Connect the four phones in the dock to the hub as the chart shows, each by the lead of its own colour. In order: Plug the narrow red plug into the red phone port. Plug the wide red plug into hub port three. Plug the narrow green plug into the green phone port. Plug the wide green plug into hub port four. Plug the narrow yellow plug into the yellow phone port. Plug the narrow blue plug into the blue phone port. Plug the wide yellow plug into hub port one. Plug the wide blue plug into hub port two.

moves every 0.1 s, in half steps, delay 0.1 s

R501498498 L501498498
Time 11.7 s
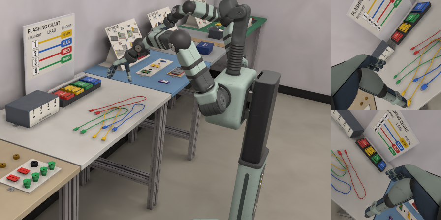C524 R503657810500600500409499541081t513490603i518589604m503590605r489590602e592616805 L463681732500600499591499459081t513510603i518411604m503411605r489410602e524614666

Rm500499500
Ri498500500m500484499r500491501
Ri496500500m500463488r500464495
Ri496500500m501452468r502446473
Ri497500500m502463463r502455456
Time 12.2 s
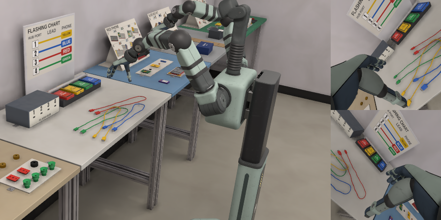C524 R503657810500600500409500541074t513490603i515589604m503564600r489567602e592616805 L463681732500600499591499459081t513510603i518411604m503411605r489410602e524614666

Rm502483472r502478459
Rr501496477
Rm500498494
Rm500500496r500500497
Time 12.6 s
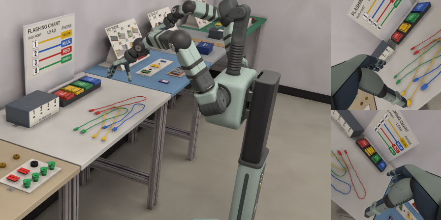C524 R503657810500600500409500541061t513490603i513589604m505537566r492533557e592616805 L463681732500600499591499459081t513510603i518411604m503411605r489410602e524614666

R504494498 L503494497
R504480498m500500498e497482500 L503480497e499484502
R503462497e496464499 L503464500e497466503
R503450497e494456498 L503452500e497456503
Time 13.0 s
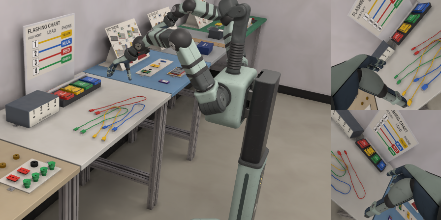C524 R503654810500600500409500541061t513489603i513589604m505537563r491533555e592615805 L463678732500600499591499459081t513510603i518411604m503411605r489410602e524613666

R503448497e495456496 L503448497e500458503
R501454498e495458496 L501452498e500460503
R501462498e496462499 L501462498e497462503
R501472498e498466506 L501474498e492466503
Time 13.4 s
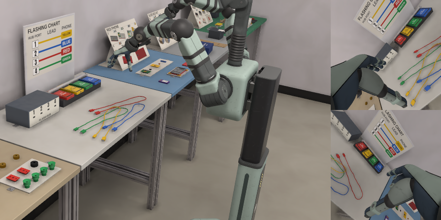C524 R503644810500600500409500541061t513489603i513589604m505536562r491533555e592605804 L463668732500600499591499459081t513510603i518411604m503411605r489410602e524603666

Re496480507 L501488498e493480502
hold
hold
hold
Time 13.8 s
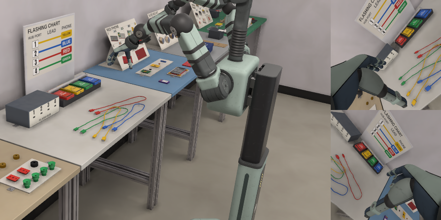C524 R503642810500600500409500541061t513489603i513589604m505536562r491533555e592601805 L463666732500600499591499459081t513510603i518411604m503411605r489410602e524598666

hold
B500500501
B503501507
B508502517
B514504529
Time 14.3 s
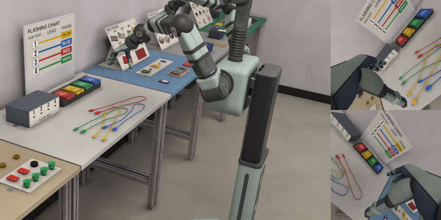C524 R503641809499600500409499541061t513489603i513589604m505536562r491533555e591601805 L463665731500600499592500460081t513510603i518411604m503411605r489410602e524598665

B519505540
B524507551
B528508560
B531509566
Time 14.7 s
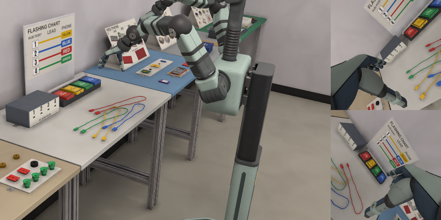C524 R487641801499600500405500532061t513489603i513589604m505536562r491533555e572601804 L455666719500600499595499469081t513510603i518411604m503411605r489410602e521598658

B533510571
R505496497 B535511575
B536512578
B536512578
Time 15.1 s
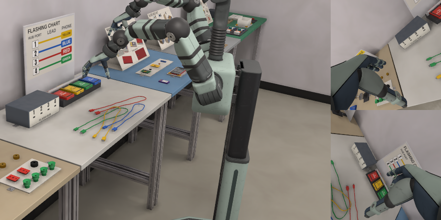C524 R452641772500600500400500509061t513489603i513589604m505536562r491533555e537601797 L440666686500600499600499492081t513510603i518411604m503411605r489410602e519598643

B535511576
B533510572
B531509566
B528508559
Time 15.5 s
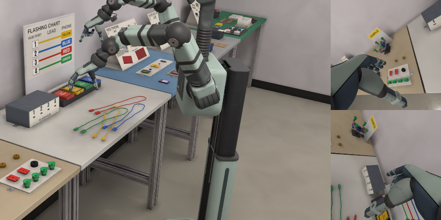C524 R425642737500600500401500486061t513489603i513589604m505536562r491533555e503601781 L433666650501600499599499515081t513510603i518411604m503411605r489410602e520598627

B524507552
B519506542
B514504531
B509502520
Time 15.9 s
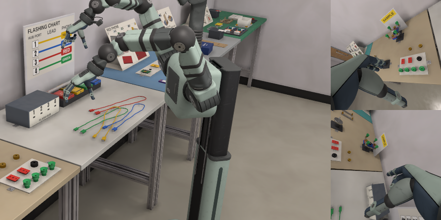C524 R411641709500600500405500470061t513489603i513589604m505536562r491533555e482601766 L433666625501600499595499530081t513510603i518411604m503411605r489410602e523598616

hold
L505496507
hold
hold
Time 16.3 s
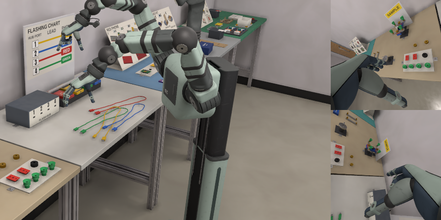C524 R409641703500600500406500467061t513489603i513589604m505536562r491533555e477601762 L434666619501600500594499534081t513510603i518411604m503411605r489410602e524598614

hold
hold
hold
hold
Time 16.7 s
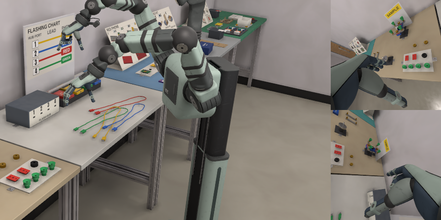C524 R409641704500600500406500467061t513489603i513589604m505536562r491533555e477601762 L434666620501600499594499534081t513510603i518411604m503411605r489410602e524598614

hold
hold
L502500501e499490526
R501500498 Le504478551
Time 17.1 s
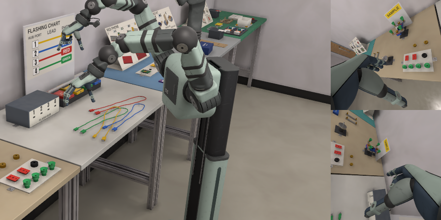C524 R410641704500600500406500467061t513489603i513589604m505536562r491533555e477601762 L434666620501600499594499534081t513510603i518411604m503411605r489410602e524598614

Le505476562
Le501482564
Le497486566
Le493490567
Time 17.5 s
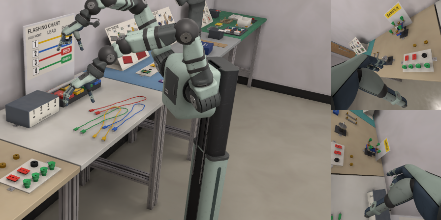C524 R409642704500600500406500467061t513489603i513589604m505536562r491533555e477601762 L434666620501600499594499534081t513510603i518411604m503411605r489410602e525593627

Le488496566
L503500500e485502564
Le481508563
L503500500500502500500e478512563
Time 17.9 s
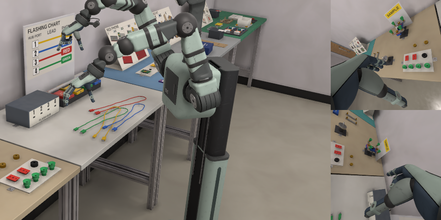C524 R409641704500600500406500467061t513489603i513589604m505536562r491533555e477601762 L434666620501600499594499534081t513510603i518411604m503411605r489410602e524592641

R503518515497506500500t500503501i500497501 L518486489e493506542
R501550543494516500500t500507501i500494501 L544460464e526490506
R501574564493524502500t500509499i499491498 L562444445e532488509
R504580569492526503500t500510494i500490493 L567440439e510502532
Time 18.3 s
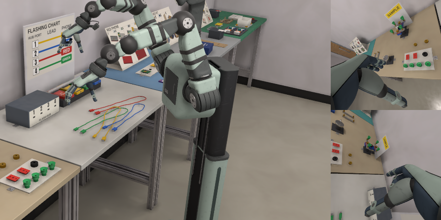C524 R409647708500600498404499472057t513492604i513586605m505536562r491533555e476603767 L438662616501600499594499534081t513510603i518411604m503411605r489410602e525592650

R506578570490526502500t500511489i500490489 L568440442e496508533
R503578571490526502500t500511488i500490489 L565440442e498502512
R504578569490526502500t500510491i500490493 L565440439e503496490
R508580570490526502500t501510495i501490496 L567440436e508494478
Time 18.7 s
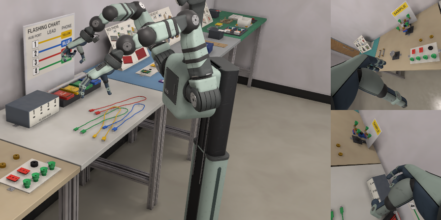C524 R409664723496600491400496492035t513506595i513572595m505536562r491533555e475613782 L452649604500600499594500534081t513510603i518411604m503411605r489410602e528592656

R514576570493526502500t501510498i501490499 L569442438e512492471
R516576571493526502500t501510500i501490500 L569440438e514490462
R517576572490526502500t501509500i501495500 L567440439e518490455
R517574572490526502500t500505500 L566440441e520492449
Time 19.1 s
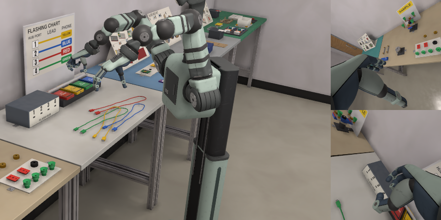C524 R411682739493599486401494512018t514518591i514559592m505536562r491533555e477627796 L466636590500600499594500534081t513510603i518411604m503411605r489410602e530590650

R520576572492526501500t500500499i501495498m500500499 L566440441e524492441
R524574568492526501500t499495500i500499500m500501500e524618546 L566440438e526496433
R523564556493522502500t500498500i500499501 L553456450e520500443
R519546540496516502500t501502500m500500501 L526480475
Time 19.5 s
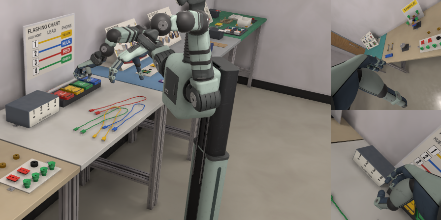C524 R416699754488597480405495531012t514521590i515555591m505536562r491533555e482650807 L479622577500600499594500534081t513510603i518411604m503411605r489410602e536588637

R514532530497512500500t501509497i501492496m500500499r500501499e522548511 Le501500490
R512530529497512500500t500501500i500499500m500499500r500501500e524534512
R514532530497512500500t500501499i500498499e528530511
R518536534496514502500t500498501i499504502m500500501r500500501e538536511
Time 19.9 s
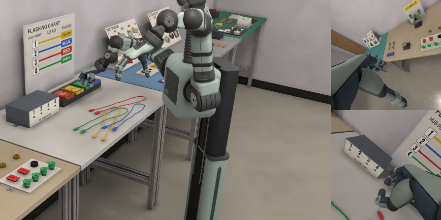C524 R418707761486597478409496540007t515525589i515552590m505537562r491534555e488664811 L482620574501600500594500534081t513510603i518411604m503411605r489410602e537588634

R528556547493518502500e565550516 L506500500
R533570560492524503500t500500501e586554516
R532576567492526503500e596552511
R528576569490526502500
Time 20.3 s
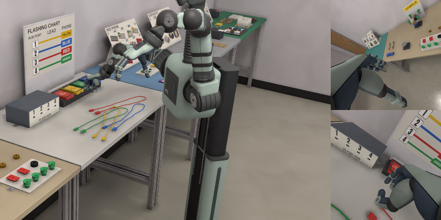C524 R423718770482595476414497551010t514523590i515555592m505536563r491534555e501674814 L482620574501600500594500534081t513510603i518411604m503411605r489410602e537589634

R522578566490526502500
R514574554492522503500
R510566535496514502500
R505548515499506502500
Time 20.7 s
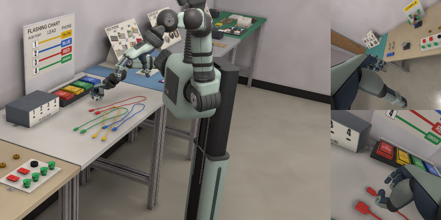C524 R428737786475593473427500568010t514524591i514555592m505537563r491534556e520685812 L482620575501600500594500534081t513510603i518411604m503411605r489410602e537589634

R503522503
hold
hold
hold
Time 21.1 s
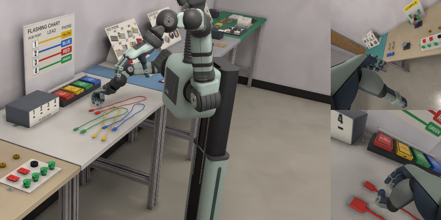C524 R429744788474593474429500570010t514524591i514555592m505537563r491534556e523688811 L482620575501600500594500534081t513510603i518411604m503411605r489410602e537589634

hold
L504498498
R503496497 L507498498
hold
hold
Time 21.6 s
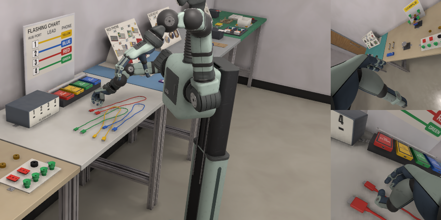C524 R429743788474593474429500570010t514524591i514555592m505537563r491534556e523688811 L483620574500600500594500534081t513510603i518411604m503411605r489410602e537589634

R503498500
hold
R501504498
R497518497e500512494
R495526496
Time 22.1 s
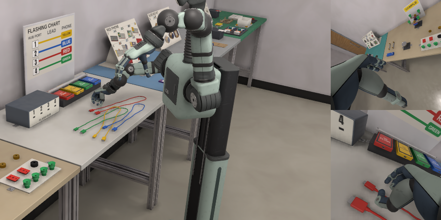C524 R429744788474593474429500570010t514524591i514555592m505537563r491534556e523688811 L483620574500600500594500534081t513510603i518411604m503411605r489410602e537589634

R495528496500502500500
R497522497
R500516497
R501512498
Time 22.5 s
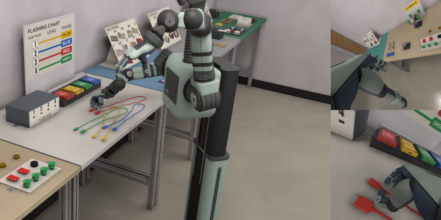C524 R428750787474593474429500571010t514524591i514555592m505537563r491534556e522691810 L483620574501600500594500534081t513510603i518411604m503411605r489410602e537588634

R503508500
R503508500
hold
hold
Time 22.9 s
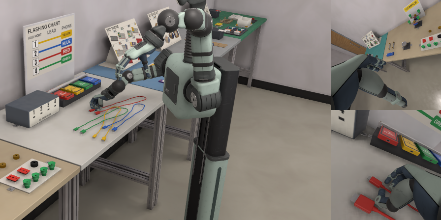C524 R427751787474593474429500571009t515524590i514555591m505537563r491534556e522691810 L483620574500600500594500534081t513510603i518411604m503411605r489410602e537588634

hold
R504506498t500503501i500497501
R506504500t500505501i501496501
Ri501496501
R503506500i500495500
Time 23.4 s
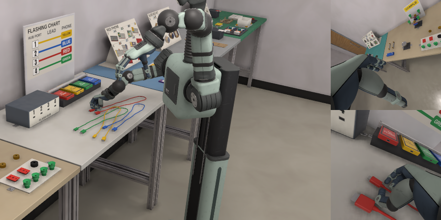C524 R428751787474593474429500571006t515526590i515553591m505537563r491534556e522691810 L483620574500600500594500534081t513510603i518411604m503411605r489410602e537588634

Rt499501500i500495500
Ri500495500
Rt499501500i500495500
R504504501t499503500i500496500
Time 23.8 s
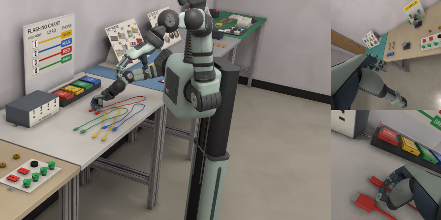C524 R428751787474593474429500571000t515529590i515547591m505537563r491534556e522691810 L483620574500600500594500534081t513510603i518411604m503411605r489410602e537588634

R504494501i500496500
R504482501t500503499i501497499e503500500
R503460500t502512493i503488492m500500498r500500498e500494503
R504448498t502515491i503486490m500500497e495488506
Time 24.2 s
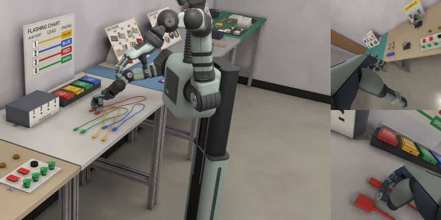C524 R428750787474593474429500571000t515530591i516545592m505536563r491534556e522691810 L483620574501600500594500534081t513510603i518411604m503411605r489410602e537588634

R504464498t501512494i502489493r500500497
Rm500500497
Rm500500497r500500498
Rr500500498
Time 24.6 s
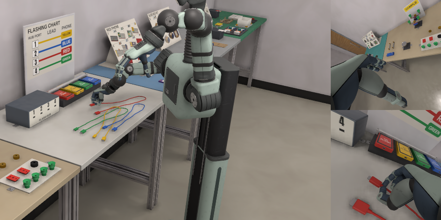C524 R428743787474593474429500571000t515531590i516544592m505537560r491534553e522689810 L483620574500600500594500534081t513510603i518411604m503411605r489410602e537588634

hold
Ri502488492m500500497r500500498
hold
R498488499r500501498
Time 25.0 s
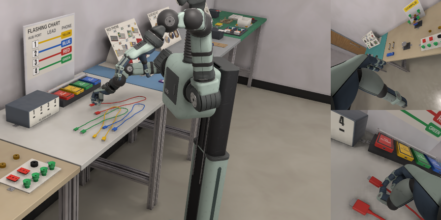C524 R428743787474593474429500571000t515531590i516544592m505537557r491534551e522689810 L483620574501600500594500534081t513510603i518411604m503411605r489410602e537588634

R493470499m500500498r500501498
R491466498500508500500
R491476498500524497500
R490484497500534497500m500501499r500501498
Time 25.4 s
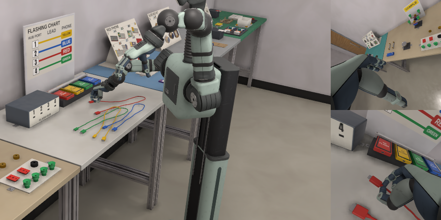C524 R427739787473593474431500572000t515531590i516544592m505537554r491535548e518687812 L483620574500600500594500534081t513510603i518411604m503411605r489410602e537588634

R488490498500536497500t501513492i502487491
R490498499501536496500t502515490i503485489
R491500498501536496500t502518489i503483487
R492498501501538498500t503520487i504482485
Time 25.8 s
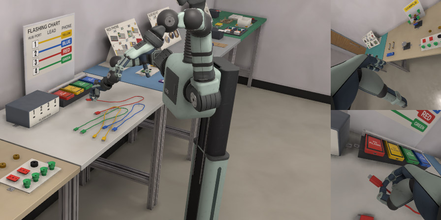C524 R424737787470594482452501587000t515531590i516543592m505538553r491536547e498675813 L483620574501600500594500534081t513510603i518411604m503411605r489410602e537588634

R492498501501538498500t504522485i505480483
R493500499501538496500t504524482i505479480
R493502499501538496500e412436425
R492504501500536497500e427452425
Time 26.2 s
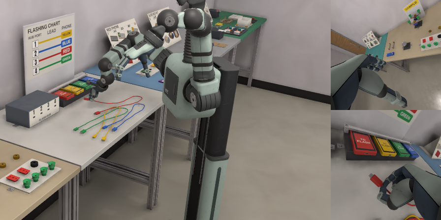C524 R421737787468594491477501597000t515532590i516543592m505538553r491536547e473653802 L483620574501600500594500534081t513510603i518411604m503411605r489410602e537588634

R492504501501536498500t503522484i505480483e440464428
R492504501501536498500t503518488i504483487m500501499e449480433
R492504501500536497500t502514491i503486490r500501499e457484437
R492504501500536497500t502512493i503488492e462488439
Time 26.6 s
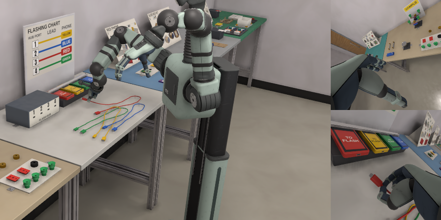C524 R419738788468595500501500600000t515532591i516543592m505538553r491536547e459645787 L483620574501600500594500534081t513510603i518411604m503411605r489410602e537588634

R492506501500536497500e465496439
R489506501501536498500m500499500r500500501
R486508501501532498500e471508444
R489508501500524497500e478506455
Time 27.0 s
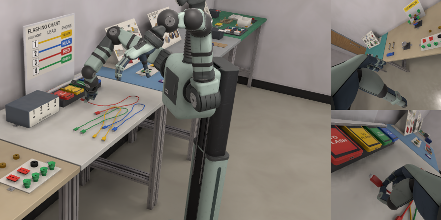C524 R416740789471595510531500595000t515532591i516543592m505538552r491537546e452644775 L483620574501600500594500534081t513510603i518411604m503411605r489410602e537588634

R494502500
R502498501500502500500
hold
hold
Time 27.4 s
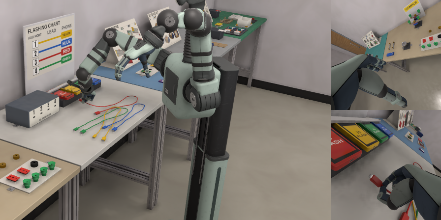C524 R414741789473596512541500591000t515532591i516543592m505538552r491537547e449644770 L483620574500600500594500534081t513510603i518411604m503411605r489410602e537588634

hold
R488496505492504491500e496498489
R475492510484506481500e496496483
R470490514480506478500e491506479
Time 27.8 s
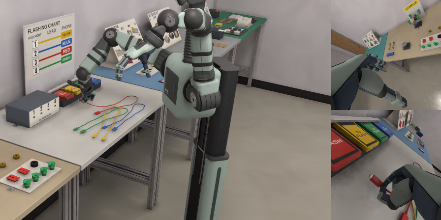C524 R414741790476596511543501590000t515532591i516543592m505538552r491537547e449644769 L483620574500600500594500534081t513510603i518411604m503411605r489410602e537588634

R473490514480506480500
R484492507488504490500
R496496502
R503498500500500500500
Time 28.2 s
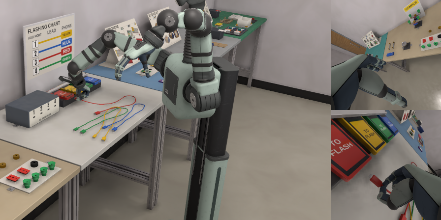C524 R408739792489599499547506588000t515532591i516543592m505538552r491537547e448645766 L483620574501600500594500534081t513510603i518411604m503411605r489410602e537589634

hold
R500498500
R489498507
R480498512500500497500
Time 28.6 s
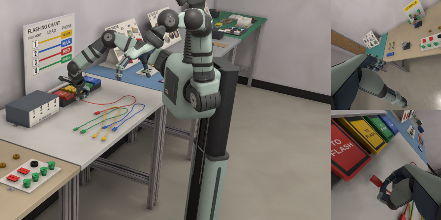C524 R408739792489599499547506588000t515532591i516543592m505538552r491537547e447645766 L483620574500600500594500534081t513510603i518411604m503411605r489410602e537588634

R481498510
R486498507500500500500
R492498503
R495498503t502514492i503487491m500500501
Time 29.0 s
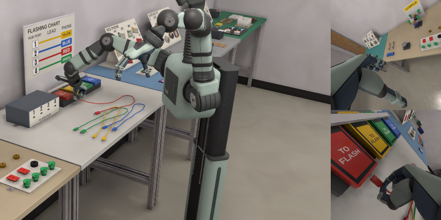C524 R404739794491600498547506588000t514532591i516544592m505538552r491537547e446649763 L483620574501600500594500534081t513510603i518411604m503411605r489410602e537588634

Rt503516490i504485489
Rt503518488i504483486
Rt504520486i505481484
Rt504522484i505479482
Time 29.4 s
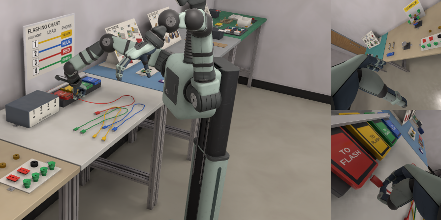C524 R404739794490600498547506588000t514532591i516544592m505538553r491537547e446649762 L483620574500600500594500534081t513510603i518411604m503411605r489410602e537589634

R496498505t505524482i506478480
R493498505
R489498507
R486498507i506478479
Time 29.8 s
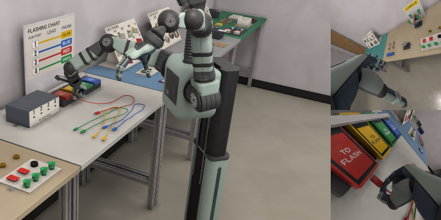C524 R403739794491600498547506588000t514532591i516544592m505538553r491537547e446650762 L483620574500600500594500534081t513510603i518411604m503411605r489410602e537589634

R482498509
R481498510
R481500510
hold
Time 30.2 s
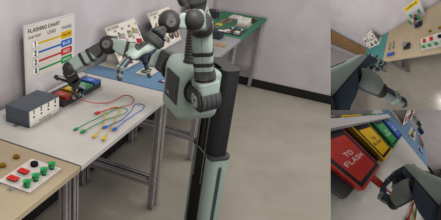C524 R402739795491600498547506588000t514533591i516544592m505538553r491537547e445652761 L484620574500600500594500534081t513510603i518411604m503411605r489410602e537589634

hold
hold
hold
R493498505
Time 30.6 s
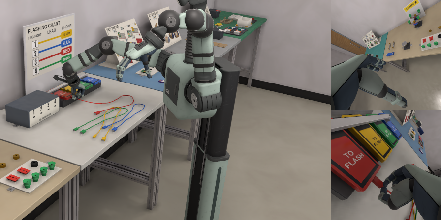C524 R402739795491600499547506588000t512533591i516544592m505538553r491537547e445652760 L484620574500600500594500534081t513510603i518411604m503411605r489410602e537589634

R500498503
R506498500
R508498497
hold
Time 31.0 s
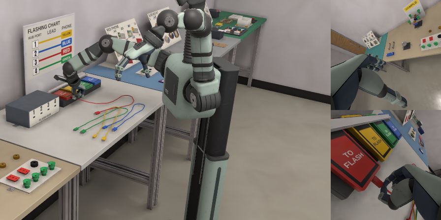C524 R402739795490599499547506588000t513533591i516544592m505538553r491537547e445650762 L482620574501600500594500534081t513510603i518411604m503411605r489410602e537589634

hold
Rt505522483i505479481
Rt506523482i506478480
Rt506523481i506478479
Rt504517487i504484486m500500502r500499502
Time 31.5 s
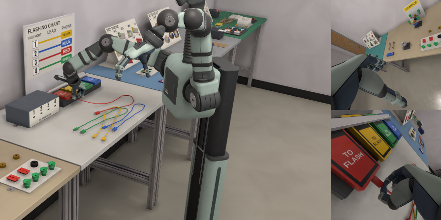C524 R402739795490599499547506588000t513533591i516544592m505538553r491537547e445650762 L483620575501600500594500534081t513510603i518411604m503411605r489410602e537588634

Rt502503497i500499495m500500504r500499504
Rt502493500i499510499m500498507r500497506
Rt502490501i499512500m500499507r500499505
Rt501489502i498512501r500499504
Rt500495500i499505501m500501503r500499503
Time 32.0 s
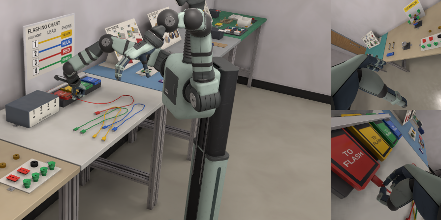C524 R402739794490600498547506588000t514530590i516548590m506536558r491535551e445650762 L483620574501600500594500534081t513510603i518411604m503411605r489410602e537588634

hold
R503494500t500501499i500499500
R504474501i500499500
R506452500
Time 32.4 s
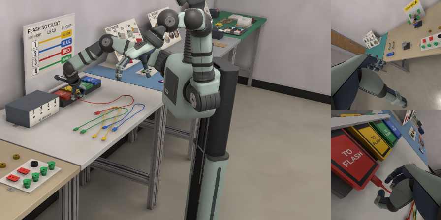C524 R403739794490600498547506588011t515523591i514556592m506537562r491533555e446649762 L483620574501600500594500534081t513510603i518411604m503411605r489410602e537588634

R513448498500490503500
R521454494500478506500
R529464491499470507500
R535472490499466507500
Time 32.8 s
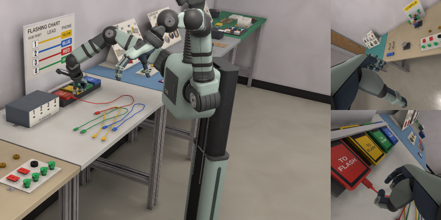C524 R404729794488599498540507592011t515523590i514555592m506537562r491533555e450639767 L483620574501600500594500534081t513510603i518411604m503411605r489410602e537588634

R536478489501466508500
R537482487499464510500
R539488486499464510500
R541492485499464510500
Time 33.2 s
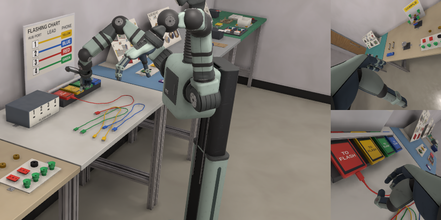C524 R412724791483598494514509599011t515523590i514555592m506537562r491533555e460629778 L483620574501600500594500534081t513510603i518411604m503411605r489410602e537589634

R543496487501466508500
R543498487499466507500
R541498485499464507500
R541500485499464510500
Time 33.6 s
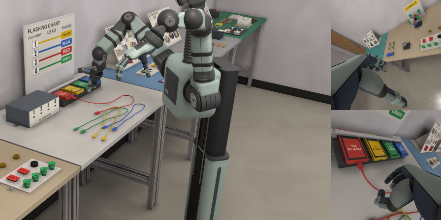C524 R420724788479597489487509599011t515523590i514555592m506537562r491533555e469626788 L483620574501600500594500534081t513510603i518411604m503411605r489410602e537589634

R539508486499464510500e541504538
R534516487499464507500e535500527
R530524489499464507500e530498520
R528530489498466509500e525496514
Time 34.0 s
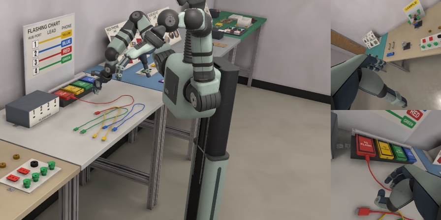C524 R428726784477596482460507591011t515523590i514555592m506537562r491533555e479626796 L483620574500600500594500534081t513510603i518411604m503411605r489410602e537588634

R528532489498466509500e518494507
R528532492499464510500e512496505
R526530491499464510500e508508509
R522532493499466510500e503526518
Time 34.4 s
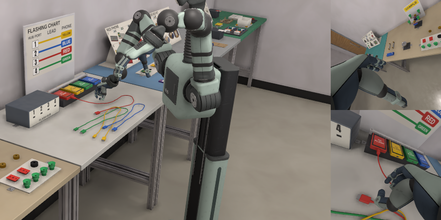C524 R433733782477594476437504577011t515523590i514555592m506537562r491533555e483625798 L483620574501600500594500534081t513510603i518411604m503411605r489410602e537588634

R515540495498474509500e493544520
R510544498499484507500e486552520
R506530500
hold
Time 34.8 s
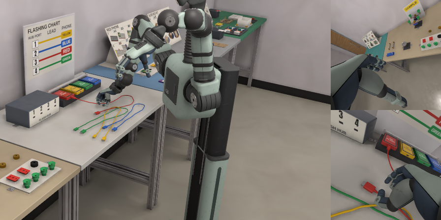C524 R437740781477593472424501565011t515523590i514555592m506537562r491533555e482633802 L483620574500600500594500534081t513510603i518411604m503411605r489410602e537589634

hold
hold
R498516493e490520502
R494532492e485538505
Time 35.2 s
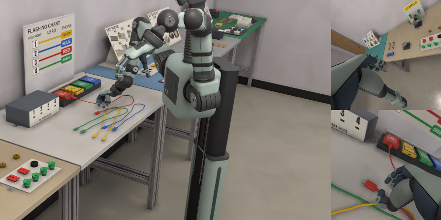C524 R437743781477593471423500564011t515523590i514555592m506537562r491533555e482635803 L483620574501600500594500534081t513510603i518411604m503411605r489410602e537588634

R495532493e488536505
R497522497e492526503
R501516498e493518502
R504512498e494516500
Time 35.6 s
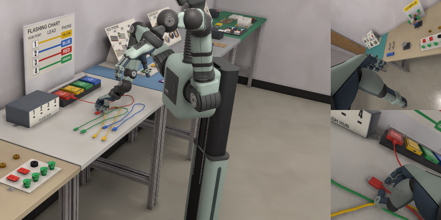C524 R436750780477593471423500564011t515523590i514555592m506537562r491533555e479642804 L483620575501600500594500534081t513510603i518411604m503411605r489410602e537588634

hold
R503504500
hold
Rt499500501
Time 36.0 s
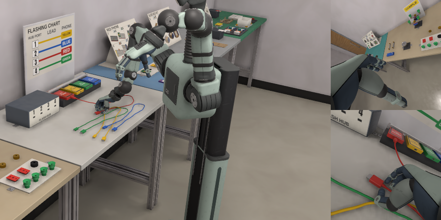C524 R436751780476593471423500564010t515524590i514555591m506537562r491533555e478643804 L483620574500600500594500534081t513510603i518411604m503411605r489410602e537589634

hold
R503498497
R503494497t498500500e491494492
hold
hold
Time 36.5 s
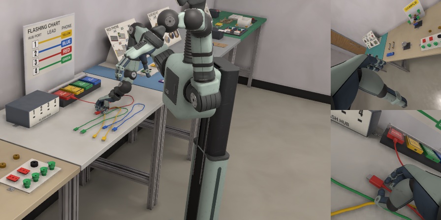C524 R436750780477593471423500564010t515524591i514555592m506537562r491533555e477642803 L483620574500600500594500534081t513510603i518411604m503411605r489410602e537589634

hold
hold
Rt500503500i500496500
Rt501505500i501495500
Ri501495500
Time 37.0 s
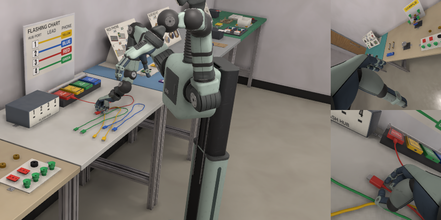C524 R436750780477593471423500564009t514524591i514555592m506537562r491533555e477642802 L483620574500600500594500534081t513510603i518411604m503411605r489410602e537588634

Ri500495500
Ri501495500
Ri501495500
Rt500502500i501495500
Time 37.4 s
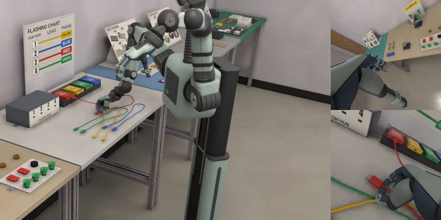C524 R436750780477593471423500564003t515528591i515548592m506537562r491533555e477642802 L483620574500600500594500534081t513510603i518411604m503411605r489410602e537588634

Rt499504499i500495499
R503500500t499504500i500495499
Rt500501499i500499499
Rt500505497i501495497m500500499r500501499
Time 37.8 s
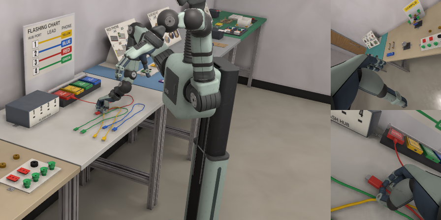C524 R436750780476593471423500564000t515529591i516544592m506537562r491533555e477642802 L483620574501600500594500534081t513510603i518411604m503411605r489410602e537588634

hold
Rm500500498r500501498
Rt500505498
Rt500506497i501495497
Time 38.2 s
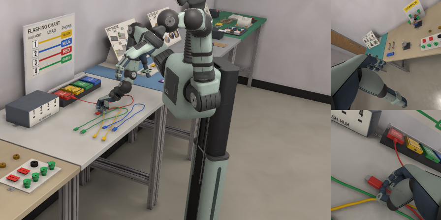C524 R436750780477593471423500564000t515529590i516543591m506537561r491534554e477642803 L483620574501600500594500534081t513510603i518411604m503411605r489410602e537588634

Rt500507497i501494497m500500499r500500499
hold
Rt500508497i501493496m500500498r500500499
R501494498t501509496i502492495
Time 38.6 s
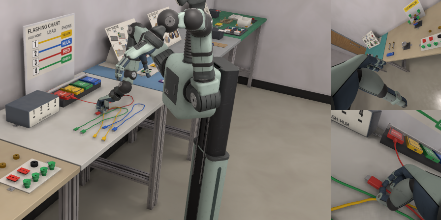C524 R436750780477593471423500564000t515529591i516543592m506537560r491534553e477642803 L483620574500600500594500534081t513510603i518411604m503411605r489410602e537588634

R503484500
R503468500t501511495i499491494r500500499
R501452498t502511494i502490493e480440462
R501454498e475444455
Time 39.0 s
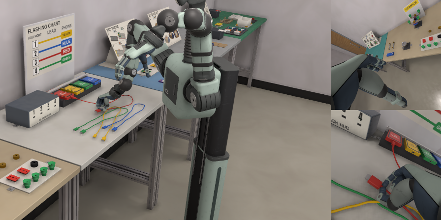C524 R436747780477593471423500564000t514530591i516543592m506537558r491534552e476638800 L483620575501600500594500534081t513510603i518411604m503411605r489410602e537588634

Rt502512493i502489492m500500499e485472474
R503494500t502513493r500500499
Ri503488492m500500498r500501498
Rm500500497
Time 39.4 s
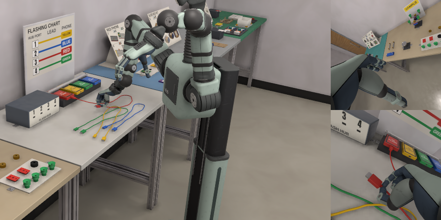C524 R436741780476593471423500564000t514530591i516543592m506537557r491535551e473631795 L483620574501600500594500534081t513510603i518411604m503411605r489410602e537588634

Rr500501498
Rm500500498r500501498
Rm500501498
hold
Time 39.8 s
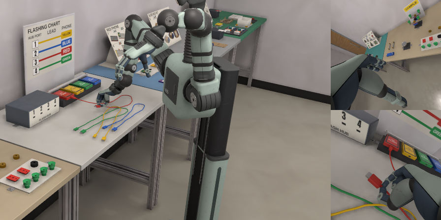C524 R436741780476593471423500564000t514530591i516542592m506537554r491536548e473631795 L483620574500600500594500534081t513510603i518411604m503411605r489410602e537588634

R503500500
hold
hold
R498480493
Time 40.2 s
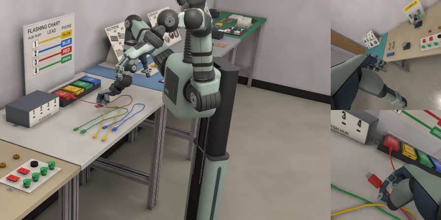C524 R436741780476593471423500564000t514530591i516542592m506538553r491536548e473631795 L483620574501600500594500534081t513510603i518411604m503411605r489410602e537588634

R492462488500504500500
R484456479500514497500
R479458469500526497500
R478462468503534497500t502515492i503487491r500500499e459452397
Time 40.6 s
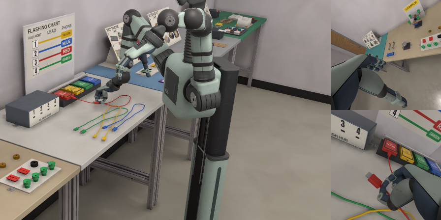C524 R433734777475593473428501569000t514530591i516542592m506538553r491536548e471623788 L483620575500600500594500534081t513510603i518411604m503411605r489410602e537588634

R473468469503536497500t503517490i504485489e455466383
R469478471501536498500t503519488i504483486
R466492466501538498500t504521485i505481483
R465498465503538497500t504521486i505482484m500500499
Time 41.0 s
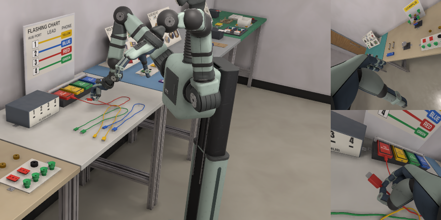C524 R426728770470593480447501585000t514531591i516542592m506538553r491536547e461616764 L483620574501600500594500534081t513510603i518411604m503411605r489410602e537589634

R463498463503536497500t503517490i504485488r500501499
R464498462501536498500t502514492i503487490
R464498462501536498500t502513492i503488491
R466498460501536498500t503516491i504486489
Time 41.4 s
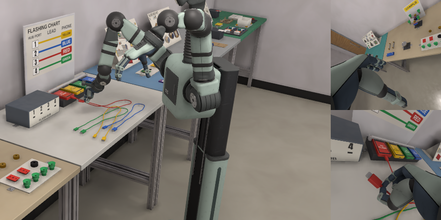C524 R417728761468594490472501596000t514531591i516542592m506538552r491537546e455618743 L483620574500600500594500534081t513510603i518411604m503411605r489410602e537588634

R467500459501536498500t502513492i503488491r500499500
R465500457501536498500
R466502460500534497500t502515491i503487490
R466510466500534497500
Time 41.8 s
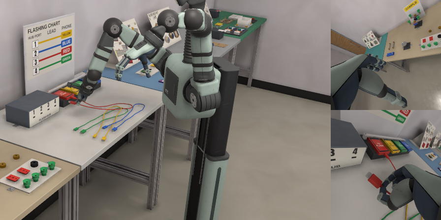C524 R409728753468595499499501600000t514531591i516542592m506538552r491536546e453623731 L483620574500600500594500534081t513510603i518411604m503411605r489410602e537588634

R467520474501536498500
R466530479501536498500t503517490i504485488r500500501
R463534482501534498500t503519488i504483486
R463536482500532497500t504521485i505481483
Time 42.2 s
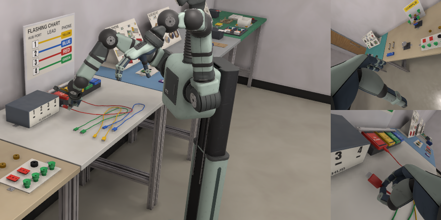C524 R401734747470595508526500597000t514531591i516542592m506538552r491536547e449634724 L483620574500600500594500534081t513510603i518411604m503411605r489410602e537588634

R466534484500528500500t504523483i505480481
R479522490500516500500t505525481i506478479
hold
Rt504523482i505479480
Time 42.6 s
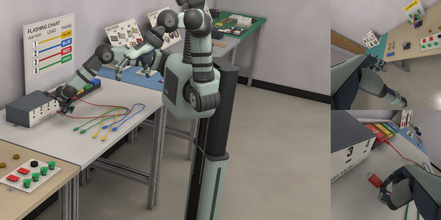C524 R395740744473596513542500591000t514531591i516542592m506538552r491536547e447649719 L483620574501600500594500534081t513510603i518411604m503411605r489410602e537588634

Rt504520486i505482484r500501499
Rt503516490i504485488m500500499
Rt502513492i503487490
hold
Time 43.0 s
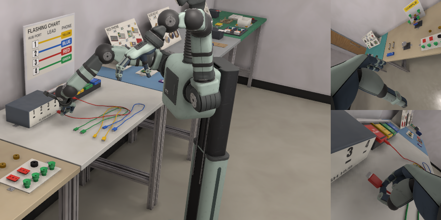C524 R395740744473595513542500591000t514531591i516543592m506538552r491537546e447649719 L483620574500600500594500534081t513510603i518411604m503411605r489410602e538588634

R500500503m500500501
hold
hold
hold
R491496508494504492500
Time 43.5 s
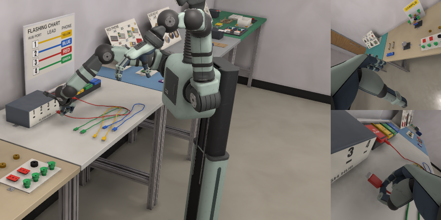C524 R395740745473596513541500591000t514531591i516543592m506538552r491537546e447649719 L483620574500600500594500534081t513510603i518411604m503411605r489410602e537588634

R478496513486508483500
R473496514483508480500
R474496512484506481500t502515491i503486489r500499501
R485496508491502489500t502514492i503487490
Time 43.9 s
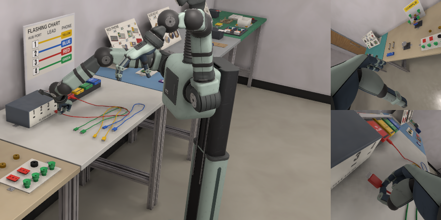C524 R391739746483598505546503589000t514531591i516543592m506538552r491537546e445655721 L483620574500600500594500534081t513510603i518411604m503411605r489410602e537588634

hold
hold
hold
hold
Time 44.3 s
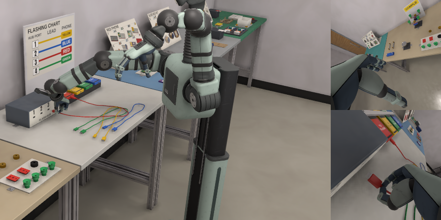C524 R389739747488599501546504589000t514531591i516543592m506538552r491536547e445658722 L483620574501600500594500534081t513510603i518411604m503411605r489410602e537588634

hold
R495498506
R489498509
R488498511498500499500
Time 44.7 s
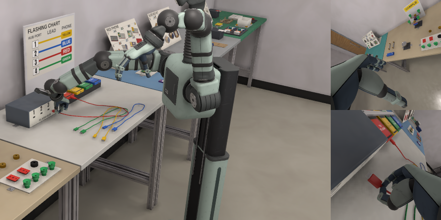C524 R388739747488599501546504588000t514531591i516543592m506538552r491536547e445659722 L483620574500600500594500534081t513510603i518411604m503411605r489410602e537588634

R488498511
R489498509
R490498505
R493498505
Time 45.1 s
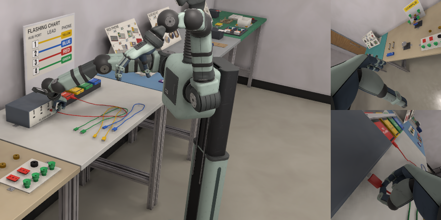C524 R385739749489599501547505588000t514531591i516543592m506538552r491536547e445663723 L483620574500600500594500534081t513510603i518411604m503411605r489410602e537588634

R495496506t503515491i503486489
Rt504517489i504484487
Rt504519487i504482485
R495500506t504521485i505481483
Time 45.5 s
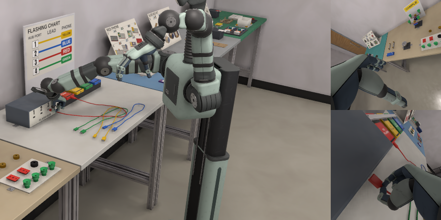C524 R385739749489599501546504588000t513531591i516543593m506538552r491536547e445665723 L484620574500600500594500534081t513510603i518411604m503411605r489410602e537588634

Rt505523483i506479480
Rt505525481i506478478
R498496509
R503498505
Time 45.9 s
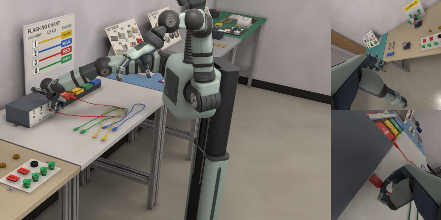C524 R384739749489599501546504588000t513531591i516543593m506538552r491536547e445666723 L483620574500600500594500534081t513510603i518411604m503411605r489410602e537588634

R510498501
R517498499
R520498496t504522484i505480481r500500499
R517496496t504518488i504483486m500500499r500501498
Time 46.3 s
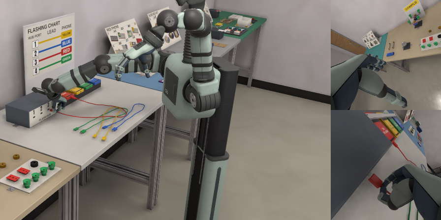C524 R386739749488599501546505588000t513531591i516543593m506538552r491536547e444662723 L482620574501600500594500534081t513510603i518411604m503411605r489410602e537588634

Rt503513492i503487490
Rr500501500
Rr500500501
hold
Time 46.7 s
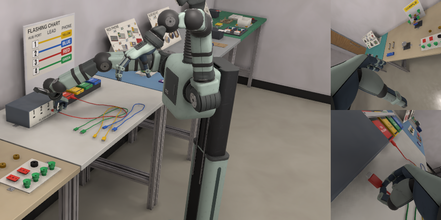C524 R387739748488599501546505588000t514531591i516543593m506538552r491537546e445660722 L483620574500600500594500534081t513510603i518411604m503411605r489410602e537588634

hold
hold
R506498502
hold
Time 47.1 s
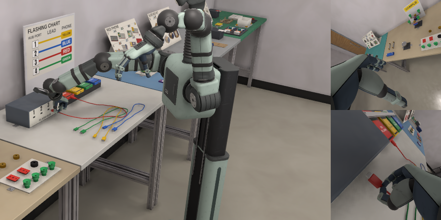C524 R387739748489599501546505588000t514531591i516543593m506538552r491537546e445660722 L483620574500600500594500534081t513510603i518411604m503411605r489410602e537588634

hold
hold
R495498503
R486498504
R486498504500498500500
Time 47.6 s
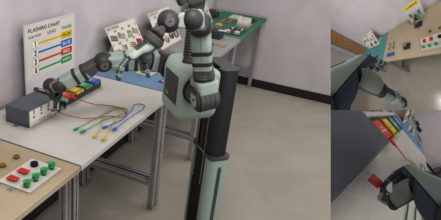C524 R387739749489599501547505588000t514531591i516543593m506538552r491537547e445661722 L483620574500600500594500534081t513510603i518411604m503411605r489410602e537588634

R490498505
R495498506
R495496506
Rt503516490i503485488m500500501
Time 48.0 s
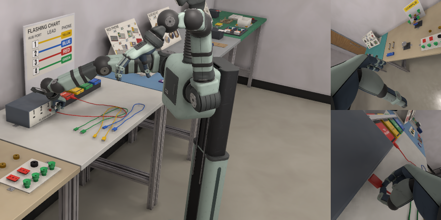C524 R384739749489599501546504589000t514531591i516543593m506538552r491537547e445665723 L483620574500600500594500534081t513510603i518411604m503411605r489410602e537588634

Rt504518488i504483486
Rt504520486i505481483
Rt505522484i505480481
Rt505525480i506478477
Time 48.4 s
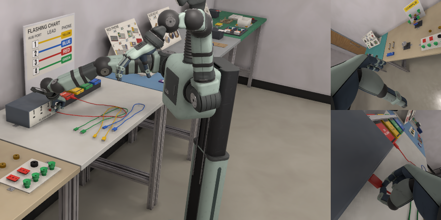C524 R384739749489599501546504589000t513531591i516543593m506538552r491537547e445666723 L483620574500600500594500534081t513510603i518411604m503411605r489410602e537588634

R495498506
R489498509
R485498511
R484496513
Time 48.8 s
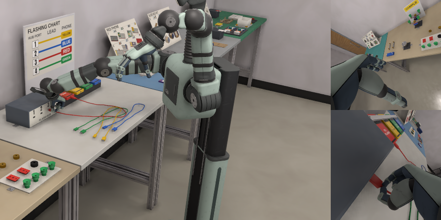C524 R383739749489599501546504589000t513532591i516543593m506538552r491537547e445667723 L483620574500600500594500534081t513510603i518411604m503411605r489410602e537588634

R481496513
R484498513
R485496511
hold
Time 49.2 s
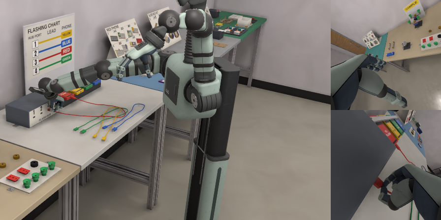C524 R382739750490599501546504589000t512532591i516543593m506538552r491537547e445671725 L484620574500600500594500534081t513510603i518411604m503411605r489410602e537588634

hold
R494496508
R502496504
R507498504499500502500
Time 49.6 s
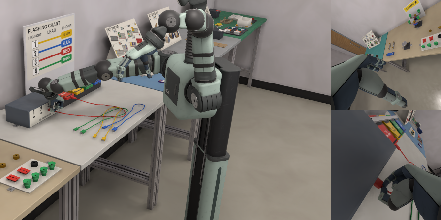C524 R382739750490599501546504589000t512532591i516543593m506538552r491537547e445671725 L484620574500600500594500534081t513510603i518411604m503411605r489410602e537589634

R512498502
R511496499
R510496501t506523483i506478479
Rt506523482
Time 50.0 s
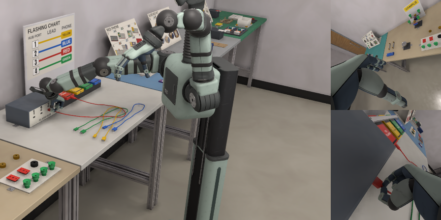C524 R382739750488599500546505589000t512532591i516543593m506538552r491537547e444666724 L482620574501600500594499534081t513510603i518411604m503411605r489410602e537588634

Rt506524481i506477477
R506496500
hold
hold
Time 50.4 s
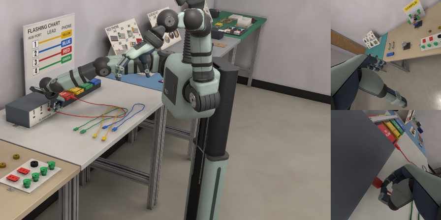C524 R382739750489599500546505589000t512532591i516543593m506538552r491537547e444666724 L483620574501600500594500534081t513510603i518411604m503411605r489410602e538588634

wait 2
Rt506520486i505482483m500499502r500499502
Rt503507494i501495493m499499506r500498505
Rt502495500i499509498r500496506
Rt502491501i499512499m500499507r500498506
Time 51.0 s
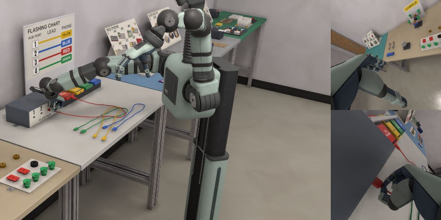C524 R382739750489599500546505589000t512532591i516543593m506538553r491536547e444666724 L483620574501600500594500534081t513510603i518411604m503411605r489410602e538588634

Rt501490501i498513500m500500505r500499505
Rt500494500i499507501m500499503
Ri500502500m500500502
hold
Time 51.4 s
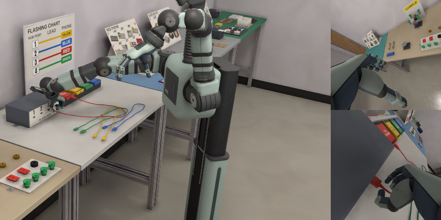C524 R383738750489599500546505589011t514523591i514556591m505536561r491533555e444666724 L483620574500600500594500534081t513510603i518411604m503411605r489410602e538588634

R504480501i500499500
R507456501
R513446498499490502500
R521454494499480504500
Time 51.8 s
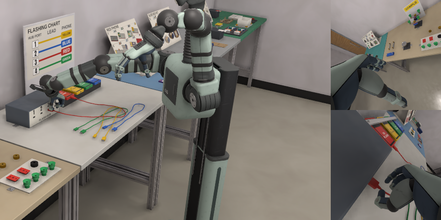C524 R383736750489599500546505589011t514523590i515556591m505536562r491533556e444662723 L483620574501600500594500534081t513510603i518411604m503411605r489410602e537588634

R526464491500470506500t500501500
R532472488500464506500
R533478486499464507500
R534482484499464507500
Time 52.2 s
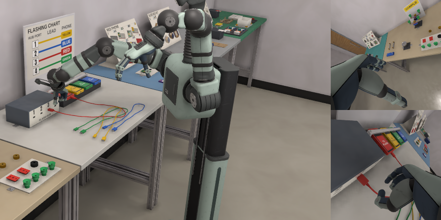C524 R388726747485599497526506596010t514524590i514556591m505536562r491533556e447641725 L483620574500600500594500534081t513510603i518411604m503411605r489410602e537588634

R534486484498464506500
R536490483498464506500
R536496483498464509500
R537498484498464509500
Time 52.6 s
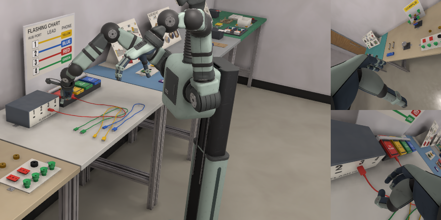C524 R393723744482598493502508600010t514524590i514556591m505536562r491533556e452626729 L483620574500600500594500534081t513510603i518411604m503411605r489410602e537588634

R537498484499464507500
R537500484499464507500
R536502483498462506500
R534502484498464506500
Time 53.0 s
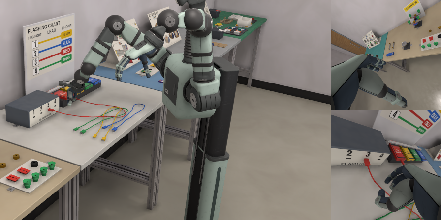C524 R401723740479597486474508596010t514524590i514556591m505536562r491533556e456619732 L483620574500600500594500534081t513510603i518411604m503411605r489410602e537588634

R532510488499464507500
R528518489499464507500
R525526490498464506500
R523528491496464507500
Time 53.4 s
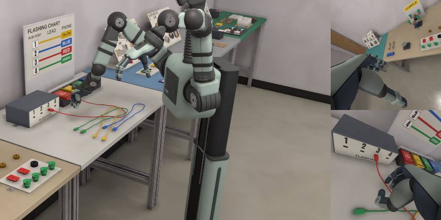C524 R408725735479595479445506583010t514524590i514555591m505536562r491533556e457616734 L483620574500600500594500534081t513510603i518411604m503411605r489410602e537588634

R523530491498464509500
R523530491499462507500
R522530490499462507500
R522530490496464507500
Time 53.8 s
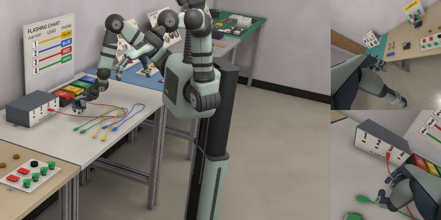C524 R413732733480594473424503565010t514524590i514555591m505536562r491533556e454620737 L483620574500600500594500534081t513510603i518411604m503411605r489410602e537588634

R518538494498472506500
R511546496499482504500
R504534498499490502500
R503514500
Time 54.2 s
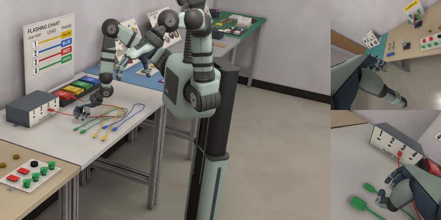C524 R416741731483593468412500547010t514524590i514555591m505536562r491533556e450628742 L483620574500600500594500534081t513510603i518411604m503411605r489410602e537588634

hold
hold
hold
hold
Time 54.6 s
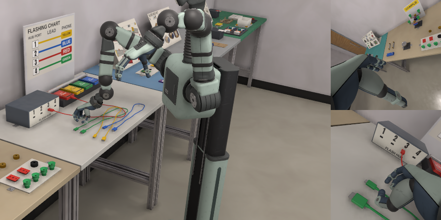C524 R416743731483593467411500546010t514524590i514555591m505536562r491533556e449629743 L483620574500600500594500534081t513510603i518411604m503411605r489410602e537588634

R500498500
R497498500
hold
hold
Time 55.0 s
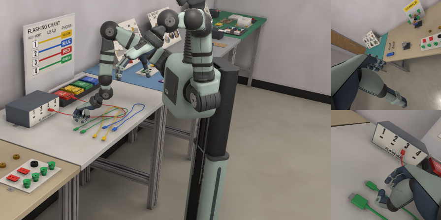C524 R416742731483593467411500546010t514524590i514555591m505536562r491533556e449629743 L483620574500600500594500534081t513510603i518411604m503411605r489410602e537588634

hold
R498518499499502502500
R495534496
R495532496500502500500
R498522499
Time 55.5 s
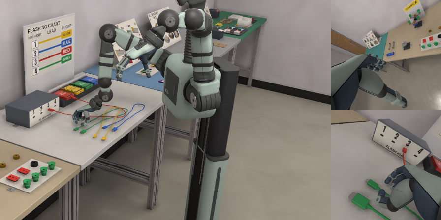C524 R415746730482593467412500547010t514524590i514555591m505536562r491533556e447633742 L483620574500600500594500534081t513510603i518411604m503411605r489410602e537588634

R503516500
R503514500
hold
hold
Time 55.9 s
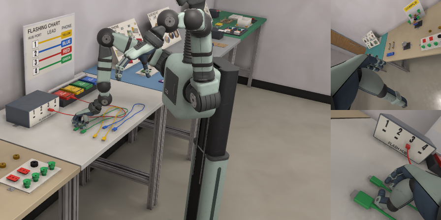C524 R415750730482593467412500547010t514524590i514555591m505536562r491533556e446638741 L483620574501600500594500534081t513510603i518411604m503411605r489410602e537588634

hold
Ri500499501
Rt500504501i500496501
R502504501
R502504501t500504500i500495500
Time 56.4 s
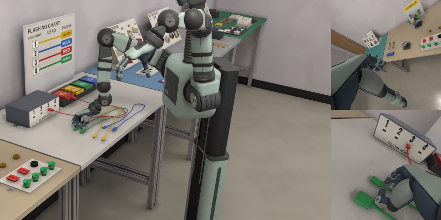C524 R415750730482593467412500547008t514525590i515554591m505536562r491533556e446638741 L483620574500600500594500534081t513510603i518411604m503411605r489410602e537588634

Ri501495500
Ri501495500
Rt500501500i501496500
Rt499502501i500496501
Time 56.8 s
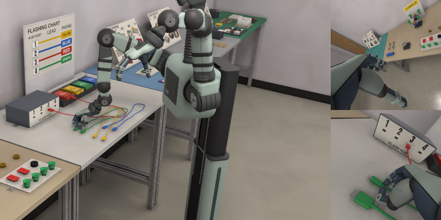C524 R415750730482593467412500547002t515528590i516548591m505536562r491533556e446638741 L483620574500600500594500534081t513510603i518411604m503411605r489410602e537588634

Rt499503501i500496501
Ri500496500
Rt500503498i501496498
Rt502513492i503487491m500500498r500500498
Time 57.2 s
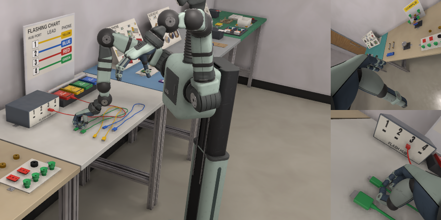C524 R415750730482593467412500547000t515530590i516545592m505536562r491533556e446638741 L483620574500600500594500534081t513510603i518411604m503411605r489410602e537588634

Rt503521486i505481484m500500497
Rt503523484i505479482r500500497
Ri505480483m500500497
Rm500500497r500500498
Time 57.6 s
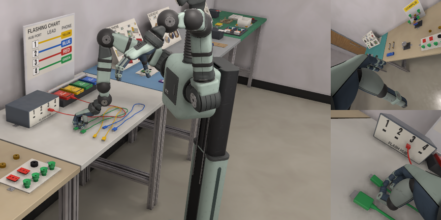C524 R414751730482593467412500547000t515531589i516543591m506536560r491534554e446638741 L483620574501600500594500534081t513510603i518411604m503411605r489410602e537588634

Rr500500498
Rt503523484i505479483m500500497r500500498
hold
Ri505479482m500500497r500500498
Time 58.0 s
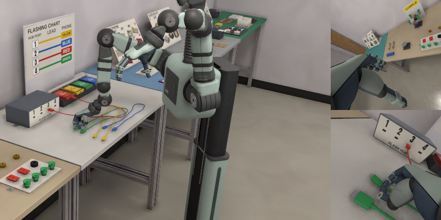C524 R415751730482593467412500547000t515532590i516543591m506536557r491534551e445638741 L483620574500600500594500534081t513510603i518411604m503411605r489410602e537588634

hold
R503494500
R504480501t504523483m500501499r500501498
R502460501t503522485i505479483m500501499
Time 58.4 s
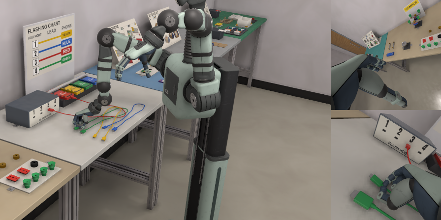C524 R415750730482593467412500547000t515532590i516544591m506536554r491534549e446637741 L483620574500600500594500534081t513510603i518411604m503411605r489410602e537588634

R502448501t502518488i504482486m500501498r500501498
R502462501t502514492i503486491r500501498
Rt501512493i502488492
Rr500501499
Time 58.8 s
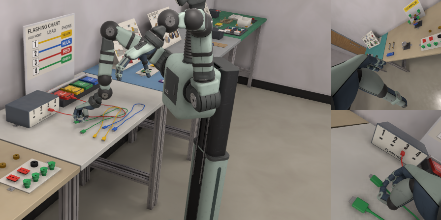C524 R415742730482593467412500547000t515532591i516543592m506538552r491535547e449629743 L483620574500600500594500534081t513510603i518411604m503411605r489410602e537588634

Rr500501500
hold
hold
R505478510
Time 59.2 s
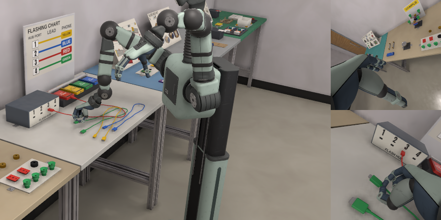C524 R415742730482593467412500547000t515531591i517543592m506538552r491536546e449629743 L483620574501600500594500534081t513510603i518411604m503411605r489410602e537588634

R507454519500504500500
R512440539500516500500
R512438560501530498500
R505454575501538498500
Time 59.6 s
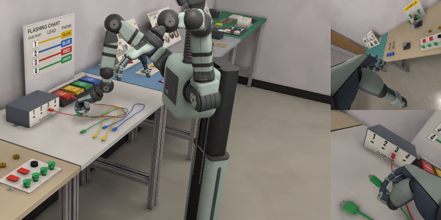C524 R416732736480593469416500554000t515531591i517543592m506538552r491536546e453621746 L483620574500600500594500534081t513510603i518411604m503411605r489410602e537588634

R498478585501540498500t502515491i503485489m500500501
R496494591501538498500i502486490
R496498594501538498500t501513493i502488491
R501498595501538498500
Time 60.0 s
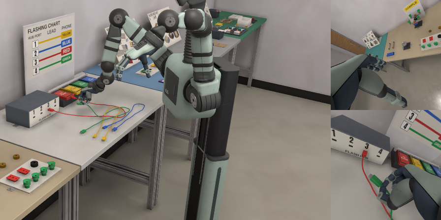C524 R416728755473593476435501576000t515531591i516543592m506538553r491536546e457616750 L483620574500600500594500534081t513510603i518411604m503411605r489410602e537588634

R506498595503538497500
R513498593503538497500
R519498592501538498500
R522498592501538498500
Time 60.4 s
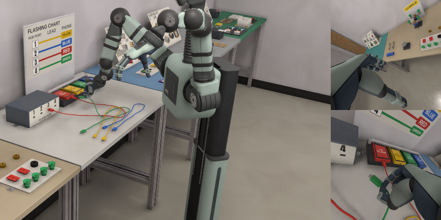C524 R418728776470594485460501592000t515531591i516543592m506538553r491536546e458616757 L483620574500600500594500534081t513510603i518411604m503411605r489410602e537588634

R524500592501538498500
R528500590501538498500
R534498587501538498500
R538496585503538497500
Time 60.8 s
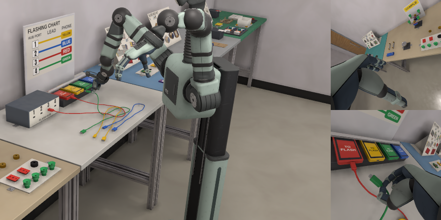C524 R423728796468594495488501599000t515531591i516543592m506538553r491536546e460617764 L483620574500600500594500534081t513510603i518411604m503411605r489410602e537588634

R541498585503538497500
R542502583501538498500
R540506579501538498500
R524520568501534498500
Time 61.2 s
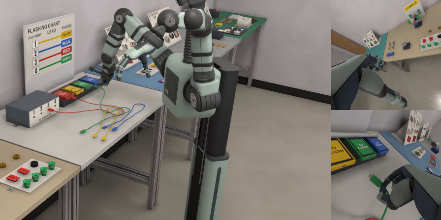C524 R432728815469595504517501599000t515531591i516543592m506538553r491536546e462619771 L483620574500600500594500534081t513510603i518411604m503411605r489410602e537588634

R506536558501530498500
R494546553501528498500
R493546549501524498500t502514492i503487491
R497528529501514498500t502517490i503485488
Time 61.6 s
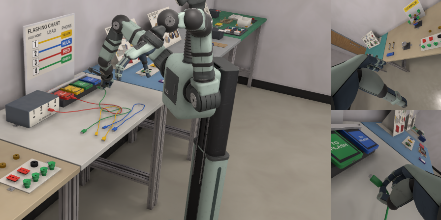C524 R433737828472595512539500592000t515531591i516543592m506538553r491536546e458628776 L483620574501600500594500534081t513510603i518411604m503411605r489410602e537589634

Rt502516490i503485489
R504496498t502514492i503487491m500500499
Rt502513493i503488492
hold
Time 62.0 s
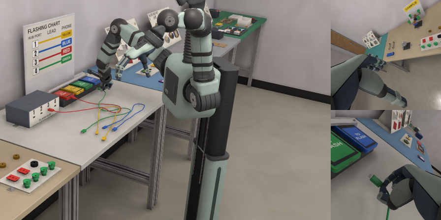C524 R433739830473595513542499591000t515531591i516543592m506538552r491536546e457633778 L483620574500600500594500534081t513510603i518411604m503411605r489410602e537588634

hold
R498500499
hold
hold
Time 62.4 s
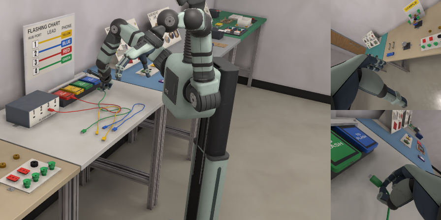C524 R433739830473595513542499591000t515531591i516543592m506538552r491536546e457633778 L483620575501600500594500534081t513510603i518411604m503411605r489410602e537588634

hold
R490496505495500496500
R477496512491500489500
R474496515490502487500
R477498515490502487500
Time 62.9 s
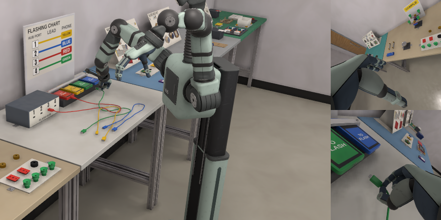C524 R430739831477597510542501591000t515531591i516543592m506538552r491536546e456634778 L483620574500600500594500534081t513510603i518411604m503411605r489410602e537588634

R485498508494500492500
Rt502514491i503487490m500500501
Rt502514492i503487491
Rt502513492i503488491
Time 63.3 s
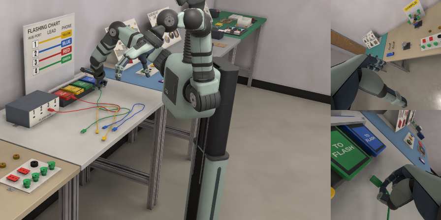C524 R427739833483598505543502590000t515531591i516543592m506538552r491536546e455637777 L483620575501600500594500534081t513510603i518411604m503411605r489410602e537588634

hold
R503498500
R504498501
hold
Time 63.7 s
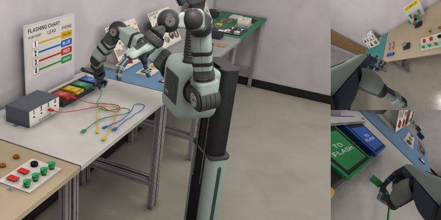C524 R427739833483598505543502590000t515531591i516543592m506538553r491536546e455637777 L483620574500600500594500534081t513510603i518411604m503411605r489410602e537588634

hold
hold
R497498503
R489498507
R485498508
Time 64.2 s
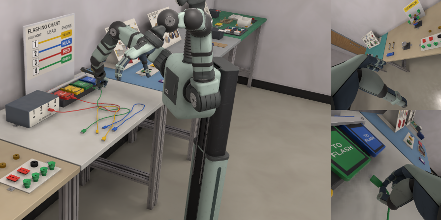C524 R427739834483598506543502590000t515531591i516543592m506538553r491536546e455637778 L483620574500600500594500534081t513510603i518411604m503411605r489410602e537588634

R485498508
R488498505
R489498504
R492498503
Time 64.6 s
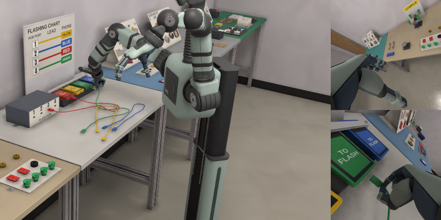C524 R423739836483598505543502590000t515531591i516543592m506538553r491536546e454639777 L483620575501600500594500534081t513510603i518411604m503411605r489410602e537588634

R493496502t502514492i503487491
Rt502517490i503485489
Rt503519488i504483487
Rt503521485i505481484
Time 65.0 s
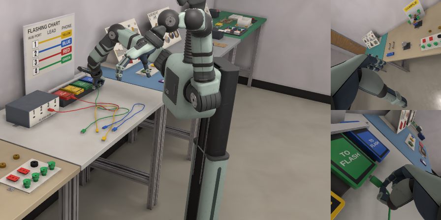C524 R423739836483598505543502590000t515531591i516543592m506538553r491536546e454640777 L483620574500600500594500534081t513510603i518411604m503411605r489410602e537588634

R496498502t504523483i505479481
Rt504525481i506478479
R492498503
R489498504
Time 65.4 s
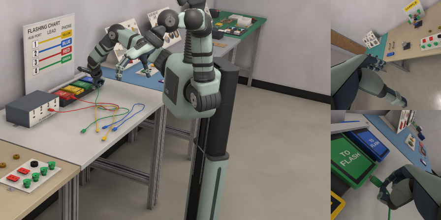C524 R423739836483598505543502590000t515532591i516543592m506538553r491536546e454640777 L483620574500600500594500534081t513510603i518411604m503411605r489410602e537589634

hold
hold
R489496504
hold
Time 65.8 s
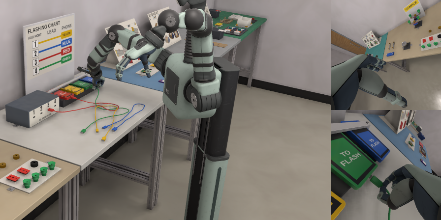C524 R422739836484599505543502590000t514532591i516544592m506538553r491536546e454641777 L483620574500600500594500534081t513510603i518411604m503411605r489410602e537589634

R492496501
R498496499
R507496495
R514496493
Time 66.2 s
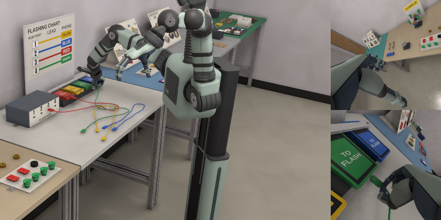C524 R422739836483598505543502590000t515532591i516544592m506538553r491536546e454641777 L483620574500600500594500534081t513510603i518411604m503411605r489410602e537589634

R519496493t504523483i506479481
R516494493t504521484i505480483
Rt503517488i504484487m500501499r500501499
Rt502513492i503487491
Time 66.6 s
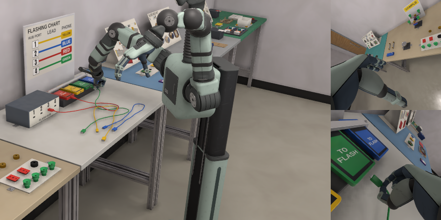C524 R424739835483598506543502590000t515532591i516543592m506538553r491536546e455638778 L483620575501600500594500534081t513510603i518411604m503411605r489410602e537588634

hold
R500500500500500497500r500500501
R496500502500500494500
R492498503498500493500
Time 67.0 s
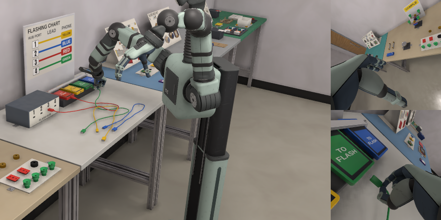C524 R425739835484599505543502590000t515532591i516543592m506539552r491537546e455639777 L483620575501600500594500534081t513510603i518411604m503411605r489410602e537588634

R492498503497500495500
R492498503
R492498503
R492498503t502515491i503486490m500499501
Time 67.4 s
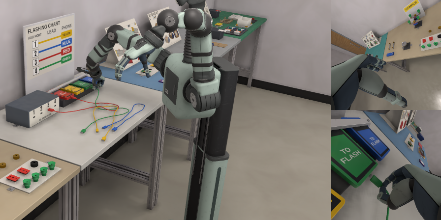C524 R423739836488599504543502590000t515532591i516543592m506539552r491537547e453641777 L483620574501600500594500534081t513510603i518411604m503411605r489410602e537588634

Rt503517489i504484488
Rt503519487i504482486
Rt504521485i505481484
Rt504523482i505479481
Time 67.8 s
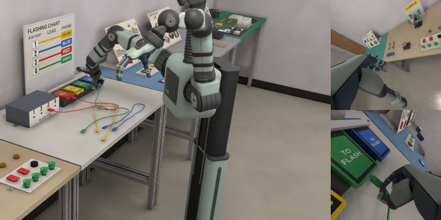C524 R423739836488599504543502590000t515532591i516543592m506538553r491537547e453642777 L483620574500600500594500534081t513510603i518411604m503411605r489410602e537588634

R493498502t504525480i506478479
R489498504
R486498504
R482496506
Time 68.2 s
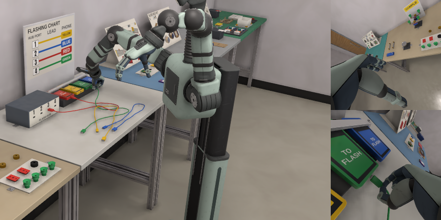C524 R422739836488599504543502590000t514532591i516543592m506538553r491537547e453643776 L483620574500600500594500534081t513510603i518411604m503411605r489410602e537589634

R479496506
R476498506
R479498506
hold
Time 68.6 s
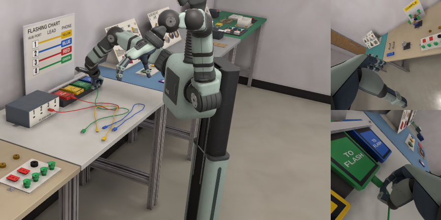C524 R421739837489599504544502590000t514532591i516544592m506538553r491537547e452644776 L483620574500600500594500534081t513510603i518411604m503411605r489410602e537589634

hold
hold
R490498502
R498498499
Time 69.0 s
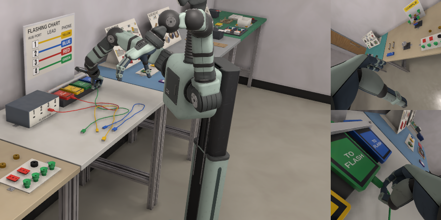C524 R421739837488599504544502590000t512533591i516544592m506538553r491537547e452645776 L483620574500600500594500534081t513510603i518411604m503411605r489410602e537589634

R503498497
R507498495
R507496495
R507496495500500500500
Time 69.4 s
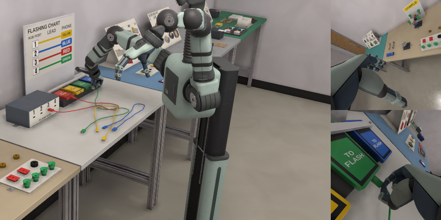C524 R421739837488599504543502590000t513533591i516544592m506538553r491537547e453642776 L482620575501600500594500534081t513510603i518411604m503411605r489410602e537589634

hold
hold
R504496498
hold
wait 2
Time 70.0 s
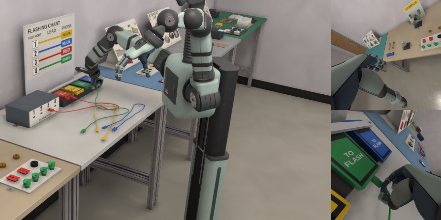C524 R421739837488599504543502590000t513533591i516544592m506538553r491537547e453642776 L483620575501600500594500534081t513510603i518411604m503411605r489410602e537588634

hold
Rt505519486i505482484m500500501r500499501
Rt503506496i502495494m500500503r500498505
Rt502494500i499509499m500499508r500497508
Rt501491500i498512499m500500505
Rt500489501i496512500m499500505
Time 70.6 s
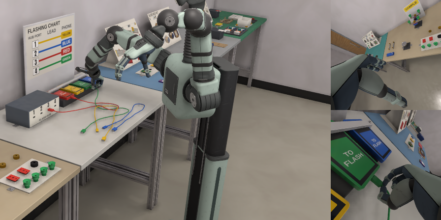C524 R421739836488599504543502590000t515532591i518546592m506537556r491535551e453642776 L483620574501600500594500534081t513510603i518411604m503411605r489410602e537588634

Rt500493500i498507500m499500504r500500502
Rt500498499i499501500
Rt500501499i500499500m500500502
R504478498
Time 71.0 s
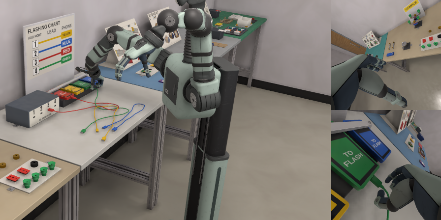C524 R421739837488599504543502590012t515522591i514557591m505537562r491534555e453642776 L483620575500600500594500534081t513510603i518411604m503411605r489410602e537588634

R504456495
R506444484499494502500
R505442470500484503500
R506450450499474504500
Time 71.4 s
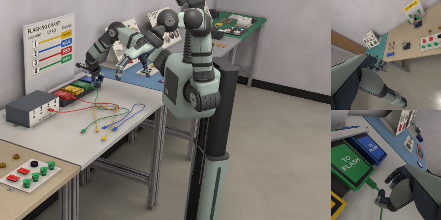C524 R422732835487599503542502591010t514524590i514556592m505537562r491534555e455635776 L483620575501600500594500534081t513510603i518411604m503411605r489410602e537588634

R507462433498468506500
R508476423498466506500
R508490417498464506500
R503496416498464506500
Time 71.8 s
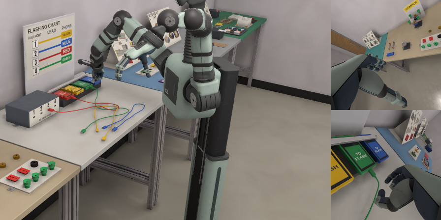C524 R422724822483599499520504598010t514524590i514556592m505537562r491534555e461621772 L483620574500600500594500534081t513510603i518411604m503411605r489410602e537588634

R495498417498464506500
R486500417498464506500
R481500418496464505500
R484498420496464505500
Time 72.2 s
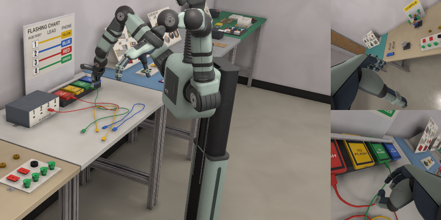C524 R421723806480598494496506600010t514524590i514556592m505537562r491534555e463615767 L483620574501600500594500534081t513510603i518411604m503411605r489410602e537588634

R489498417498464506500
R496498418498466506500
R500500416498466506500
R505500417498464506500
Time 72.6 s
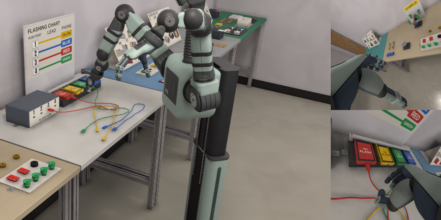C524 R417723785479597486466507594010t514524590i514556592m505537562r491534555e463612761 L483620574501600500594500534081t513510603i518411604m503411605r489410602e537588634

R509500416496464505500
R513498417496464505500
R515498418498464506500
R519498419498464506500
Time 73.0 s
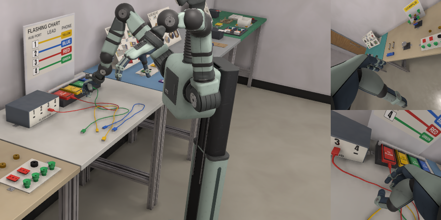C524 R418724766481596478442506581010t514524590i514556592m505537562r491534555e463610757 L483620574501600500594500534081t513510603i518411604m503411605r489410602e537588634

R522500419498464506500
R526502420495464506500
R526504423496464505500
R521518429498464506500
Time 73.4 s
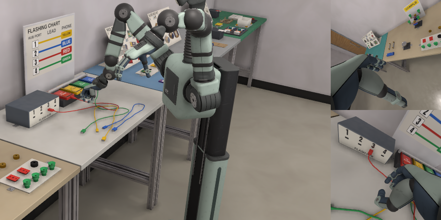C524 R422724748483595472422504562010t514524590i514556592m505537562r491534555e463610754 L483620574500600500594500534081t513510603i518411604m503411605r489410602e537588634

R513538435496464507500
R505554441496464505500
R503560447496466505500
R503558463496476505500
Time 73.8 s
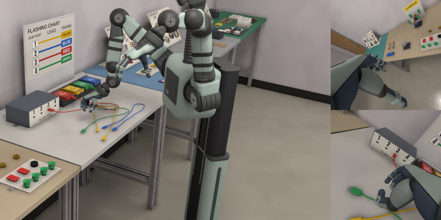C524 R425731733488594467408502539010t514524590i514556592m505537562r491534555e456618755 L483620574500600500594500534081t513510603i518411604m503411605r489410602e537588634

R503554481497486503500
R504536493
hold
hold
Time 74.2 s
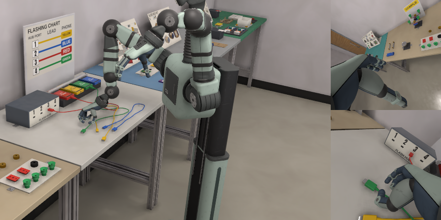C524 R425743728490593464404500527010t514524590i514556592m505537562r491534555e450631758 L483620574501600500594500534081t513510603i518411604m503411605r489410602e537588634

hold
R494516498
R490532494
R494532495500498500500
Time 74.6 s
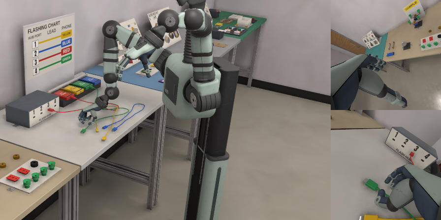C524 R424744727490593464404500527010t514524590i514556592m505537562r491534555e449633757 L483620574500600500594500534081t513510603i518411604m503411605r489410602e537588634

R498522499
R502516501
R502514501
hold
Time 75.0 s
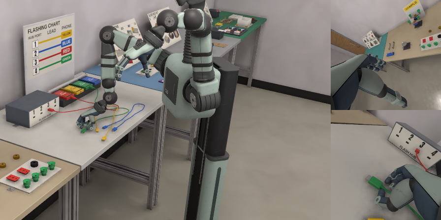C524 R423750727491593464403500526010t514524590i514556592m505537562r491534555e447638756 L483620574501600500594500534081t513510603i518411604m503411605r489410602e537588634

hold
hold
Ri500499501
R504502501t500504501i501496501
hold
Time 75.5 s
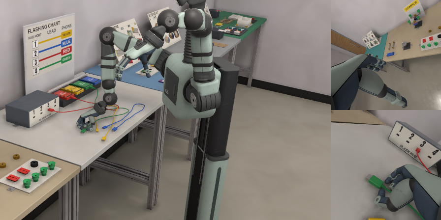C524 R423751727490593464403500526010t515524590i515555591m505537562r491534555e446639756 L483620574500600500594500534081t513510603i518411604m503411605r489410602e537588634

Rt500504500i500495500
R503502503i500495500
Ri500495500
Rt499502500i500495500
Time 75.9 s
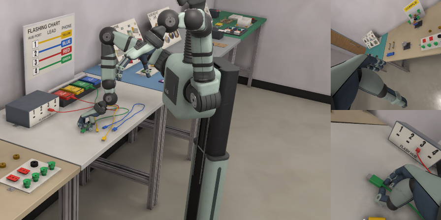C524 R423751727490593464403500526003t515528590i515550591m505537563r491534555e446639756 L483620574500600500594500534081t513510603i518411604m503411605r489410602e537588634

Rt499503500i500495500
Ri501496500
Rt500504500i500498500
Rt501508496i502492495m500500499r500500499
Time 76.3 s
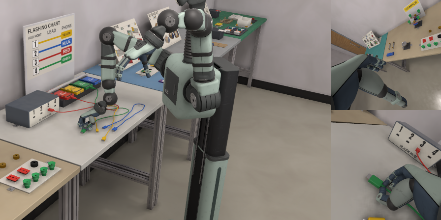C524 R423751727490593464403500526000t515530590i516545592m505537563r491534555e446639756 L483620574500600500594500534081t513510603i518411604m503411605r489410602e537588634

Rt502517490i503484488m500500497r500500497
Rt503523483i505479481
Ri504479482m500500497
Rt503522484m500500497r500500498
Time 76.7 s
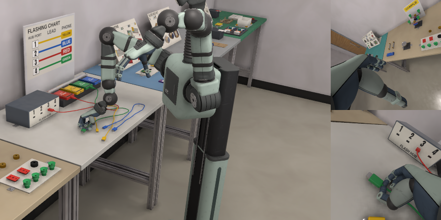C524 R423751727490593464403500526000t515532590i517544591m505537560r491534553e446639756 L483620574500600500594500534081t513510603i518411604m503411605r489410602e537588634

Rt503520486i504481485r500500498
Rt503522484i505479483m500500497r500500498
Rr500500498
Ri505479482m500500497r500500498
R503492500t503523483r500501498
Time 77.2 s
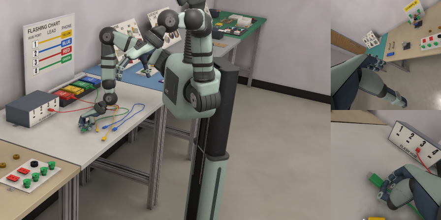C524 R423751727490593464403500526000t515532590i516543591m505537556r491534550e446639756 L483620574500600500594500534081t513510603i518411604m503411605r489410602e537588634

R503478500
R502460501t503520486i505481485m500500498r500501498
R502448501t502516490i503484489m500500498r500501498
R502464501t501512493i502488492
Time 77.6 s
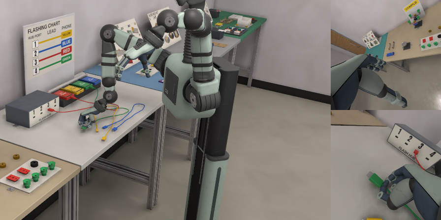C524 R423746727491593464403500526000t515532590i516543591m505537554r491535548e448635756 L483620574501600500594500534081t513510603i518411604m503411605r489410602e537588634

R503486500m500501499r500501499
Rt501512493
hold
hold
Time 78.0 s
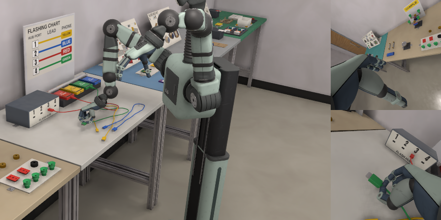C524 R423742727490593464403500526000t515531591i517544592m505538552r491536547e450630757 L483620574500600500594500534081t513510603i518411604m503411605r489410602e537588634

hold
R499480507
R495462512500502500500
R491462516501516498500
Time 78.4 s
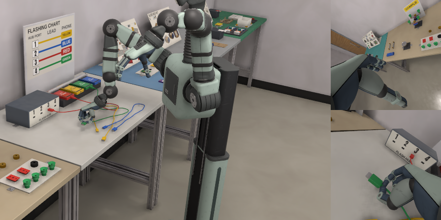C524 R423740727490593464403500526000t515531591i517544592m505538552r491536547e451629758 L483620574501600500594500534081t513510603i518411604m503411605r489410602e537588634

R490470518501530498500
R490474518501534498500t501514492i502487491
R491476516501536498500t502516490i503485489
R491476516501536498500
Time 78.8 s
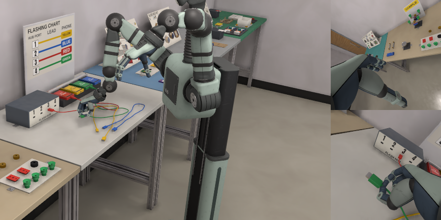C524 R420733731485593466410501543000t515531591i517544592m505538552r491536547e454621751 L483620574500600500594500534081t513510603i518411604m503411605r489410602e537588634

R490476518503536500500
R489480519503536500500t502515491
R489486519501538498500t501512493i502488492
R487492521501538498500e501504474
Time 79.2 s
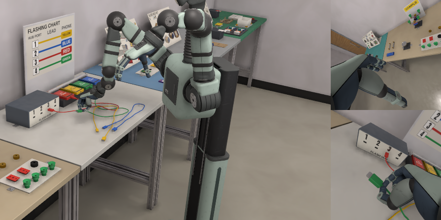C524 R418729735478594472424501565000t515532591i516543592m505538552r491536547e456617739 L483620574500600500594500534081t513510603i518411604m503411605r489410602e537588634

R485498524501536498500e496508480
R484500525501536498500i502488492e494510482
R485500524501536498500
R486500522501534498500
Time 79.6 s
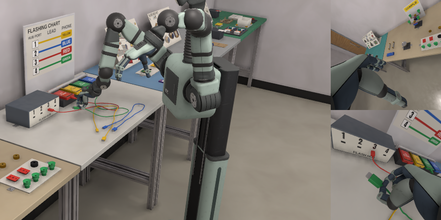C524 R414728740472594480445502584000t515531591i517543592m505538552r491536547e456618735 L483620574500600500594500534081t513510603i518411604m503411605r489410602e537588634

R485498524501536498500
R485500524501536498500
R486504522501534498500
R486510520501534498500
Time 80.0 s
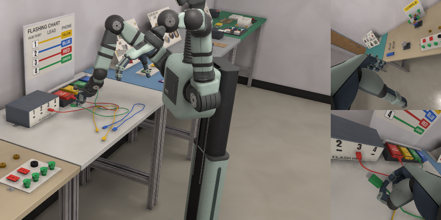C524 R411728745469594487466502594000t515531591i516543592m505538552r491536547e455620733 L483620574500600500594500534081t513510603i518411604m503411605r489410602e537588634

R484516515501536498500
R484518515501536498500
R486518514501536498500
R487516515501534498500
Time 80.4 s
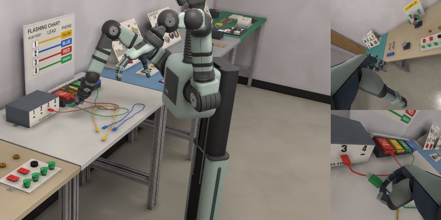C524 R407731749469595497496502600000t515531591i516543592m505538552r491536547e451626731 L483620574500600500594500534081t513510603i518411604m503411605r489410602e537588634

R486516517501534498500
R486518517501536498500
R484518515501536498500
R483520517501532498500
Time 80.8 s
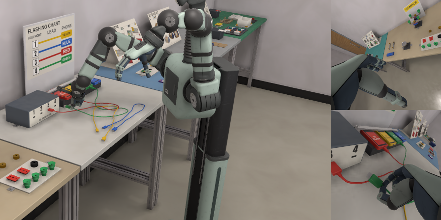C524 R404735753470595506523501597000t515531591i516544592m505538552r491536547e448634730 L483620574500600500594500534081t513510603i518411604m503411605r489410602e537588634

R483520520501530498500
R490512512500518500500
hold
hold
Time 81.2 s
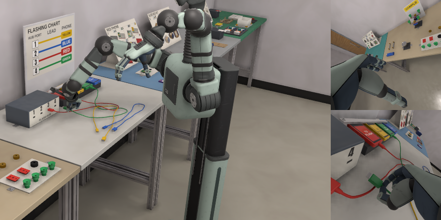C524 R400739756473596512542500591000t515531591i516544592m505538552r491536547e445643729 L483620574501600500594500534081t513510603i518411604m503411605r489410602e537588634

hold
R489498507497502495500
R476500513493502489500
R470500517491504489500
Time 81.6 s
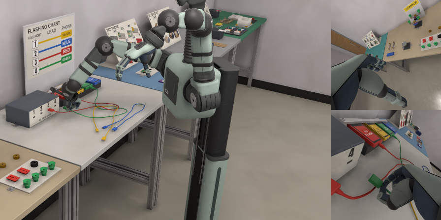C524 R399739757475596512543500590000t515531591i516544592m505538552r491536547e445644729 L483620574500600500594500534081t513510603i518411604m503411605r489410602e537588634

R474500515491504489500
R487498510
R499498504497500497500
hold
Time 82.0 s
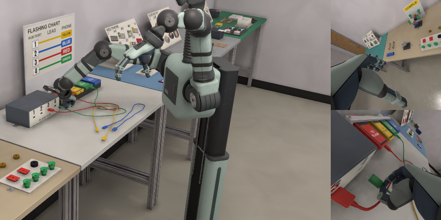C524 R394739760482598507545502589000t515531591i516544592m505538552r491536547e444649730 L483620574501600500594500534081t513510603i518411604m503411605r489410602e537588634

hold
R489498504
R477496509
R478498510
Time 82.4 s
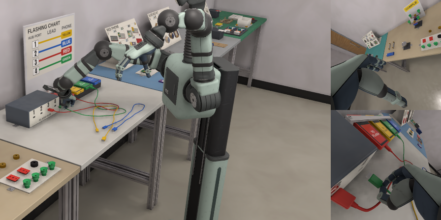C524 R393739760482598506545503589000t515531591i516544592m505538552r491536547e444650730 L483620574500600500594500534081t513510603i518411604m503411605r489410602e537588634

R487498510
R495498506
R496496505t502514492i503487491
Rt502516490i503485488
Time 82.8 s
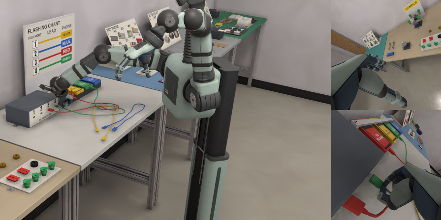C524 R390739761483598506545503589000t515531591i516544592m505538552r491536547e443653730 L483620574500600500594500534081t513510603i518411604m503411605r489410602e537588634

Rt503518488i504483486
R496500505t504520486i505481484
Rt504522484i505479482
Rt504524482i506478480
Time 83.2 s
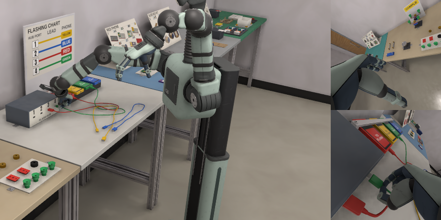C524 R390739761483598506545503589000t515532591i516544592m505538552r491536547e443654730 L483620574500600500594500534081t513510603i518411604m503411605r489410602e537588634

R499496504
R508496499
R520498496
R520498496500500500500t504522483i506479481
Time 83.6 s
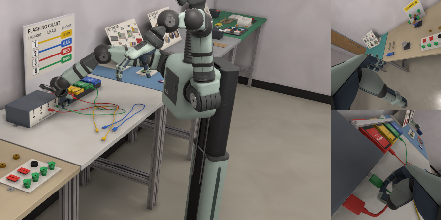C524 R390739761482598506545503589000t515532591i516543592m505538552r491536547e443653730 L483620574500600500594500534081t513510603i518411604m503411605r489410602e537588634

Rt503519487i505482485r500501499
R506498500t502514491i503486490m500501499
Rt502512493i503488492
R502500501498500499500
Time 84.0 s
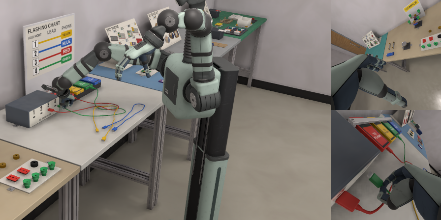C524 R392739760482598506545503589000t515532591i516544592m505538552r491537546e444650730 L483620574500600500594500534081t513510603i518411604m503411605r489410602e537588634

R500500503497500492500m500499501r500500501
R500500503493500486500
R503500500492500491500
hold
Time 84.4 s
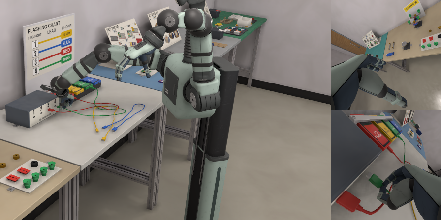C524 R392739760488599503545503589000t515532591i516544592m505538552r491537546e443653730 L483620574500600500594500534081t513510603i518411604m503411605r489410602e537588634

hold
hold
R498494506
R492492509502500501500
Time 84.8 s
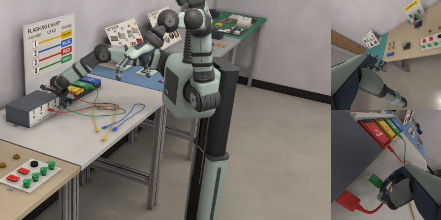C524 R392739760489599501545504589000t515532591i516544592m505538552r491537547e443652731 L483620574500600500594500534081t513510603i518411604m503411605r489410602e537588634

R491496508
R490498505
R493498505
R493498505t502514492i503486490
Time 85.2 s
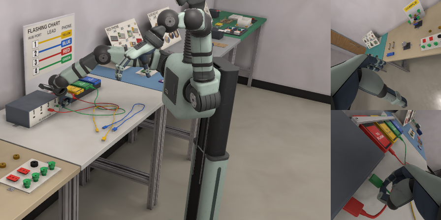C524 R390739762489599502545503589000t515532591i516544592m505538552r491537547e443655730 L483620574500600500594500534081t513510603i518411604m503411605r489410602e537588634

Rt503516490i504484488r500499500
Rt503518488i504482486
Rt503520486i505481484
Rt504522483i506479481
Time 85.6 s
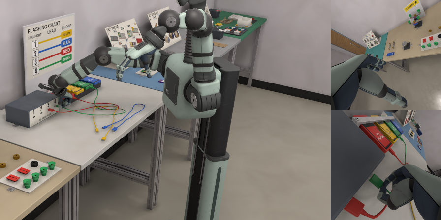C524 R390738762489599502545503589000t515532591i516544592m505538552r491536547e443656730 L483620574500600500594500534081t513510603i518411604m503411605r489410602e537588634

R498498506t504524482i506478479
R510498501
R522498495
R520498496t504522483i506479481
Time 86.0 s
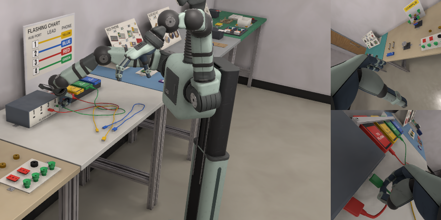C524 R390738762488599502545503589000t515533591i516544592m505538552r491536547e443654730 L483620574500600500594500534081t513510603i518411604m503411605r489410602e537588634

Rt503518487i505482485m500501499r500501499
R506498500t502514491i503485489
Rt502512493i503487491
hold
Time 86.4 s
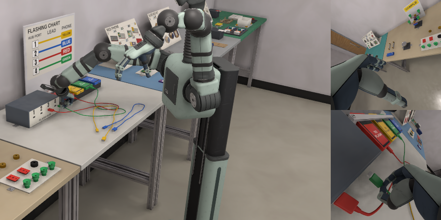C524 R392738761488599502545503589000t515532591i516544592m505538552r491537546e443651731 L483620574500600500594500534081t513510603i518411604m503411605r489410602e537588634

Rm500499501
R499498502501500498500
R493500505500500497500
R490500505500500497500
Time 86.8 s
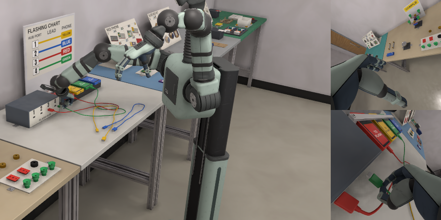C524 R392738761489599503545503589000t515532591i516544593m505538552r491537546e443652730 L483620574500600500594500534081t513510603i518411604m503411605r489410602e537588634

R488500505
R492500503
R495498503
R496496505t502515491i503485489r500499501
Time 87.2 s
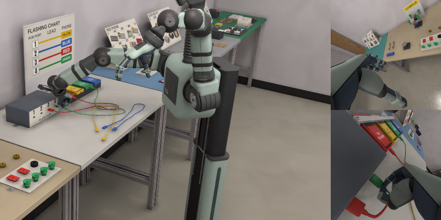C524 R390739762491600502545502589000t515532591i516544593m505538552r491537546e443657730 L483620574500600500594500534081t513510603i518411604m503411605r489410602e537588634

Rt503517488i504483486
Rt503519486i505481484
Rt504521485i505479482
Rt504523482i506478479
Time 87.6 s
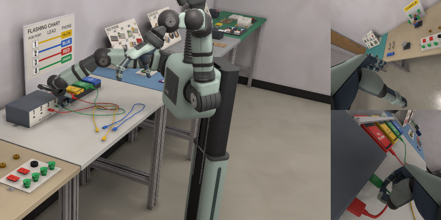C524 R390739762491600502545502589000t515532591i516544593m505538552r491536547e443657730 L483620574500600500594500534081t513510603i518411604m503411605r489410602e537588634

R496498505t504524481
R492498506
R488498508
R484498510
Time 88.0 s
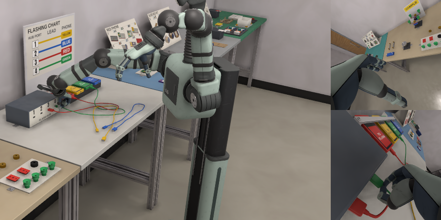C524 R389739762491600502545502589000t514532591i516544592m505538552r491536547e443658729 L483620574500600500594500534081t513510603i518411604m503411605r489410602e537588634

R482498511
R481496513
R485498511
hold
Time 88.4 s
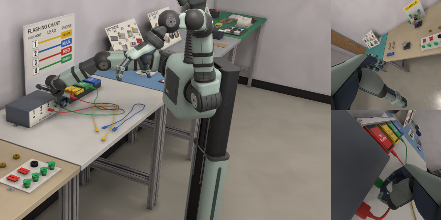C524 R388739762491600502545502589000t514533591i516544593m505538552r491536547e443662729 L483620574500600500594500534081t513510603i518411604m503411605r489410602e537588634

R488496508
Ri506477478
hold
R491496508
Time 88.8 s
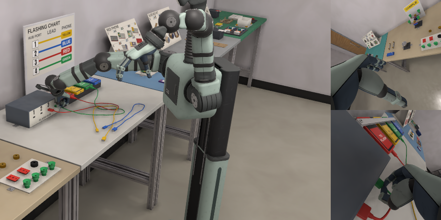C524 R387739763491600502545502589000t512533591i516544593m505538552r491536547e443663730 L484620574500600500594500534081t513510603i518411604m503411605r489410602e537588634

R498496506
R503496503
R507496501
R508496499
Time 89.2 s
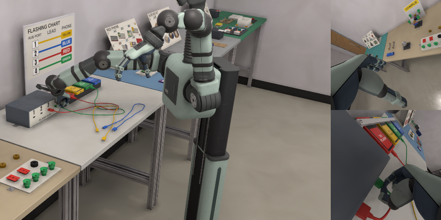C524 R388739763490600503545502589000t513533591i516544592m505538552r491536547e443660730 L483620574501600500594500534081t513510603i518411604m503411605r489410602e537588634

hold
hold
hold
hold
Rt505522483i505480481m500500501
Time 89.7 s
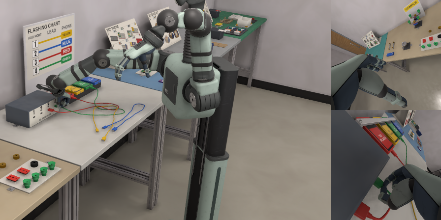C524 R388739763490600502545502589000t513533591i516543592m505538552r491536547e443659730 L483620574501600500594500534081t513510603i518411604m503411605r489410602e537588634

Rt503511492i502491491m500500502r500499504
Rt502497499i499506498m500499506
Rt501491500i498512500m500499508r500497506
R506496500500500500500t501490500i498512500m500499507r500499506
Rm500499503
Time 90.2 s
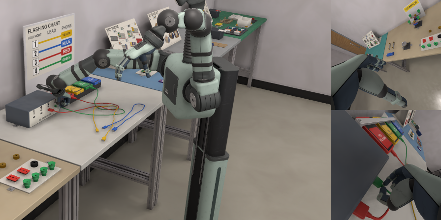C524 R388739762490600502545502589003t514528590i515551591m505536559r491534552e443658730 L483620574500600500594500534081t513510603i518411604m503411605r489410602e537588634

Rt500497500i499503500m500500502
Ri500499500
R503486503i500499500
R503462503
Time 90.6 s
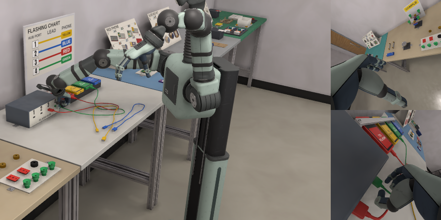C524 R388739762491600502545502589010t514523590i514556592m505536562r491534555e443659730 L483620574501600500594500534081t513510603i518411604m503411605r489410602e537588634

R508448499499494502500
R515452495497482503500
R521460491497472503500
R526470488497466503500
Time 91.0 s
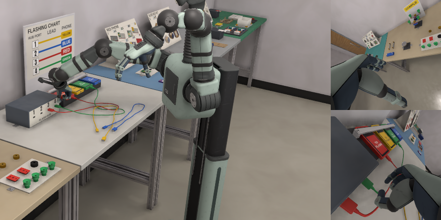C524 R390729762489599500537504593010t514523590i514555592m505536562r491534556e444647731 L483620574500600500594500534081t513510603i518411604m503411605r489410602e537588634

R530478486496464505500
R531480485496464505500
R531482485496464505500
R533488483496462505500
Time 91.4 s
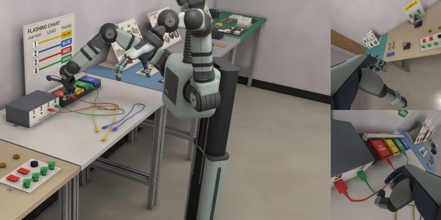C524 R396724758486599495510507599010t514523590i514555592m505536562r491534556e449630736 L483620574501600500594500534081t513510603i518411604m503411605r489410602e537588634

R533494483496462505500
R533496483496464505500
R536498483496464505500
R536500483496464505500
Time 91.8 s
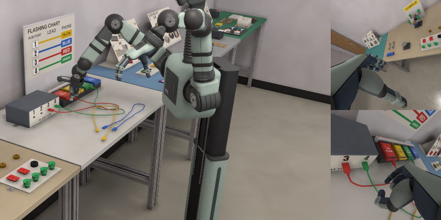C524 R401723754485598489485509598010t514523590i514555592m505536562r491534556e454620740 L483620574500600500594500534081t513510603i518411604m503411605r489410602e537588634

R536500483496464505500
R533498483496464505500
R533498483496462505500
R533498483496462505500
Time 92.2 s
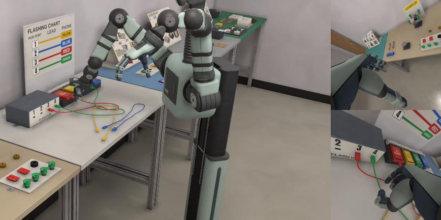C524 R409723749486597482455510589010t514523590i514555592m505536562r491534556e458614744 L483620574500600500594500534081t513510603i518411604m503411605r489410602e537588634

R536500483496464505500
R536500483496464505500
R533498483495462506500
R533498483493464505500
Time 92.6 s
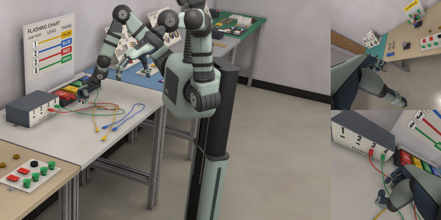C524 R417723745489596476431510572010t514523590i514555592m505536562r491534556e461611749 L483620574500600500594500534081t513510603i518411604m503411605r489410602e537588634

R533498483495464503500
R533498483496462505500
R533502483496462505500
R533506483496464505500
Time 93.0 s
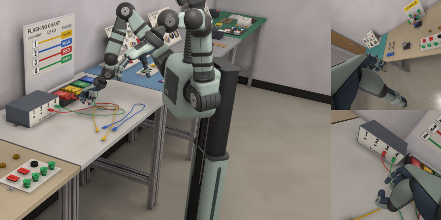C524 R423723741493595471414509550010t514523590i514555592m505536562r491534556e464610759 L483620574500600500594500534081t513510603i518411604m503411605r489410602e537588634

R529510485495464506500
R524518487495462506500
R523524488496462505500
R523526488496462505500
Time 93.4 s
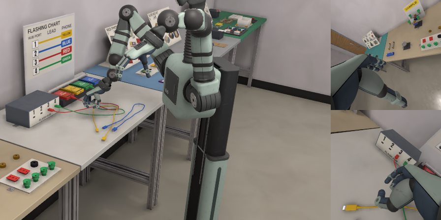C524 R429726738498594467403507524010t514523590i514555592m505536562r491534556e467616775 L483620574500600500594500534081t513510603i518411604m503411605r489410602e537588634

R522526487496462505500
R522526487496462507500
R522526487496462507500
R523526488496462505500
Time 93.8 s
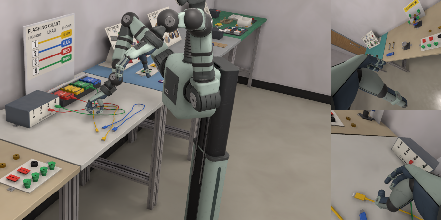C524 R434733735504593465400503497010t514523590i514555592m505536562r491534556e469627789 L483620574500600500594500534081t513510603i518411604m503411605r489410602e537588634

R519534490497468503500
R512544492497478503500
R505538497499488502500e497552519
R504518501e501528508
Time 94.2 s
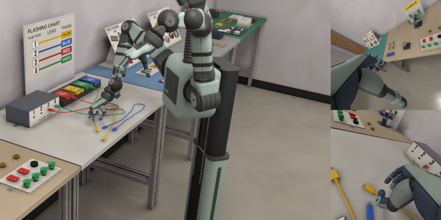C524 R437741733510593464403501476010t514523590i514555592m505536562r491534556e469638795 L483620574500600500594500534081t513510603i518411604m503411605r489410602e537588634

R503502500
R504498498
hold
R501506498500500503500
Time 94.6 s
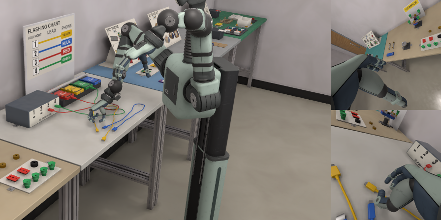C524 R437742733510593464403501475010t514523590i514555592m505536562r491534556e469641796 L483620574500600500594500534081t513510603i518411604m503411605r489410602e537589634

R500520497
R501528496
R501528496500498500500
R501522496
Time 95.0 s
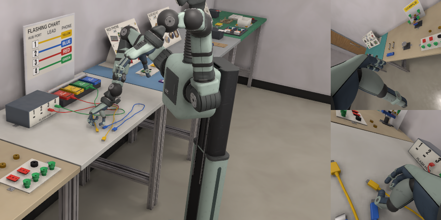C524 R437747732509593465403500475010t514523590i514555592m505536562r491534556e468646797 L483620574501600500594500534081t513510603i518411604m503411605r489410602e537589634

R503516497
R503510500
R503512503
R503514503
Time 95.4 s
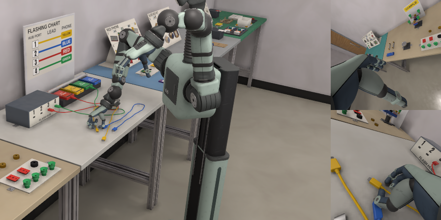C524 R437750731509593464403500474010t515524590i514555592m505536562r491534556e466649796 L483620574500600500594500534081t513510603i518411604m503411605r489410602e537589634

Rt499500501
hold
R506512502t498500501
hold
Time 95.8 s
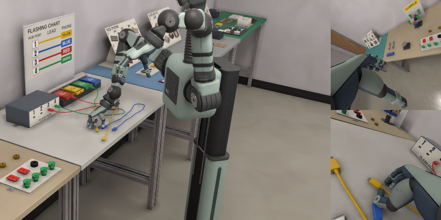C524 R436750731510593464403500474010t516523590i514555592m505536562r491534556e466650796 L483620574500600500594500534081t513510603i518411604m503411605r489410602e537589634

Rt497501501
R507508504t498503500i500497500
R510504506t498505500i500495500
R510502506i501495500
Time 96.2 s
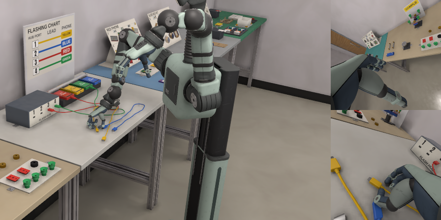C524 R437750732510593465403501474008t516525590i515554592m505536562r491534556e466649796 L483620574500600500594500534081t513510603i518411604m503411605r489410602e537589634

R507504504i500495500
R503506503i501495500
Ri501495500
Rt499502501i501495500
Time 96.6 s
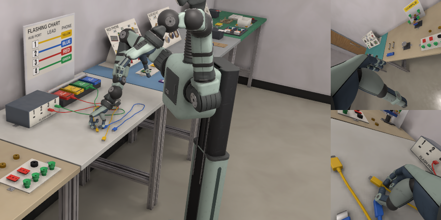C524 R438750732510593465403500474002t516528590i515549592m505536562r491534556e467650796 L483620574500600500594500534081t513510603i518411604m503411605r489410602e537589634

Rt498503501i500495500
Rt498504500
Rt499504498i501496498
R503500503t500514492i503487491m500500498r500500498
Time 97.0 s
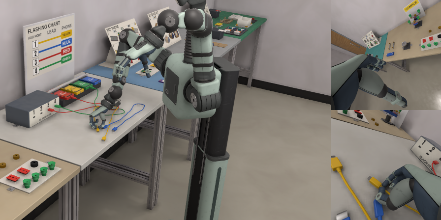C524 R438750732510593465403500474000t516529591i516544592m505536562r491534556e467650796 L483620574500600500594500534081t513510603i518411604m503411605r489410602e537589634

R503490503t502522485i505481483m500500497e512498510
R502472501t502524483i505479480r500500497e517482511
R503450503t502521486i504481484m500500497e516454503
R504452501t502517489i504484488m500500497r500500498
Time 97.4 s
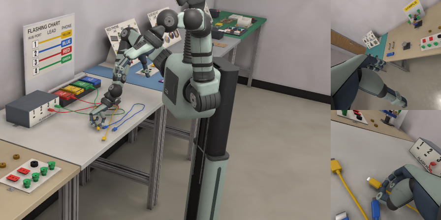C524 R437746732509593465403500474000t516530591i516543592m505536559r491534553e469648798 L483620575501600500594500534081t513510603i518411604m503411605r489410602e537589634

R504476498t501513492i503488492r500500498
Ri502489493m500500497r500500498
Rt501515491i503488492r500500498
hold
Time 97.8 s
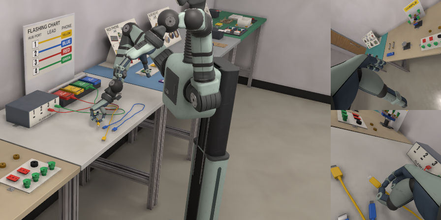C524 R438742732509593465403500474000t516529592i516542591m506536556r491534551e470642797 L483620574500600500594500534081t513510603i518411604m503411605r489410602e537588634

Rm500500498r500501498
hold
R503498497t501515491i503488491m500501499r500501498
Rt502517490i504486489m500501499r500501498
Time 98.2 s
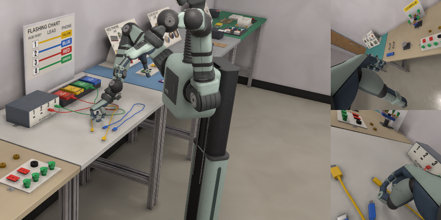C524 R438742732509593465403500474000t516533590i517540590m506536554r491535549e470642797 L483620574500600500594500534081t513510603i518411604m503411605r489410602e537588634

Rt502519488i503486488m500501499
Rt503520486i504485486r500501499
Rt503520486
Rt503520485i504484485
Rt502516489i503488489m500501498r500501498
Rt502511492i503492492
Rt501507494i502495495
R497500500500502500500t501505495i501497496m500500499r500501499
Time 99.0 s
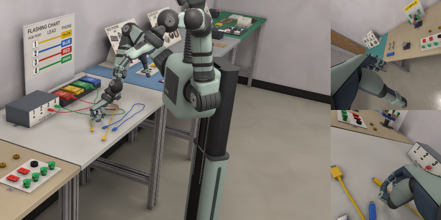C524 R438742732509593465403500474000t515534590i516541590m506538551r491537546e470642797 L483620574500600500594500534081t513510603i518411604m503411605r489410602e537588634

R476506498500510500500t500500498i501502499m500499501r500499501
R459512496500518500500t499492501i499511502m500497505r500498506
R469510497500514500500t499487502i498517503m500498510r500497509
R488504498m500499507
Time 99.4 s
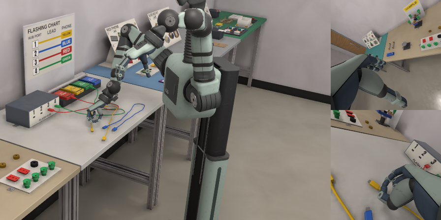C524 R434743732508593464402500479000t515533588i517543589m506538551r491536546e467644795 L483620574500600500594500534081t513510603i518411604m503411605r489410602e537588634

R500498500t500493501i499508501m500500505r500500505
R504496501499500502500t500498500i499501500m499501504r500500503
R504498501t500501500i500499500
Rm500501502
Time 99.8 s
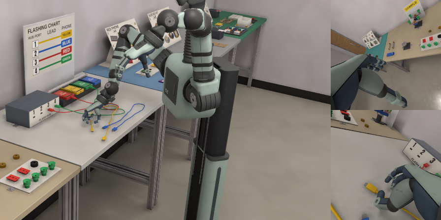C524 R431744731506593463401500483014t514521590i515558592m505536560r492534555e467644795 L483620574500600500594500534081t513510603i518411604m503411605r489410602e537588634

R501502498i500499500
R503516500501498498500t500501500
R504530501i500499500
R503528500500498500500
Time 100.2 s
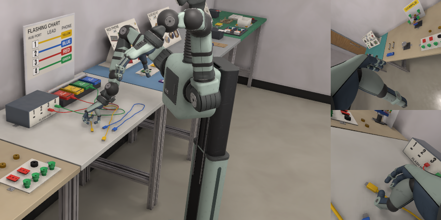C524 R431745732507593464402500483012t514522590i515557592m505537562r492534556e466645795 L483620574501600500594500534081t513510603i518411604m503411605r489410602e537588634

R503520500t500501500i500499500
R503514500
R503512500
hold
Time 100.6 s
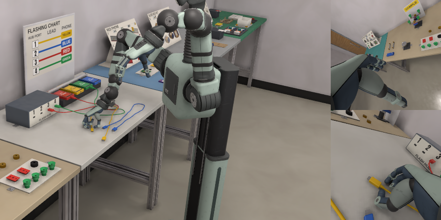C524 R431751732507593464402500482011t514523590i515556592m505537562r492534556e464650794 L483620574501600500594500534081t513510603i518411604m503411605r489410602e537588634

R503504500
hold
hold
Ri500499501
Rt500504501i500496501
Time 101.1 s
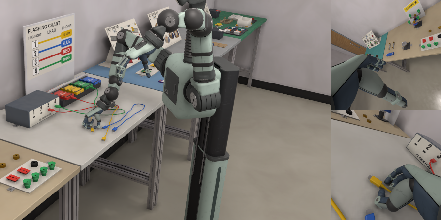C524 R431751731507593464402500482010t514523590i515555591m505537562r492534556e463650793 L483620574500600500594500534081t513510603i518411604m503411605r489410602e537588634

hold
Ri500495500
Rt500503500i501495500
Ri501495500
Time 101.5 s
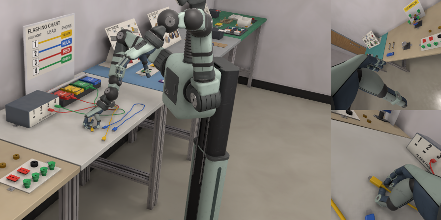C524 R431751731507593464402500482005t515527590i515551592m506537562r492534556e463650793 L483620574500600500594500534081t513510603i518411604m503411605r489410602e537588634

Ri501495500
Rt499502500i500496500
R502502501t499503500i500496500
Ri500499501
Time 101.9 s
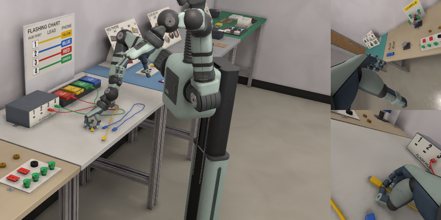C524 R431751731507593464402500482000t515529590i516545591m506537562r492534556e463650793 L483620574500600500594500534081t513510603i518411604m503411605r489410602e537588634

Rt500504499i501496498r500500499
Rt502514493i503487492m500500498r500500498
Rt503521486i505480484m500500497
Rt503523484i505479482r500500497
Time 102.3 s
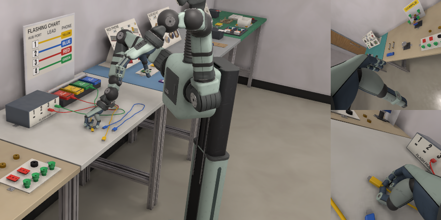C524 R431751731507593464402500482000t515530590i516544591m506537562r492534555e463650793 L483620574500600500594500534081t513510603i518411604m503411605r489410602e537588634

Rm500500497
Rt503523484m500500497r500500498
Rr500500498
Ri505479482m500500497r500500498
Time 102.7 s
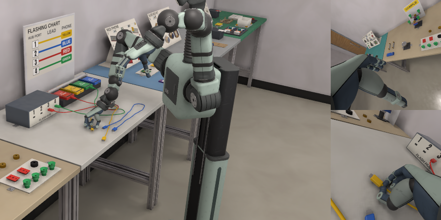C524 R431751731507593464402500482000t515531590i516543591m506537558r492534552e463650793 L483620574500600500594500534081t513510603i518411604m503411605r489410602e537588634

hold
Rm500500498r500500498
Rt503523483m500500498r500501498
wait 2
R503492500i505479481m500501498r500501498
R503480500
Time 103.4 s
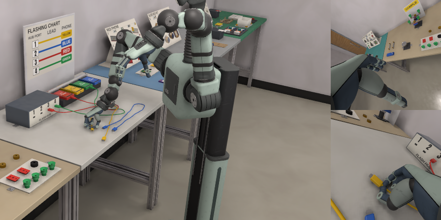C524 R431751731507593464402500482000t515531590i516543591m506537554r492535549e463650793 L483620574500600500594500534081t513510603i518411604m503411605r489410602e537588634

R503460500t503522484i505480482
R504450501t502519488i504483486r500501499
R503464500t501514492i503486490m500500499r500501499e516474509
R503486500t501512493i502488492
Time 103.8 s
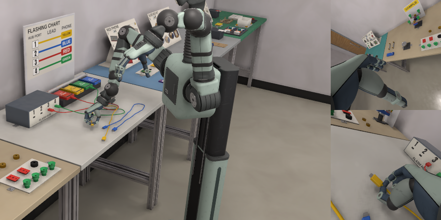C524 R431745731507593464402500482000t515532590i516543591m506538552r492536547e466644795 L483620574501600500594500534081t513510603i518411604m503411605r489410602e537588634

hold
Rm500500501
hold
hold
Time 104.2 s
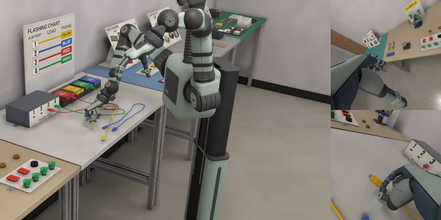C524 R431743731507593464402500482000t515531591i517543592m506538552r492537546e468643796 L483620574501600500594500534081t513510603i518411604m503411605r489410602e537589634

R502478507
R501458517500502500500
R502454525500516500500
R502460531501528498500
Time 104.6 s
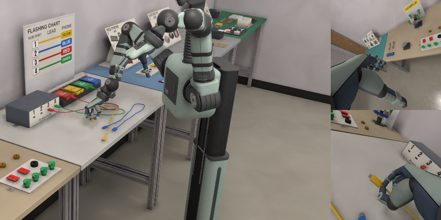C524 R431738733507593463402500483000t515531591i517543592m506538553r492537546e470639796 L483620574501600500594500534081t513510603i518411604m503411605r489410602e537589634

R501464533503534497500
R501466533501536498500e506446474
R499476536503538500500e497450466
R495486540503538500500e495462469
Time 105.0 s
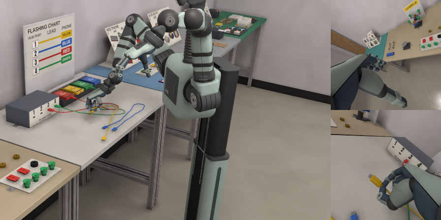C524 R431730740499593463400502506000t515531591i517543592m506538553r492537546e474628794 L483620574500600500594500534081t513510603i518411604m503411605r489410602e537588634

R494494544501536498500e495474475
R491498548501536498500
R491500548501536498500
R492500546501536498500
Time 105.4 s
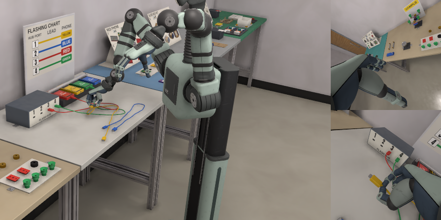C524 R429728750490593466406502534000t515531591i517543592m506538553r492537546e473622788 L483620574501600500594500534081t513510603i518411604m503411605r489410602e537589634

R495500546501536498500
R498500546504538498500
R499500547504538498500
R499498547501536498500
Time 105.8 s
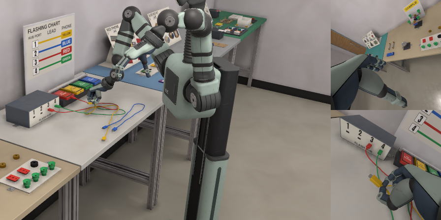C524 R427729760482594471419503558000t515531591i517543592m506538553r492537546e470618781 L483620574500600500594500534081t513510603i518411604m503411605r489410602e537588634

R499498547501536498500
R500498550501538498500e483498470
R501498548501538498500
R504498548503538500500
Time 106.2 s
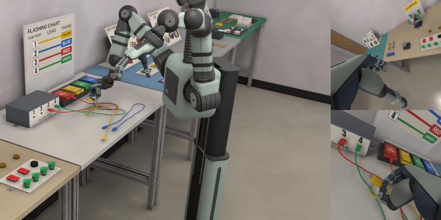C524 R426728771476594477438503578000t515531591i517543592m506538553r492537546e466616774 L483620574500600500594500534081t513510603i518411604m503411605r489410602e537588634

R505498546503536500500
R505500546501536498500
R505500546501538498500
R507498548501538498500
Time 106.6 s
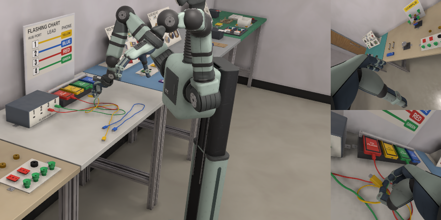C524 R427728781471595485461502592000t515531591i517543592m506538553r492537546e463616770 L483620574500600500594500534081t513510603i518411604m503411605r489410602e537588634

R508498546501536498500
R508500546501536498500
R506502545503536500500
R505504544503536500500
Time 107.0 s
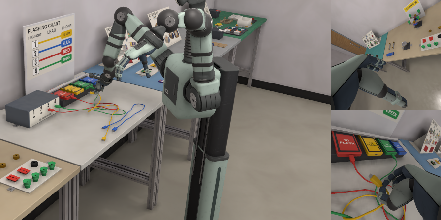C524 R428729792469595494488502599000t515531591i517543592m506538553r492537546e461618768 L483620574500600500594500534081t513510603i518411604m503411605r489410602e537588634

R499514538501536498500
R494524535501536498500
R491530532503536497500
R488530532501536498500
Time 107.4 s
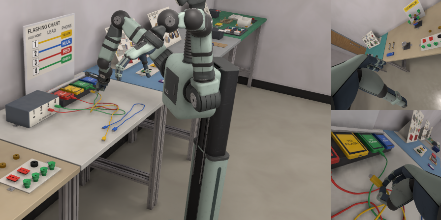C524 R428732801470595504516501599000t515531591i517543592m506538553r492537546e458623768 L483620574500600500594500534081t513510603i518411604m503411605r489410602e537588634

R488532532501534498500
R488530532501530498500
R493518520502518501500t501514492i502487490r500500501
Rt501513493i502488491
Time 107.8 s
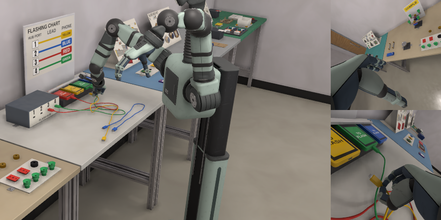C524 R425739808473596512541500591000t515531591i517543592m506538553r492537546e452633768 L483620574500600500594500534081t513510603i518411604m503411605r489410602e537588634

R503498500500500500500
Ri502488492
hold
hold
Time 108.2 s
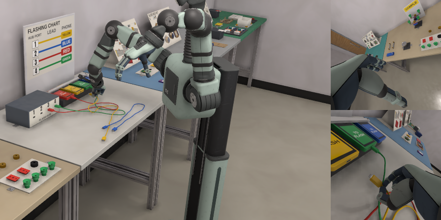C524 R425740809473596513543500590000t515531591i516543592m506538553r492537547e452634768 L483620574500600500594500534081t513510603i518411604m503411605r489410602e537588634

hold
hold
R501498498
hold
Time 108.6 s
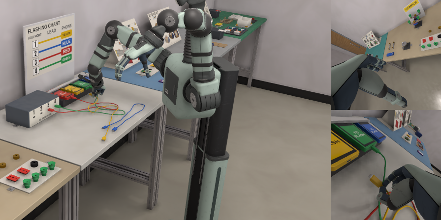C524 R425740809474596513543500590000t515531591i516543592m506538553r492537547e452634768 L483620574501600500594500534081t513510603i518411604m503411605r489410602e537588634

hold
hold
R486498507491500495500
R471496515482500490500
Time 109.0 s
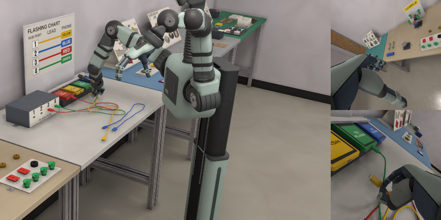C524 R425740809473596513543500590000t515531591i516543592m506538553r492537547e452634768 L483620574500600500594500534081t513510603i518411604m503411605r489410602e537588634

R468496520481500489500
R470498519482498490500
R484498513488498492500
hold
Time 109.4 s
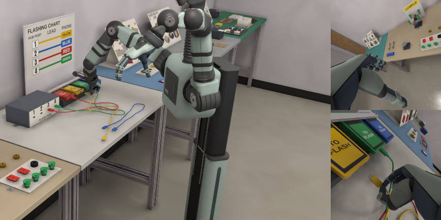C524 R418740813481598500543509590000t515531591i516543592m506538553r492537547e453635771 L483620574500600500594500534081t513510603i518411604m503411605r489410602e537588634

R501496498
hold
R500496500
R490496505
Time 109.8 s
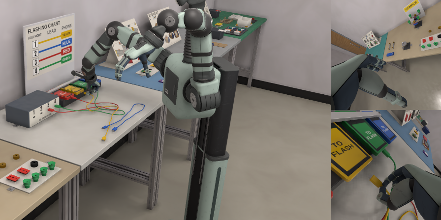C524 R417739813482598498543510590000t515531591i516543592m506538553r492537547e453636772 L483620574500600500594500534081t513510603i518411604m503411605r489410602e537588634

R479496509
R479496509
R486498507500502500500
R492498503
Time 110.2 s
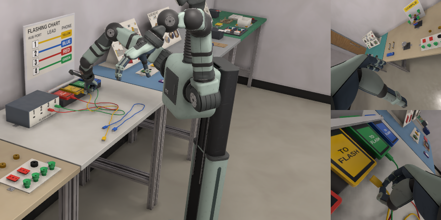C524 R414739815482598498543510590000t515531591i516543592m506538553r492537547e452638771 L483620574500600500594500534081t513510603i518411604m503411605r489410602e537588634

R493496502t502515492i503487491
Rt502517490i503485489
Rt503519488i504483487
R495500503t503521485i505481484
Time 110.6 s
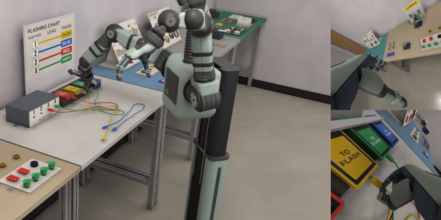C524 R413739815483598498544510589000t515531591i516543592m506538553r492537547e451639771 L483620574500600500594500534081t513510603i518411604m503411605r489410602e537588634

Rt503523483i505480482
Rt504525481i506478479
hold
R490498502
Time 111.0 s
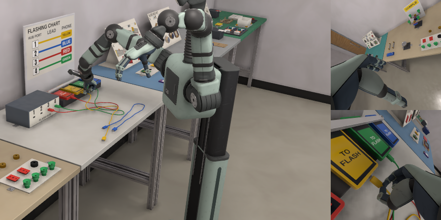C524 R413739815483598498544510589000t515531591i516543592m506538553r492537547e451639771 L483620574500600500594500534081t513510603i518411604m503411605r489410602e537588634

R486496504
R482496506
R481498507
R478498507
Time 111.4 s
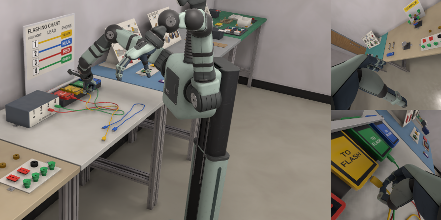C524 R413739816483599498544510589000t514532591i516543592m506538553r492537547e451640770 L483620574500600500594500534081t513510603i518411604m503411605r489410602e537589634

R476498506
hold
hold
hold
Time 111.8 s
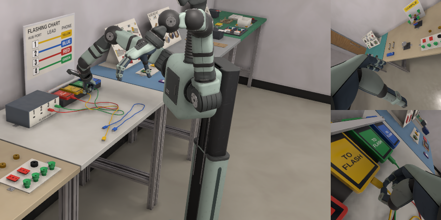C524 R412739816484599498544509589000t512532591i516543592m506538553r492537547e450641770 L483620574500600500594500534081t513510603i518411604m503411605r489410602e537589634

hold
R480496499
R479496497
hold
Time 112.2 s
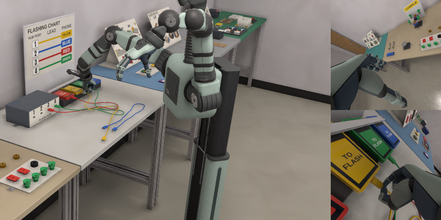C524 R411739816484599498544509589000t512532591i516543592m506538553r492537547e450641770 L483620574500600500594500534081t513510603i518411604m503411605r489410602e537589634

hold
R489496501
R497496500
R501498498
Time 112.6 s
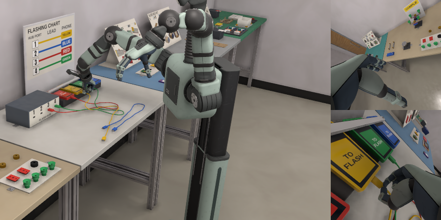C524 R411739816483599498544509589000t512532591i516543592m506538553r492537547e450641770 L483620574500600500594500534081t513510603i518411604m503411605r489410602e537589634

R505496497
R505496497
R505496497
hold
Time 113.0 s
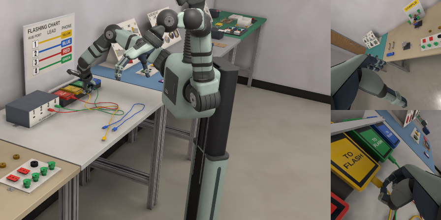C524 R411739816483598498544510589000t513532591i516543592m506538553r492537547e451639770 L482620575501600500594500534081t513510603i518411604m503411605r489410602e537588634

hold
hold
Rt504518487i504484486m500500502r500499502
Rt503504496i501499495m500499505r500498505
Rt502493499i499511499m500498507
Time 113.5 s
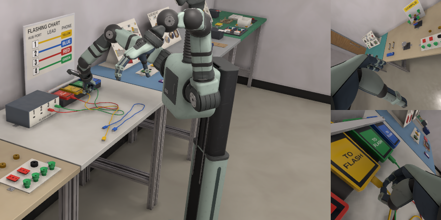C524 R411739816482598498544510589000t513532591i516543592m506538553r492536548e451639771 L483620575501600500594500534081t513510603i518411604m503411605r489410602e537588634

Rt502491500i499513500m499499507r500498506
Rt501490501i498513501m499500505
Rt500495501i499505501r500499503
Rm500500502
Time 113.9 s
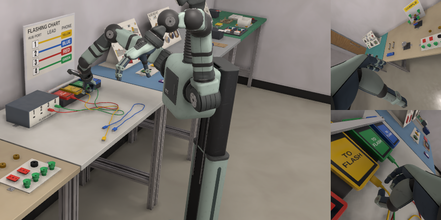C524 R412739815482598498543510590011t515523591i515556592m505537561r492534554e451639771 L483620574500600500594500534081t513510603i518411604m503411605r489410602e537588634

R503492500t499501500i500498500r500500501
R512456495
R523420488
R542408481
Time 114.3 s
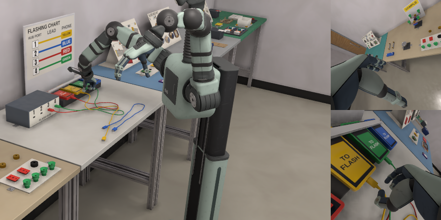C524 R413733815482598498543510590010t514523591i514556592m505536562r492533555e452636771 L482620575501600500594500534081t513510603i518411604m503411605r489410602e537588634

R559414477
R565418474
R560426475
R537454484
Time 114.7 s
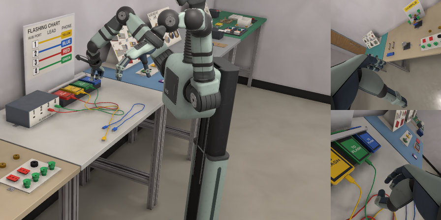C524 R425715810482598498543510590010t514524591i514555592m505536562r492533556e464617771 L483620574500600500594500534081t513510603i518411604m503411605r489410602e537588634

R514484493
hold
hold
B499499500
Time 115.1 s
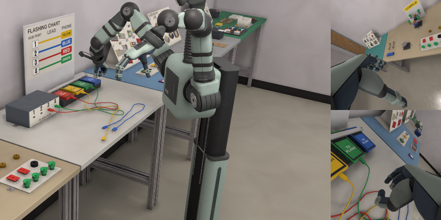C524 R428711808482598498544510589010t514524591i514555592m505536562r492533556e468612771 L483620574501600500594500534081t513510603i518411604m503411605r489410602e537589634

B493494501
B482485502
B470475503
B462468503
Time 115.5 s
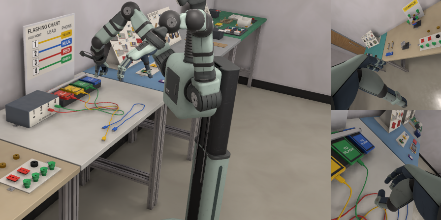C524 R430711812483598498543509590010t514524591i514555592m505536562r492533556e471611775 L486621577501600501594499534081t513510603i518411604m503411605r489410602e540588638

B460467503
B464470503
B472476502
B483486501
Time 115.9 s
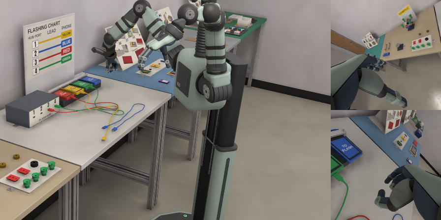C524 R442712833482598497542511590010t514524591i514555592m505536562r492533556e481611792 L500618600500600499594500535081t513510603i518411604m503411605r489410602e551588656

hold
hold
hold
hold
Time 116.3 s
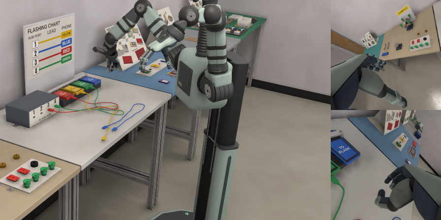C524 R442711833482598498542510590010t514524591i514555592m505536562r492534556e483611796 L500620599501600500594499535081t513510603i518411604m503411605r489410602e554589660

L507492514499500502500
hold
hold
hold
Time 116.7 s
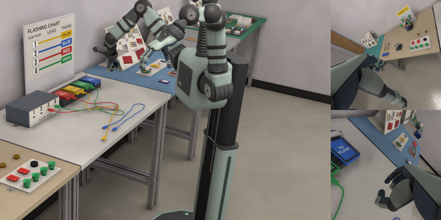C524 R442711834482598497542510590010t514524591i514555592m505536562r492533556e483612797 L500619601500600499594500535081t513510603i518411604m503411605r489410602e554588661

L501504493
hold
R501502483500492503500 L504498501
R495510444500478506500
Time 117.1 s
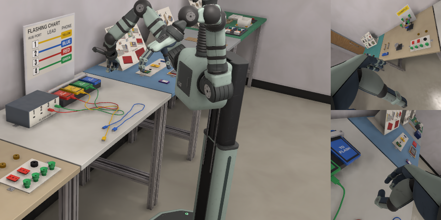C524 R442711833483598498542510590010t514524591i514555592m505536562r492534556e483612797 L500620600500600500594500535081t513510603i518411604m503411605r489410602e554588661

R491514411500468506500
R493514400502464507500
R495514398501462508500
R498514401501462508500
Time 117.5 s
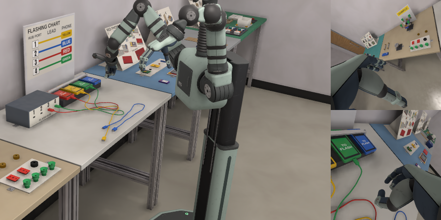C524 R439715814479597494518510598010t514524591i514555592m505536562r492534556e482610791 L500620601500600500594500535081t513510603i518411604m503411605r489410602e554588661

R502514402501462508500
R508514401501462508500
R511514401501464508500
R515514402500464506500
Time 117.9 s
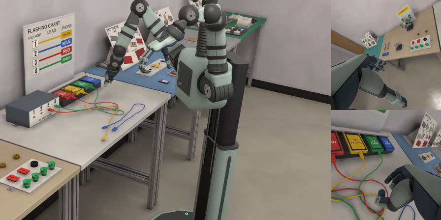C524 R439718792475596488489509599010t514524591i514555592m505536562r492534556e480608781 L500620601500600500594500535081t513510603i518411604m503411605r489410602e554588661

R519514403500462506500
R525512406501462508500
R531512408501464508500
R535514409501464508500e496516421
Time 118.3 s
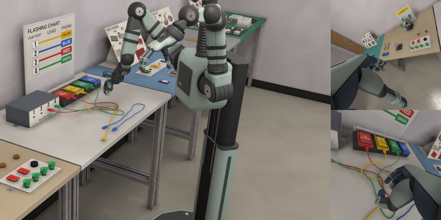C524 R443721771474595482461507592010t514524591i514555592m505536562r492534556e478610766 L500620600500600500594500535081t513510603i518411604m503411605r489410602e554588661

R536520412501462508500
R532532419499462507500
R524548426499464507500
R513562435502464507500
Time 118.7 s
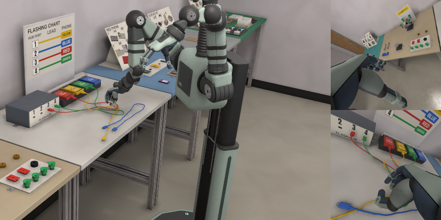C524 R449727751475594475437503578010t514524591i514555592m505536562r492534556e477615747 L500620600500600500594500535081t513510603i518411604m503411605r489410602e554588661

R509570447500468506500
R506566468499480504500
R503550487500490503500
R501524498
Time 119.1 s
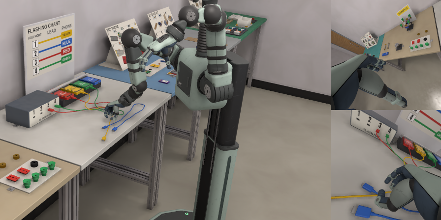C524 R451741741477593472423500564010t514524591i514555592m505536562r492534556e474633731 L500620600500600500594500535081t513510603i518411604m503411605r489410602e554588661

hold
hold
hold
R502498501
R500498500t500499500i500501500
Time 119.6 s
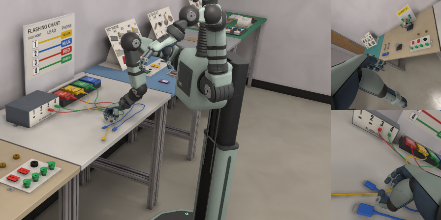C524 R451743741477593472422500563010t514524591i514555592m505536562r492534556e473637729 L500620600500600500594500535081t513510603i518411604m503411605r489410602e554588661

R492502491
R483506477497498500500
R476506472
R476508472
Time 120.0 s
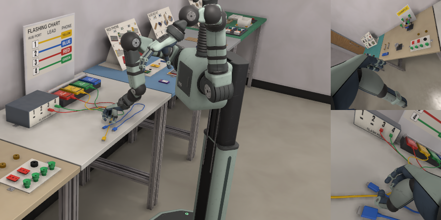C524 R449743739477593471422500563011t514523591i514556592m505536563r492534556e473636730 L500620600500600500594500535081t513510603i518411604m503411605r489410602e554588661

R484516481
R494526492
R500526500
R506520505
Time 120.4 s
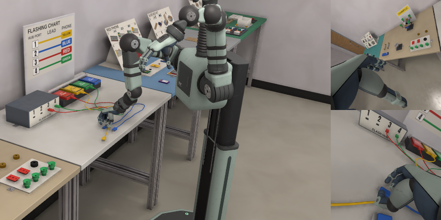C524 R444747734477593471422500562011t514523591i514556592m505536563r492534556e472639730 L500620600500600500594500535081t513510603i518411604m503411605r489410602e554588661

R511512512
R513502519
R516500521
R516500521
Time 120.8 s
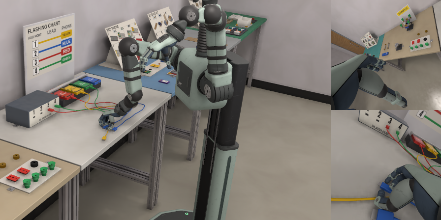C524 R446750735477593470422500562011t515523591i514556592m505536563r492534556e471642729 L500620600500600500594500535081t513510603i518411604m503411605r489410602e554588661

R513502519
R511506515
R508504509
R505504507
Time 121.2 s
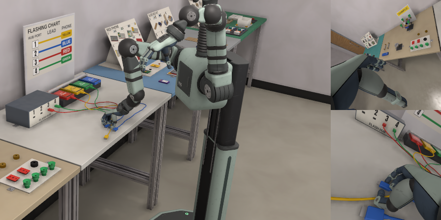C524 R449750739477593470422500562011t515523591i515556591m505536563r492534556e471644729 L500620600500600500594500535081t513510603i518411604m503411605r489410602e554588661

Rt498499500
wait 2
Ri499501501
hold
Rt497500500
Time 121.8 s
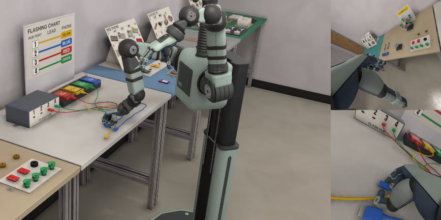C524 R449750739477593470422500562011t515522590i514555591m505536563r492534556e471644729 L500620600500600500594500535081t513510603i518411604m503411605r489410602e554588661

R502502504500498500500
R505482510500490500500
R507460516501482498500
R509460526500480500500t500500501
R514476536500482500500t501500501
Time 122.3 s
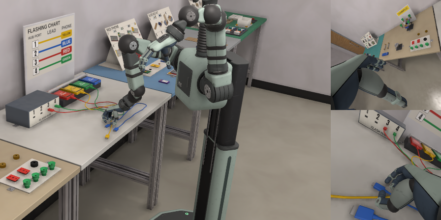C524 R450747741479593470418500557011t513523590i514556592m505536563r492534556e471640731 L500620600500600500594500535081t513510603i518411604m503411605r489410602e554588661

R514492527500488500500t502500500
R507498511
R503500503
hold
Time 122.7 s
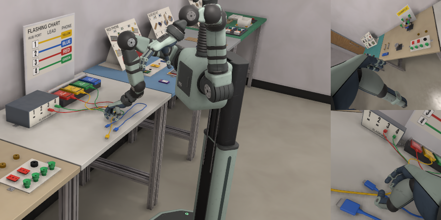C524 R452744746482593468413500549011t514523590i514557592m505536563r492534556e469637736 L500620600500600500594500535081t513510603i518411604m503411605r489410602e554588661

hold
hold
R503500503
R503500505
hold
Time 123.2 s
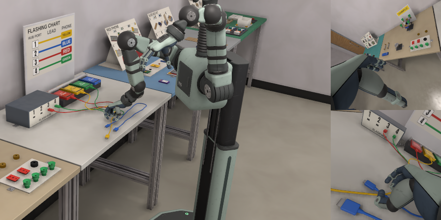C524 R452744746482593468413500549011t514523590i514557592m505536563r492534556e469637736 L500620600500600500594500535081t513510603i518411604m503411605r489410602e554588661

hold
hold
R495502485
R485504469500502500500
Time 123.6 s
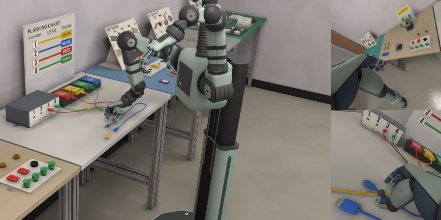C524 R452744746482593468413500549011t514523590i514557592m505536563r492534556e469638736 L500620600500600500594500535081t513510603i518411604m503411605r489410602e554588661

R481508463500504500500
R485514469
R493520484
R500526497
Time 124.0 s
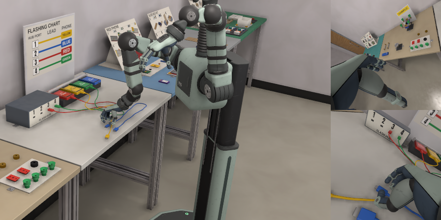C524 R448746738481593468414500551011t514523590i514557592m505536563r492534556e470638734 L500620600500600500594500535081t513510603i518411604m503411605r489410602e554588661

R503522508
R508514515
R512504520
R515502523
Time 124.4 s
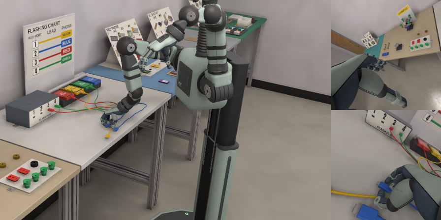C524 R449750740481593468414500550011t515523590i514556592m505536563r492534556e469643733 L500620600500600500594500535081t513510603i518411604m503411605r489410602e554588661

R513504522500502500500
R511506518
R508506512t499500501
R505506507500500500500t498500501
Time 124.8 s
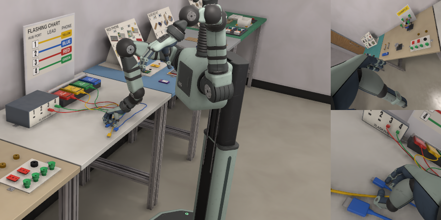C524 R451751743481593468414500551011t516523590i514556591m505536563r492534556e468645733 L500620600500600500594500535081t513510603i518411604m503411605r489410602e554588661

Ri500501501
hold
Rt497499501
hold
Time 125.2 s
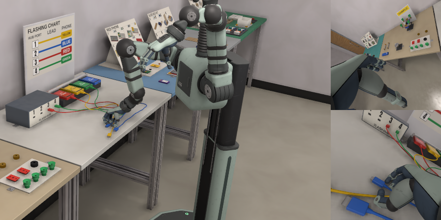C524 R451751743481593468414500551011t516523590i515556591m505536563r492534556e468645733 L501620600500600500594500535081t513510603i518411604m503411605r489410602e554588661

R503504505
R505500507t496499501
R505498510i499501501
R503498508i499501501
hold
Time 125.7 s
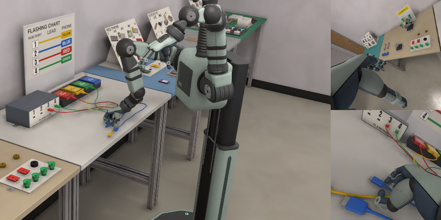C524 R451750744481593468414500551011t514523591i514556592m505536563r492534556e468645733 L500620600500600500594500535081t513510603i518411604m503411605r489410602e554589661

Ri500500499
R502500501t499499500
Rt501502500i501497500
Rt502505499i501495500
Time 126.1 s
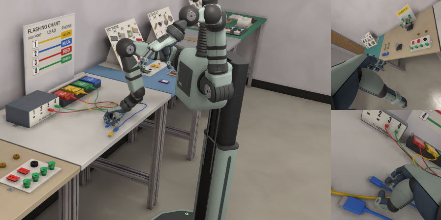C524 R452750745481593468414500551012t513523591i514557591m505536563r492534556e468645733 L500620600500600500594500535081t513510603i518411604m503411605r489410602e554588661

hold
Ri500495500
Rt500502500i500495500
Ri500495500
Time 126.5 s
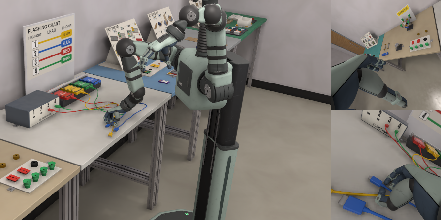C524 R452750745481593468414500551005t515527590i515552592m505536563r492534556e468645733 L500620600500600500594500535081t513510603i518411604m503411605r489410602e554588661

Rt500501500i501495500
Rt500502500i501495500
Rt500504500i501495499
Rt500504500i501495499
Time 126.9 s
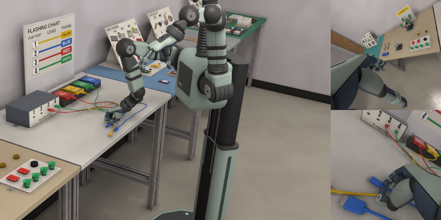C524 R452750745481593468414500551001t515528590i516546592m505536563r492534556e468645733 L500620600500600500594500535081t513510603i518411604m503411605r489410602e554588661

Rt500500499i500499500
Rt501509495i502491494m500500498r500500499
Rt502518488i503483486m500500497r500500497
Rt504524484i506479481
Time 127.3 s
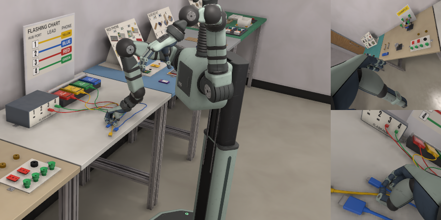C524 R452750745481593468414500551000t515529590i516544592m505536562r492534555e468645733 L500620600500600500594500535081t513510603i518411604m503411605r489410602e554588661

Rm500500497
Rm500500497r500500498
Ri505479482r500500498
R502502501t504523483m500500497r500500498
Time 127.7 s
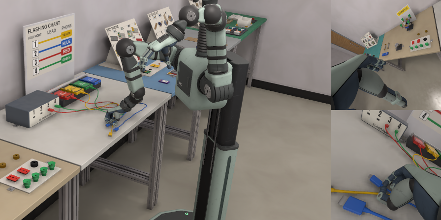C524 R451750745481593468414500551000t515531590i516543591m505536559r492534553e468645733 L500620600500600500594500535081t513510603i518411604m503411605r489410602e554588661

Ri506479481r500500498
R502500501
R502498501t504524483m500500498r500501498
R502488501
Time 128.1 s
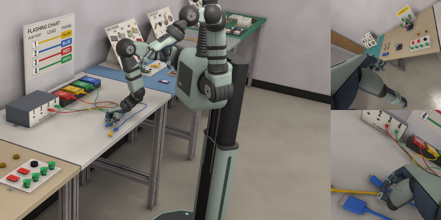C524 R452750745481593468414500551000t515531590i516542592m505537556r492534550e468645733 L500620600500600500594500535081t513510603i518411604m503411605r489410602e554588661

R502472501
R502444501t504524482i506478479m500501498r500501498
R503428503
R504448501
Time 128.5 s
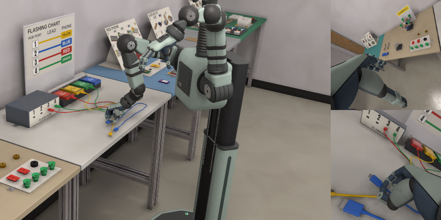C524 R451744745481593468414500551000t515532590i516543592m505537554r492535548e470638734 L500620600500600500594500535081t513510603i518411604m503411605r489410602e554588661

hold
hold
hold
R500500503
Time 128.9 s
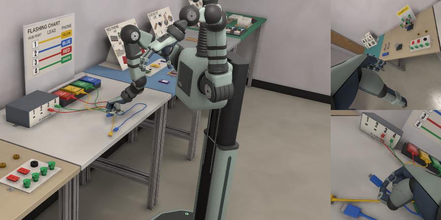C524 R452737744481593468414500551000t515532590i516543592m505538553r492535547e472630737 L500620600500600500594500535081t513510603i518411604m503411605r489410602e554588661

hold
R502488507
R501468514
R499454528500506500500e501448561
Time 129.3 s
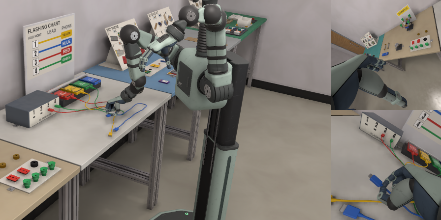C524 R451736745481593468414500551000t515532590i516543592m505538553r492535547e472629738 L500620600500600500594500535081t513510603i518411604m503411605r489410602e554588661

R498462533500510500500e489462577
R499482520500508500500e489486553
Re494498519
hold
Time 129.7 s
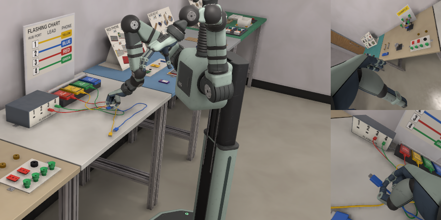C524 R451729750480593469417500555000t515532590i516543592m505538553r492535547e471622750 L500620600500600500594500535081t513510603i518411604m503411605r489410602e554589661

hold
hold
hold
R499502520498506499500
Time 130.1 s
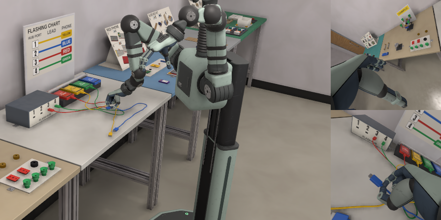C524 R451729750479593470417500556000t515532590i516543592m505538553r492535547e471622750 L500620600500600500594500535081t513510603i518411604m503411605r489410602e554589661

R496504539500514497500
R495504546500518497500
R496504544500518497500
R495504543501516498500
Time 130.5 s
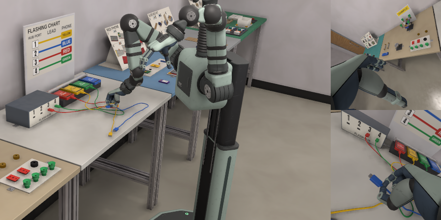C524 R450730756478593471422501563000t515532590i516543592m505538553r492535547e470622755 L500620600500600500594500535081t513510603i518411604m503411605r489410602e554589661

R495502543501516498500
R495502543500518497500
R495504543500518497500
R495504543500516497500
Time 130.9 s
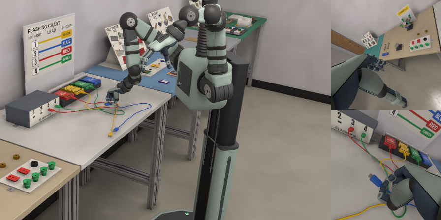C524 R449731765477594474429502571000t515532590i516543592m505538553r492535547e469621763 L500620600500600500594500535081t513510603i518411604m503411605r489410602e554589661

R495502543500516497500
R495502543501516498500
R495504543501516498500
R495504543500518497500
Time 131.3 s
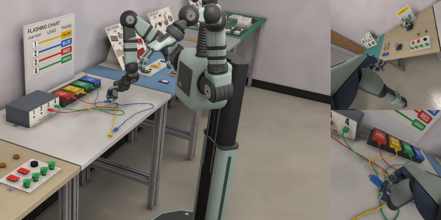C524 R447732775476594477440504580000t515532590i516543592m505538553r492535547e469621771 L500620600500600500594500535081t513510603i518411604m503411605r489410602e554589661

R495502543500518497500
R495502543501516498500
R496504541501516498500
R495504543500518497500
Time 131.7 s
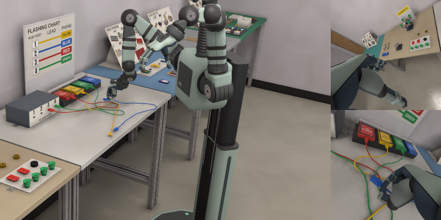C524 R446733785475595481451505587000t515532590i516543592m505538553r492535547e469621778 L500620600500600500594500535081t513510603i518411604m503411605r489410602e554589661

R495502543500518497500
R495502543500516500500
R496504541501516498500
R495504543500516497500
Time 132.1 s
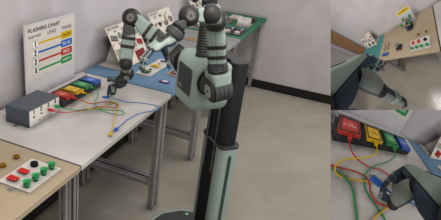C524 R445734794474595484463506593000t515532590i516542592m505538553r492535547e470621784 L500620600500600500594500535081t513510603i518411604m503411605r489410602e554589661

R493502542500516497500
R495502543500518497500
R495502543501518498500
R496502541501516498500
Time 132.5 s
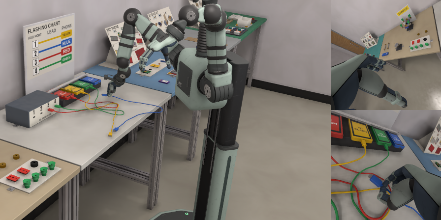C524 R443735804474596487475506597000t515532590i516542592m505538553r492535547e472622790 L500620600500600500594500535081t513510603i518411604m503411605r489410602e554589661

R496502541500516497500e503508524
R495504543500518497500e502508525
R495504543501516498500
R495502543501516498500
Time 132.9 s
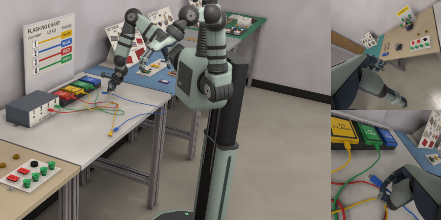C524 R442736813474596490488507599000t515532590i516542592m505538553r492535547e472623795 L500620600500600500594500535081t513510603i518411604m503411605r489410602e554588661

R495502540500516497500
R495502540500518497500
R495502543501518498500
R495502543501516498500
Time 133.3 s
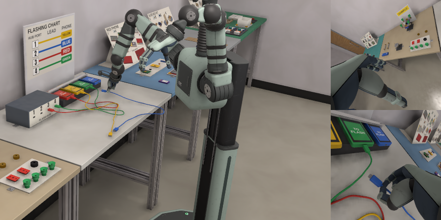C524 R441737823475597494501507600000t515532590i516542592m505538553r492535547e473625798 L500620601500600500594500535081t513510603i518411604m503411605r489410602e554588661

R495504543500516497500
R495502543500518497500
R495502540501516498500
R495502540501516498500
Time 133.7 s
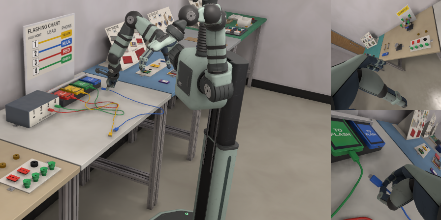C524 R439738832477597497514507599000t515532590i516542592m505538553r492535547e473628801 L500620601500600500594500535081t513510603i518411604m503411605r489410602e554588661

R496502541500516497500
R495502543500518497500
R495502543501518498500
R496502541501516498500
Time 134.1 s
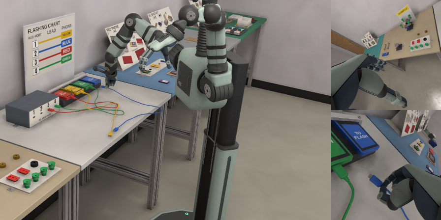C524 R438739842478598500526506596000t515532591i516542592m505538553r492535547e472632803 L500620601500600500594500535081t513510603i518411604m503411605r489410602e554588661

R495502540501516498500
R495502540501516498500
R494502537500516497500
R499500523
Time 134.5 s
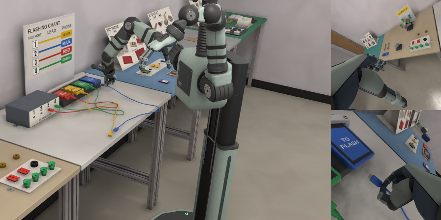C524 R437740850480598503537505593000t515531591i516542592m505538553r492535547e471637805 L500620601500600500594500535081t513510603i518411604m503411605r489410602e554588661

R502498507
hold
hold
R501498498
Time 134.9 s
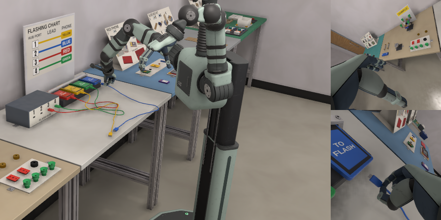C524 R436740854481598503542505591000t515532591i516542592m505538553r492535547e471639806 L500620601500600500594500535081t513510603i518411604m503411605r489410602e554588661

hold
R496496502500502500500
R484492507497506497500
R479492509
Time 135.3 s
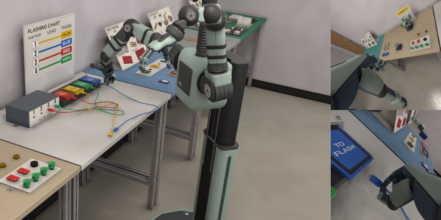C524 R436740855481598504543505590000t515531591i516542592m505538553r492535547e470639805 L500620601500600500594500535081t513510603i518411604m503411605r489410602e554588661

R482496509498502499500
R489498504
R492496503
R490496502
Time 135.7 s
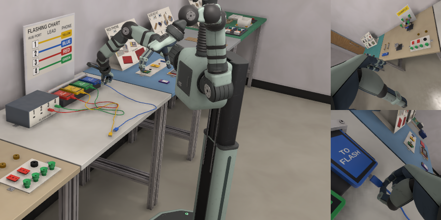C524 R432740856483599502545506589000t515532591i516542592m505538553r492535547e469642804 L500620601500600500594500535081t513510603i518411604m503411605r489410602e554588661

hold
hold
hold
R492496503
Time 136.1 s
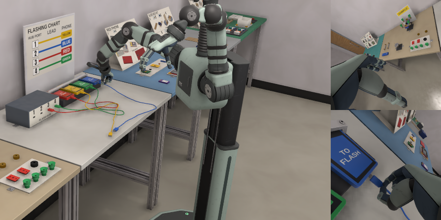C524 R432740856483599502545506589000t514532591i516542592m505538553r492535547e468643804 L501620600500600500594500535081t513510603i518411604m503411605r489410602e554588661

R496496502
R503496500
R510498495
R516498493
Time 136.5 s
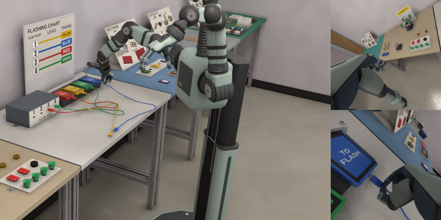C524 R432739856483598502545506589000t515531591i516542592m505538553r492535547e469642804 L500620600500600500594500535081t513510603i518411604m503411605r489410602e554588661

R518498494
hold
hold
hold
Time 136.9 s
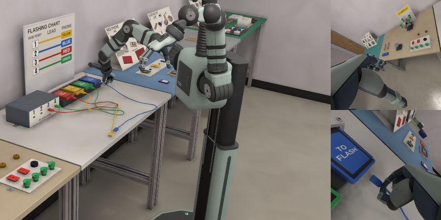C524 R434740855482598502545506589000t515532591i516542592m505538553r492535547e470640805 L500620601500600500594500535081t513510603i518411604m503411605r489410602e554588661

hold
hold
hold
R504494498
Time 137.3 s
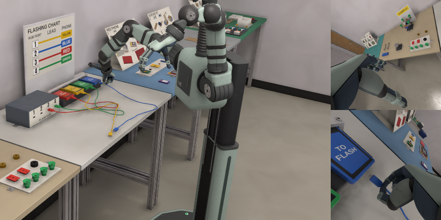C524 R434740855483598502545506589000t515532591i516542592m505538553r492535547e470640805 L500620601500600500594500535081t513510603i518411604m503411605r489410602e554588661

R504494495
R503496497
hold
hold
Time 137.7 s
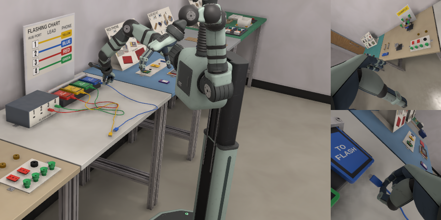C524 R435739855483598502545506589000t515532591i516542592m505538553r492535547e470639805 L500620601500600500594500535081t513510603i518411604m503411605r489410602e554588661

R498498506496502499500
R495496512491502498500
R492496512
R492498506
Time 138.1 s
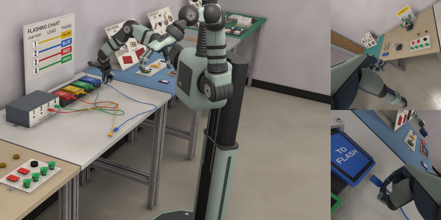C524 R433739856484599499546509588000t515532591i516542592m505538553r492535547e470640806 L500620601500600500594500535081t513510603i518411604m503411605r489410602e554588661

R493498502
R492496501
hold
hold
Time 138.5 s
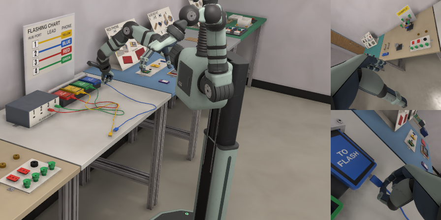C524 R433739857484599499546509588000t515532591i516543592m505538553r492535547e469642805 L501620600500600500594500535081t513510603i518411604m503411605r489410602e554588661

hold
R505498497
R515496492
R516498493
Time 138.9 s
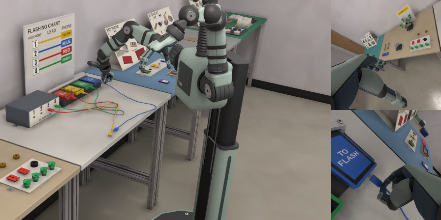C524 R433739856483599499546509589000t515532591i516542592m505538553r492535547e470641806 L500620601500600500594500535081t513510603i518411604m503411605r489410602e554588661

hold
R507496498
hold
hold
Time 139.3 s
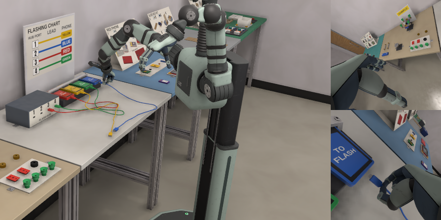C524 R435739856484599499546509589000t515532590i516542592m505538553r492535547e470640806 L500620601500600500594500535081t513510603i518411604m503411605r489410602e554588661

R497498500494500498500
R492498503490502497500
R490498505493502499500
R492498503
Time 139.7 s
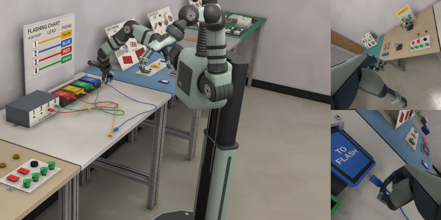C524 R434739856485599495546512588000t515532590i516542592m505538553r492535547e470641807 L500620601500600500594500535081t513510603i518411604m503411605r489410602e554588661

R493498502
R493496502
R492496503
hold
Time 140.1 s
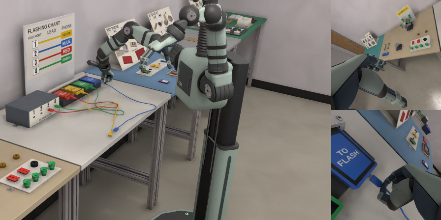C524 R433739857485599494547513587000t514532591i516543592m505538553r492535547e470642807 L501620600500600500594500535081t513510603i518411604m503411605r489410602e554588661

hold
hold
hold
R507496495
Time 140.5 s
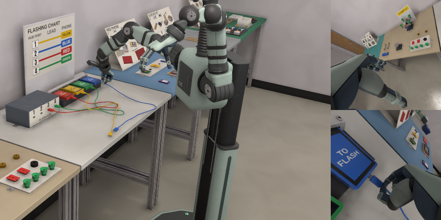C524 R433739857485599494547512587000t514532590i516543592m505538553r492535547e470643806 L500620600500600500594500535081t513510603i518411604m503411605r489410602e554588661

R519496490
R519500493
R511498496
hold
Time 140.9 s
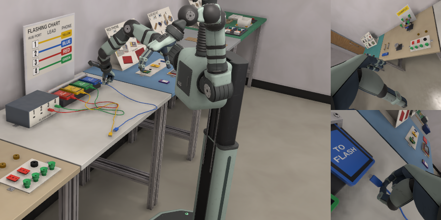C524 R435739856485599494547513588000t515532591i516543592m505538553r492535547e471640807 L500620601500600500594500535081t513510603i518411604m503411605r489410602e554588661

R504496498
hold
R500498500
R496498502497500500500
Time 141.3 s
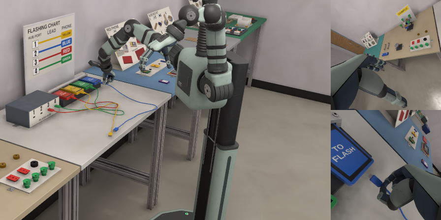C524 R435739856485599494547513588000t515532591i516543592m505538553r492535547e471640807 L500620601500600500594500535081t513510603i518411604m503411605r489410602e554588661

R492498503496500499500
R489498504
R490498502
R492496503500500500500
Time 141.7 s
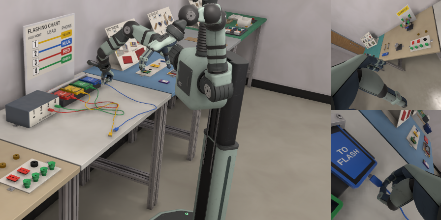C524 R433739857486599492547514587000t515531591i516543592m505538553r492535547e470642807 L500620601500600500594500535081t513510603i518411604m503411605r489410602e554588661

R492496503
hold
hold
hold
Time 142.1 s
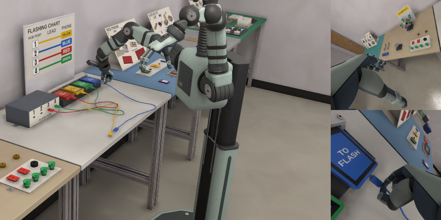C524 R433739857486599492547514587000t514531591i516543592m505538553r492535547e470643807 L501620600500600500594500535081t513510603i518411604m503411605r489410602e554588661

R490496502
R488496505
hold
hold
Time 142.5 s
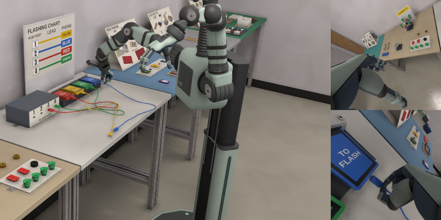C524 R432739857486599492547514587000t514531591i516543592m505538553r492535547e470644806 L501620600500600500594500535081t513510603i518411604m503411605r489410602e554588661

R490498502
hold
hold
R486498504
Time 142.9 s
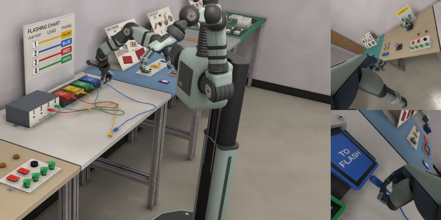C524 R432739857486599492547514587000t514531591i516543592m505538553r492535547e469644806 L501620600500600500594500535081t513510603i518411604m503411605r489410602e554588661

R485498505
R482496506
R479496506
R478498507
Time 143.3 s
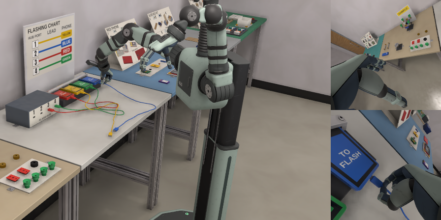C524 R432739857486599492547514587000t514532591i516543592m505538553r492535547e469645806 L501620600500600500594500535081t513510603i518411604m503411605r489410602e554588661

R479498506
hold
R482496506
hold
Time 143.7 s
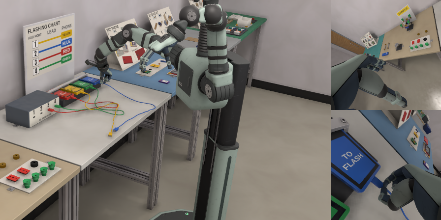C524 R431739858486599492548514587000t512532590i516543592m505538553r492535547e469646806 L501620600500600500594500535081t513510603i518411604m503411605r489410602e554588661

hold
R490496502
R497496500
R503498497
R505498497
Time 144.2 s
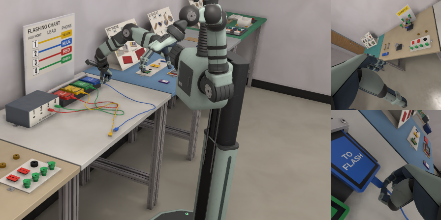C524 R431739858486599492547514587000t512532590i516543592m505538553r492535547e469645806 L500620600500600500594500535081t513510603i518411604m503411605r489410602e554588661

hold
hold
Rr500501500
R503496497t505518488i504484486m500500502r500500502
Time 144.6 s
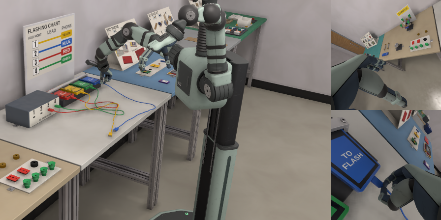C524 R431739858485599492547514587000t512532591i516543592m505538553r492535547e469644807 L500620601500600500594500535081t513510603i518411604m503411605r489410602e554588661

Rt503504497i501499496m500499506r500499504
Rt502493500i499511499r500499506
Rt502491500i498513499m500499507r500500506
Rt501490501i498513500m500500505r500499505
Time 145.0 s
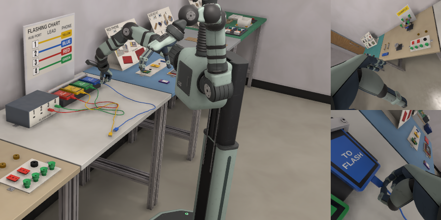C524 R431739857486599492547514587000t514531590i516545591m505537557r492535551e470643806 L500620601500600500594500535081t513510603i518411604m503411605r489410602e554588661

Rt500495501i499505501
Rt500499500
R504492498
R511462493i500499500
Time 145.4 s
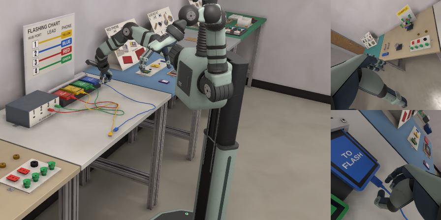C524 R431739857485599492547514587012t514523591i514557591m505536562r492534555e470643806 L500620601500600500594500535081t513510603i518411604m503411605r489410602e554588661

R522430487
R541424477
R558434468
R564438465
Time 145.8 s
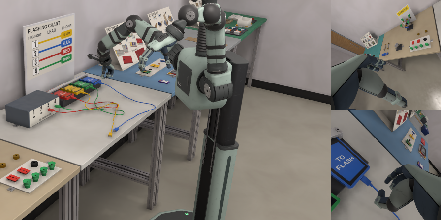C524 R435728855485599492547514587010t514523590i514556592m505536562r492534555e475631807 L500620601500600500594500535081t513510603i518411604m503411605r489410602e554588661

R562440464
R562442464
R560448467e548440483
R538466480e527464481
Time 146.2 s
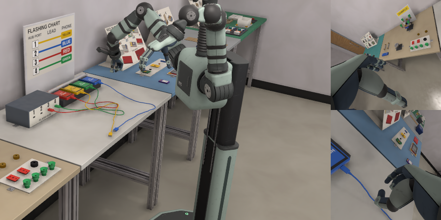C524 R447717847485599492547514587010t514523590i514556592m505536562r492534555e487615807 L500620601500600500594500535081t513510603i518411604m503411605r489410602e554588661

hold
R501498498
hold
hold
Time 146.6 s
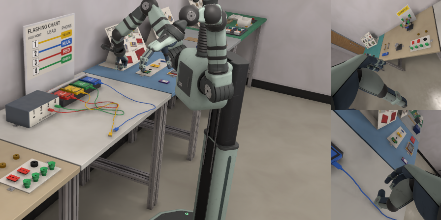C524 R453711844485599492547514587010t514523590i514556592m505536562r492534555e490611805 L500620600500600500594500535081t513510603i518411604m503411605r489410602e554589661

hold
R504498498 B501502500
B506507500
B513515500
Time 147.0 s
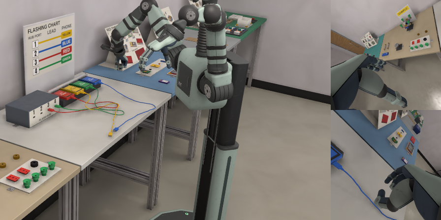C524 R453711844485599492547514587010t514523590i514556592m505536562r492534555e490611805 L500620601500600500594500535081t513510603i518411604m503411605r489410602e554589660

B520524500
B526531500
B531538501
B535543501
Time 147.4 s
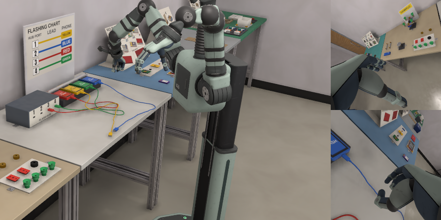C524 R450711835485599491547515587010t514523590i514556592m505536562r492534555e486610793 L497619592500600499594500535081t513510603i518411604m503411605r489410602e550589648

B538547500
B541549500
B542551500
B543552501
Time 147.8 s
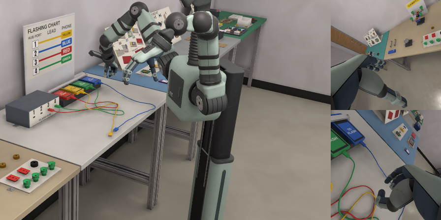C524 R442711811486599492547514587010t514523590i514556592m505536562r492534555e478611768 L489620567500600500594500535081t513510603i518411604m503411605r489410602e541589624

B542551501
B540549500
B536544500
B533540501
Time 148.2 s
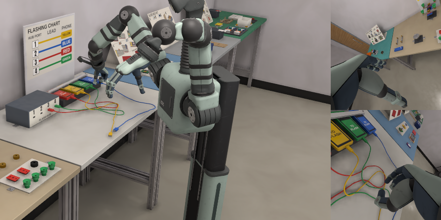C524 R431711779486599492547514587010t514523590i514556592m505536562r492534555e468611741 L478620536500600500594500535081t513510603i518411604m503411605r489410602e532589597

B528534501
B522527500
B517520500
B510512500
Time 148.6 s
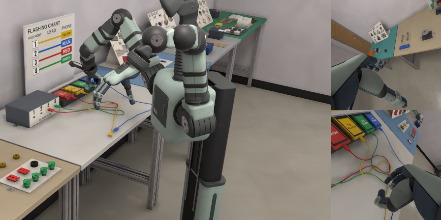C524 R424711760486599492546514587010t514523590i514556592m505536562r492534555e462610722 L473620517500600500594500535081t513510603i518411604m503411605r489410602e526589579

hold
hold
R513508498499484504500e503488487 B500500500
R521512484499470507500e509476474
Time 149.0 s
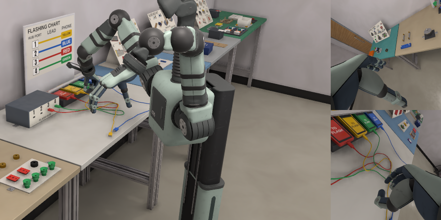C524 R423711757486599492546514587010t514523590i514556592m505536562r492534555e461610719 L471620513500600500594500535081t513510603i518411604m503411605r489410602e525589575

R525510474499464507500e510474469
R525508471500464506500e507478470
R526510475499464507500e503482471
R528512479499464507500e501486472
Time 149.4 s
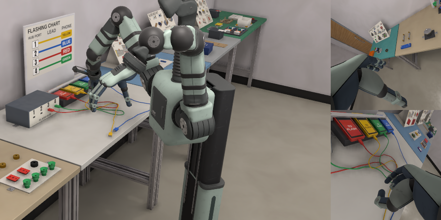C524 R427714753484598488523516596010t514523590i514556592m505536562r492534555e463605713 L471620514500600500594500535081t513510603i518411604m503411605r489410602e525589574

R528512482499464507500e497490476
R527512481498464509500e494496482
R525512480498464509500e493500486
R525512477499464507500e492504494
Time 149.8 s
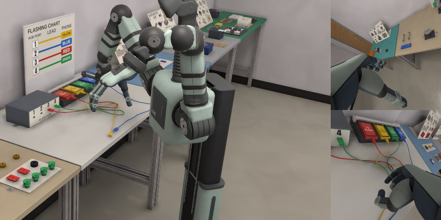C524 R433716748482597483494517598010t514523590i514556592m505536562r492534555e462603707 L471620514500600500594500535081t513510603i518411604m503411605r489410602e525588575

R524510478499464507500e492506503
R525512480499464507500e491510513
R525514480496464507500e495514522
R524512478496462507500e497518531
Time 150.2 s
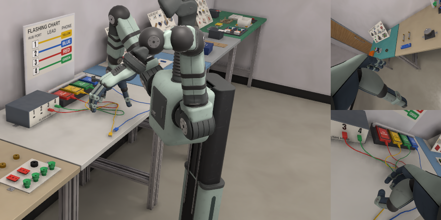C524 R438719743483596478467516593010t514523590i514556592m505536562r492534555e461604708 L471620514500600500594500535081t513510603i518411604m503411605r489410602e525588574

R524510478498462509500e499522538
R525512477501464508500e498526546
R524512478499464507500e498532546
R524512478498462509500e495538549
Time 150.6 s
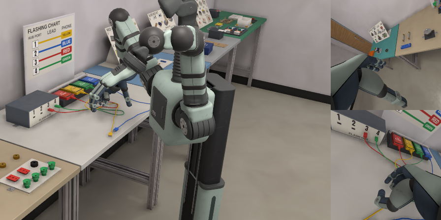C524 R443722738485595473443514581010t514523590i514556592m505536562r492534555e460609716 L471620514500600500594500535081t513510603i518411604m503411605r489410602e525589574

R522516480498462509500e493546549
R520518483499464507500e491550545
R519520484501464508500e504546548
R519524484499462510500
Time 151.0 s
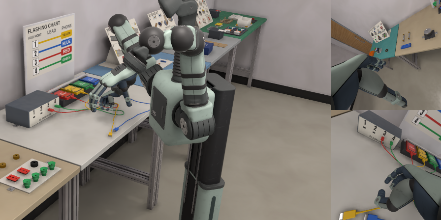C524 R447725734488594468424512564010t514523590i514556592m505536562r492534555e459618725 L471620514500600500594500535081t513510603i518411604m503411605r489410602e525589574

R519524484498462509500
R519524484499464507500
R517524483499464507500
R517524483499464507500
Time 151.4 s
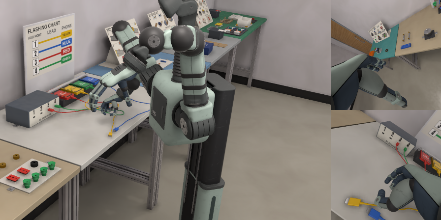C524 R451731730493593465408507537010t514523590i514556592m505536562r492534555e463627736 L471620514500600500594500535081t513510603i518411604m503411605r489410602e525589574

R519524484499464507500
R517528486499466507500
R513538490500474506500
R508542494500484503500
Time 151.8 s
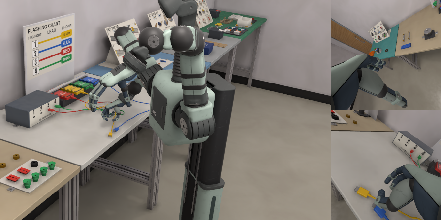C524 R454737727497593463401502511010t514523590i514556592m505536562r492534555e465635741 L471620514500600500594500535081t513510603i518411604m503411605r489410602e525589574

R504528495499492502500
hold
hold
hold
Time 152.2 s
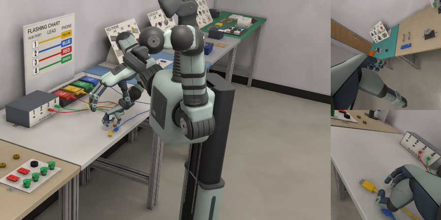C524 R455744726499593463400500503010t514523590i514556592m505536562r492534555e467641745 L471620514500600500594500535081t513510603i518411604m503411605r489410602e525589574

R504516493
R505532485502498501500e498534509
R505530488
R504522495
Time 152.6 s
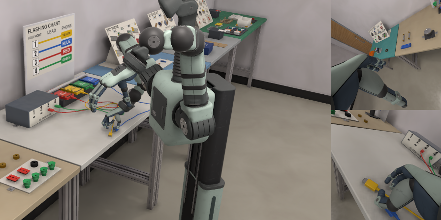C524 R455746725499593463400500503010t514523590i514556592m505536562r492534555e467644746 L471620514500600500594500535081t513510603i518411604m503411605r489410602e525589574

R503518497
R503514497
hold
R503504500
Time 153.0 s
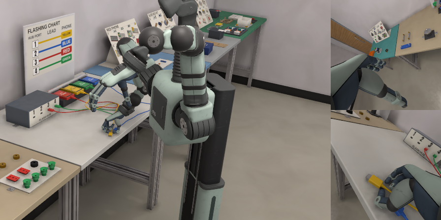C524 R455751724499593463400500503010t515523590i514555591m505536562r492534555e468648747 L471620514500600500594500535081t513510603i518411604m503411605r489410602e525589574

Rt500500501
hold
Rt500501501i500499501
R503502500t500504501i501496501
hold
Rt500504500i501495500
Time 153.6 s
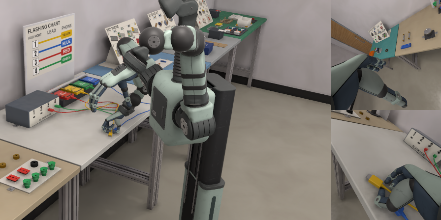C524 R455751724499593463400500503009t515524590i515554591m505536562r492534555e467648747 L471620514500600500594500535081t513510603i518411604m503411605r489410602e525589574

Ri500495500
Ri500495500
Rt499502500i500495500
Rt499502500i500496500
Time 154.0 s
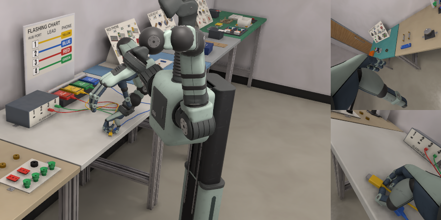C524 R455751724499593463400500503002t515528590i516548591m505536562r492534555e467648747 L471620514500600500594500535081t513510603i518411604m503411605r489410602e525589574

R503500500t499503500i500496500
R503490500t499501501i500500501
R503478500t501508496i502492495m500500499r500500499
R503460500t502517490i504484488m500500497r500500497
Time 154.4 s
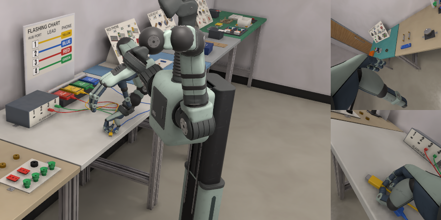C524 R455751724499593463400500503000t515529590i516545592m505536562r492534555e467647747 L471620514500600500594500535081t513510603i518411604m503411605r489410602e525589574

R504450498i503485489
R503464497t501511494i502489493m500500497
Rm500500497r500500498
Rr500500498
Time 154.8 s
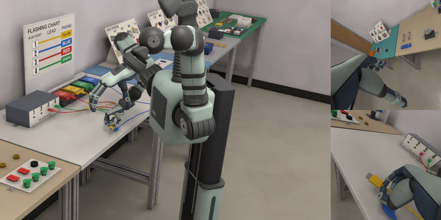C524 R455742724499593464400500503000t515531590i516544591m505537559r492534553e464641743 L471620514500600500594500535081t513510603i518411604m503411605r489410602e525589574

Rt501511494m500500497r500500498
hold
Rm500500497r500500498
R498488499
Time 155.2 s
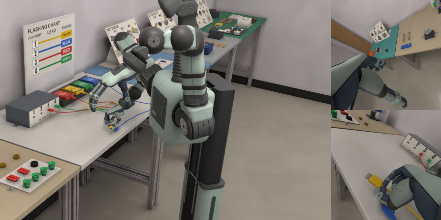C524 R455742724499593463400500503000t515531590i517544591m505537556r492534551e464641743 L471620514500600500594500535081t513510603i518411604m503411605r489410602e525589574

R491468498
R483456496500508500500m500501499r500501498
R473456495501524498500
R468460494501534498500
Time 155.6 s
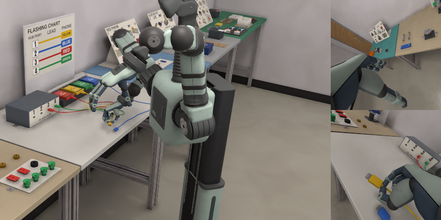C524 R453737724498593463400500505000t515531590i517544591m506537554r492534549e462636740 L471620514500600500594500535081t513510603i518411604m503411605r489410602e525589574

R468464494501536498500
R465474494500538500500r500501499
R460484495500538500500
R456494494501538498500
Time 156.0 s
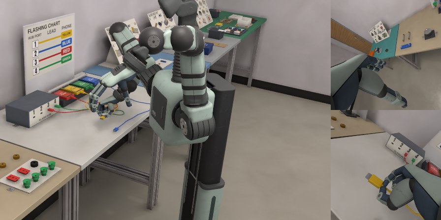C524 R445730723489593466405501532000t515531590i517544591m505538553r492535547e459627733 L471620514500600500594500535081t513510603i518411604m503411605r489410602e525589574

R456498494501538498500
R456500494500536497500e467476446
R454500495500536497500
R454498495503538497500t501512493i502488492r500501500
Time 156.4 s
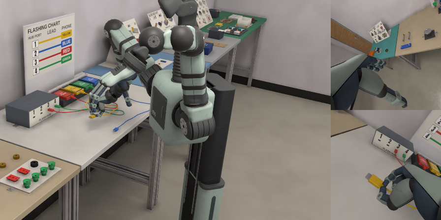C524 R434729722482594470418502557000t515531590i517544591m505538553r492536547e454622724 L471620514500600500594500535081t513510603i518411604m503411605r489410602e525589574

R458498493503536497500t501512494i502489493m500500499
R460500492501536498500t502515491i503486490e450498349
R460500492501536498500t502517489i503484488e469504355
R458498493501538498500t503520486i505482485e483512359
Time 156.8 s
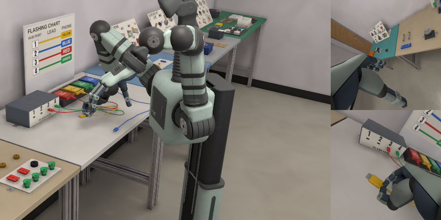C524 R424729721476594477436502577000t515531590i516543591m506538553r492536547e442620697 L471620514500600500594500535081t513510603i518411604m503411605r489410602e525589574

R456498496501540498500t503522484i505480483
R454498498503540500500t504523483i505479481
R454498495503540500500
R453498494501540498500t503521485i505481484
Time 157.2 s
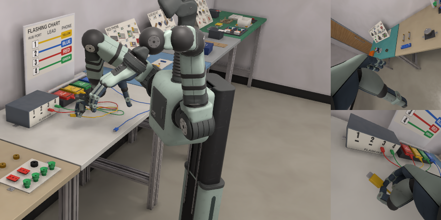C524 R413729720471595485459502591000t515532590i516543591m506537552r492536547e439623670 L471620514500600500594500535081t513510603i518411604m503411605r489410602e525589574

R453498494501540498500t503519487i504482486
R453498494501540498500t502515491i503486490m500501499r500500499
R454502495501538498500t501512493i502488492
R454508495501538498500
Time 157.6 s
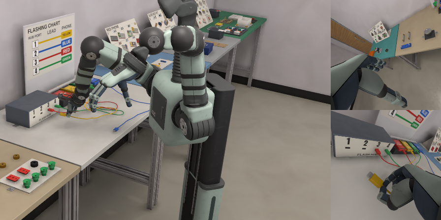C524 R402729718469595494487502599000t515532590i516543591m506538552r492537547e440626660 L471620514500600500594500535081t513510603i518411604m503411605r489410602e525589574

R459518499501538498500t502515491i503486490m500500501
R463528500501536498500t502518489i503484488r500500501
R462530502501536498500t503519488i504483487
R462530502501536498500t502514491i503486490
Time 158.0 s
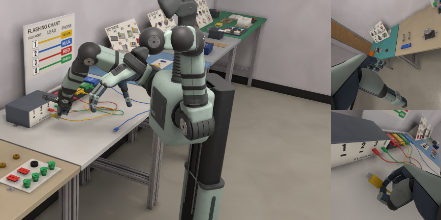C524 R393733718470595504515501599000t515531591i516543592m506538552r492536546e437633660 L471620514500600500594500535081t513510603i518411604m503411605r489410602e525589574

R461532503501536498500t502515491
R465530501501530498500t503517489i504484488
R480516502502516501500t503520486i504482485
Ri505481484
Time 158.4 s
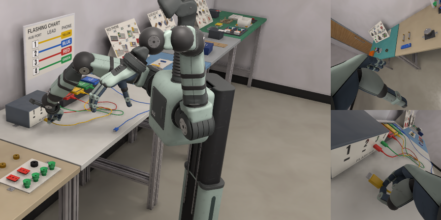C524 R384740719473596512540500591000t514531591i516543592m506538552r492537547e432644664 L471620514500600500594500535081t513510603i518411604m503411605r489410602e525589575

Rt503517489i504484488r500500499
Rt502512493i503488492m500500499
hold
hold
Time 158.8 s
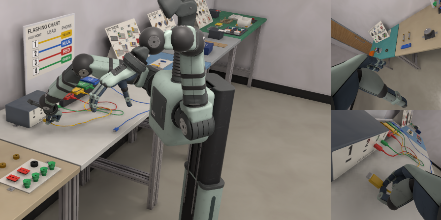C524 R383740719473595513542500591000t514531591i516543592m506538552r492537546e431645664 L472620514500600500594500535081t513510603i518411604m503411605r489410602e525589575

R488498505492504491500m500500501r500500501
R474496512483510483500
R470496517480512480500
R472496518483510480500
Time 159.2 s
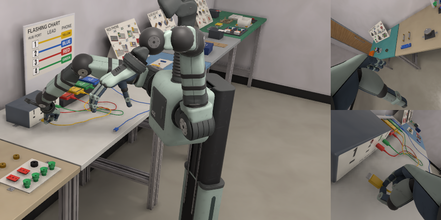C524 R381740720479597508545503589000t514531591i516543592m506538552r492536546e430647669 L471620514500600500594500535081t513510603i518411604m503411605r489410602e525589574

R482494511489506488500
hold
hold
hold
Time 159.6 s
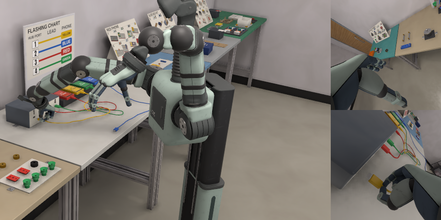C524 R377740722489599500550506586000t514531591i516543592m506538553r492537547e428651676 L471620514500600500594500535081t513510603i518411604m503411605r489410602e525589575

hold
hold
R502500501
hold
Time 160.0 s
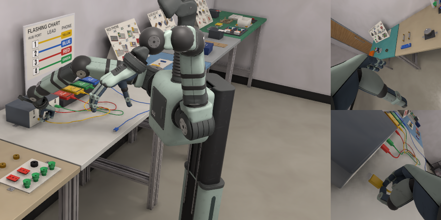C524 R377739722488599500550506586000t514531591i516543592m506538553r492537547e428651676 L471620514500600500594500535081t513510603i518411604m503411605r489410602e525589575

hold
hold
R491496508
R480494514
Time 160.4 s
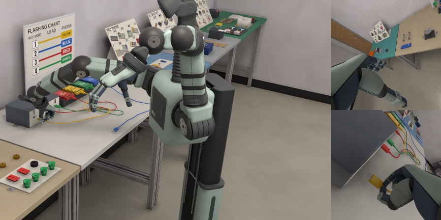C524 R376740722488599500550506586000t514531591i516543592m506538553r492537547e428651676 L471620514500600500594500535081t513510603i518411604m503411605r489410602e525589575

R481496513
R486498507
R492498503
R496498502
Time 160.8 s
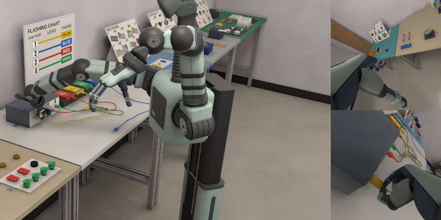C524 R373739724489599500550506586000t514531591i516543592m506538553r492537547e428656679 L471620514500600500594500535081t513510603i518411604m503411605r489410602e525589575

R497498503t502515491i503486490
Rt503517489i504484488
Rt503519487i504482485
Rt504521485i505480483
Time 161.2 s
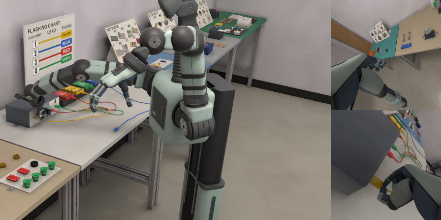C524 R372739724488599500550506586000t514531591i516543592m506538553r492537547e428657680 L472620514500600500594500535081t513510603i518411604m503411605r489410602e525589574

R497498500t505524482i506478480
R493498502
R489498504
R486496507
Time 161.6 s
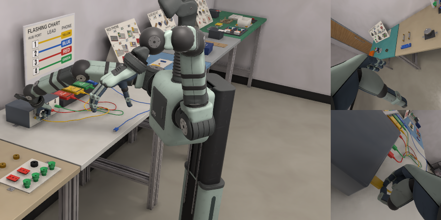C524 R372739725489599500550506586000t513532591i516543592m506538553r492537547e428657680 L472620514500600500594500535081t513510603i518411604m503411605r489410602e525589574

R484498507
R481498507
R479498506t506522483i505479481
R483498504t506520486i505481484
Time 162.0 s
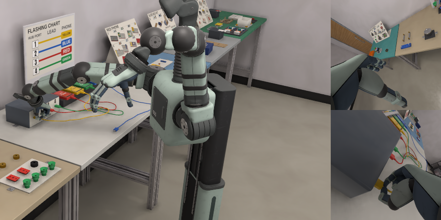C524 R370739725489599500551506586000t512532591i516543592m506538553r492537547e427660682 L472620514500600500594500535081t513510603i518411604m503411605r489410602e525589574

R486496504500498503500t505517489i504483487m500499501r500499501
Rt505515491i504485489m500499502
Rt504512493i503488492r500499502
Rt504510494i503489493m500500503r500499502
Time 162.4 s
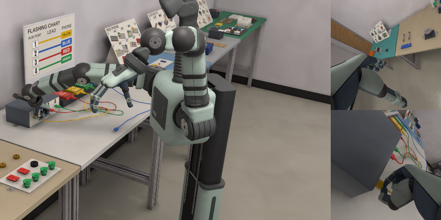C524 R370739725489599500550505586000t512532591i516543592m506537554r492536548e427661682 L472620513500600500594500535081t513510603i518411604m503411605r489410602e525589574

hold
R495498503
R502498501t504512493i503487491m500500501r500500501
R506498500
R510498498t504513492
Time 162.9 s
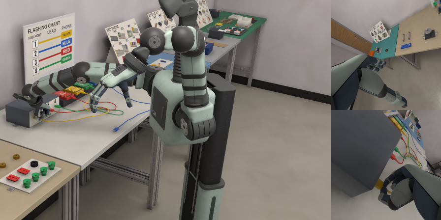C524 R370739725488599500550506586000t513532591i516543592m506537556r492535550e427659681 L471620514500600500594500535081t513510603i518411604m503411605r489410602e525589574

Rt503514491i503486490
Rt503515491
Ri503485489m500500499r500500499
Rt503516490
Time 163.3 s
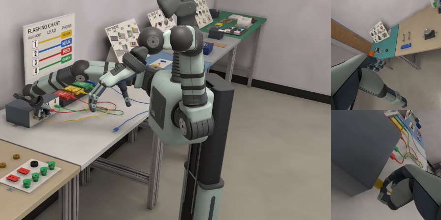C524 R371739725488599500550506587000t513532591i516543592m506537556r492535550e427657680 L471620514500600500594500535081t513510603i518411604m503411605r489410602e525589575

hold
Rt503511493i502491492m500500501r500500501
Rt502500497i500503497m500499504r500499504
Rt501493500i498511499m500499506r500499506
Rt501491501i498512500m500499504
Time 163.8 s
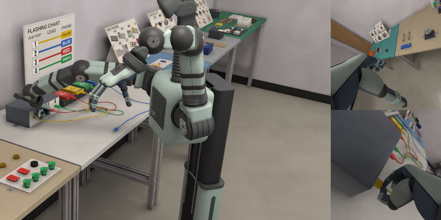C524 R371739725488599500550506587000t514531591i516544591m506537557r492535550e427657680 L471620514500600500594500535081t513510603i518411604m503411605r489410602e525589575

Rt500491501i498510501
Rt500496500i499504501m500500502
Rt500500499
R503494500
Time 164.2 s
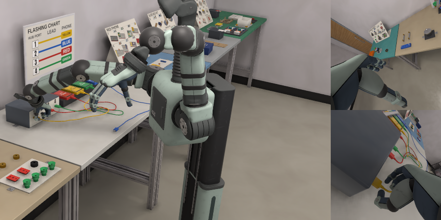C524 R371739725488599500550506587011t514522591i514555591m506536561r492534555e428657680 L472620514500600500594500535081t513510603i518411604m503411605r489410602e525589575

R503474500t500501500
R506452500
R517444501500490503500
R530448505499480504500
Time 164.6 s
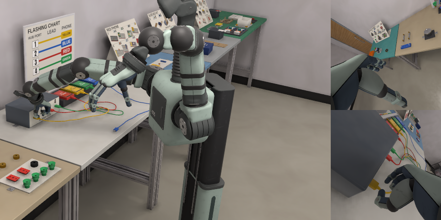C524 R371736725488599500550506587010t514524590i514556592m506536563r492534555e428653679 L471620514500600500594500535081t513510603i518411604m503411605r489410602e525589575

R547454506499474504500
R560464509499468504500e529422467
R569476511499464507500
R573488513499466507500
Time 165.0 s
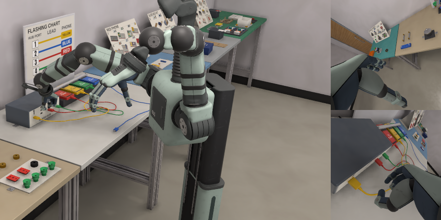C524 R380725726485599497532508594010t514524591i514555592m506536563r492534555e433635673 L471620514500600500594500535081t513510603i518411604m503411605r489410602e525589575

R575496514498466506500
R575498514498466506500
R575500514499464507500
R573500513499464507500
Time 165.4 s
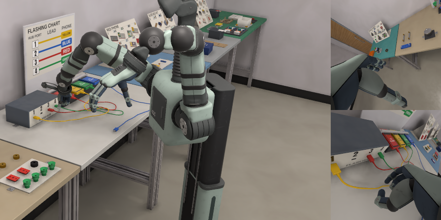C524 R396723728481598491506510599010t514524591i514555592m506536563r492534555e439623671 L471620514500600500594500535081t513510603i518411604m503411605r489410602e525589575

R573498513499466507500
R573498513498466506500e509480529
R572500514498464506500
R571500516499464507500
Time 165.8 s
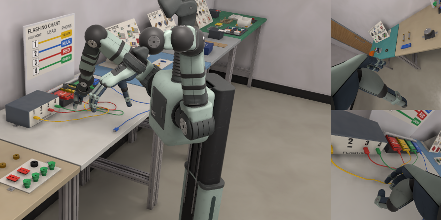C524 R410723730480597487482510598010t514524591i514555592m506536563r492534555e442618675 L471620514500600500594500535081t513510603i518411604m503411605r489410602e525589575

R572498517498464509500
R572498517496464507500
R574498515498464506500
R571500513499464507500
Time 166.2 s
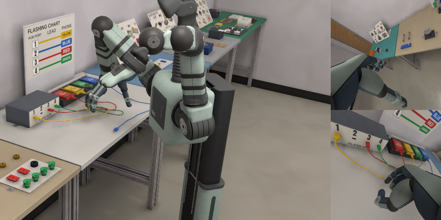C524 R427723734479596479453509588010t514524591i514555592m506536563r492534555e447612696 L471620514500600500594500535081t513510603i518411604m503411605r489410602e525589574

R573500510499464507500e560512624
R572500508499462507500e542532599
R566504509499462507500e530548586
R563512509501462508500e522562579
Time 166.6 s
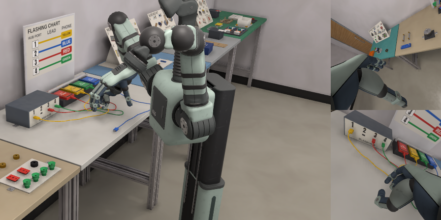C524 R443724736481595473432507573010t514524591i514555592m506536563r492534555e460614722 L472620514500600500594500535081t513510603i518411604m503411605r489410602e525589574

R559528511501464508500e525572579
R553542511499464507500
R548550509498464509500
R543552505499466507500
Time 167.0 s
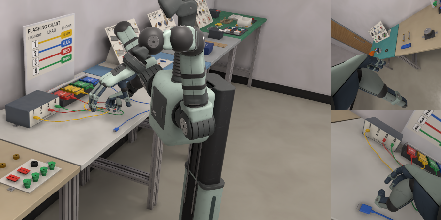C524 R455728737484594469416504554010t514524591i514555592m506536563r492534555e466629739 L471620514500600500594500535081t513510603i518411604m503411605r489410602e525589574

R531554503500476506500
R517550501500488503500
R506530500
R503508500
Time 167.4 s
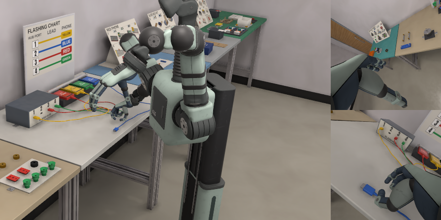C524 R463741738487593465406500535010t514524591i514555592m506536563r492534555e471644748 L471620514500600500594500535081t513510603i518411604m503411605r489410602e525589574

hold
hold
hold
hold
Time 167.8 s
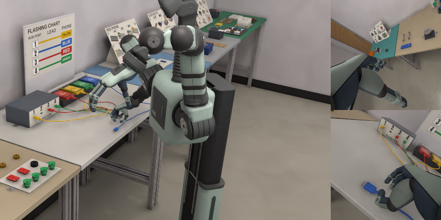C524 R463743738487593465406500535010t514524591i514555592m506536563r492534555e471645748 L471620514500600500594500535081t513510603i518411604m503411605r489410602e525589574

R503514497
R502528494
R502530494
R503526497
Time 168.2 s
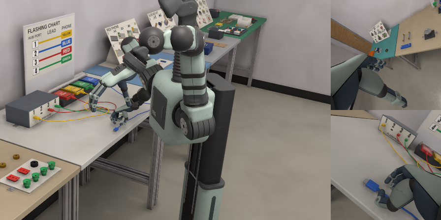C524 R463747738487593465406500535010t514524591i514555592m506536563r492534555e472647749 L471620514500600500594500535081t513510603i518411604m503411605r489410602e525589574

R501520498
R501512498
R504510498
R504510498
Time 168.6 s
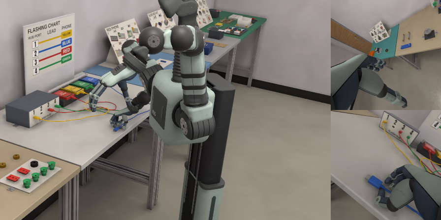C524 R463751738487593465406500535010t514524591i514555592m506536563r492534555e473651750 L471620514500600500594500535081t513510603i518411604m503411605r489410602e525589574

R503506500
hold
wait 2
R503504500t500502501i500497501
R504502498t500504501i501496501
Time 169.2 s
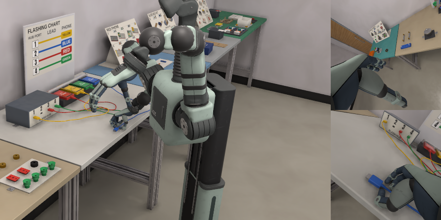C524 R463751738487593465406500535010t515524590i515555591m506536563r492534555e473652750 L471620514500600500594500535081t513510603i518411604m503411605r489410602e525589574

Ri501496500
Ri501495500
Rt499502500i500495500
Rt499502500
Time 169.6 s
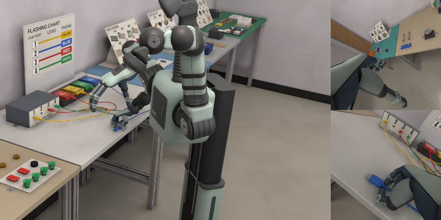C524 R463751737487593465406500535004t515527590i516551591m506536563r492534555e473652750 L471620514500600500594500535081t513510603i518411604m503411605r489410602e525589574

Rt499502500i500495500
Rt499503500i500496500
R503492500t500503500i501496500
R503480500t500499500i500499500
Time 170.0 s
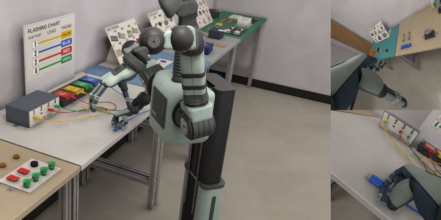C524 R463751737487593465406500535000t515529590i516545591m506536563r492534555e473652750 L471620514500600500594500535081t513510603i518411604m503411605r489410602e525589574

R500460500t501509496i502491495m500501498r500500499
R501450498t502515491i503486490m500500497r500500497
R503464497t501512494i502489493
R504486498t501512494m500500497
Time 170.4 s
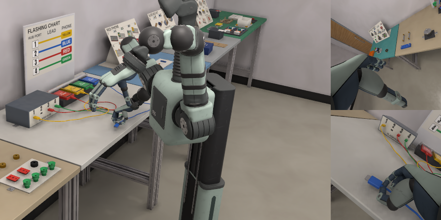C524 R463744738487593465406500535000t515530590i516543591m506537561r492534554e471646748 L471620514500600500594500535081t513510603i518411604m503411605r489410602e525589574

Rr500500498
Ri502489493m500500497r500500498
Rm500500497r500500498
hold
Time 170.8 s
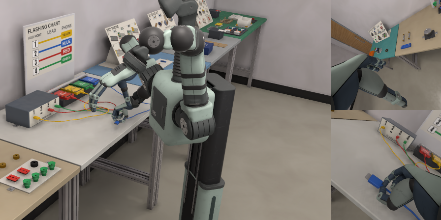C524 R463742738487593465406500535000t515531590i516543592m506536558r492534551e471645748 L471620514500600500594500535081t513510603i518411604m503411605r489410602e525589574

R500494497m500500497r500500498e493502496
R494478498
R487462497500502500500
R475454495500514500500m500501499r500501498
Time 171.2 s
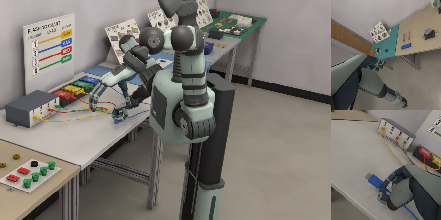C524 R462741737487593465406500535000t515531590i516543592m506536554r492534549e469644747 L471620514500600500594500535081t513510603i518411604m503411605r489410602e525589574

R467454493501528498500
R461458493500536497500
R457466492500536497500
R454480492501536498500t502514492i503487491m500501499r500501499
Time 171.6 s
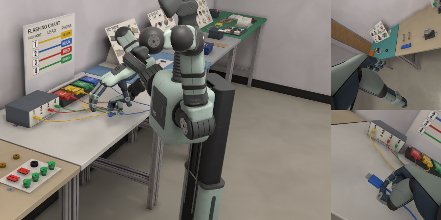C524 R455731737482593468414501551000t515531590i516543592m506537553r492535547e464632740 L471620514500600500594500535081t513510603i518411604m503411605r489410602e525589574

R448492493501536498500t501512494i502489493
R444498495501536498500
R446500496501536498500t502513493i503488492
R448498493500536497500
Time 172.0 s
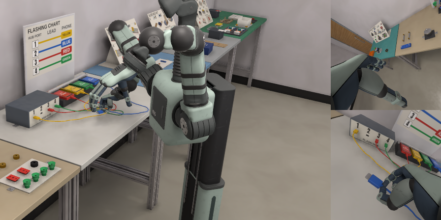C524 R443729736476594475431501572000t515531590i516543592m506538553r492536547e458624730 L471620514500600500594500535081t513510603i518411604m503411605r489410602e525589574

R450498491500534497500t502517490i503485489e432480374
R451500490503534497500t502519487i504483486e441488363
R451500493503534497500t503521486i505481484e453498360
R450496494501536498500t503523484i505479482e463512361
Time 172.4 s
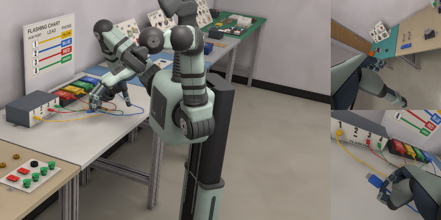C524 R430729735472594482451502587000t515531590i516543592m506538552r492536547e444620705 L471620514500600500594500535081t513510603i518411604m503411605r489410602e525589574

R447498494501538498500t504524482i506479480
R446498493501538498500
R445498490501538498500i506478480
R444498492503540500500t503522484i505480482
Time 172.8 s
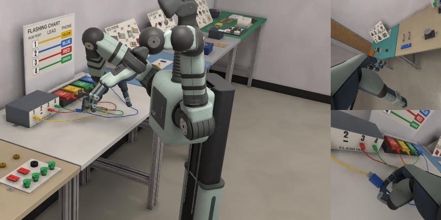C524 R418729733469595490475502597000t515532591i516543592m506538552r492536546e438623679 L471620514500600500594500535081t513510603i518411604m503411605r489410602e525589574

R444498492504538498500t503520486i505481485
R446506493503538497500t503521485i505481484
R449516496500536497500t503517489i504484488r500501500
R452526498501536498500
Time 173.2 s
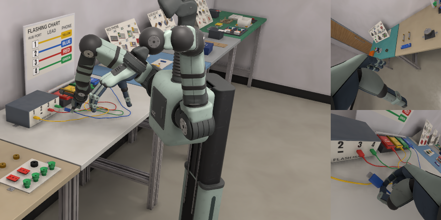C524 R405729731469595500504501600000t515532591i516543592m506538552r492536546e437628668 L471620514500600500594500535081t513510603i518411604m503411605r489410602e525589575

R456534499501538498500t503519487i504482486
R455536501501536498500t503521485i505480483
R453536502501532498500t504523483i506479481
R467528501500522500500t504524482i506478480
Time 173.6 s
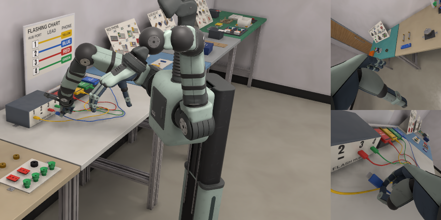C524 R394736731471595509531500595000t515532591i516543592m506538552r492537546e433637669 L471620514500600500594500535081t513510603i518411604m503411605r489410602e525589574

R487512500500510500500
Rt504522484i505480482
Rt503519487i504483486m500500499
Rt502514491i503486490r500500499
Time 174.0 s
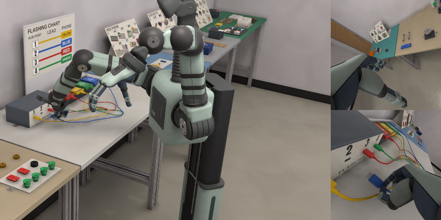C524 R390740732473596512541500591000t515532591i516543592m506538552r492537546e431643671 L471620514500600500594500535081t513510603i518411604m503411605r489410602e525589575

Rt502513493i503488492
R497498503497500500500
R484498507487504494500m500500501r500500501
R471496512476508488500
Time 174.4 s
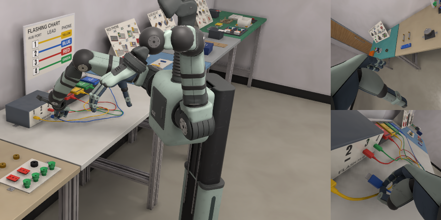C524 R390740732473596511540500591000t514531591i516543592m506538552r492537546e431643671 L471620514500600500594500535081t513510603i518411604m503411605r489410602e525589575

R466496516473510485500
R469496515475508486500
R482498509484504494500t502514491i503487490
Rt502513492i503488491
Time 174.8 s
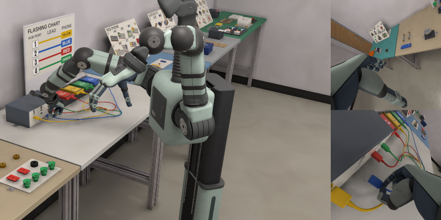C524 R383740734483598495547512587000t514531591i516543592m506538552r492537547e429645683 L471620514500600500594500535081t513510603i518411604m503411605r489410602e525589575

R504496498500500500500
hold
hold
hold
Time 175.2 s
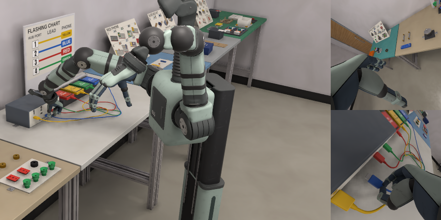C524 R383739734483598493547514587000t514531591i516543592m506538552r492537547e429645685 L471620514500600500594500535081t513510603i518411604m503411605r489410602e525589575

R495498503501502508500
R490496505501504514500
R495496503502504510500
hold
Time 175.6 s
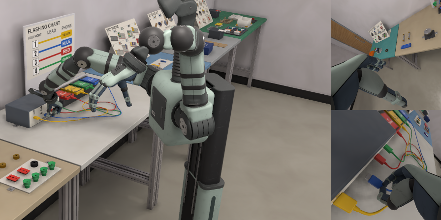C524 R381739735479598494548516587000t514531591i516543592m506538552r492537547e429644686 L471620514500600500594500535081t513510603i518411604m503411605r489410602e525589575

hold
hold
hold
R496498502
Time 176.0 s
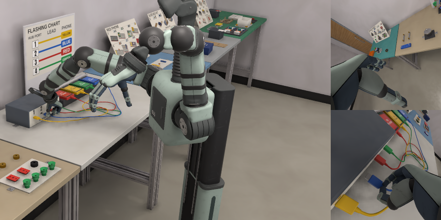C524 R381739735477597495548516586000t514531591i516543592m506538552r492537547e429644685 L471620514500600500594500535081t513510603i518411604m503411605r489410602e525589575

R490496505
R488496508
R489498507
R493498505500500503500
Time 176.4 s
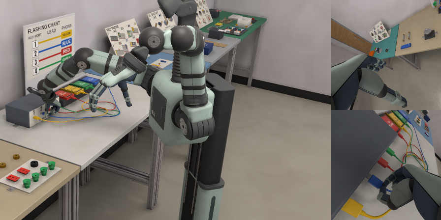C524 R378739737477597495548516586000t514531591i516543592m506538552r492537547e429646686 L471620514500600500594500535081t513510603i518411604m503411605r489410602e525589575

R493496505500500503500t502516490i503485489
Rt503518488i504484487
Rt504520486i505482485
Rt505522484i505480482
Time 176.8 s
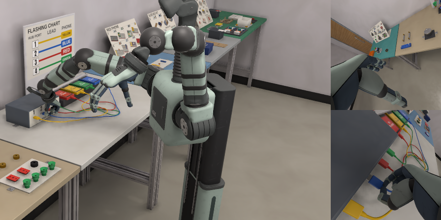C524 R378739737477597495548516586000t513531591i516543592m506538552r492537547e429647687 L472620514500600500594500535081t513510603i518411604m503411605r489410602e525589574

Rt506524482i506479480
R497498500t506524481i506478479
R508496497
R521496491
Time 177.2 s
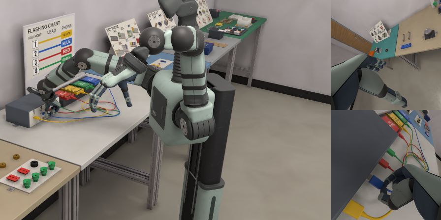C524 R378739737476597495548516586000t513532591i516543592m506538552r492537547e429647687 L471620514500600500594500535081t513510603i518411604m503411605r489410602e525589574

R519498493t505523483i505479481
Rt504519487i504482485m500500499r500500499
Rt504515490i503486489
Rt503511493i502489492
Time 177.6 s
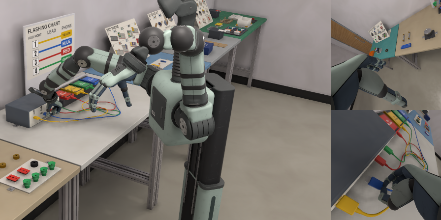C524 R380739736476597495548516586000t512532591i516543592m506538552r492537546e429644686 L471620514500600500594500535081t513510603i518411604m503411605r489410602e525589575

Rt503508496i501492495m500500501r500499501
Rt503505498i501494497m500499503r500499502
Rm499499504r500498504
hold
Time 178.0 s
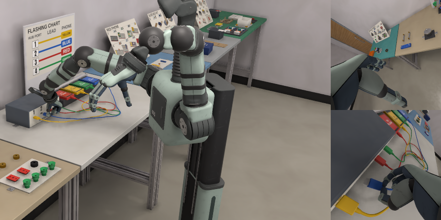C524 R380739736476597495548516586000t512531591i517543592m506538553r492536547e429644686 L471620514500600500594500535081t513510603i518411604m503411605r489410602e525589575

Rt503506497i500494496m500499503r500499503
Rt503507496
R503498500500502500500t503508496i500493495m500500501
R503498500496510499500
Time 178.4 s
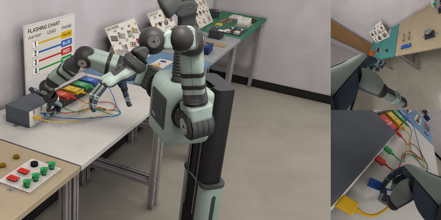C524 R381739736476597495548516586000t512531591i517543592m506536557r492535551e429644686 L471620514500600500594500535081t513510603i518411604m503411605r489410602e525589575

R501498498490520497500t503509495i500492494r500500499
R500498500488526495500
R500498500488526495500t503510494i500491494m500500499r500501499
R501500498487526497500
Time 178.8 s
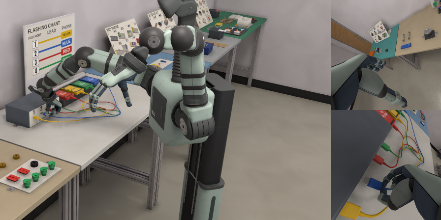C524 R380739735478597492561521576000t513531591i517543592m505537557r492535550e429646690 L471620514500600500594500535081t513510603i518411604m503411605r489410602e525589575

R503500500488524498500t503512494i501490493m500500498r500501499
R503498500494514498500
Rt504513493i503489492m500501498r500500498
hold
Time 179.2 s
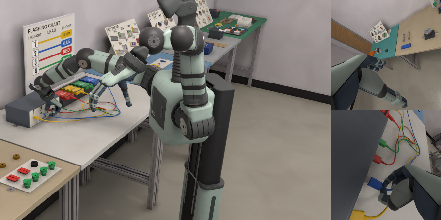C524 R380739735478597488571524566000t512531591i516543592m505537555r492536549e430649695 L471620514500600500594500535081t513510603i518411604m503411605r489410602e525589575

R503498500499500502500t504514492i503488491m500501498
hold
R503496500500500500500
R501496498
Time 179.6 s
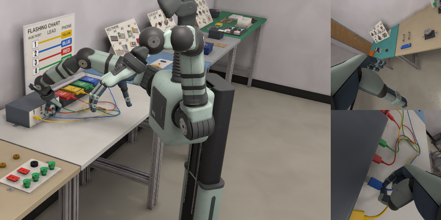C524 R380739735478597488571525566000t512531591i516543592m505538553r492535548e430649695 L471620514500600500594500535081t513510603i518411604m503411605r489410602e525589575

hold
hold
hold
R503500500499488507500
R504500501500478513500
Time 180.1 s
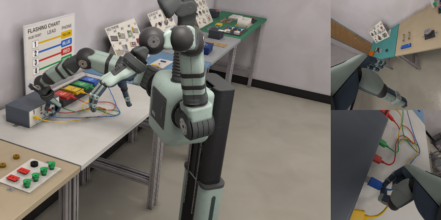C524 R380739735478597488571524566000t512531591i516543592m505538553r492535548e430649695 L471620514500600500594500535081t513510603i518411604m503411605r489410602e525589575

R504496501499484510500
R503496500499494504500
hold
hold
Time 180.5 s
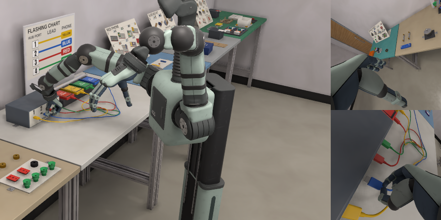C524 R380739735474595485562529573000t512531591i516543592m505538553r492535548e430644695 L471620514500600500594500535081t513510603i518411604m503411605r489410602e525589575

R496498502
R492498506
R492498506
R490498505
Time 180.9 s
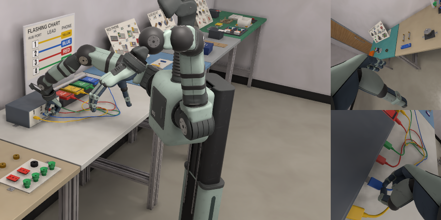C524 R379739736474595485562529573000t512531591i516543592m505538553r492535548e430645695 L471620514500600500594500535081t513510603i518411604m503411605r489410602e525589575

R492498503
R493498502t504515491i503487490r500501499
Rt505517489i503485488
Rt506519488i504483486
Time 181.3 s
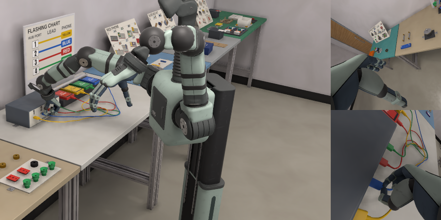C524 R378739737474595485562529573000t511531591i516543592m505538553r492535548e430648696 L472620514500600500594500535081t513510603i518411604m503411605r489410602e525589575

Rt507521485i505481483
Rt506520486i504481484
Rt506518489i504484487m500499501r500500501
R490496502t505515491i503486490r500499502
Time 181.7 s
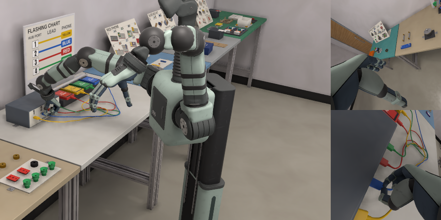C524 R378739737474595485562529573000t511532591i516543592m505538553r492536547e430648696 L471620514500600500594500535081t513510603i518411604m503411605r489410602e525589574

R486496504t505512493i503489492m500499502
R483498504t505508495i502491494m500500503r500499502
R482498506500498503500t504505497i501494496m500500503r500499502
R479498506m500500503r500499503
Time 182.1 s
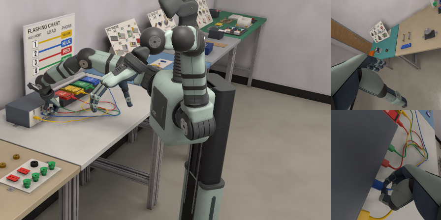C524 R377739737474595485563529573000t510532591i516544592m505537555r492535549e430650697 L472620514500600500594500535081t513510603i518411604m503411605r489410602e525589574

R479498506
Rt505506497i502492496m500500502
Rt505507497i502490495
Rt504507496i502489494
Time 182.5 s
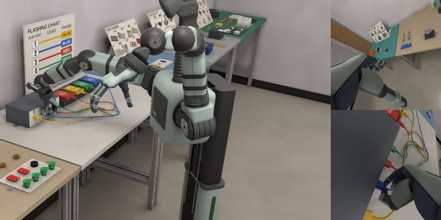C524 R375739737474595484562529573000t511532591i516545593m505537557r492534551e430652697 L472620513500600500594500535081t513510603i518411604m503411605r489410602e525589574

Rt503508495
Rt504509495i502488493
hold
R493498505t505510494i503487492m500500499
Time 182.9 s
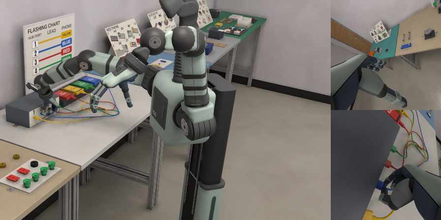C524 R375739737474595484562529573000t511532591i515545593m505537558r492534552e430652697 L472620513500600500594500535081t513510603i518411604m503411605r489410602e525589574

R502498501
R507498498t505511493i503486491r500500499
R511498496
R511496496t504513492i503486490
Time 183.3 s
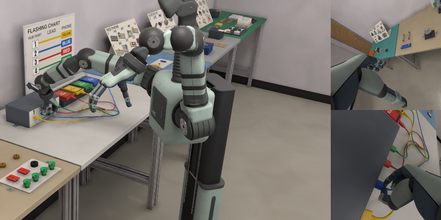C524 R376739737473595485562529573000t512532591i516544593m505537557r492534551e430649697 L471620514500600500594500535081t513510603i518411604m503411605r489410602e525589574

Rt504514492m500500499
Rt504515491i503486490
Ri503486489
R504496498t504516490i503485489r500501499
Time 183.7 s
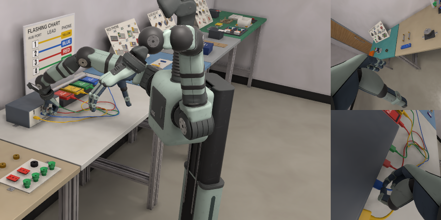C524 R376739737473595485561529573000t512531591i516543592m505537556r492534551e430648696 L471620514500600500594500535081t513510603i518411604m503411605r489410602e525589575

Ri503485488
Rt505517489i504484488
hold
R504498498t505518488i504483487m500500499
hold
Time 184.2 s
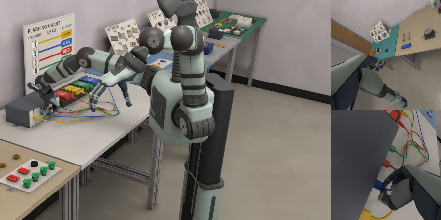C524 R376739737473595484562529573000t512531591i516543592m505537556r492535550e430648696 L471620514500600500594500535081t513510603i518411604m503411605r489410602e525589575

R504496498t505519487i504483485r500500499
hold
Rt505520486i504482484m500500499
Rt505518488i504485487m500501500
Rt503507494i501496494m500500502r500499503
Rt502496499i499508498m500500503r500498506
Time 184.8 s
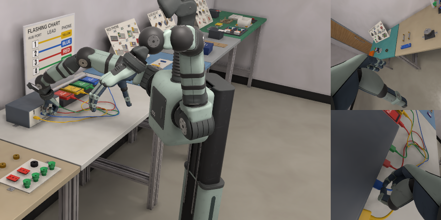C524 R376739737473595484562529573000t512531591i516543592m505537555r492535549e430648696 L471620514500600500594500535081t513510603i518411604m503411605r489410602e525589575

Rt502492501i498512500m500499506
Rt502491502i498513501r500500504
Rt502491501i499508501m500500504r500500502
Ri500502500
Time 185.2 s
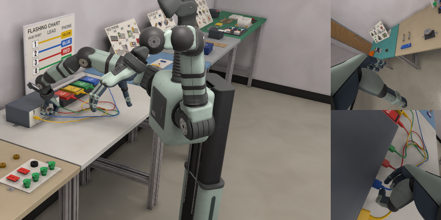C524 R376739737473595485562529573009t514524591i514555592m505536561r492534555e430648696 L472620514500600500594500535081t513510603i518411604m503411605r489410602e525589575

Rt500499499
R508478497t499502499
R519444493
R536426483
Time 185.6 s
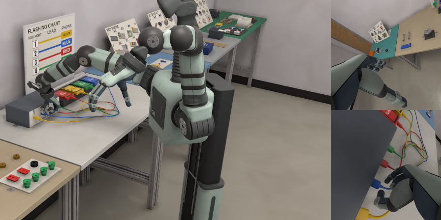C524 R377736737473595484562529573012t515522591i515555591m506537562r492534556e430646696 L471620514500600500594500535081t513510603i518411604m503411605r489410602e525589574

R552430476t500501500
R560436472
R562440471
R562442471
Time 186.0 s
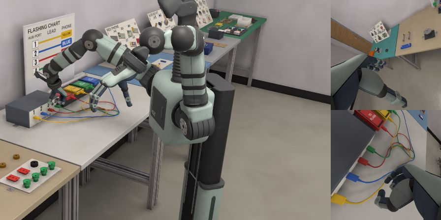C524 R388721732473595485561529573010t514524590i515555591m506537562r492534556e436627692 L472620514500600500594500535081t513510603i518411604m503411605r489410602e525589575

R560444472
R545458481
R523480491
hold
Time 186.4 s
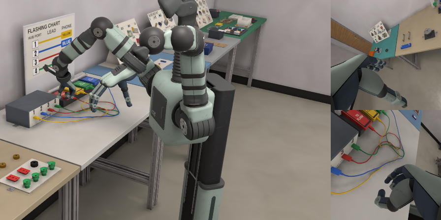C524 R398712727473595485561529573010t514524590i515555591m506537562r492534556e445613688 L471620514500600500594500535081t513510603i518411604m503411605r489410602e525589575

hold
hold
hold
hold
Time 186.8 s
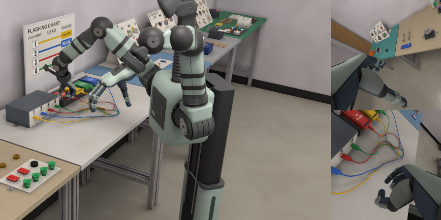C524 R398711726473595485562529573010t514524590i515555591m506537562r492534556e445613688 L471620514500600500594500535081t513510603i518411604m503411605r489410602e525589574

hold
hold
hold
hold
hold
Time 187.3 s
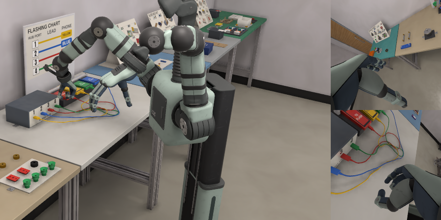C524 R398711726473595485562529573010t514524590i515555591m506537562r492534556e445613688 L471620514500600500594500535081t513510603i518411604m503411605r489410602e525589575

hold
hold
hold
hold
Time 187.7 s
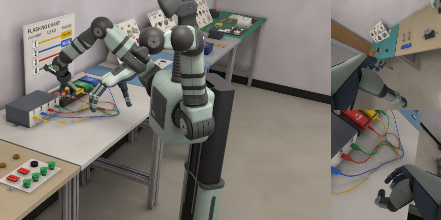C524 R398711726473595485562529573010t514524590i515555591m506537562r492534556e445613688 L471620514500600500594500535081t513510603i518411604m503411605r489410602e525589574

hold
hold
hold
hold
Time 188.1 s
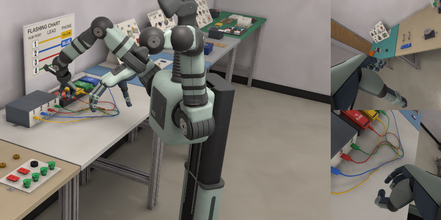C524 R398711726473595485562529573010t514524590i515555591m506537562r492534556e445613688 L471620514500600500594500535081t513510603i518411604m503411605r489410602e525589574

done
